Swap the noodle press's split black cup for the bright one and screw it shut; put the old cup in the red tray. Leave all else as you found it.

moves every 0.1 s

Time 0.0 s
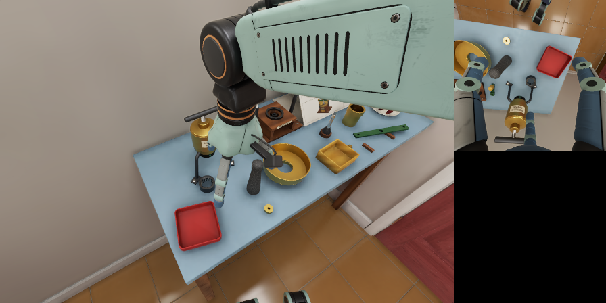C550 R505592315500600500401500485142t500418647i571541647m429541647e554506248

hold
R500497500
R500491500e500492500
R500483501e500483500
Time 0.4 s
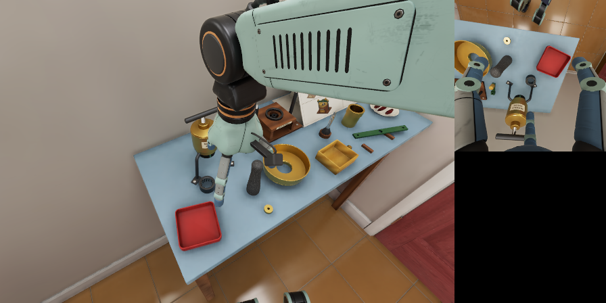C550 R505591316500600500401500485142t500418647i571541647m429541647e554507248

R500477502e500478499
R500475501500500500500e500478499
R500475500e500477499
R500478500e499477500
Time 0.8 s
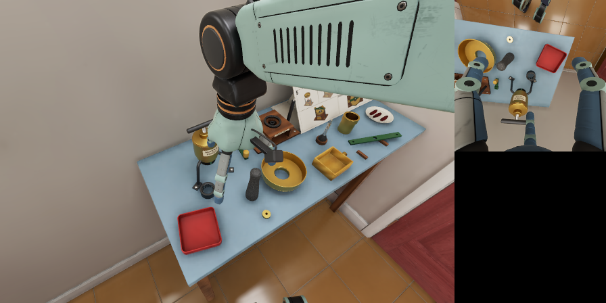C550 R505590316500600500401500485142t500418647i571541647m429541647e554507248

R500479501e499477500
R500479501e499477500
R500483500e499477500
R500490499e498478502
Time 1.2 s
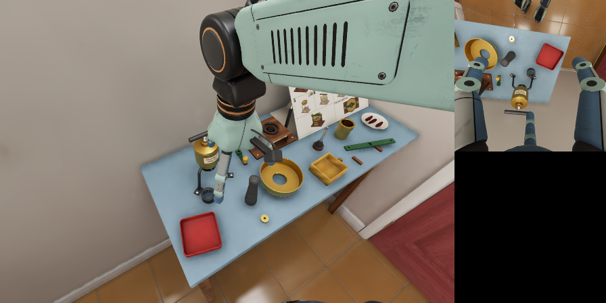C550 R505591317500600500401500485142t500418647i571541647m429541647e554506249

R500497498e498487502
R500501499
hold
hold
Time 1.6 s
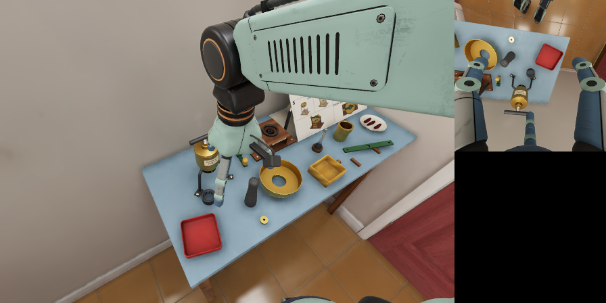C550 R505593317500600500401500485142t500418647i571541647m429541647e553505250

hold
hold
B502497500
B504491500
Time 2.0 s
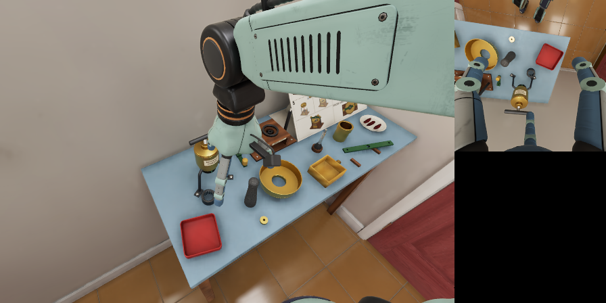C550 R505593317500600500401500485142t500418647i571541647m429541647e554505249

B507485500
B509479500
B511474500
B513470500
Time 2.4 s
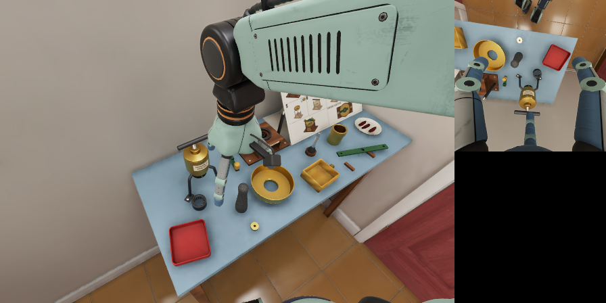C550 R505593317500600500401500485142t500418647i571541647m429541647e552505248

B515468500
B516466499
B516465499
B516465500
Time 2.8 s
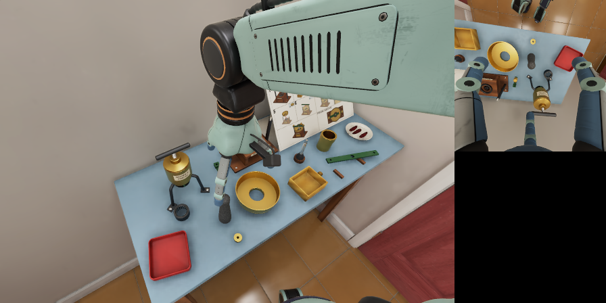C550 R505593317500600500401500485142t500418647i571541647m429541647e553505249

B515466500
B514468500
B513471500
B512475500
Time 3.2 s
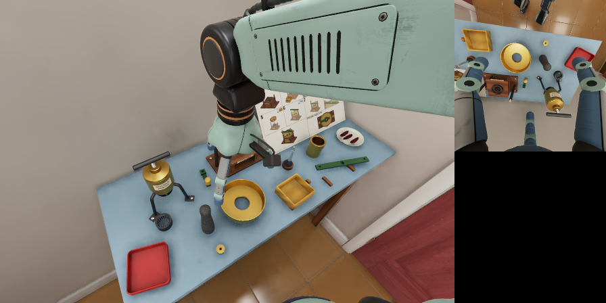C550 R505593317500600500401500485142t500418647i571541647m429541647e552505248

B509480500
B506486500
B504492500
hold
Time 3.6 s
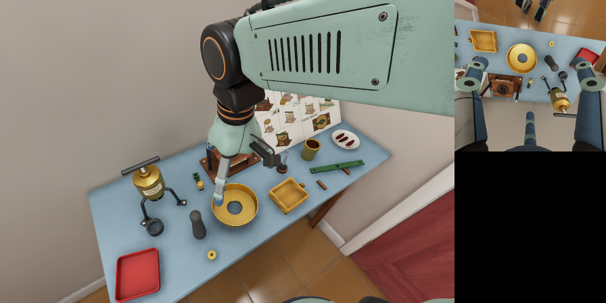C550 R505593317500600500401500485142t500418647i571541647m429541647e553505249

hold
hold
hold
hold
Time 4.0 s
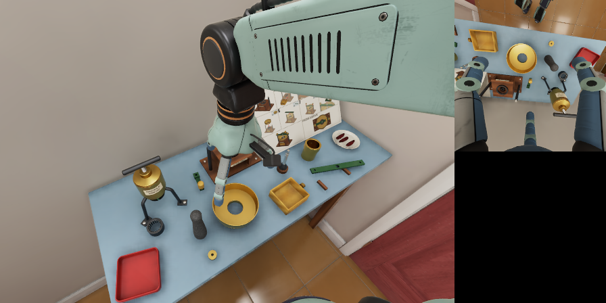C550 R505593317500600500401500485142t500418647i571541647m429541647e553505249

hold
hold
R499500500500501500500t500501500i499500500m501500500
R496501501500506500500t500512500i490494500m510494500
R491501503500513500500
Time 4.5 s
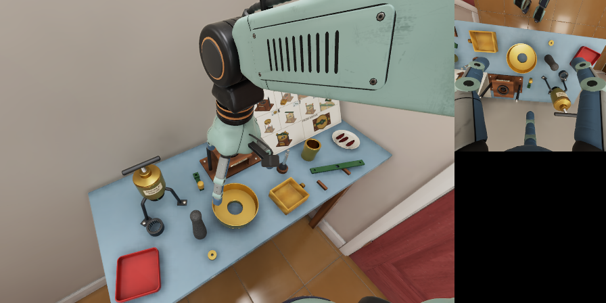C550 R504593317500600500401500488140t500422647i568539647m433539647e553505250

R485502505500526500500t500510499i491495499m509495499
R480503506500538500500t500507499i491495499m509495499
R473503508500548501500t500506500i490495500m510495500
R469504509500553501500t500505500i491495500m509495500
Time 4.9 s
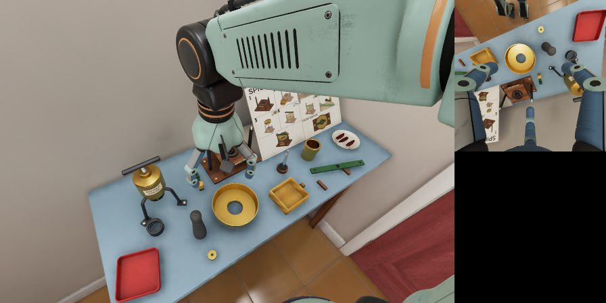C550 R498594319501600500405500532114t500434646i556532646m444532646e548506256

R465505510500556500500t500506500i495497500m505497500
R461505511500557500500t500507500i497498500m503498500
R460505512500557501500t500500501i494496500m506496500
R460505512500557501500t500511501i479488498m521488498
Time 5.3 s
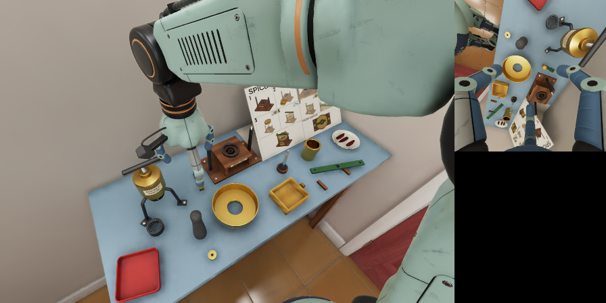C550 R481596323501600500461500592099t500441647i549529647m451529647e538510265

R461506512500557501500t500503500i501500500m499500500
R460506512501558501500
R460506512501557501500
R460507512500557501500i504503500m496503500
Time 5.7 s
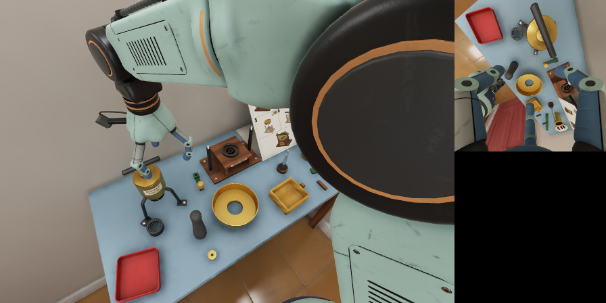C550 R461599329501600500555500584094t500444647i547527647m453527647e525516274

R464508511500556501500
R468509510500556500500
R474509508501552500500
R480510506501544501500
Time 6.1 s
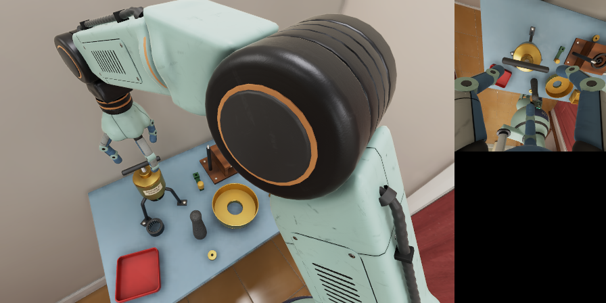C550 R447602333501600500599499517096t500444647i548528647m452528647e513524281

R488509503500531501500
R494508502500519501500
R498505501500509500500
hold
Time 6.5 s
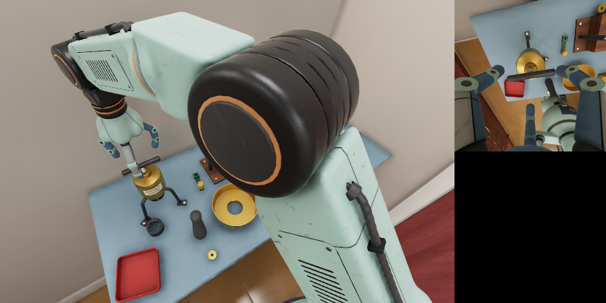C550 R444606334500600500599500485096t500444647i548528647m452528647e510527282

R500500500
hold
R500502500
R500509500
R501519501
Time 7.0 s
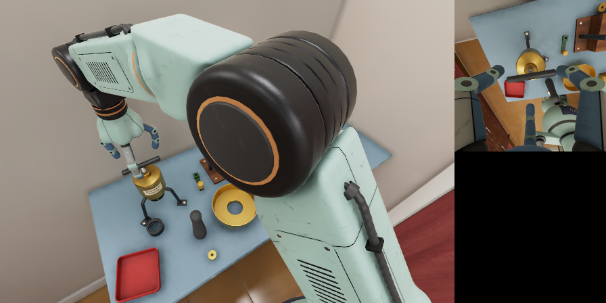C550 R443607335500600500599500484096t500444647i548528647m452528647e510527283

R501531501500501500500
R500540500
R500539500
R500531500t500506500i496497500m504497500
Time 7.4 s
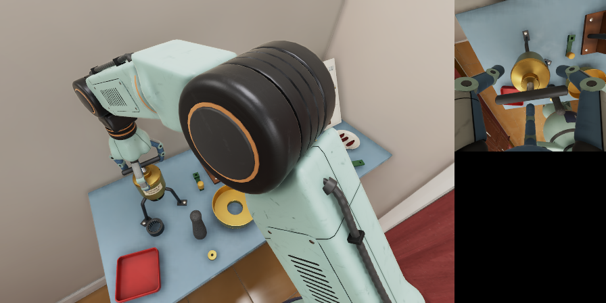C550 R444623335500600500599500483096t500444647i548528647m452528647e508530285

R500521500
R500513500i496497500m504497500
R500507500t500504500i496498500m504498500
Rt500504500i496498500m504498500
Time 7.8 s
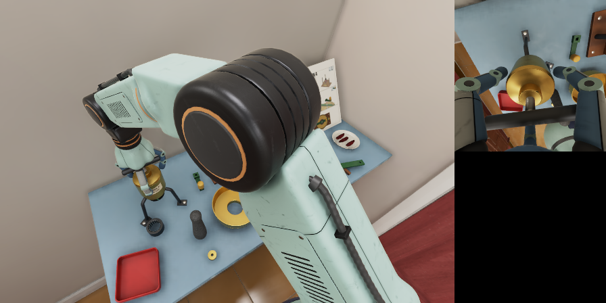C550 R444629335500600500599500483086t500450647i544525647m456525647e506532286

R500500500t500504500i496498500m504498500
Rt500505500i496497500m504498500
Rt500505500i496497500m504497500
Rt500500499i500500499m504497500
Rt500506499i492495499m508495499
Rt500521495i475485493m524486493
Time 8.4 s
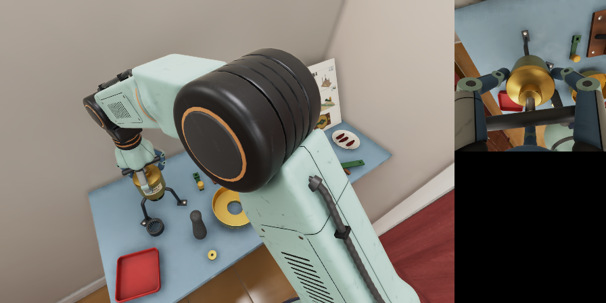C550 R444629335500600500599500483074t500455646i539523646m462522647e506532286

R500500500t500533490i461477483m538478483
Rt500536487i458475479m541476479
R500500500500499500500
R500500500500496500500t500535488
R500499500500492500500i459475480
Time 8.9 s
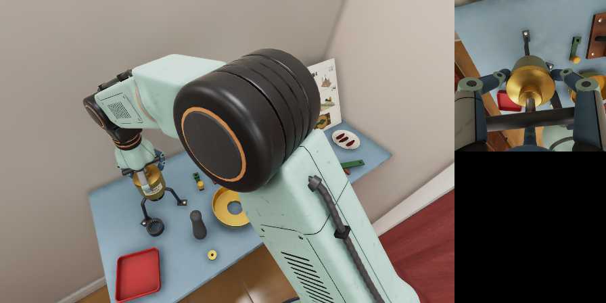C550 R444630335500600500599500487072t500456646i537524646m461520646e506532286

R501499501500487500500i460474480m541478480
R500499500500482500500
R500499499500473500500i465470481m546482480
R500499499500464500500
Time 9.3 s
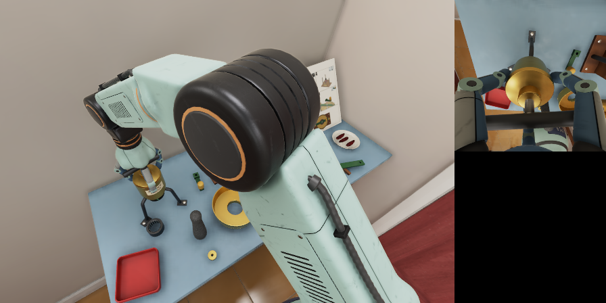C550 R444630335500600500599500517072t500456646i535525646m459519646e506532286

R501499499500453500500i467469481m547484479
R501499499500444500500
R500499500501441500500
R500499501501441500500i460472480m541479480
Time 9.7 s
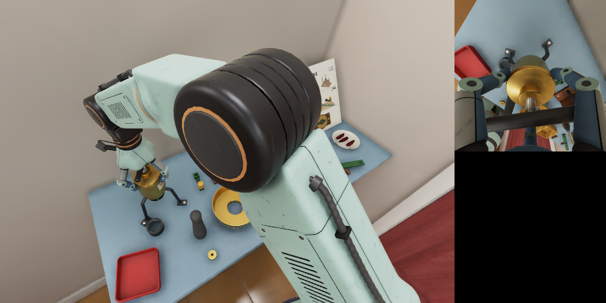C550 R444629335500600500555500583072t500456646i540522646m464523646e506532286

R500499501500443500500
R499499501500443500500
R499499501500442500500
R499499500500443500500
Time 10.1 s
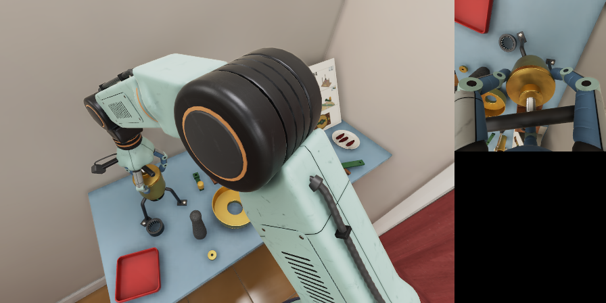C550 R444629335500600500473500596072t500456646i540522646m463522646e506532286

R499499500500443500500
R499499500501443500500
R499500500501444500500
R500500500500442500500i459473480m540478480
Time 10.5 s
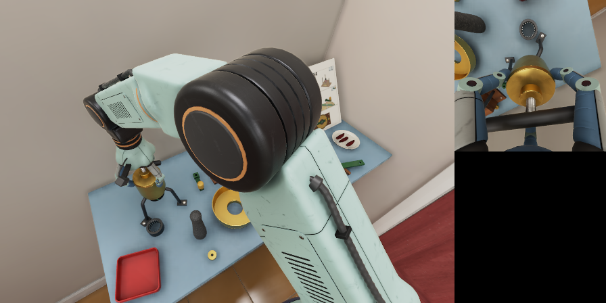C550 R444629335500600500415500552072t500456646i540522646m463522646e506532286

R500499499500442500500
R500499499500442500500
R500500499500444500500
R500500499500444500500
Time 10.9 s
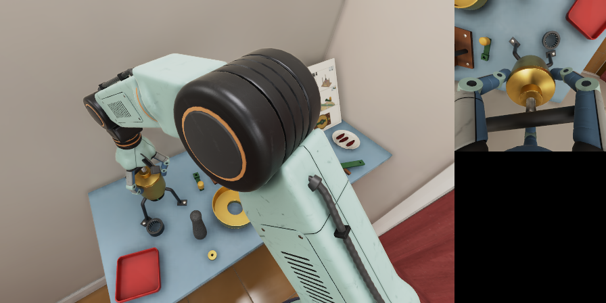C550 R444629335500600500409500459072t500456646i539522646m463522646e506532286

R500500499501442500500
R501500499500443500500
R501500499500444500500
R501500500500443500500
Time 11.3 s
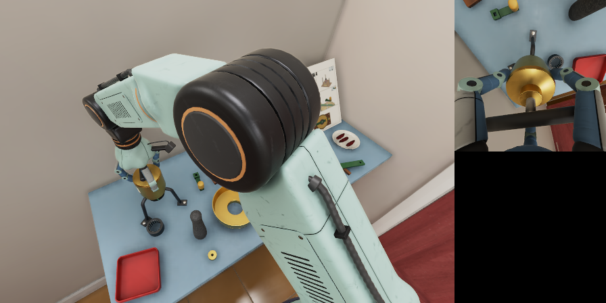C550 R444629335500600500472500404072t500456646i539522646m463522646e506532286

R501500500500443500500
R501500500500445500500
R501500500500450500500
R502500500500458500500m540477480
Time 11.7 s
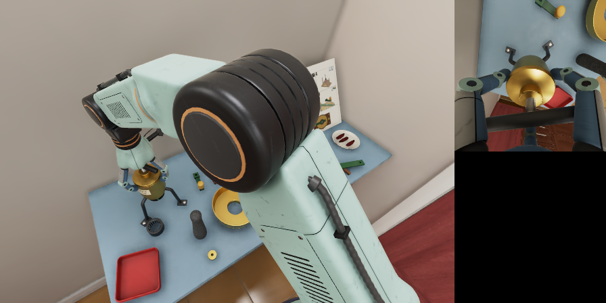C550 R444629335500600500547500412072t500456646i539522646m463522646e506532286

R502500501500469500500
R501500501500480500500
R501500501500491500500
R501500501500497500500
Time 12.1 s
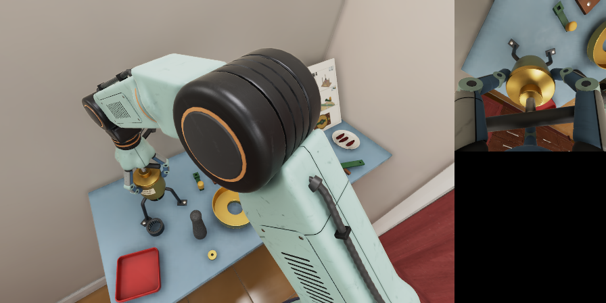C550 R444629335500600500568500427072t500456646i539522646m463522646e506532286

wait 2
R501499501t500518496i478485494m522488494
R501498501t500501500i500500501m500500501
R501497501500500500500t500498500i502501500m498501500
R501496501500499500500t500496500i503502500m497502500
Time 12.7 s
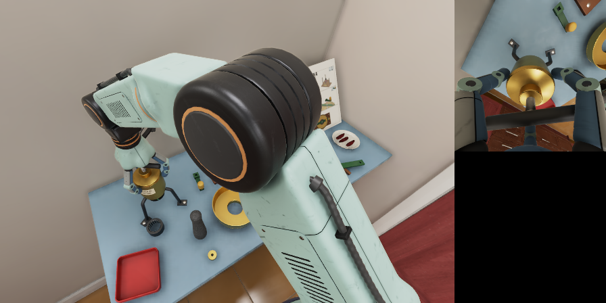C550 R444628335500600500569500428078t500453646i541524647m460523647e506532286

R501491500500498500500t500491500i508504500m492505500
R501485500500497500500t500491500i507504500m492505500
R500478499t500495500i504502500m494503500
R499470499m498501500
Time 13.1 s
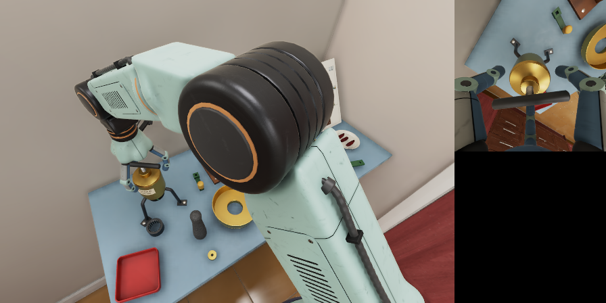C550 R444621335500600500571500430094t500445646i547527647m453528647e508530285

R499467500
R500470500500501500500
R501477501500504500500
R501485501500510500500
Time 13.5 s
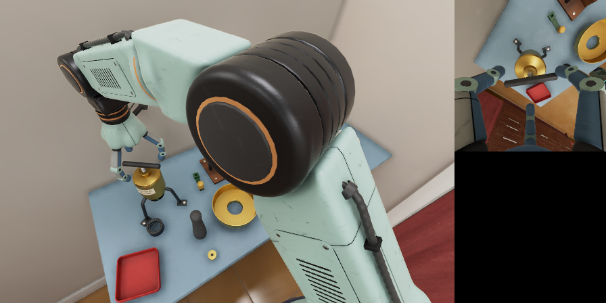C550 R444610335500600500569500428094t500445646i547527647m452528647e510527283

R500493500499524500500
R499498500499538500500
R500500500500548500500
R500500500500554500500
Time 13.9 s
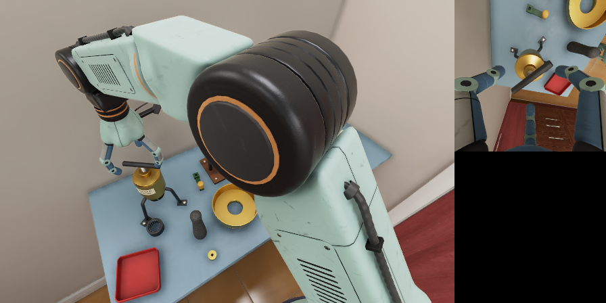C550 R444608335500600500514500401094t500445646i547527647m452528647e510527283

R500500500500556500500
R500500501500557500500
R500500500500557500500
R500500500500557500500
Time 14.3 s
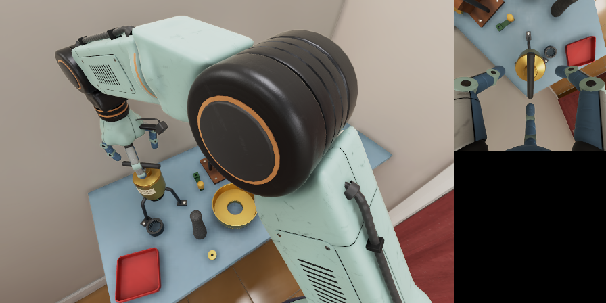C550 R444608335500600500434500425094t500445646i547527647m452528647e510527283

R500500500500557500500
R500500500500557500500
R500500500500557500500
R500500500499557500500
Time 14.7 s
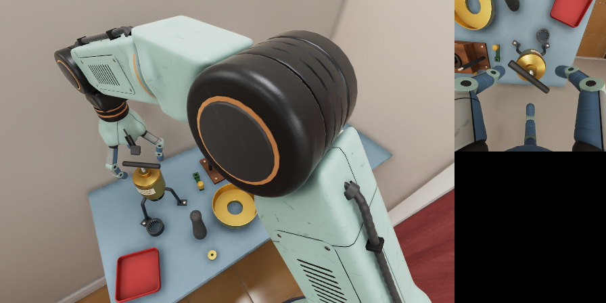C550 R444608335500600500400500501094t500445646i547527647m452528647e510527283

R500500500499557501500
R500500500500557500500
R500500500500557500500
R500500500500557500500
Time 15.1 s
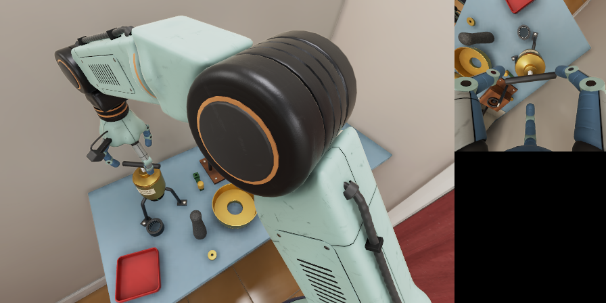C550 R444608335500600500427500569094t500445646i547527647m452528647e510527283

R500500500500557500500
R500500500500557500500
R500500500500557500500
R500500500500557500500
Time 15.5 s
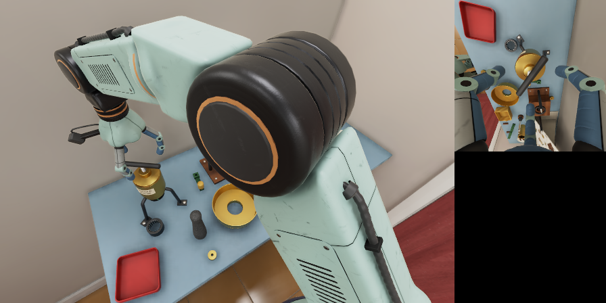C550 R444608335500600500515500599094t500445646i547527647m452528647e510527283

R500500500500557500500
R500500500500558500500
R500500500500556500500
R500500500500556500500
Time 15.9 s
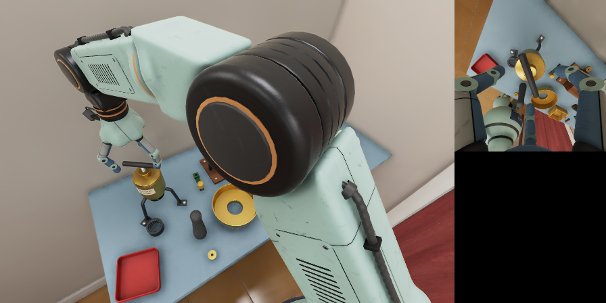C550 R444608335500600500579500561094t500445646i547527647m452528647e510527283

R500500500500557500500
R500500500500556500500
R500500500500551500500
R500501500500543500500
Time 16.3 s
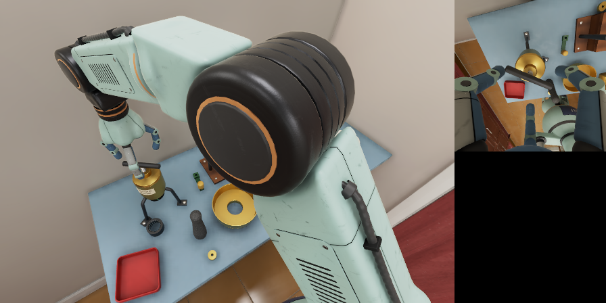C550 R444608335500600500599500483094t500445646i547527647m452528647e510527283

R500506500500530500500
R500512500500516500500
R500522500500508500500
R500530500
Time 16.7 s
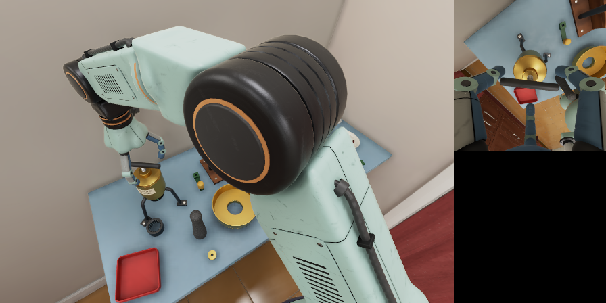C550 R444615335500600499588499453094t500445646i547527647m452528647e509528284

R500533500
R500532500t500506501i496498500m504497500
R500525500
R500518500t500505500i496498500
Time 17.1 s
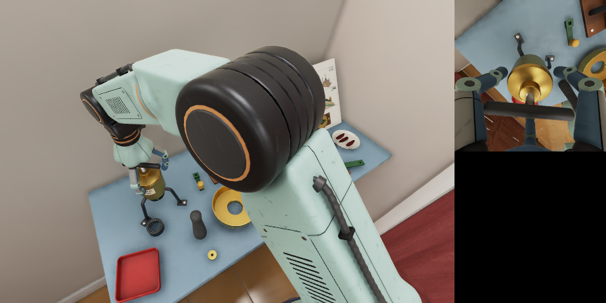C550 R444627335500600499589499454085t500450647i544526647m455526647e507531286

R500510500t500504500i496497500m504498500
Rt500505500i496497500m504498500
R500501500t500505500i496497500m504498500
Rt500499500i496498500m504498500
Ri499500500m504497500
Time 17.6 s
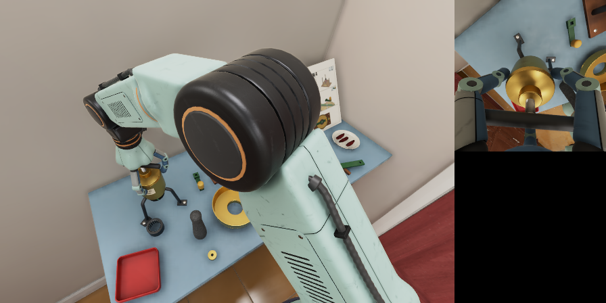C550 R444629335500600500589500454077t500453647i540523647m460523647e506532287

Rt500508499i491495499m509495499
Rt500523495i475486493m524486493
Rt500534489i461478482m539478482
R500500500500498500500t500536487i458476479m542476479
R500500500501491500500
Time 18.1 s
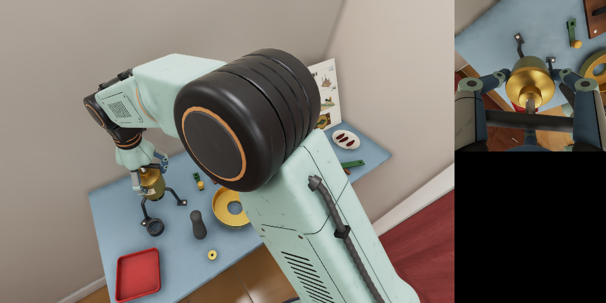C550 R444629335500600500590500456072t500456646i537523646m461522646e506532287

R500499500501483500500
R500499500500472500500t500534488
R500499500500462500500i460474479
R501499500500452500500
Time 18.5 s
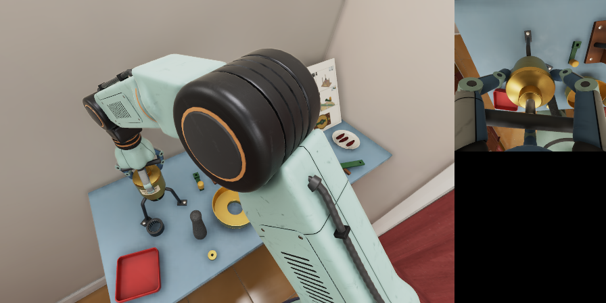C550 R444629335500600500600500502072t500456646i537523646m461522646e506532286

R501499500500447500500
R501499500500445500500
R501499500500444500500
R501499500500444500500
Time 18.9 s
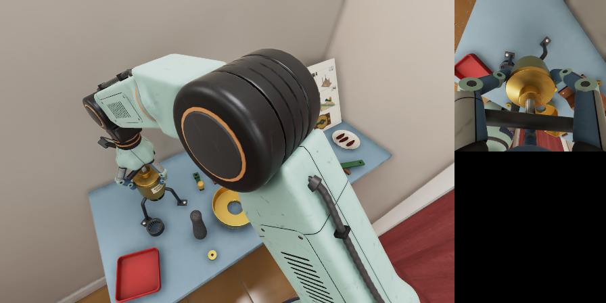C550 R444629335500600500566500575072t500456646i538523646m462522646e506532286

R501499501500444500500
R501499501500444500500
R501499501500444501500
R500499501500444500500
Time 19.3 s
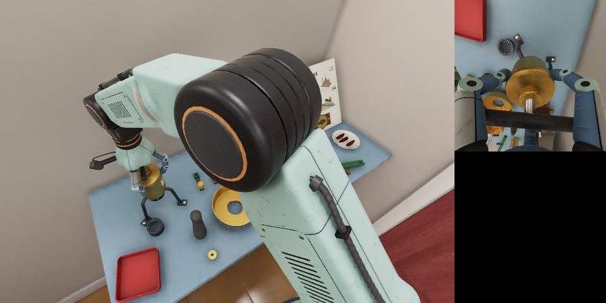C550 R444629335500600500487500599072t500456646i538523646m462522646e506532286

R500499501500444500500
R500499501500444500500m542478480
R500499501500444500500
R500499501500444500500
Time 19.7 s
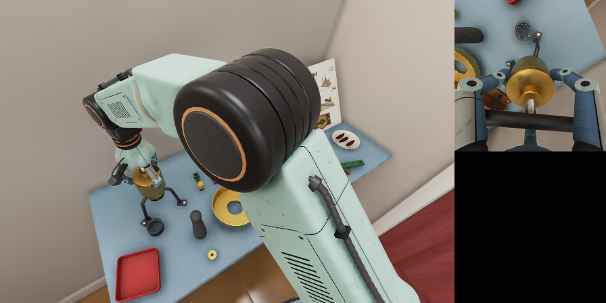C550 R444629335500600500417500556072t500456646i538522646m462523646e506532286

R500499501500444500500
R500499501500445500500
R500499501500444500500
R500499501500443500500
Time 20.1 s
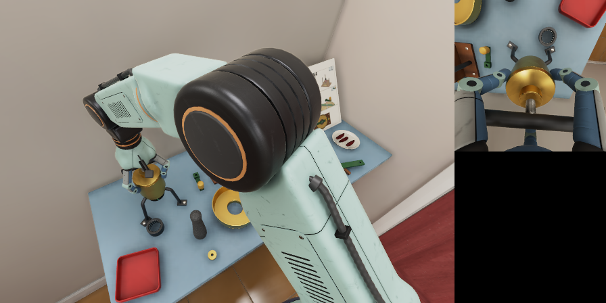C550 R444629335500600500401500487072t500456646i538522646m462523646e506532287

R500499500500444500500
R500500500500445500500
R500500500500443500500
R500499500500444500500
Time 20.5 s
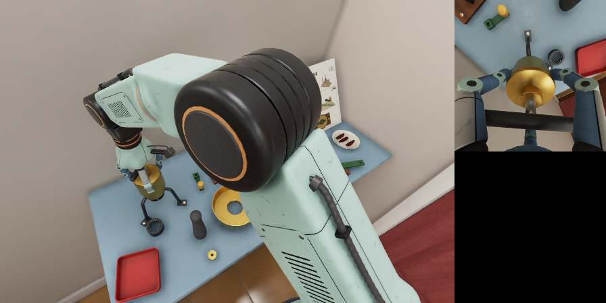C550 R444629335500600500454500411072t500456646i538522646m462523646e506532286

R500499500500444500500
R500499500500445500500
R500498500500445500500
R500497500500451500500
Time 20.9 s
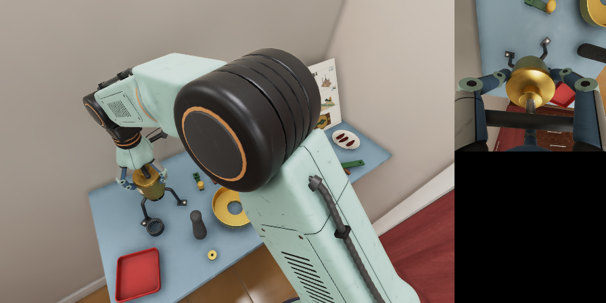C550 R444629335500600500533499406072t500456646i538522646m462523646e506532286

R500496500501458500500
R500496500501470500500
R500495500500480500500
R500495500500490501500
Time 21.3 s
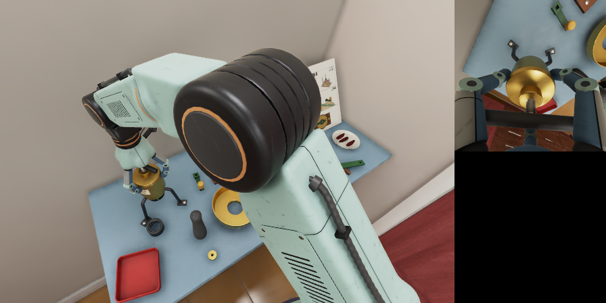C550 R444629335500600500567499426072t500456646i538522646m462523646e506532286

hold
R501495500500499500500
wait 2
R500494500t500526493i467481487m533481488
Rt500509499i488493498m512493498
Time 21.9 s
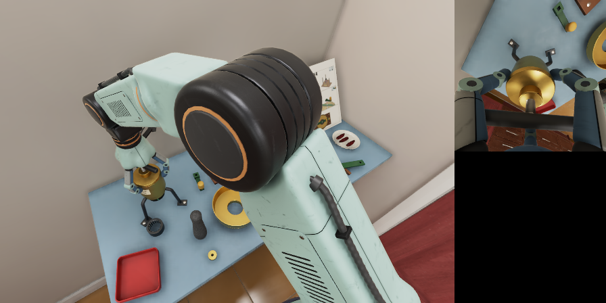C550 R444629335500600500568499427073t500456646i538523646m462523646e507532286

R501493500t500499500i501500500m499500500
R501492500t500497500i503501500m498501500
R501488500t500495499i504502499m497502499
R501486499t500490500i508504500m493504500
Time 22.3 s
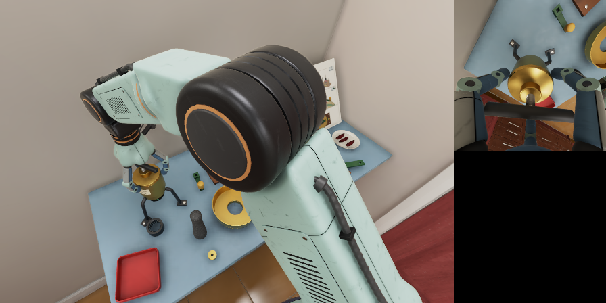C550 R444626335500600500568500427079t500453646i541524647m459525647e507531286

R500479499t500493501m493503500
R500472500i504502500m495502500
R500470500t500499500
R500472500500501500500
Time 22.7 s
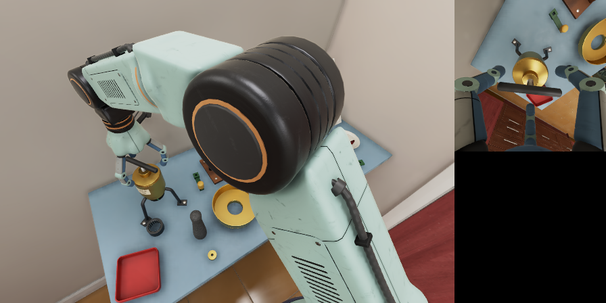C550 R444616335500600500568500427093t500445647i547527647m453528647e509528284

R500479500500505500500m500499500
R500486500500511500500
R500493500500524500500
R500498500500537500500
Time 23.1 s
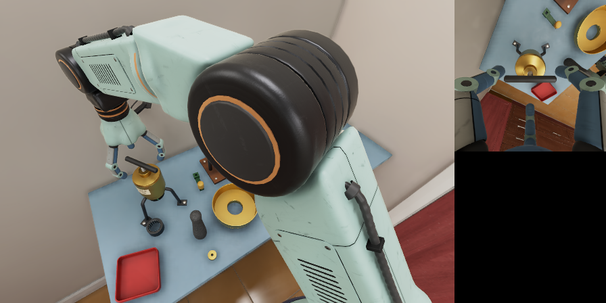C550 R444608335500600500558500419094t500445647i547527647m452527647e511527283

R500500500500548500500
R500500500499555500500
R500500500499557500500
R500500501500556500500
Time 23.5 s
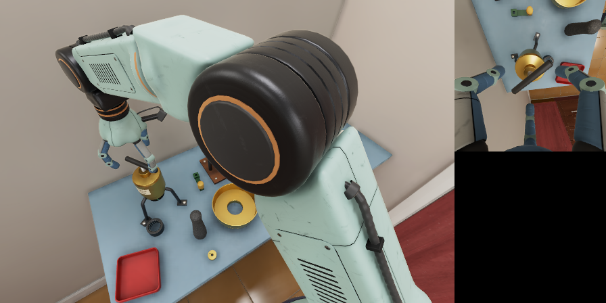C550 R444608335500600500488500401094t500445647i547527647m452527647e510527283

R500500500500557500500
R500500500500558500500
R500500500500556500500
R500500500500556500500
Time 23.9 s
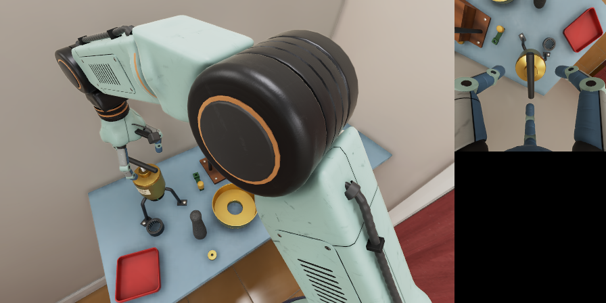C550 R444608335500600500412500453094t500445647i547527647m452527647e510527283

R500500500499558500500
R500500500499558500500
R500500500500558500500
R500500500500556500500
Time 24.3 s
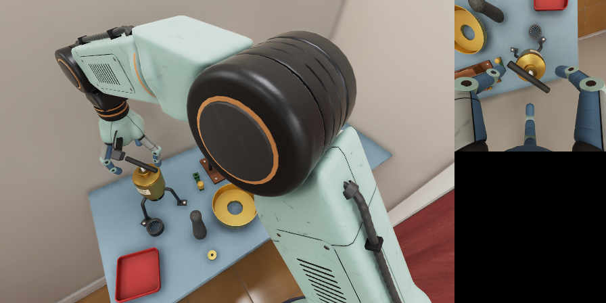C550 R444608335500600500407500537094t500445647i547527647m452527647e510527283

R500500500500556500500
R500500500500558500500
R500500500500558500500
R500500500500556500500
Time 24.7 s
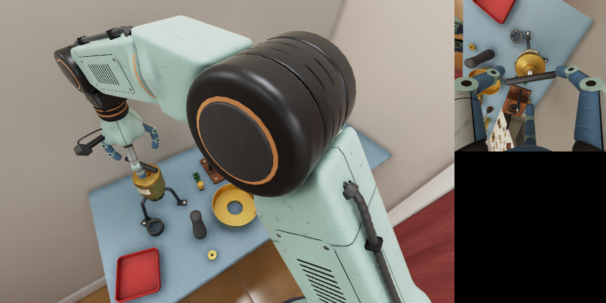C550 R444608335500600500468500595094t500445647i547527647m452527647e510527283

R500500500500556500500
R500500500500557501500
R500500500500557501500
R500500500500558500500
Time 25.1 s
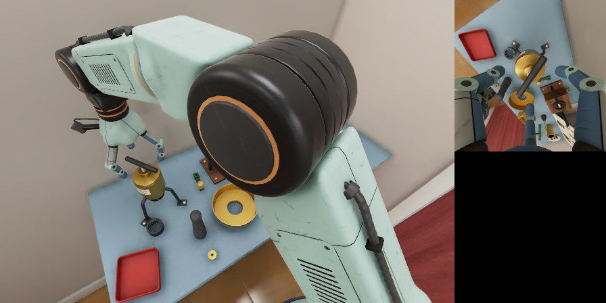C550 R444608335500600500551500586094t500445647i547527647m452527647e510527283

R500500500500557500500
R500500500500557500500
R500499500500552500500
R500500500500544500500
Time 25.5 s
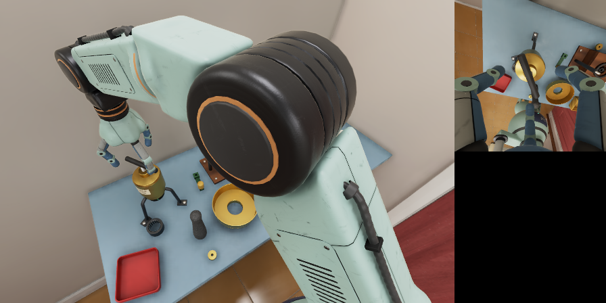C550 R444608335500600500596500530094t500445647i547527647m452527647e510527283

R500506500500530500500
R500512500500517500500
R500522500500507500500
R500530500
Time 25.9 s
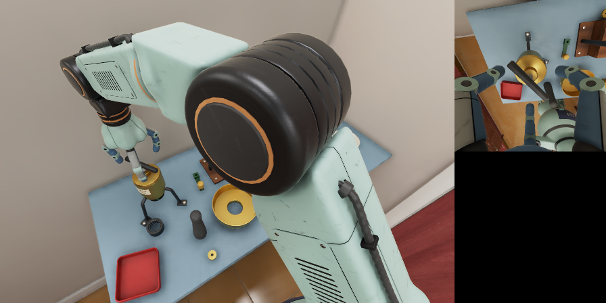C550 R444613335500600500600500490094t500445647i547527647m452527647e509528284

R500533501
R500532500t500505500i496497500m504498500
R500525500
R500518500i496497500m504498500
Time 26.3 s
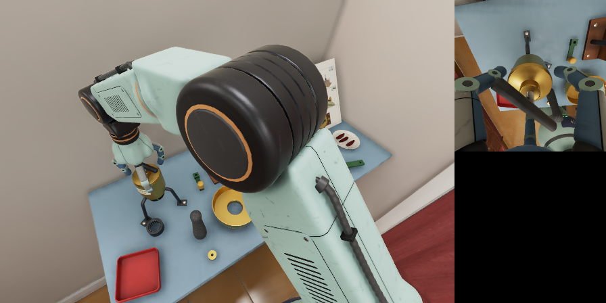C550 R444626335500600500600500490087t500449647i545526647m455526647e507531286

R500510500t500505500i496498500m504498500
R500505500i496498500m504498500
Rt500505500i496498500m504498500
Rt500505500i496498500m504498500
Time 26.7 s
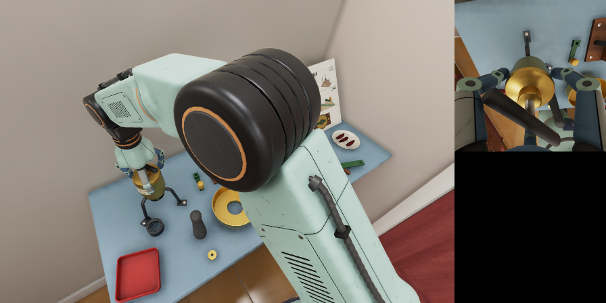C550 R444629335500600500600500490077t500454647i540523647m459524647e506532287

Rt500499500i496498500m501500500
Rt500501500i499499500m501499500
Rt500514497i483490496m518490496
Rt500528492i468481487m533481488
R500500499500499500500t500536488i458476479m543475480
R500499499500492500500t500535488
R500499499500482500500
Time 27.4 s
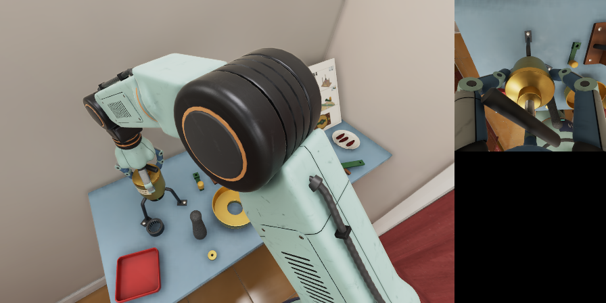C550 R444629335500600500600500499072t500456646i537521646m461523646e506532286

R500499499500471500500i460477480
R500499498500461500500m541475480
R500499498500452500500
R500499499500446500500
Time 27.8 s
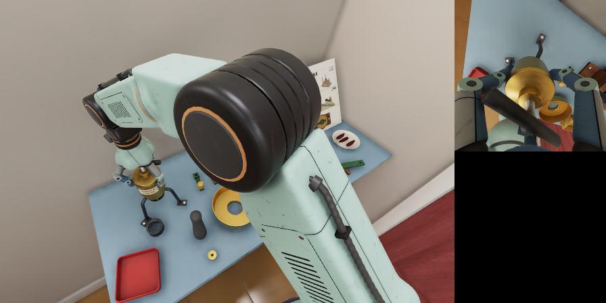C550 R444629335500600500587500549072t500456646i537521646m461523646e506532286

R500499499500444500500
R501499499500444500500
R501499499500443500500
R501499499500443500500
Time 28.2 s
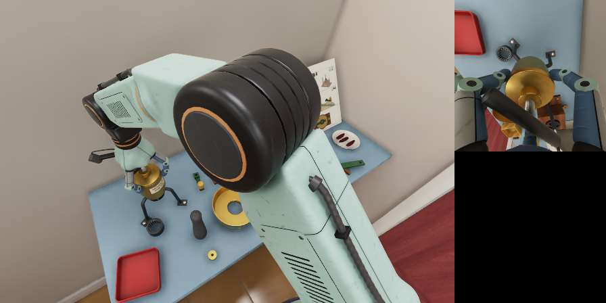C550 R444629335500600500512500599072t500456646i537522646m461523646e506532286

R501499499500443500500
R501499500500443500500
R501499500500443500500
R501499500500444500500
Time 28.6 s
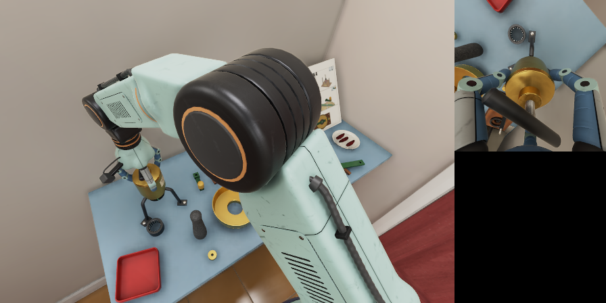C550 R444629335500600500432500574072t500456646i537522646m461523646e506532286

R501499500500443500500
R500499500500444500500
R500499501500444500500
R500499501500443500500
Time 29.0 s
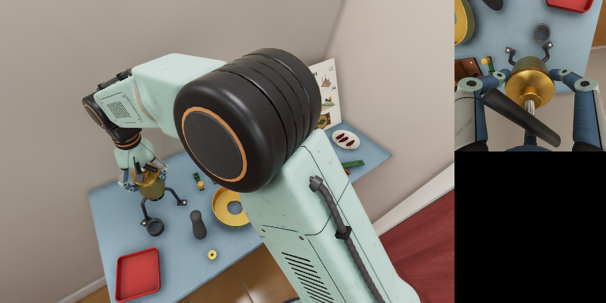C550 R444629335500600500400500498072t500456646i537522646m461523646e506532286

R500499501500443500500
R500499500500444500500
R500499500500444500500
R499499500500444500500
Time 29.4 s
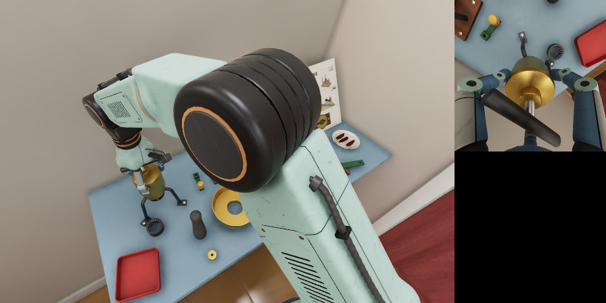C550 R444629335501600500436500424072t500456646i537521646m461523646e506532286

R499499500500443501500
R500499500500444501500
R500499500501444500500m540474480
R499498499501445500500
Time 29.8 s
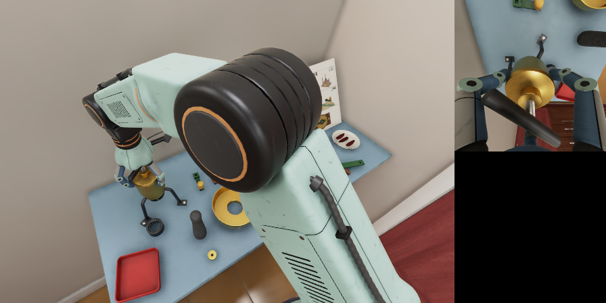C550 R444629335500600500504500400072t500456646i537521646m461523646e506532286

R499497499500451500500
R499496500500459500500
R500497500500470501500
R500497499500481501500
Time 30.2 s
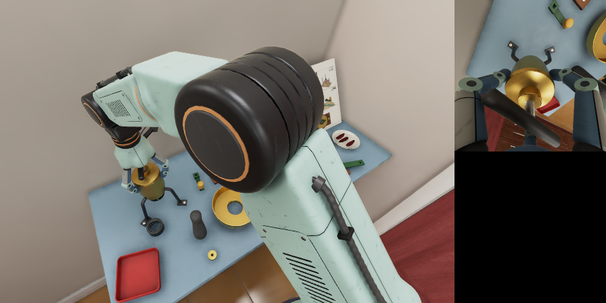C550 R444628335500600500564500423072t500456646i537522646m461523646e507531286

R500498499500490500500
hold
R500499500
hold
R500498500
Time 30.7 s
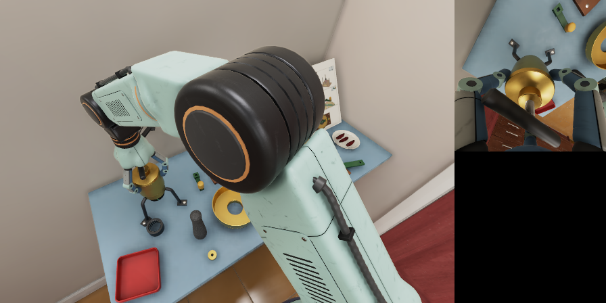C550 R444628335500600501569500427072t500456646i537522646m461523646e507531286

R500493500
R500486500
R499475499
R497466497i460476480m540473480
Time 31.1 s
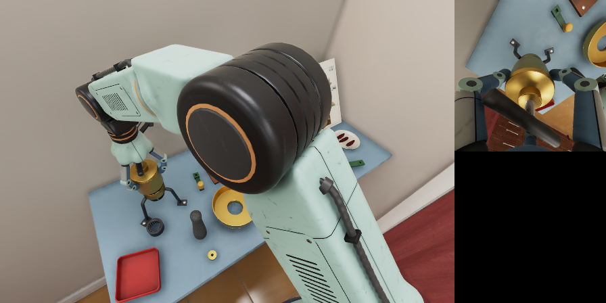C550 R444622335500600500568500427072t500456646i537522646m461523646e508530285

R490467489
R482475480
R473485471499499500500
R467495466
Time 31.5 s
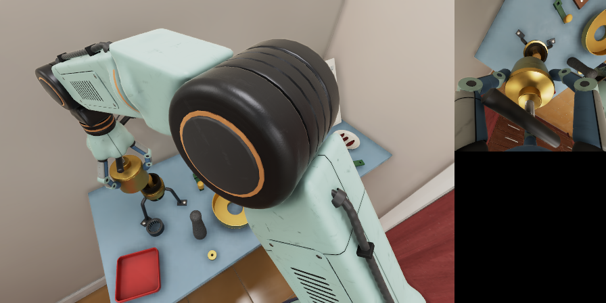C550 R436611327500600500569500427072t500456646i537521646m460522646e506528280

R466507464500499500500
R467515465
R472527471
R479537478499499500500
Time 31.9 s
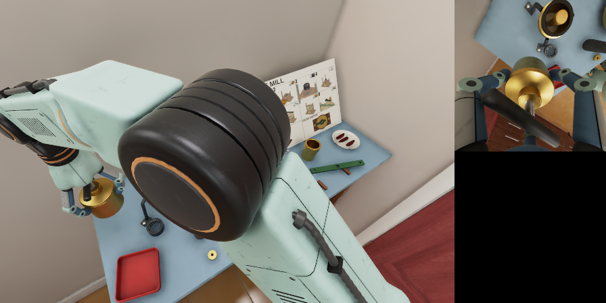C550 R423618312501600500570500428072t500456646i537521646m460522646e498532276

R486544486
R492547492500499501500
R497549496
R500549498500499501500
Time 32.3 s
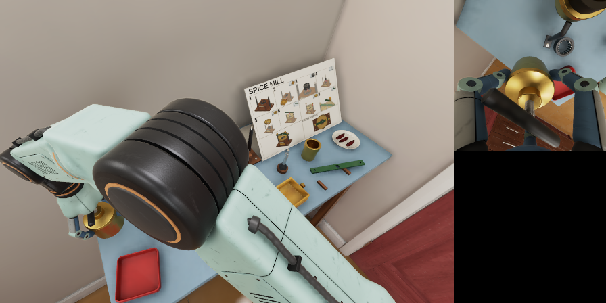C550 R418638308500600500571500429072t500456646i537521646m460522646e490540277

R500543500
R500536500
R501525500
R501515500
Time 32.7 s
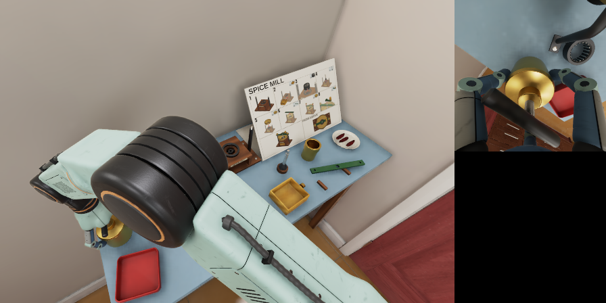C550 R418655307500600500571500430072t500456646i537521646m460522646e486546279

R501510500
R500508501
R500504500
hold
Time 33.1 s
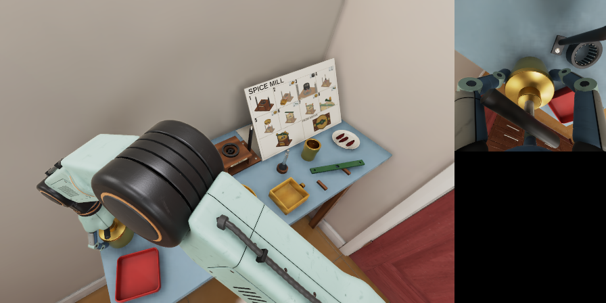C550 R418658308500600500571500430072t500456646i537521646m460522646e485548280

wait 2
Rt500518496i479487494m522485494
R501501500t500501500i500500501m500500501
Rt500498500i502501500m498501500
Rt500497500i503502500m497502500
R500501500t500492500i509505500m494504500
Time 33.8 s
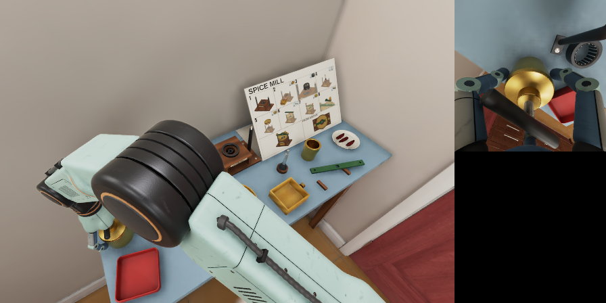C550 R418658308500600500571500430079t500452646i539523646m457524646e485548280

Rt500491500i509505500m494505500
Rt500495500i506503500m497503500
R500497500m500501500
R500488500
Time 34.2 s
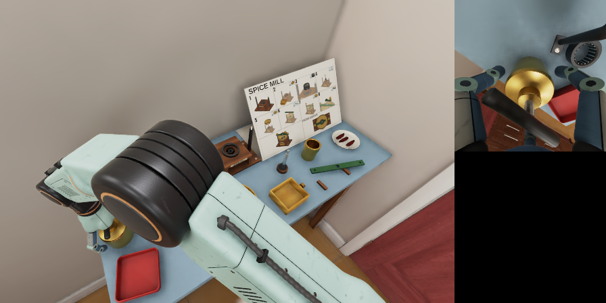C550 R418657308500600500571500430093t500445646i546527646m453527647e485548280

R500477500
R500463500t500501501
R501452500
R501447500
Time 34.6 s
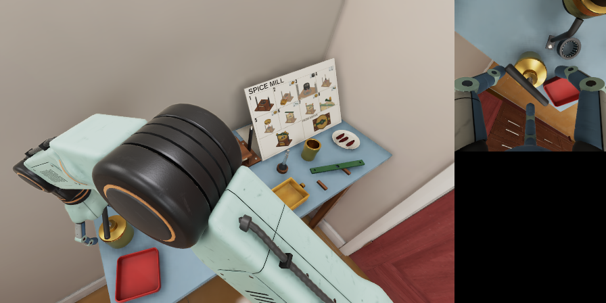C550 R418640308499600500571500430092t500446647i546527646m453527647e490541277

R503447503t500505500i496497500m504497500
R509454510500501499500t500504500
R518462520t500504500i496497500m504497500
R528477530500502500500t500505500i495498500m504498500
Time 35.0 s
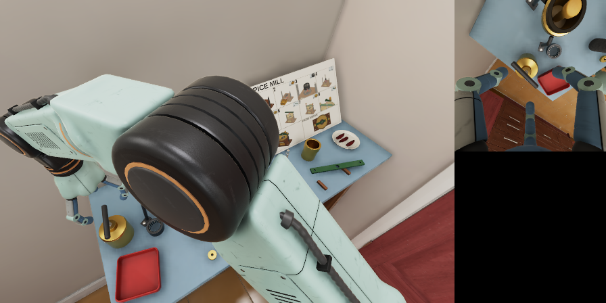C550 R424621314500600500570500429082t500451647i543524646m457525647e497533277

R535490537500503500500i496498500m504498500
R538499540500504499500t500505499i493497499m507496499
R536507539500504499500t500501500i499499500m501499500
R530518532500503500500m501500500
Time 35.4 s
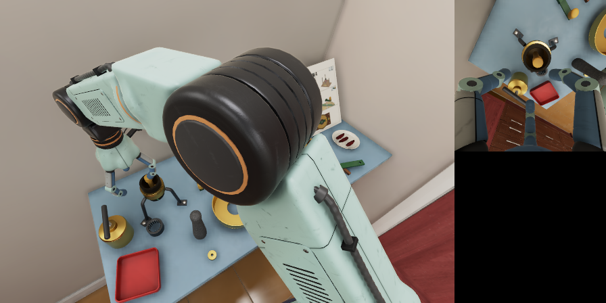C550 R439622330500600500566500425073t500455647i538522646m462522646e505530283

R522526523500502500500m499501500
R512531512
R503529503501501500500t500505500i496498500m504497500
R499521500501501500500
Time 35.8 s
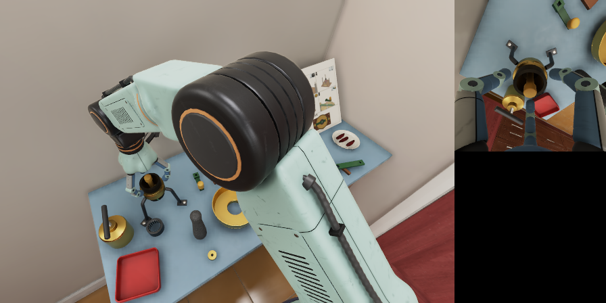C550 R444634335500600500565500424070t500457647i537521647m463521646e506533287

R500511499t500505500i496498500
R500506499t500505500i496498500m504498500
Rt500505500i496498500m504498500
R500501500t500506500i496498500m504498500
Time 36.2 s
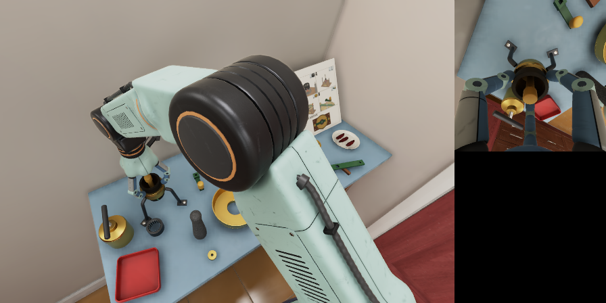C550 R444637335500600500564500424060t500462647i533519647m467519647e504534288

Rt500506500i496498500m504498500
R500500500t500500499i501500500m504498500
Rt500508498i491495498m509495498
Rt500520493i477487491m522487491
Rt500530488i466480482m532481482
Rt500530487i465479481m534481481
Rt500529488
R500497500m533481482
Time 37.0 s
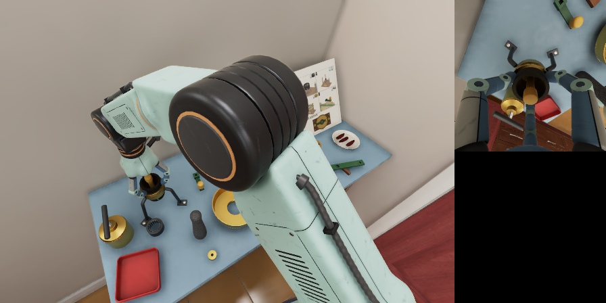C550 R444637335500600500565500424053t500466646i531518646m471517646e504534288

R500492500
R500483500
R500471500
R500464498
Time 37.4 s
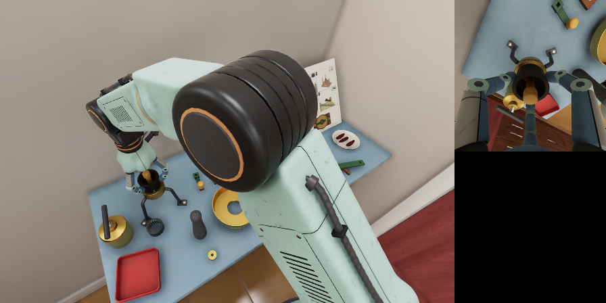C550 R444630335500600500565500424053t500466646i531518646m471517646e506532286

R500462492
R499467483
R498479469
R497490458
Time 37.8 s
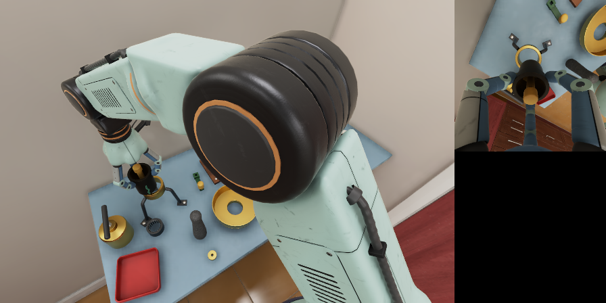C550 R443617327500600500565501424053t500466646i531518646m471517646e510525280

R497497453
R496501453
R496504453
R497507454
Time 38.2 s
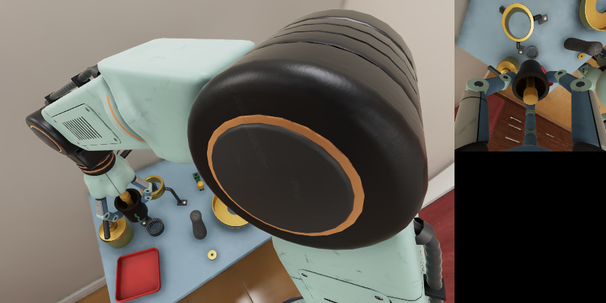C550 R442617307500600501564501424053t500466646i531518646m471517646e513520271

R497512454
R497518457
R497525461
R498531469
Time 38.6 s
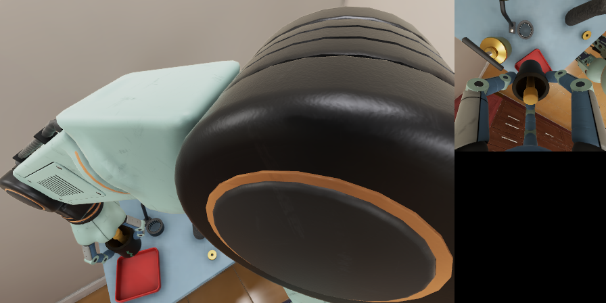C550 R441625288500600501565501424053t500466646i531518646m471517646e512518265

R499537477499500500500
R499538485
R499530493
R500520497
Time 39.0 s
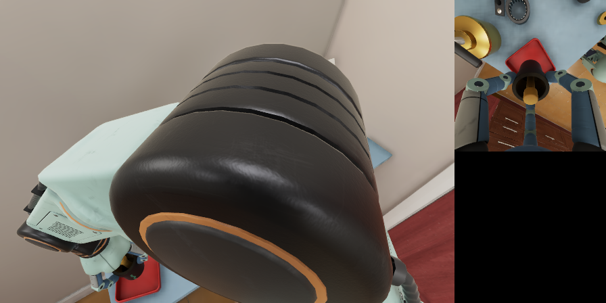C550 R440641281500600500565500424053t500466646i531518646m471517646e505522265

R501509500
hold
R500499500
hold
hold
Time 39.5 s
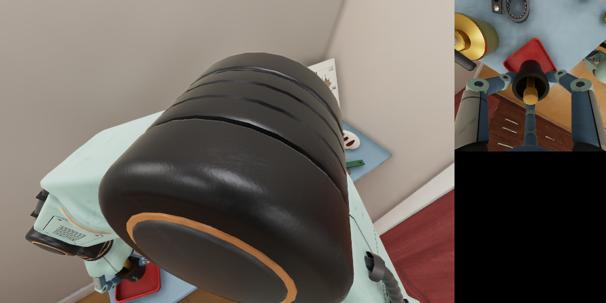C550 R440643281500600500565500424053t500466646i531518646m471517646e504523265

R500508500
R500516500
R500519500
R500517500
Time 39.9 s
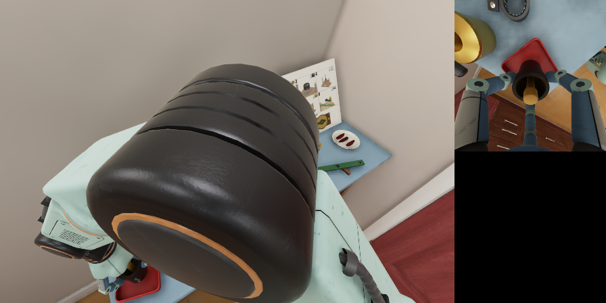C550 R440649281500600500565500424053t500466646i531518646m471517646e501526266

R501514500
R501510500
hold
hold
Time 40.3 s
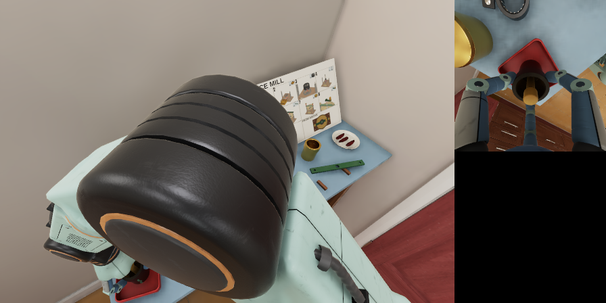C550 R440653281500600500565500424053t500466646i531518646m471517646e498527267

R500503500
hold
Rt500521493i473483488m526485488
R500501500t500507498i490494497m509494497
R500500500t500499500i501500500m499500500
R500500500t500497500i502501500m498501500
Rt500496500i504502500m496502500
Rt500492500i506503500m493504500
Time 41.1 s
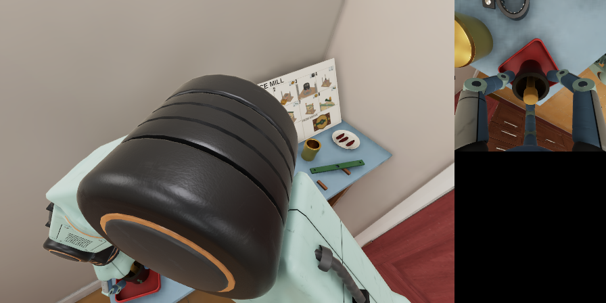C550 R440653281500600500565500424062t500462646i534520646m467519646e499527267

hold
Rt500496500i502501500m496502500
R500498500
R500490500
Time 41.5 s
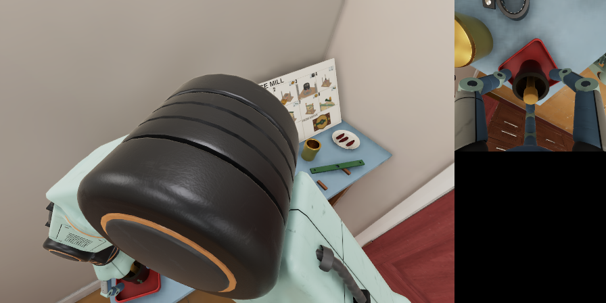C550 R440652281500600500565500424071t500456646i538522646m462522646e499527267

R500480500
R500467500
R502458501t500497500i503501500m497501500
R508457506500501500500
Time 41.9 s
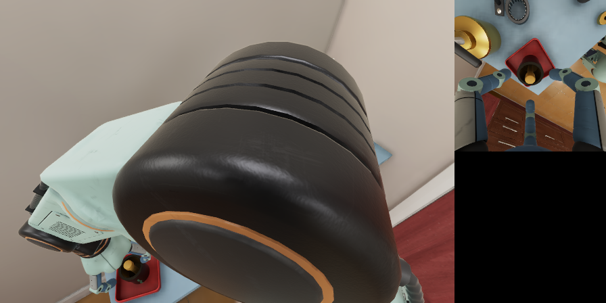C550 R441637281500600500564500423074t500455646i539522646m461522646e506522265

R516462512500502500500
R528476521500504499500
R538487529500506499500
R542495532500508500500
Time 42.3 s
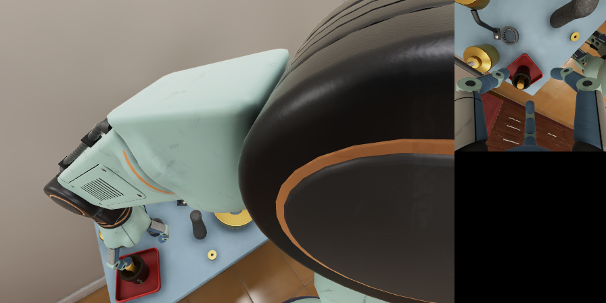C550 R454627291499600500559500419077t500454646i540523646m460523646e519515265

R543499533500510500500
R544500533500512499500
R544500533500513499500
R543500533500513499500
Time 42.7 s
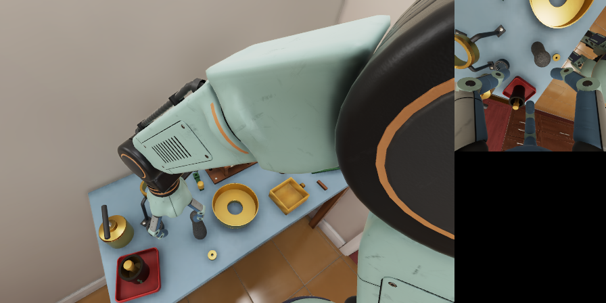C550 R473627306499600499543500410077t500454646i540523646m460523646e529512267

R543500532501513499500
R543500533501513499500
R544500533500513499500
R543500533500513499500
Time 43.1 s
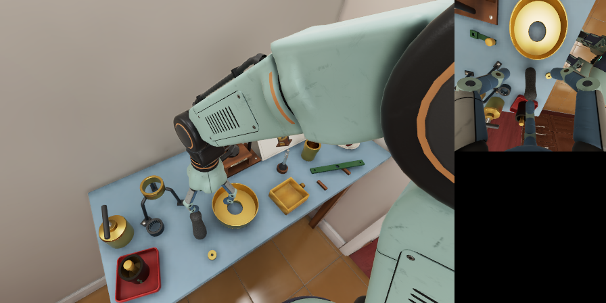C550 R492627320499600499524499403077t500454646i540523646m460523646e536511269

R543500533501513499500
R543500533501513499500
R543500533501513499500
R543501533501513499500
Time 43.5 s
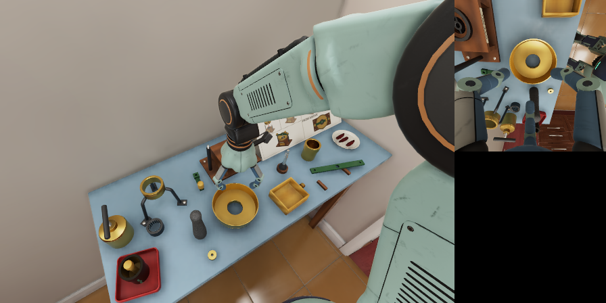C550 R511627334500600500504500400077t500454646i540523646m460523646e541511273

R544501534501513499500
R542500533500513500500
R543500533500513500500
R544501533501513499500
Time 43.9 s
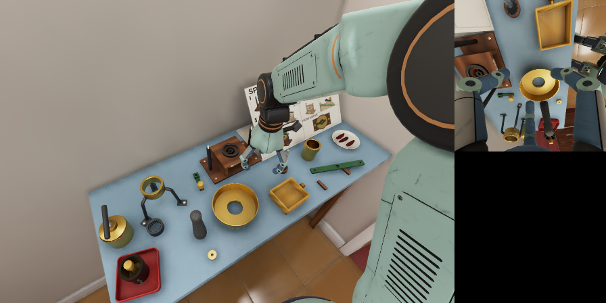C550 R530627349499600499485499401077t500454646i540523646m460523646e545514279

R543500532501513499500
R543500532500513499500
R543501533500513499500
R543501533500512499500
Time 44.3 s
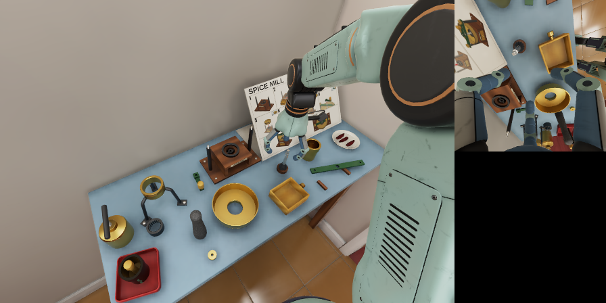C550 R546627361499600499468499405077t500454646i540523646m460523646e550518289

R543500533501511499500
R544500533501509499500
R543501532501507499500
R542502531500505500500
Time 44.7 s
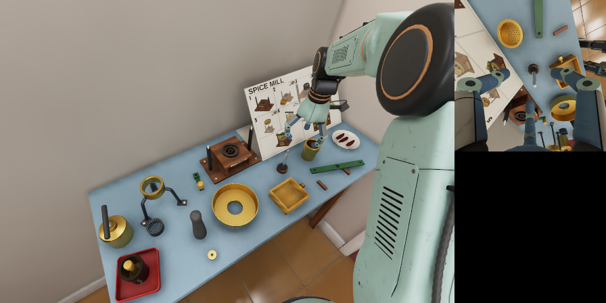C550 R567628377500600500454500411077t500454646i540523646m460523646e557525299

R542505532500504500500
R539514529
R533521524
R520523515501500499500
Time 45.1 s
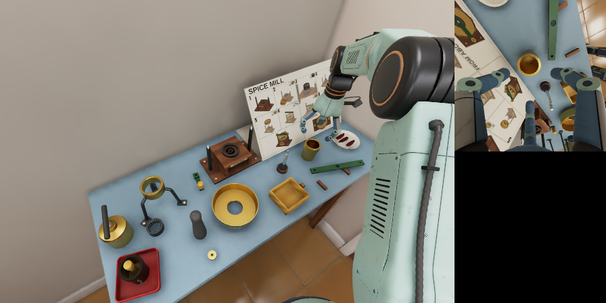C550 R583634389499600499452499412077t500454646i540523646m460523646e565537311

R508520507
R502511501
R500504500
R500500500
hold
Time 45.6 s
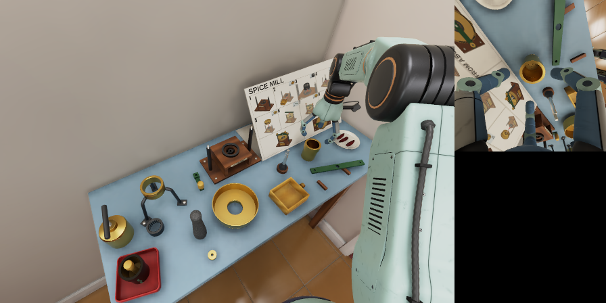C550 R584638390500600500452500412077t500454646i540523646m460523646e566540313

R500501500
R500506498
R499512497
R499520497
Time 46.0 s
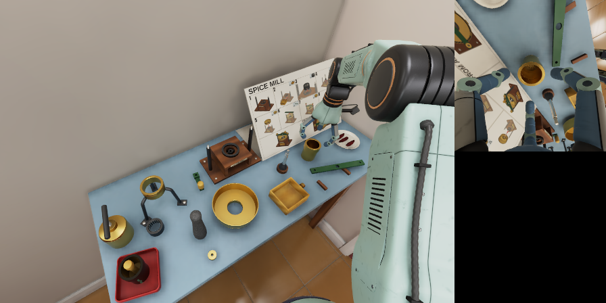C550 R584642389500600500452500412077t500454646i540523646m460523646e566541314

R500526497
R500524498
R500518499t500505500i496498500m504498500
R500512500
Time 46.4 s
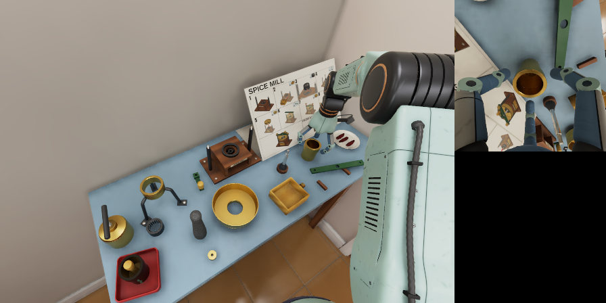C550 R584651389500600500452500412075t500455646i540523646m460523646e567544316

R500508500t500505500i496498500m504498500
R500505500t500504500i496498500m504498500
Rt500504500i496498500m504498500
Rt500504500i496498500m504498500
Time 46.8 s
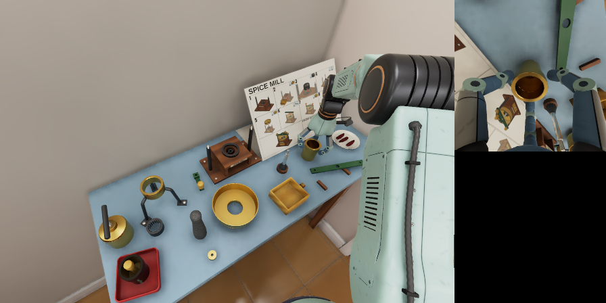C550 R584653389500600500452500412063t500461646i534520646m466520646e567545317

R500500500t500504500i496498500m504498500
Rt500504500i496498500m504498500
Rt500499500i496498500m504498500
Rt500504499i494497499m506497499
Rt500517495i480488493m520488493
Rt500528489i468481483m532481483
Rt500531487i464479479m536479479
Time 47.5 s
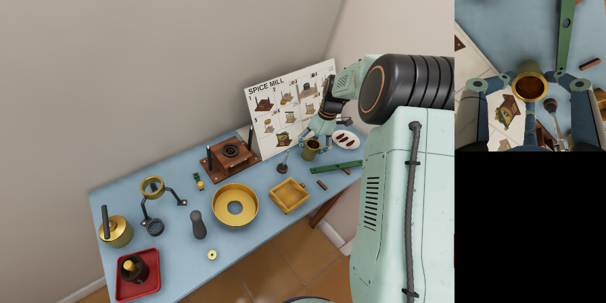C550 R584653389500600500452500412054t500464646i530518646m470518646e567545317

R500498500m535479480
R500492500i465479480
R500483500
R500470500
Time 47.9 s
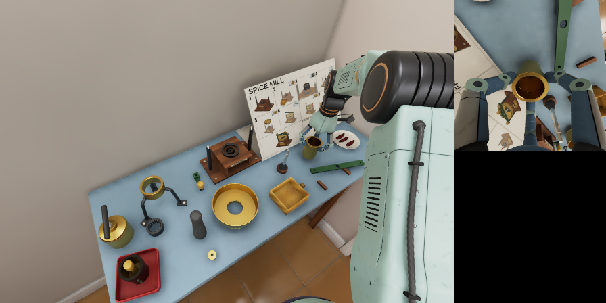C550 R584648388500600500452500412053t500465646i530518646m470517646e567544316

R500458500
R499450500
R496448498500499500500
R486452495500497500500
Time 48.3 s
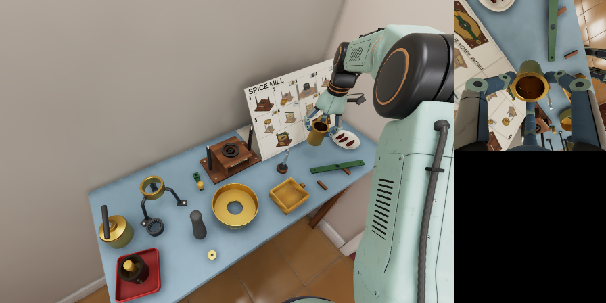C550 R582627388500600501453501412053t500465646i530518646m470517646e565536309

R475457491500495500500
R463469486499492500500
R455481483499489500500
R450491482500486500500
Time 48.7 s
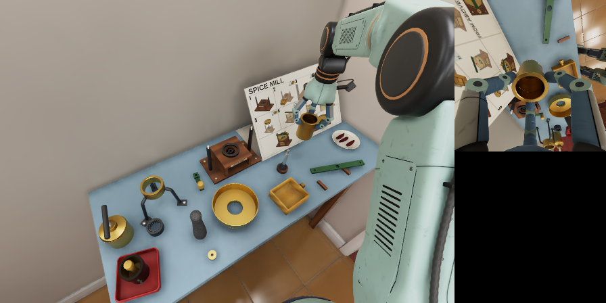C550 R566616382501600500465500406053t500465646i530518646m470517646e558527301

R450497482500485501500
R449499481499485501500
R451499482499485500500
R450499481500484500500
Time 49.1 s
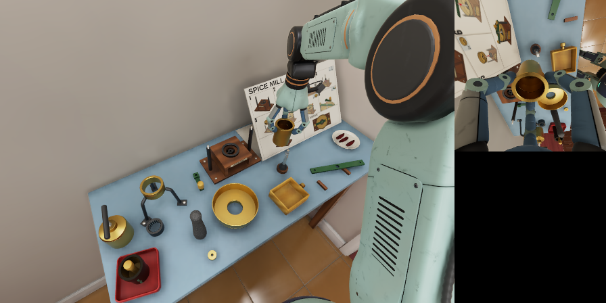C550 R544615373501600500488500401053t500465646i530518646m470517646e550521294

R450500481500484501500t500529488i466478480
R450500481500486501500
R449500481499486501500
R449499482499486500500
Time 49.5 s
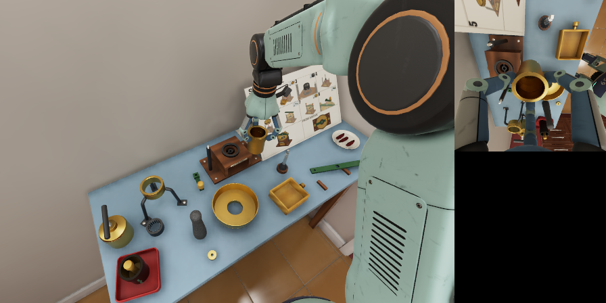C550 R522615365500600500510500401053t500465646i530517646m471517646e543519288

R450499482500487500500
R450499481500487501500
R451499481500487501500
R450500481500487501500
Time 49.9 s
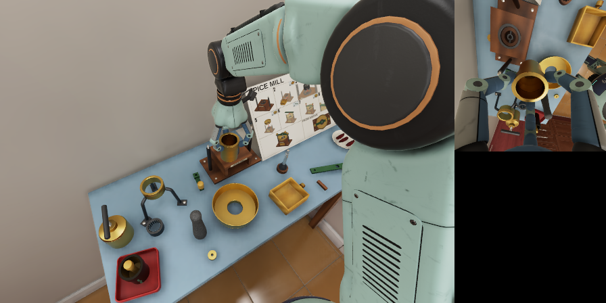C550 R500615356501600500530500405053t500465646i530517646m471517646e536518285

R449500481500487501500
R450500482499487500500
R451499482499488500500
R450499481500488501500
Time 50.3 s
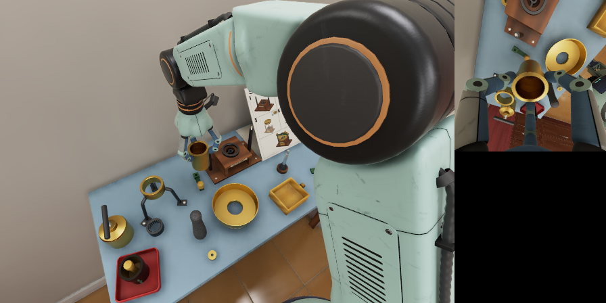C550 R478615348501600500548499412053t500465646i530517646m471517646e528520284

R450500481500488501500
R449499481500488501500m533478481
R450500482500489501500
R453501482500492501500
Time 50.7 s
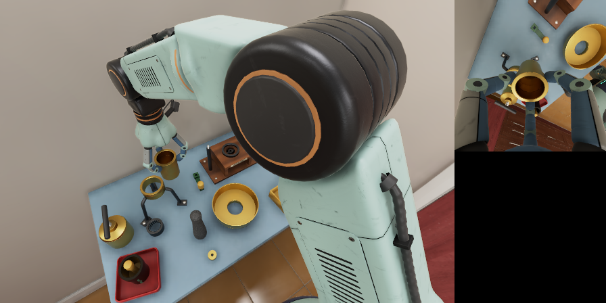C550 R456615340500600500562500422053t500465646i530517646m470517646e517524284

R457503483500495500500
R468506488
R480508493
R492505497499500501500
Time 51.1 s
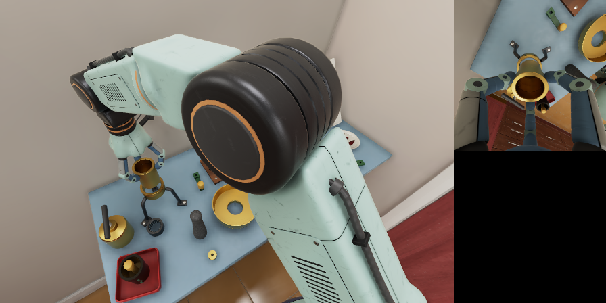C550 R444618335501600500564500424053t500465646i530517646m470517646e509529284

R498501499
hold
hold
R500506501
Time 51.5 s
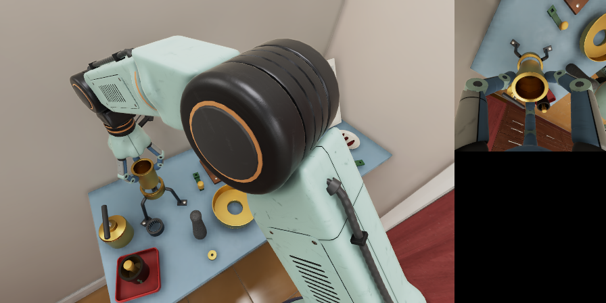C550 R444619335500600500564500424053t500465646i530517646m470517646e508529284

R501512501
R501513500
R500512500
R500517500
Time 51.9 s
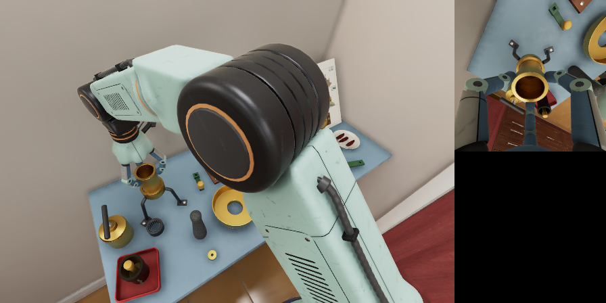C550 R444625335500600500564500424053t500465646i530517646m470517646e507530286

R500522500
R500524500i466477480
R500523500
R500516500
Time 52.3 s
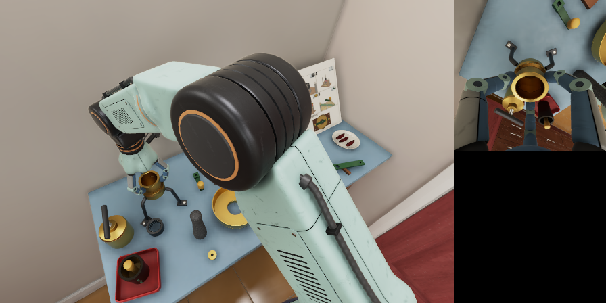C550 R444635335500600499564499424053t500465646i530517646m470517646e505533288

R500511500
hold
R500501500
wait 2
Rt500516495i481487492m518488493
R500500500t500501500i499500500m501500500
Rt500498500i502501500m498501500
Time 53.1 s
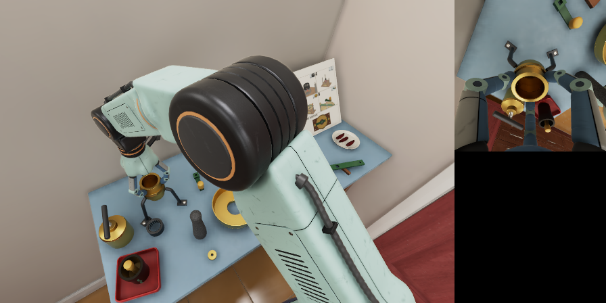C550 R444637335500600500564500424055t500464646i531518646m470518646e504534288

Rt500496500i503502500m497502500
Rt500493500i506503500m494503500
Rt500493500i506504500m494503500
Rt500497500i504502500
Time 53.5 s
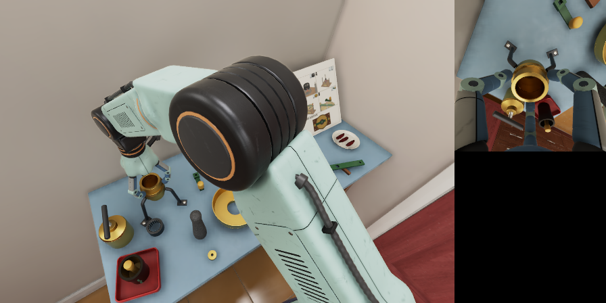C550 R444637335500600500564500424068t500457646i536521646m464521646e504534288

R500498500
R500491500
R500483500
R500476498
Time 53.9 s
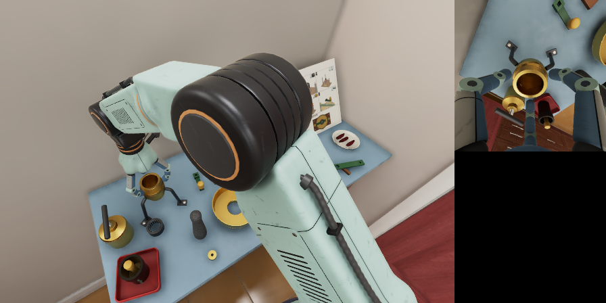C550 R444633335500600500564500424071t500457646i538521646m462522646e505533287

R500473493t500505500i495497500m505497500
R499479480t500511500i490494500m510494500
R498488466t500511500i490494500m510494500
R497497456t500511500i490495500m510494500
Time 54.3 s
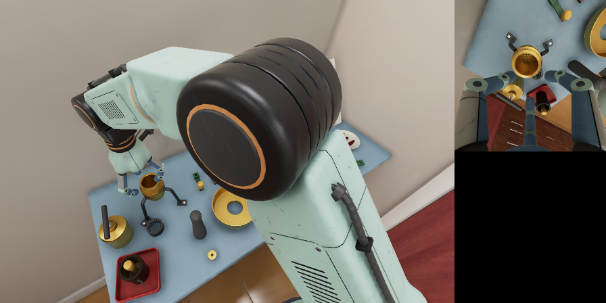C550 R443624327500600500564500424053t500466646i530517646m470517646e509527281

R496502451500500500500t500503499i496498499m504498499
R496504448t500512496i484491494m516491494
R497505448t500502500i497498499m503498499
R497506449t500511497i486492495m514492495
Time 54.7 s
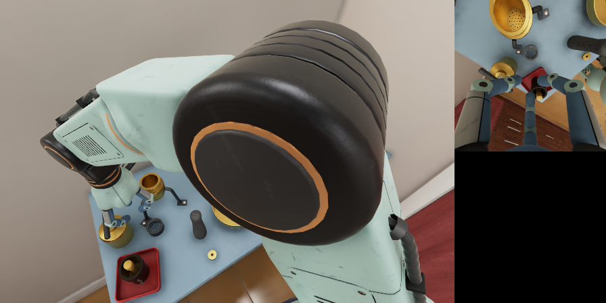C550 R442626305500600500564500424028t500476644i518510643m482510643e511521272

R497508450t500498502i504503503m496503503
R497512454t500505499i494497499m506497499
R497516459t500495503i507504504m493504504
R498517472
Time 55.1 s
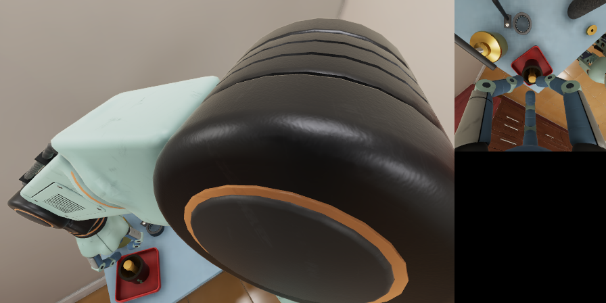C550 R441631284500600501564500424024t500478645i516510644m484510644e510519265

R499516486
R500510495
R500503499
hold
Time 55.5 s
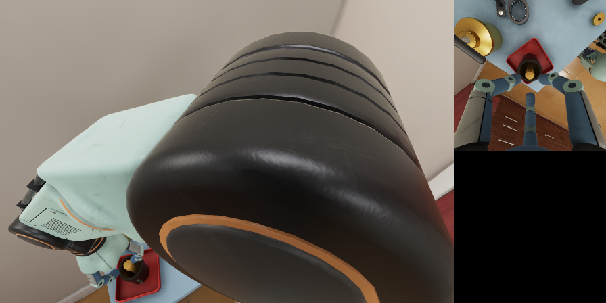C550 R441635281500600500564500424035t500474647i522513647m478513647e508520264

hold
R500507500
R500515500
R500520501
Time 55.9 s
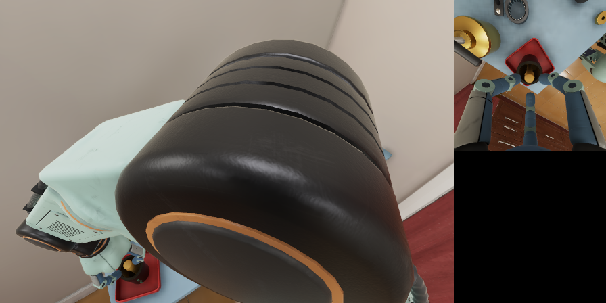C550 R441638281500600500564500424035t500474647i522513647m478513647e506521265

R499520501t500506500i495497500m505497500
R500516500
R500510500t500506500i495497500m505497500
R500505500t500506500i495497500m505497500
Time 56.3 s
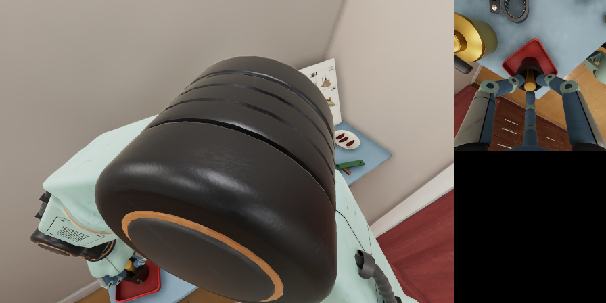C550 R441645281500600500565500424023t500481647i517510647m483510647e503524266

Rt500506500i495497500m505497500
R500501500t500506500i495497500m505497500
Rt500501499m501499499
Rt500508496i489494494m511494494
Rt500516491i480488487m520488487
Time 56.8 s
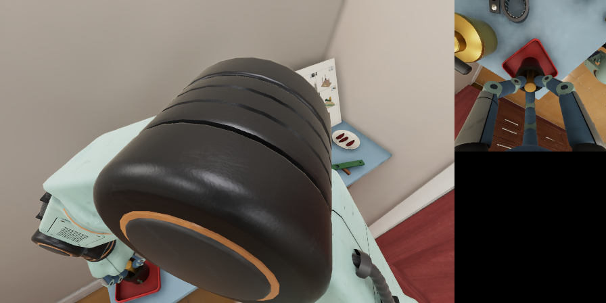C550 R441646281500600500564500424016t500484647i514508647m486508647e502524266

Rt500519490i477487484m523487485
Rt500516492i482489488m519489488
Rt500515492
hold
R500499500
R500494500
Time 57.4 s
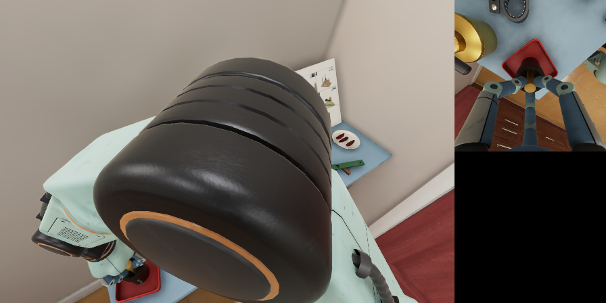C550 R441645281500600500564500424014t500485646i513508647m487508646e502524266

R501487500
R501478500
R500470500
R499467500
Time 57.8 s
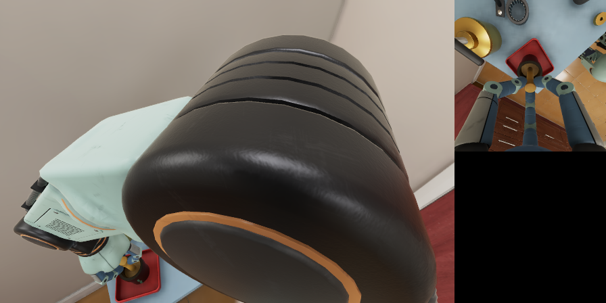C550 R441635281500600500564500424014t500485646i513508647m487508646e507521264

R499465500
R500462501
R500457504
R501457515
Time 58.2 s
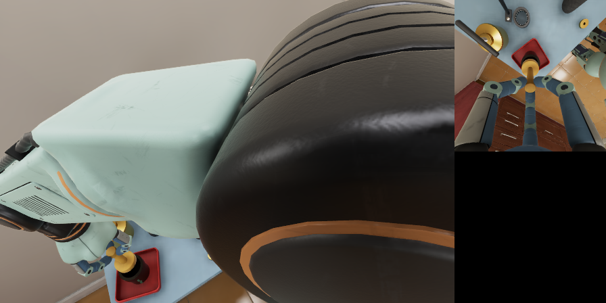C550 R441617282500600500565500424014t500485646i513508647m487508646e515516262

R502460527t500516492i481488487m519488488
R503471538t500518490i479487485m522487485
R503482546t500520489i476485483m524485483
R503492550t500521488i475485482m525485482
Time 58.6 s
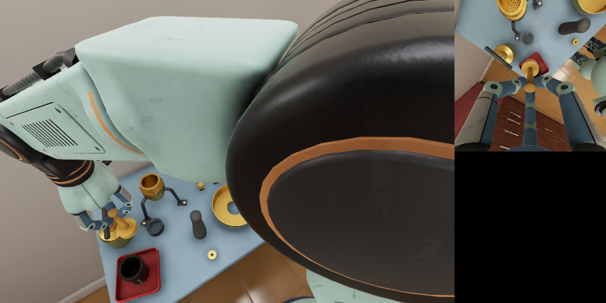C550 R442606300500600499565500424014t500485646i512508646m487508646e517516266

R503497552
R503500553
R503500552
R504501549
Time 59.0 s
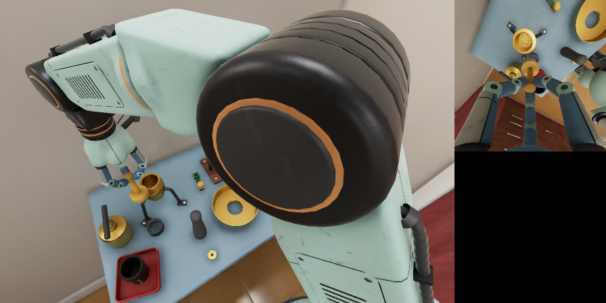C550 R443606322500600499564499424014t500485646i512508646m487508646e514521275

R503503544
R502507532
R501509519
R501506508
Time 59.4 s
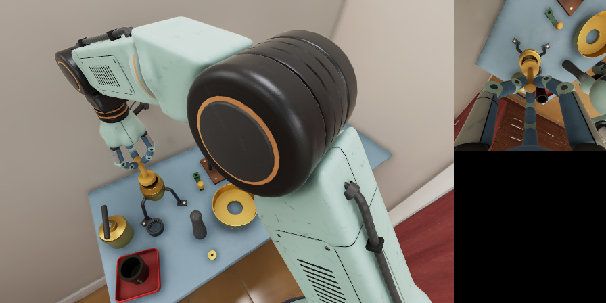C550 R444609335500600499565499424014t500485646i512508646m487508646e510527282

hold
R500500500
Ri476484481
R499501500
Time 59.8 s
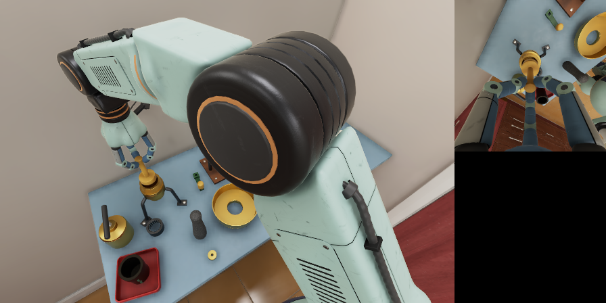C550 R444609335500600500564500424014t500485646i512507646m487508646e510527283

R499505500
R499510501
R499511501
R500511500
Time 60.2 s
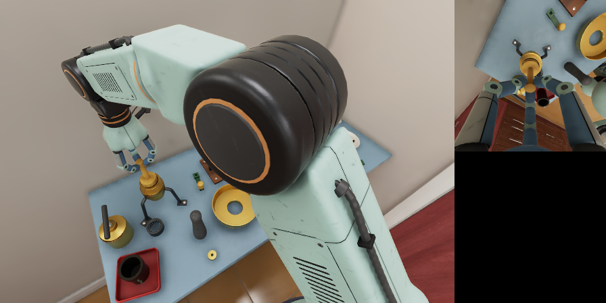C550 R443613335500600500564500424014t500485646i512507646m487508646e509528284

R500513500
R500518500
R500524500
R500528500
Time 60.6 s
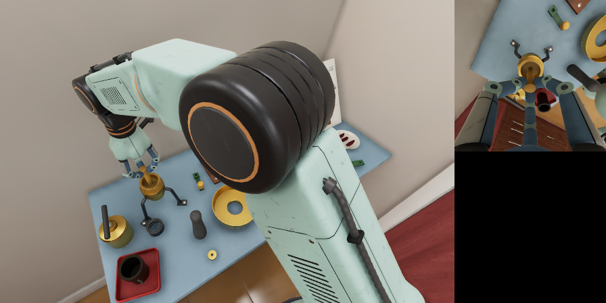C550 R443622335500600500564500424014t500485646i512507646m487508646e508530285

R500527500
R500522500
R500515500
R500510500
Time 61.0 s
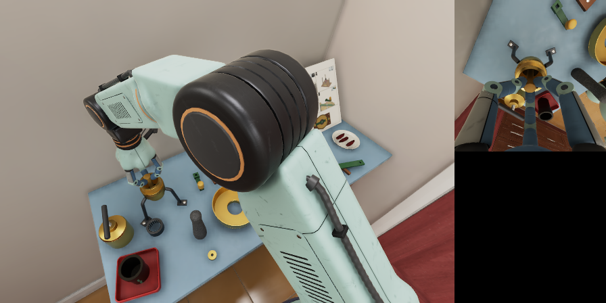C550 R443630335500600500564500424014t500485646i512507646m487508646e506532287

R500505500
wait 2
R500501500t500516492i482487488m519488488
R500500500t500505498i493495497m507496497
Rt500499500i501500500m499500500
Rt500497500i502501500m497501500
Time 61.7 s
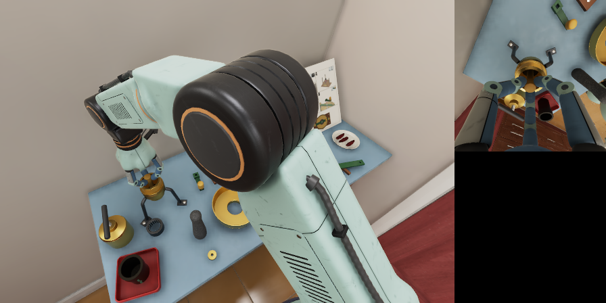C550 R443630335500600500564500424016t500484647i514508647m486508647e506532287

Rt500495500i504502500m496502500
Rt500491500i508505500m492504500
Rm494504500
R500497500t500494500i507504500m494504500
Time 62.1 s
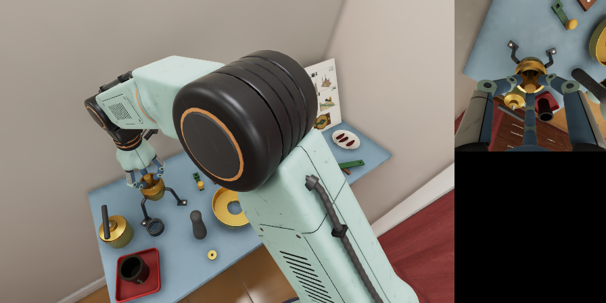C550 R444631335500600500564500424032t500476647i520512647m479512646e506532287

R500490500t500485500i514508500m486508500
R499483499500502500500t500475500i523513500m477513500
R496478496500506500500t500474500i523513500m477513500
R491478490500510500500m484509500
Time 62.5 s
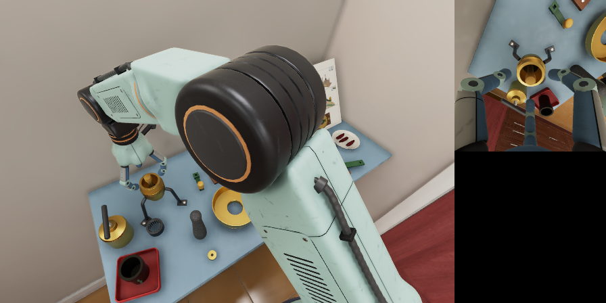C550 R443625335500600500563500422070t500456647i537521647m463521647e507530285

R482484480500514500500
R473491471500516500500
R468498466500517500500
R466502465500517500500
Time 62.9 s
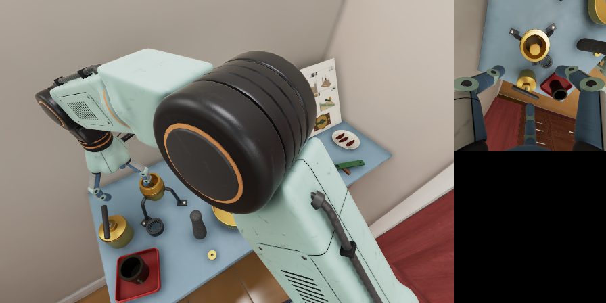C550 R432619323500600500541500409094t500445647i548528647m452528647e503530280

R467506465499516500500
R470513468499515500500
R476523475500514500500
R484528483500511501500
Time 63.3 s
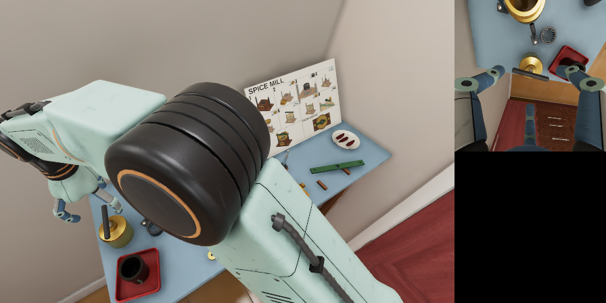C550 R420625310501600500519500402095t500445647i548528647m452528647e494535276

R492525491499506501500
R498518497
R500509500
hold
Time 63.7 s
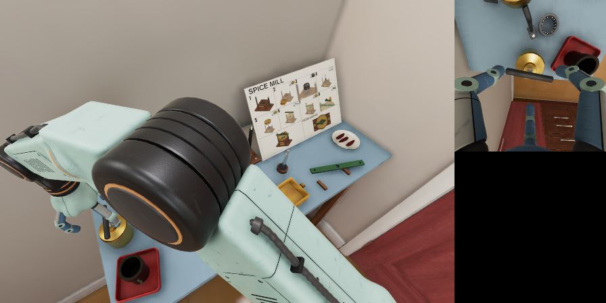C550 R418633307500600500514499401095t500445647i548528647m452528647e491538276

R500500500
hold
R500503500501501500500
R501511500501502500500
R502522500500502500500
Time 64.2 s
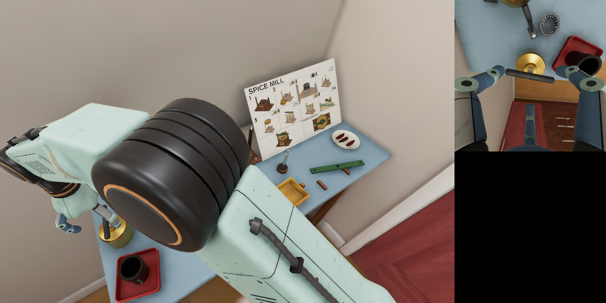C550 R418635307500600500513500401095t500445647i548528647m452528647e491538276

R501536500
R500543500500501500500
R500539500
R500530500t500505500i496498500m504498500
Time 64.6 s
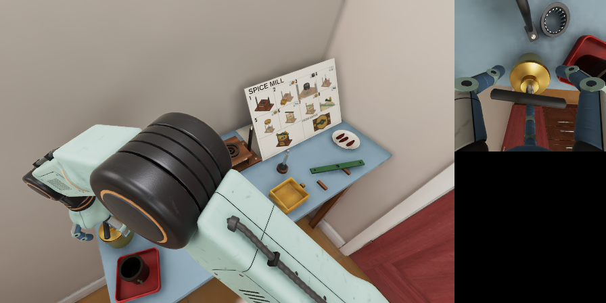C550 R418652307500600500511500401095t500445647i548528647m452528647e487545278

R500520500
R501512500t500505500i496498500m504498500
R500505500t500504500i496497500m504498500
R500502500t500504500i496497500m504498500
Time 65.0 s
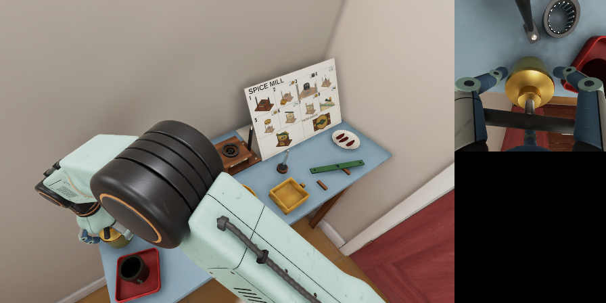C550 R418658307500600500511500401084t500451647i543525647m456525647e485548279

Rt500505500i496497500m504498500
Rt500505500i496498500m504497500
Rt500499500i496498500m504497500
Rt500503499
Rt500517497i480488495m520488495
Rt500531491i465480486m535480486
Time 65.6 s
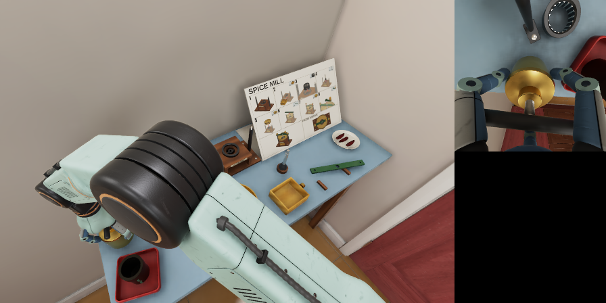C550 R418658307500600500511500401074t500455647i539522647m461522647e485548279

R500500500t500536487i458476479m542476479
Rt500535488m542476480
R500498500t500534488i459475479
R500491500
R500481500500499500500
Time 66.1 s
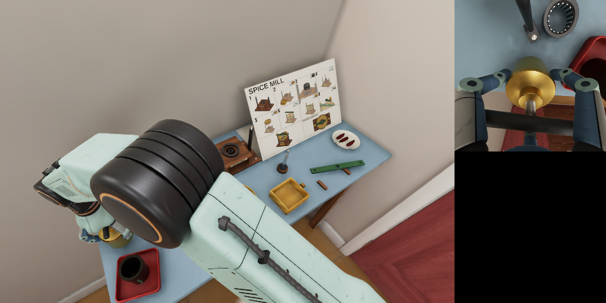C550 R418657307500600500511500401072t500457646i538523646m461523646e485547279

R500469500
R500459500500498500500
R500451500500495500500
R501448501500490500500
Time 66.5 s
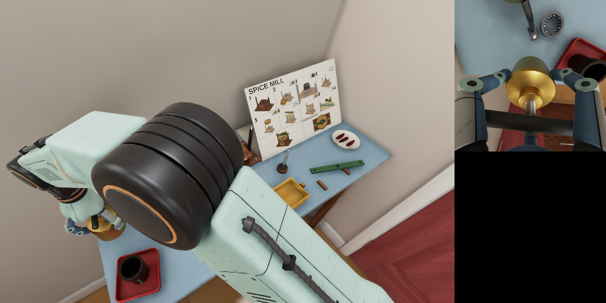C550 R418637307500600500517500402072t500457646i538523646m461523646e490540277

R503449503500486499500
R507450507500484499500
R514454515500483500500i460474479m541476480
R521461522500482500500
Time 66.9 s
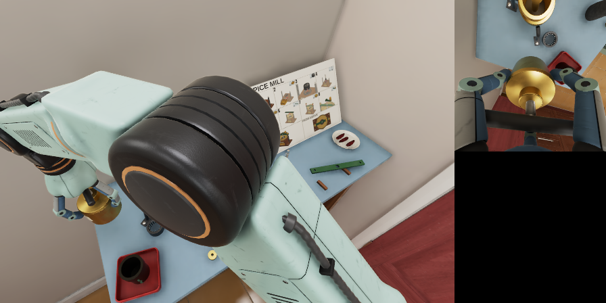C550 R423617312500600501541501409072t500457646i538523646m462523646e497532276

R527472530500482500500
R532483534500483500500
R535492537500484500500
R534500536500486499500
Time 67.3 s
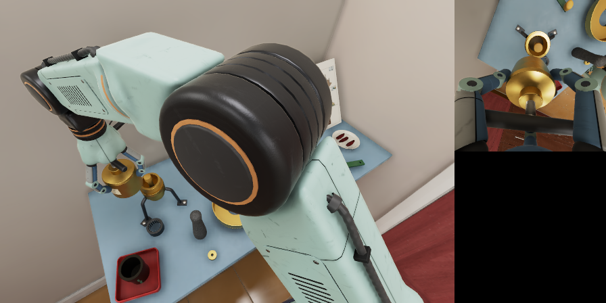C550 R436611327500600500562500422072t500457646i538523646m462523646e506528280

R529511531500491499500
R521519522500495500500
R511521512
R504517504
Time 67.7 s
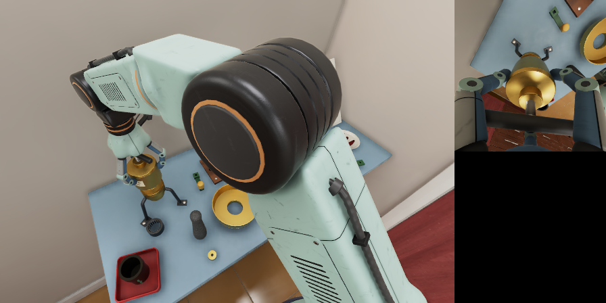C550 R444619335500600500568500426072t500457646i538523646m462523646e509529284

R501508500
hold
R500499500
hold
R500501500
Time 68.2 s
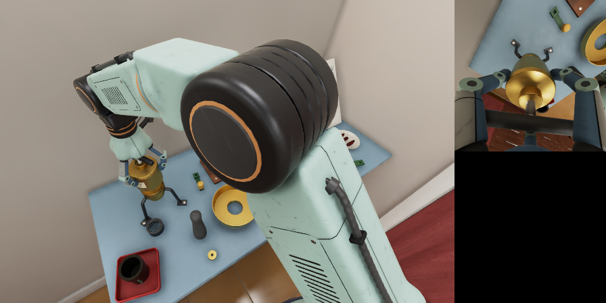C550 R444620335500600500568500426072t500457646i538523646m462523646e508529285

R499507499
R499513499
R499514500
R500512500
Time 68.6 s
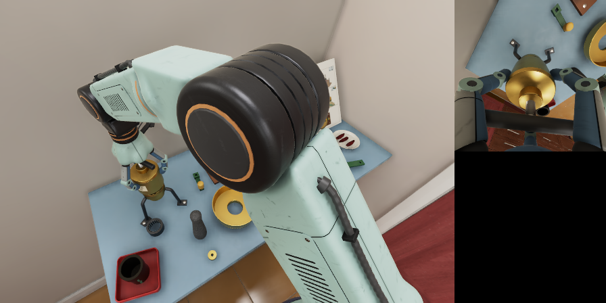C550 R444625335500600500568500426072t500457646i538523646m462523646e507531286

R501510500i460473479
R500508500
R500507500
R500506500
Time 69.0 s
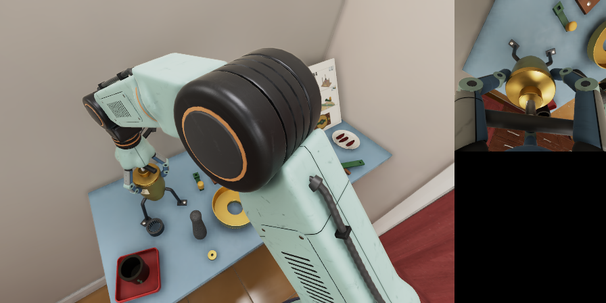C550 R444629335500600500567500426072t500456646i539522646m462523646e506532286

R500504500
hold
hold
R500503500500507500500
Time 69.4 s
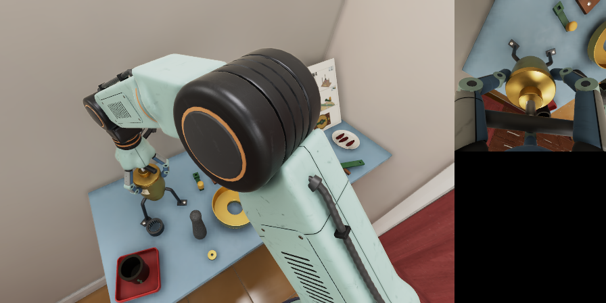C550 R443629335500600500566500425072t500456646i539522646m462523646e506532287

R500503500500515500500
R500503500500525500500
R500503500500536500500
R500503500500545500500
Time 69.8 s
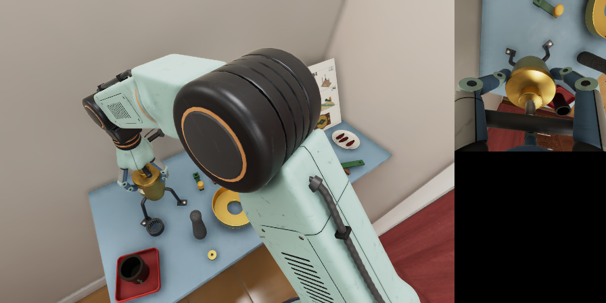C550 R443629335500600501529501404072t500456646i539522646m463523646e506532286

R500503500499549500500
R500503500499552500500
R500503500500553500500i459475479m539476481
R500503500500554500500
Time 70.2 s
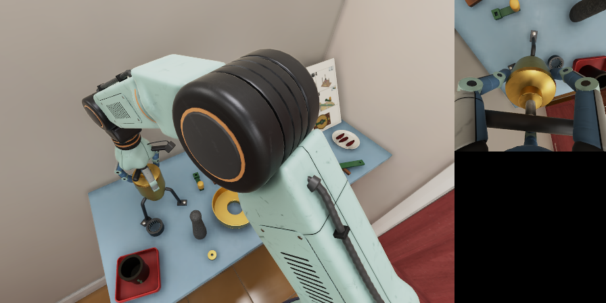C550 R444629335501600501454501411072t500456646i539521646m463523646e506532287

R500503500500553500500
R500503500500552500500
R500503500500553501500
R500503500500553501500m538475482
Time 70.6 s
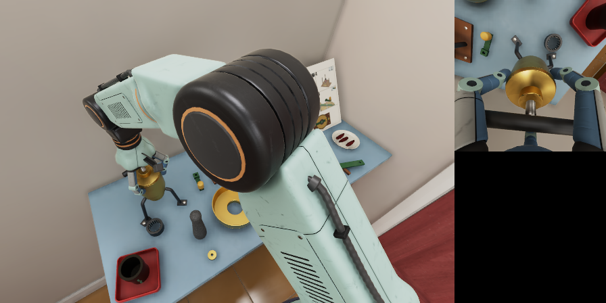C550 R444629335500600500405500469072t500456646i540522646m463523646e506532287

R499503500499553500500
R499503500499553500500
R499503500500553500500
R499503500500552500500
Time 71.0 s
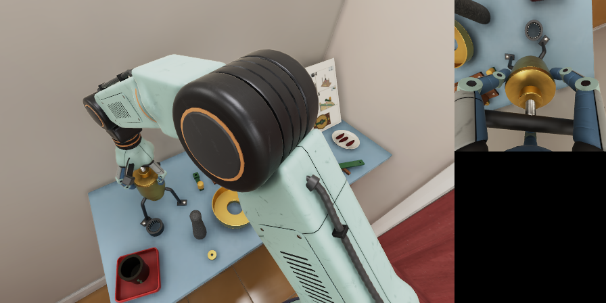C550 R444630335500600500411501546072t500456646i539521646m463522646e506532287

R499503500500552500500
R499502500500552500500
R499502500500553501500
R499502500500553501500
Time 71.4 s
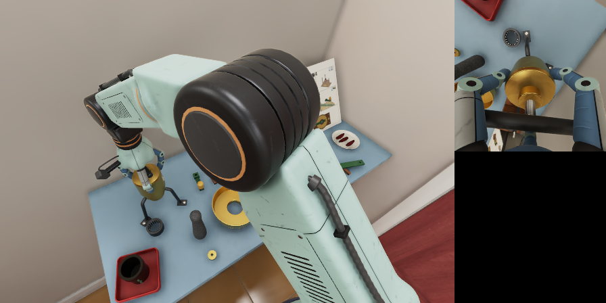C550 R444630335500600500469500595072t500456646i539521646m462522646e506532287

R499502500500553500500
R499502500500553500500
R499502501500553500500
R499502501500552500500
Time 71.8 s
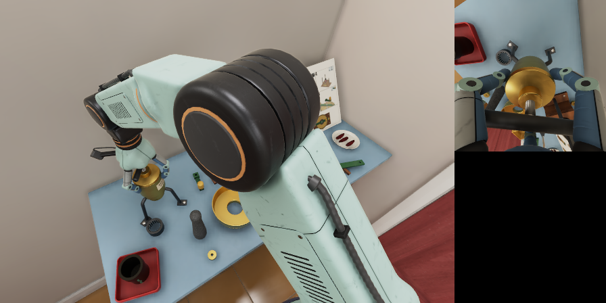C550 R444630335500600500536500593072t500456646i539521646m462522646e506532287

R499502501500553500500
R499502500500553500500
R499502501500553500500
R499502501500552500500
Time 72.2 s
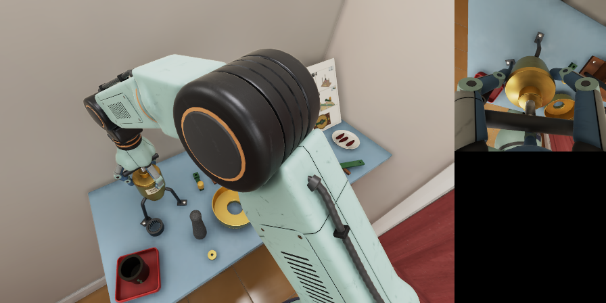C550 R444630335500600500592500540072t500456646i539522646m462522646e506532287

R500502501500551500500
R500502501500548500500
R499502501500542500500
R499502501500531500500
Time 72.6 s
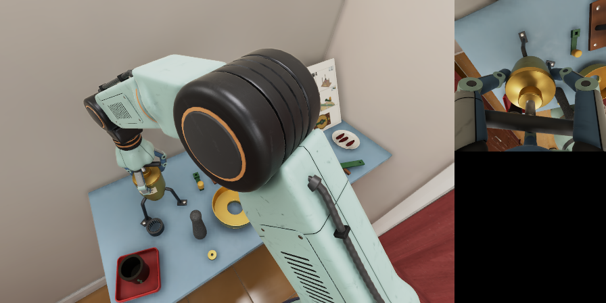C550 R444630335500600500594500466072t500456646i539522646m462522646e506532287

R500501501500520500500
R500501501500510500500
hold
R500501501500501500500
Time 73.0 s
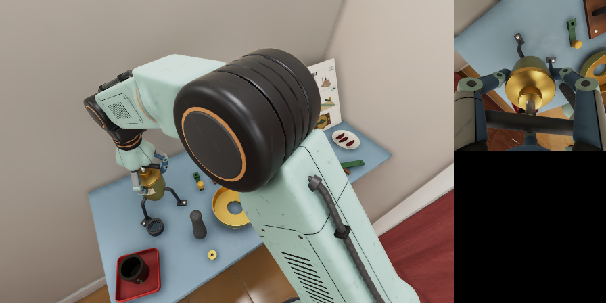C550 R444630335500600500589500454072t500456646i539522646m462522646e506532287

hold
R500502501t500526493i467480487m530480489
R500501501t500509499i488493498m511493498
R500500501t500499500i501500500m499500500
Rt500497500i503501500m498502500
R500498500500501500500t500495500i504502500m497502500
R500492500t500490500i508505500m492505500
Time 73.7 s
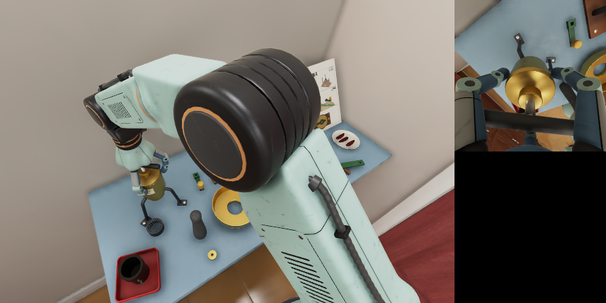C550 R444630335500600500589500454078t500453646i541523646m459524646e506532286

R500485500500501500500t500492500m492504500
R500475499500501500500t500496500i504503500m495502500
R500467499500501500500
R500464500
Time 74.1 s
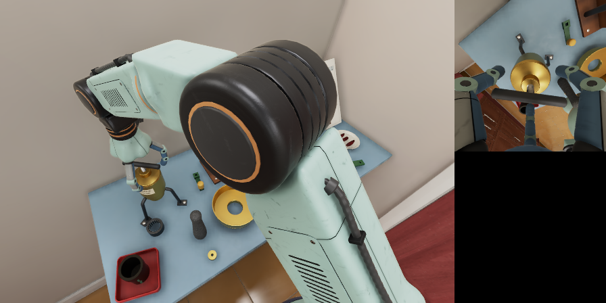C550 R444619335500600500588500452094t500445646i548527646m452527646e509529284

R501468500
R500475500500496500500
R500484500500489500500
R500492500500475499500
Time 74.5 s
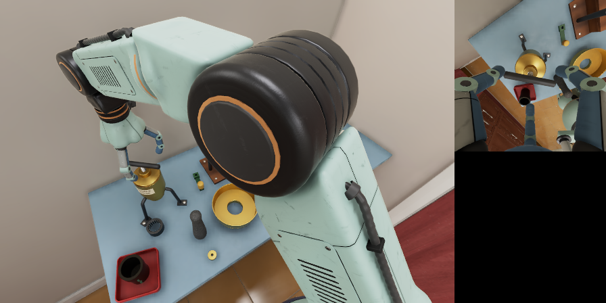C550 R444608335500600500591501459094t500445646i548527646m452527646e511526283

R500498501500462499500
R500500501500453500500
R500500500500446500500
R500500500500444500500
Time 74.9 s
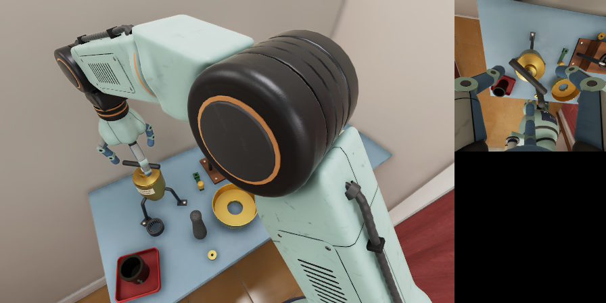C550 R444607335500600500596500526094t500445646i548527646m452527646e510527283

R500501500500444500500
R500501500500444500500
R500500500500443500500
R500499500500444500500
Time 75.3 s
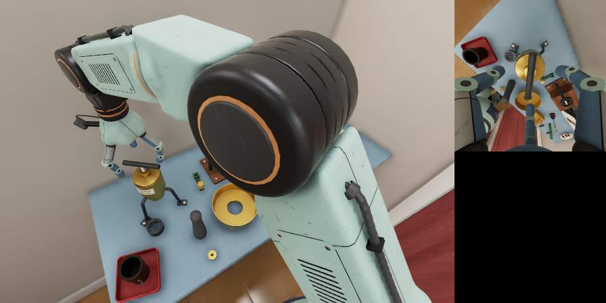C550 R444607335500600500544500590094t500445646i548527646m452527646e510527283

R500500500500443500500
R500500500500443500500
R500500500500443500500
R500500500500443500500
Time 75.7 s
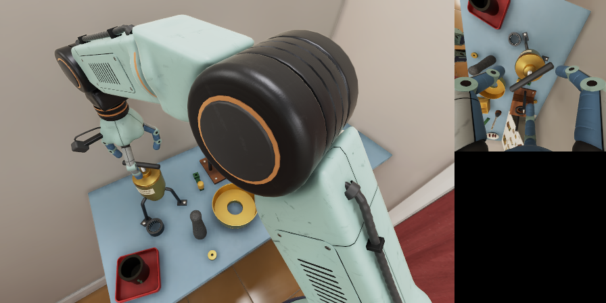C550 R444607335500600500470500596094t500445646i548527646m452527646e511527283

R500500500500444500500
R500500500500444500500
R500500500500443500500
R500500500500443500500
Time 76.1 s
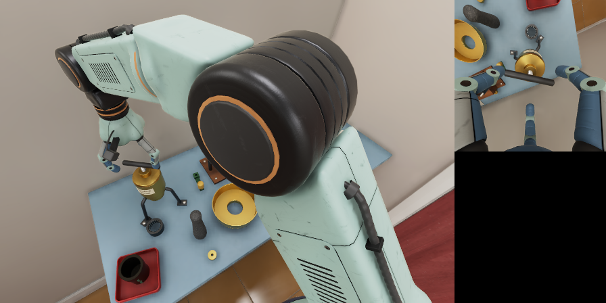C550 R444607335500600499408500540094t500445646i548527646m452527646e510527283

R500501500501444500500
R500501500501444500500
R500500500500444499500
R500499500500443499500
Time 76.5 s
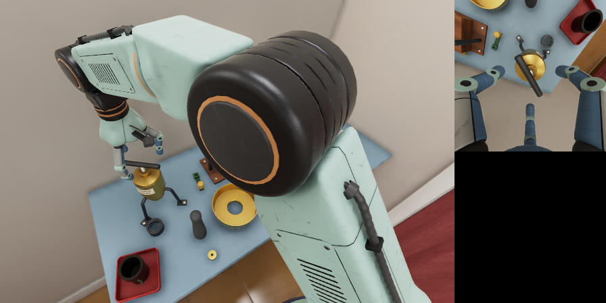C550 R444607335500600500415500448094t500445646i548527646m452527646e510527283

R500500500500444500500
R500500500500443500500
R500500500500442500500
R500500500500443500500
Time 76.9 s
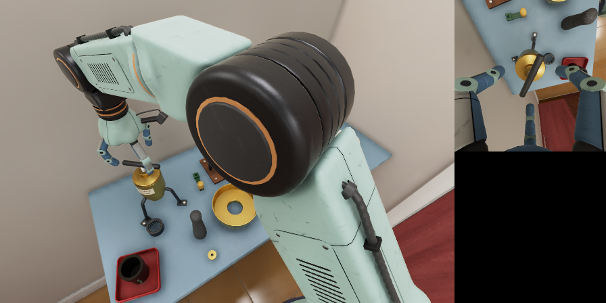C550 R444607335501600500484500401094t500445646i548527646m452527646e510527283

R500500500500445500500
R500500500501450500500
R500501500501456500500
R500506500500470500500
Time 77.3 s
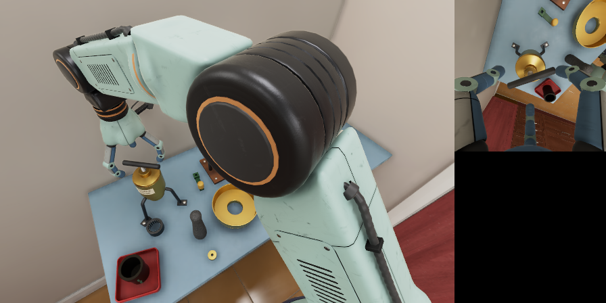C550 R444608335500600501556500417094t500445646i548527646m452527646e510527283

R500512500499483500500
R500523500500493500500
R500532500
R500535500
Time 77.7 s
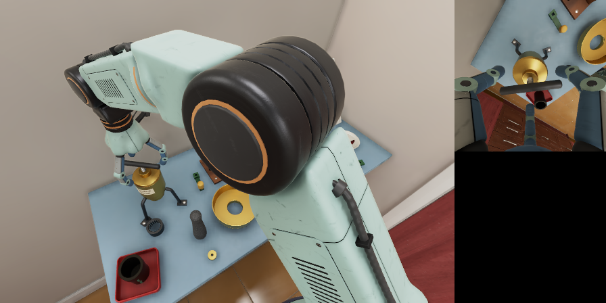C550 R444617335501600500569500427094t500445646i548527646m452527646e509529284

R500532500t500506500i495497500m505497500
R500526500
R500519500t500505500m505497500
R500510500t500505500i495497500m505498500
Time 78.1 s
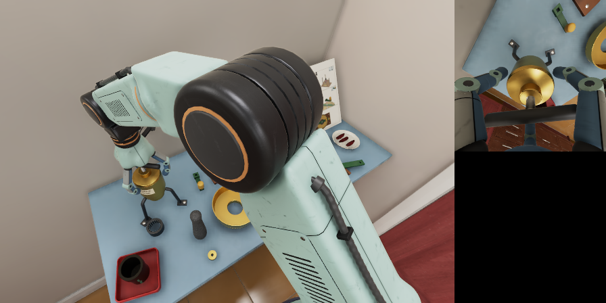C550 R444629335501600500568500427084t500451646i543525646m457525646e506531286

R500505500t500505500m505498500
Rt500505500i496497500m504498500
Rt500500501i499500500m500499500
Rt500512498i483491497m516490497
Rt500526493i468481489m532481489
Rt500535488i458475480m543476480
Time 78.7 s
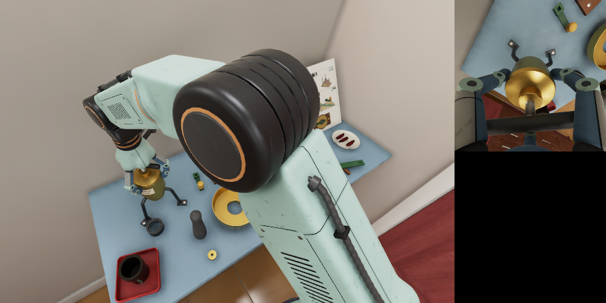C550 R444630335500600501568500427073t500456646i539523646m462522646e506532286

R500500500
R500500500500501500500
R500500500500507501500
R500500500500514501500m541476480
R501500500499525500500
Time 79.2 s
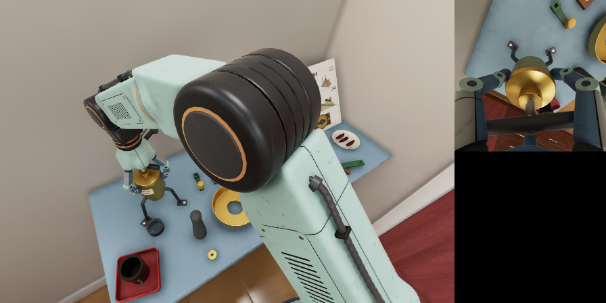C550 R444630335500600500560500420072t500456646i539522646m462523646e506532286

R500500500499536500500
R500500500500545500500
R500500500500550500500
R500500500500553501500
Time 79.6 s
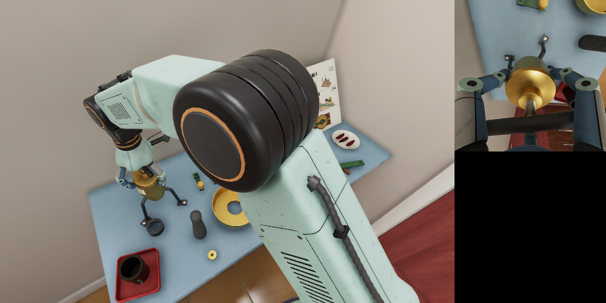C550 R444630335500600500501500400072t500456646i539522646m463523646e506532287

R500500500500554501500
R500499500500554500500
R500499500500554500500
R500499500500555500500
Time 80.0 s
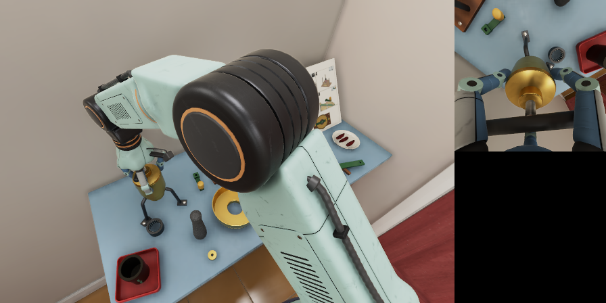C550 R444630335500600500428500430072t500456646i539522646m463523646e506532286

R500499500500554501500i458477480m539475480
R500499500500554501500
R500499500500553500500
R500499500500553500500
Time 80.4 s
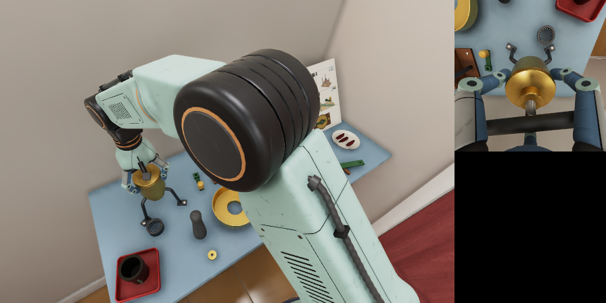C550 R444630335500600500400500504072t500456646i539522646m462522646e506532287

R500499500500554500500
R500499500500554500500
R500499500500553500500
R500499500501553500500
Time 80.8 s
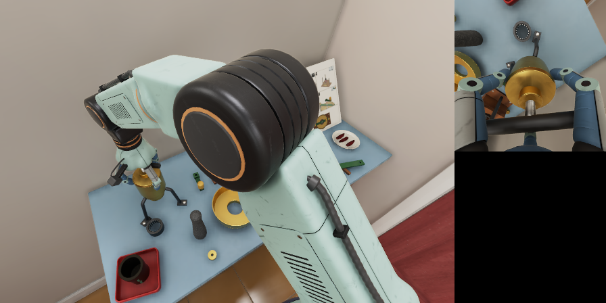C550 R444630335500600500434500575072t500456646i539522646m462522646e506532287

R500499500500554500500
R500499500500554500500
R500499500500553500500
R500499500500554500500
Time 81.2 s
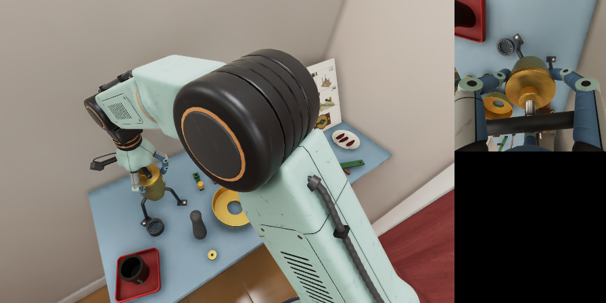C550 R444630335500600500508500600072t500456646i539522646m462522646e506532287

R500499500500554500500
R500499500500554500500
R500498500500553500500
R500498500500554500500
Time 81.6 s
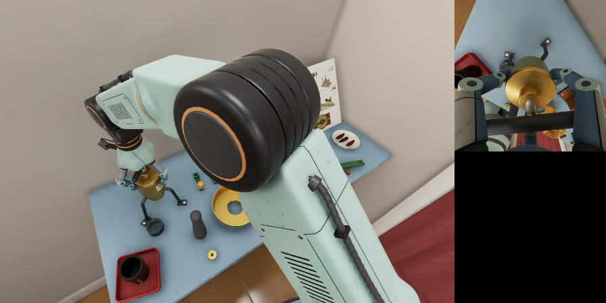C550 R444630335500600500578500562072t500456646i539522646m462522646e506532286

R500498500500552500500
R500498500500546500500
R500498500499540500500
R500498500500536500500
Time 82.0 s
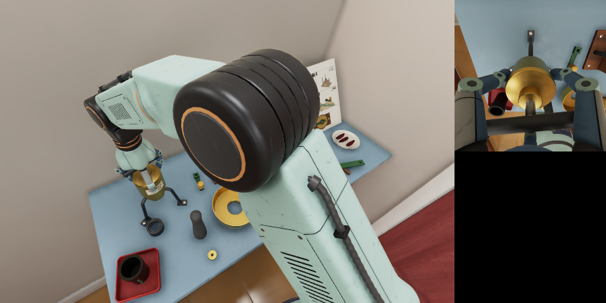C550 R444630335500600500600500504072t500456646i539522646m462522646e506532287

R500498500500534500500
R500498500500528500500
R500498500500520500500
R500498500500511501500
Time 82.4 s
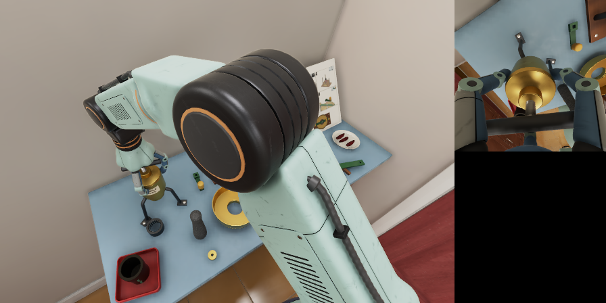C550 R444630335500600500591500460072t500456646i539523646m462522646e506532286

hold
R500498500500501500500
hold
hold
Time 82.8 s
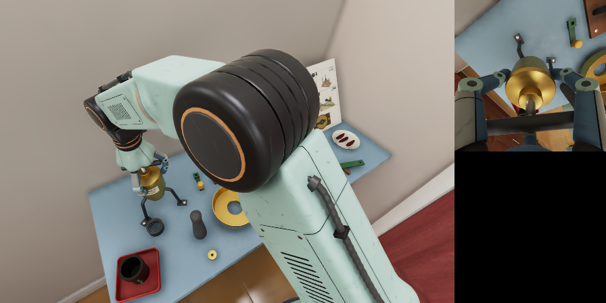C550 R444630335500600500589500454072t500456646i539522646m462522646e506532286

R501497500t500526493i467481488m531481488
R500496500t500509498i488493498m511493498
R500495500t500499500i501501500m499501500
R501494500t500497500i502501500m498501500
R501489500t500495500i504502500m496502500
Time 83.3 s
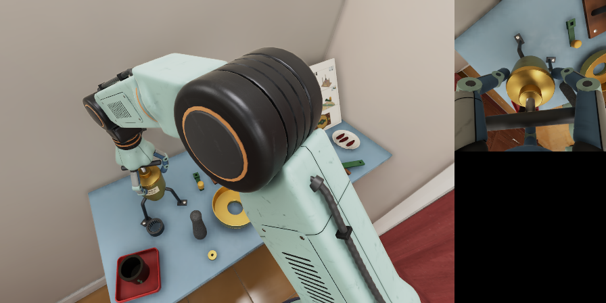C550 R444628335500600500589500454078t500453646i541524647m459524647e506531286

R501484500t500490500i508504500m492504500
R500477500i507504500m492504500
R500470499t500496500i504502500m495502500
R500467499m499501500
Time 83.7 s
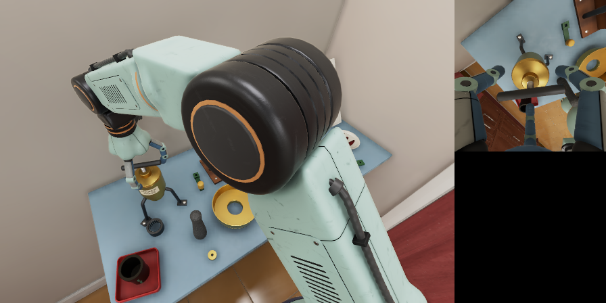C550 R444617335500600500589500454094t500445646i548527647m452527647e509529284

R501470500499499500500
R500476501499495500500
R500485500500489500500
R500492500500476500500
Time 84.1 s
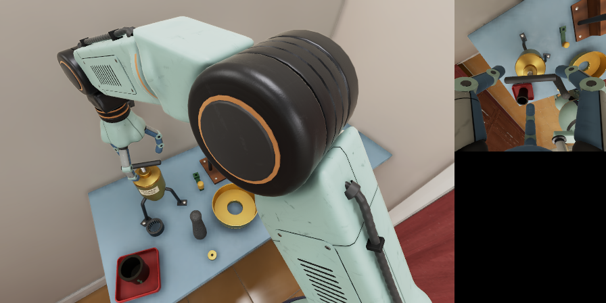C550 R444608335499600500594501466094t500445646i548527647m452528647e511527283

R500498500500463500500
R500500500500452500500
R500500500500445500500
R500500500501442500500
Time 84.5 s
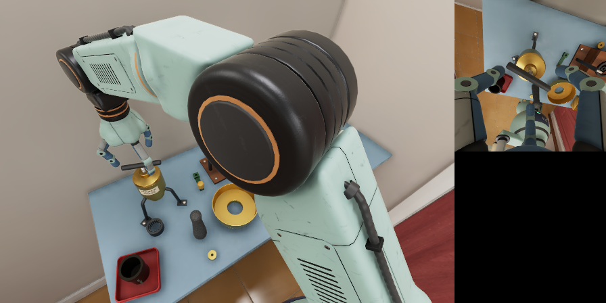C550 R444608335500600499592500538094t500445646i548527647m453528647e510527283

R500500500501442500500
R500500500500443500500
R500500500500443500500
R500500500500443500500
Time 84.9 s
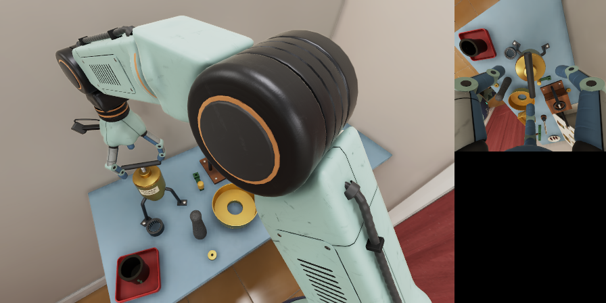C550 R444608335500600500530500595094t500445646i548527647m453528647e510527283

R500500500500443500500
R500500500500443500500
R500500500500442500500
R500500500501443500500
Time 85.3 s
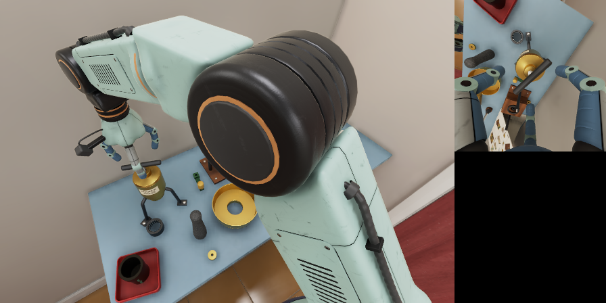C550 R444608335500600500447500585094t500445646i548527647m453528647e510527283

R500500500501442500500
R500500500500443499500
R500500501500442499500
R500500501500442500500
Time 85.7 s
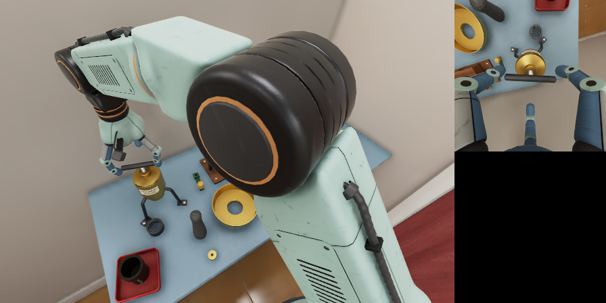C550 R444608335500600500403500525094t500445646i548527647m453528647e510527283

R500500500500442500500
R500500499500443500500
R500500500500442500500
R500500500500442500500
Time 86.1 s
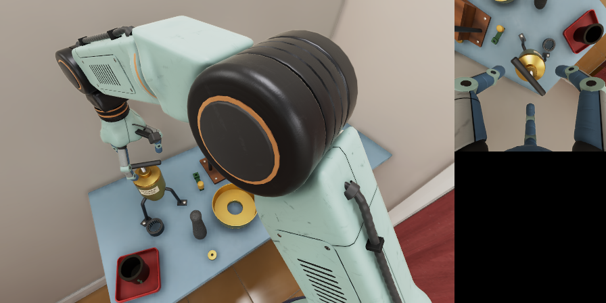C550 R444608335500600500425500434094t500445646i548527647m453528647e510527283

R500500500500442500500
R500500500501442500500
R500500500501443500500
R500500500500449500500
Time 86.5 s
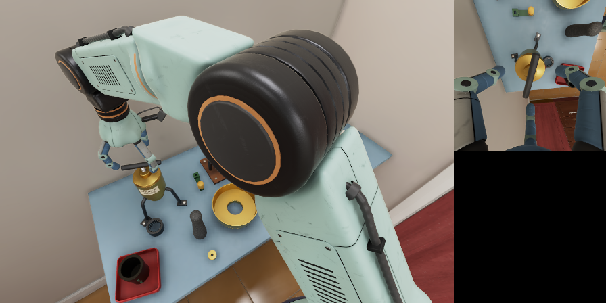C550 R444608335500600500500500400094t500445646i548527647m453528647e511527283

R500501500500455500500
R500505500500470500500
R500512500500484500500
R500523500500493500500
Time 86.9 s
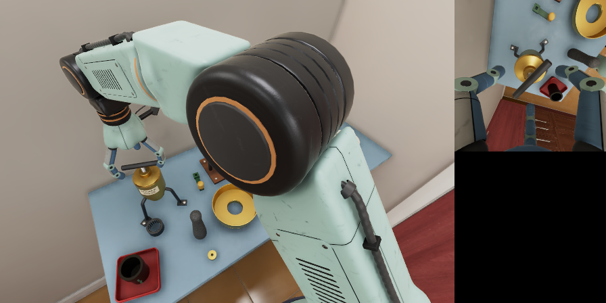C550 R444612335500600500539500408094t500445646i548527647m453528647e510527283

R500532500
R500535500
R500533500t500505500i496498500m504497500
R500527500
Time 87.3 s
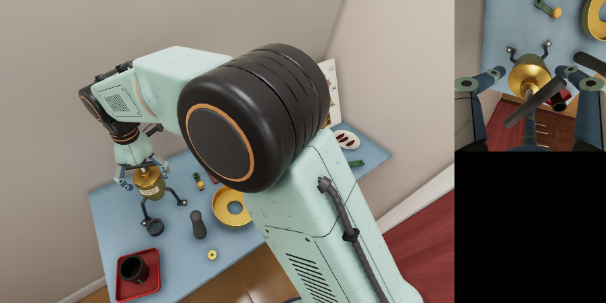C550 R444625335500600500539500408092t500446646i547527647m453527647e507530285

R500519500t500505500i496498500m504497500
R501511500t500505500i496498500m504497500
R500504500t500505500i496498500m504498500
Rt500505500i496498500m504498500
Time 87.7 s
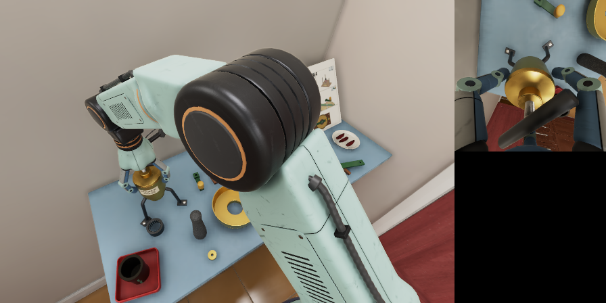C550 R444630335500600500539500408079t500453646i541524647m459524647e506532287

R500500500t500505500i496497500m504498500
Rt500499500i496497500m501500500
Rt500505499i493496499m507496499
Rt500519496i477487494m524486494
Rt500532490i463479484m539478484
R500500500500501500500t500536488i459476480m543475480
R500500500500507500500
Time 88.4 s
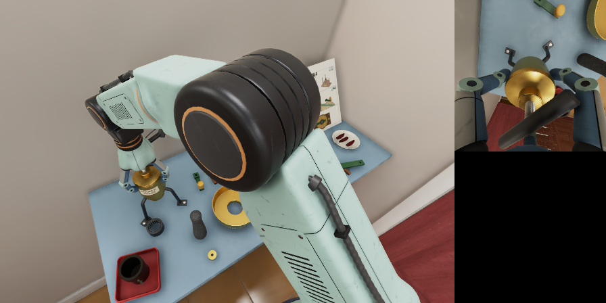C550 R444630335500600500539500408072t500456646i538522646m461523646e506532287

R500500499500516500500t500534488i459477480
R500500499500528500500
R500500500500537500500m541475480
R500500500500541500500
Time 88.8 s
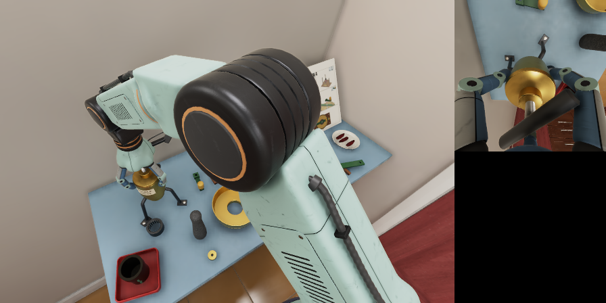C550 R444630335500600500509500400072t500456646i539521646m462523647e506532286

R500499500500542500500
R500499500500541500500
R500499500500541500500
R500499500500542500500
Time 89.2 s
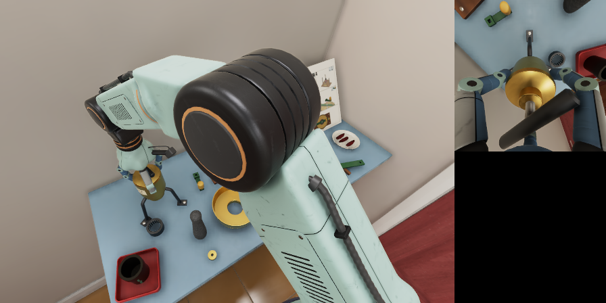C550 R444630335500600500442500418072t500457646i539522646m462523647e506532286

R500499500500541500500
R500499500500542500500
R500499500500542500500
R500499500500542500500i458478480m540474480
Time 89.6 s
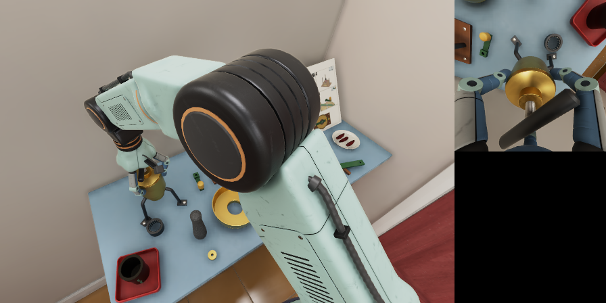C550 R444631335500600500405500468072t500457646i539522646m462523647e506532286

R500499500500541500500
R500499500500542500500
R500499500500542500500
R500499501500541501500
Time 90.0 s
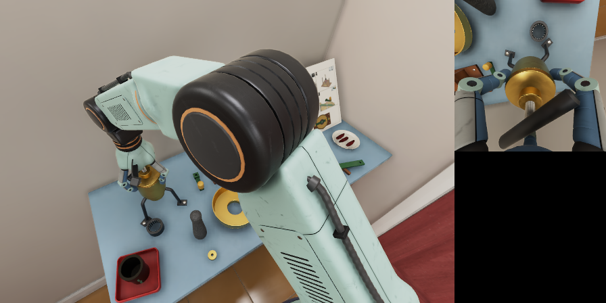C550 R444631335501600500404501529072t500457646i538522646m461523647e506532286

R500499501500541501500
R500499501500541500500
R500499501500542500500
R500499500500542500500i457480480
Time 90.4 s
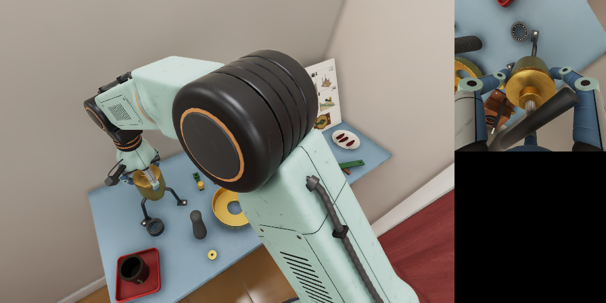C550 R444631335501600500439500579072t500456646i540520646m463524646e506532287

R500500500500493500500
Ri454483479m536470480
Ri459477480m541476480
Ri463475481m544478480
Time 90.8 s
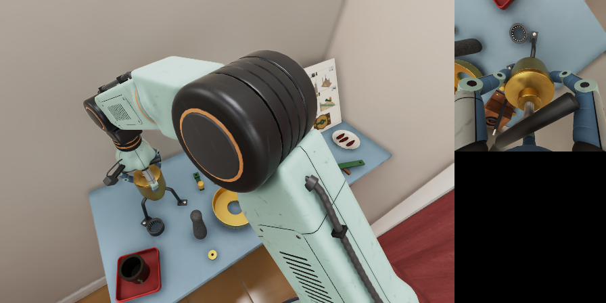C550 R444631335501600500435501576072t500456646i535524646m458519646e506532287

hold
R502500501501500500500m545479479
R503500502501506500500
R504500502501513500500
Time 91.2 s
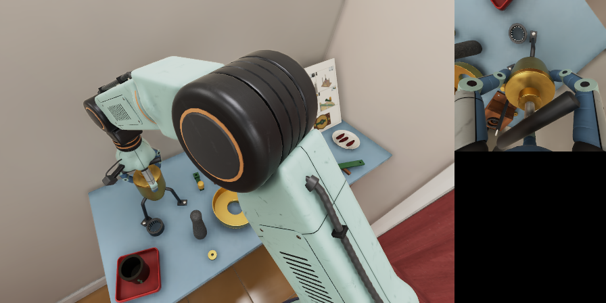C550 R444631335501600500439500579072t500457646i537522646m460522646e506532287

R503500502501517500500
R502500502501518500500i456479480m539473480
R501500501500517500500i453483480m534470482
R500500500500515500500i450485480
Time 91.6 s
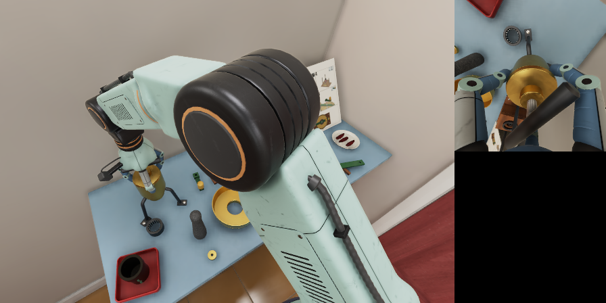C550 R444631335500600500460500591072t500457646i544517646m467526646e506532287

R500500500501512500500i450486479m531468481
R499499500501511500500
R498500500501510500500i447490479m528464481
R498500500500509500500i445492479m527462481
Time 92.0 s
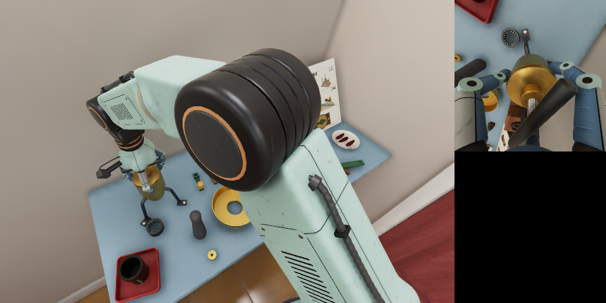C550 R445631335500600500468500595073t500457646i547514646m471528646e506532287

R499500500500500500500i444494479m525461481
hold
Ri444494478m525460480
hold
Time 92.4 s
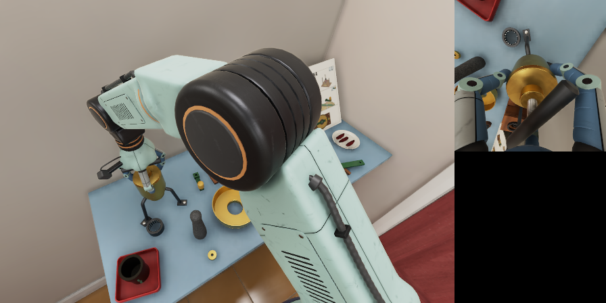C550 R445631335500600500463500593072t500457646i545517646m469527646e506532287

Ri444494478m526460480
Rt501524493i455491485m524470486
R500500500t500507499i488497499m507492498
Rt500499500i501501500m499501500
Rt500497500i502502500m497501500
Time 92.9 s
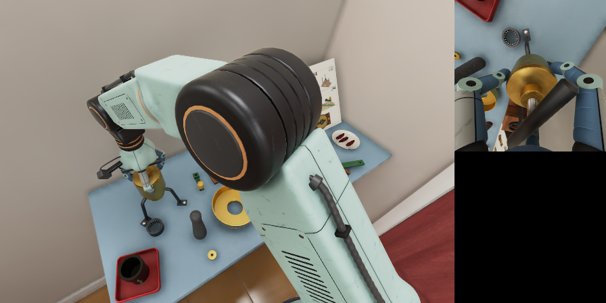C550 R445631335500600500466500594077t500455646i548516646m468529646e506532287

Rt500495500i503504500m493501500
Rt500490500i506508500m485504500
R500500500500501500500i503511501m486501501
Rt500495500i498507500m491499500
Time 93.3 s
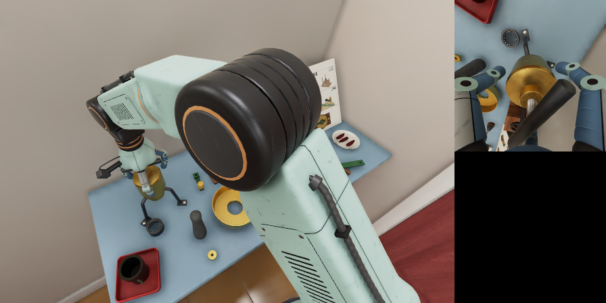C550 R445631335500600500468500595096t500445646i552526647m454531647e506532287

Ri496503500m497497500
R500498500t500495501i501503500m495500500
R500491500
R500482500i502502500
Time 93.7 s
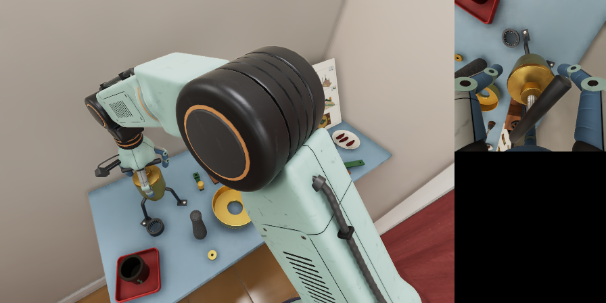C550 R445628335500600500468500595102t500441647i551529647m450530647e507531286

R499468500t500499500
R499457499
R499451499m499500500
R502452498
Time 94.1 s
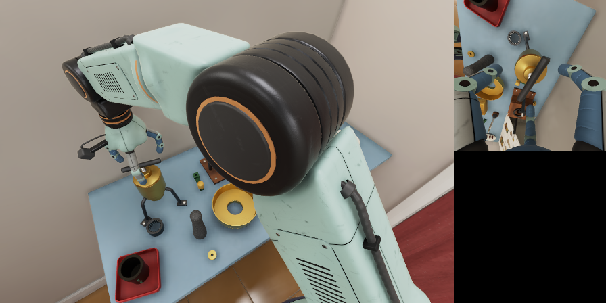C550 R444609335500600500468500595103t500440647i552529647m449530647e510527283

R510459491
R520470482
R530482475
R534492472
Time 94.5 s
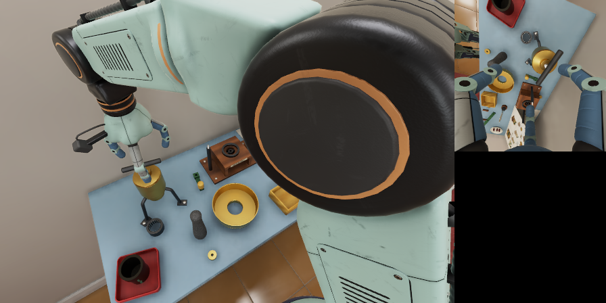C550 R454598326500600501468499595103t500440647i552529647m448530647e520519276

R527498477
R518499484
R509500492
hold
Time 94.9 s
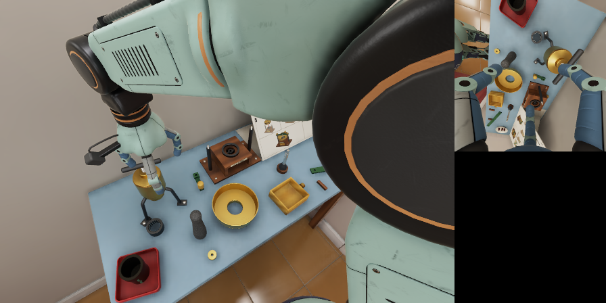C550 R461598320500600500468500595103t500440647i552529647m448530647e528513269

hold
hold
hold
hold
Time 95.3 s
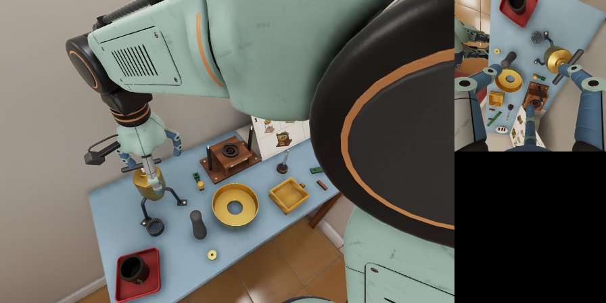C550 R461598320500600500468500595103t500440647i552529647m448530647e528513270

hold
hold
hold
hold
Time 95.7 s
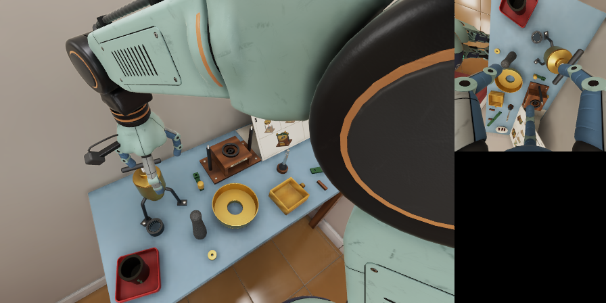C550 R461598321500600500468500595103t500440647i552529647m448530647e528513270

done
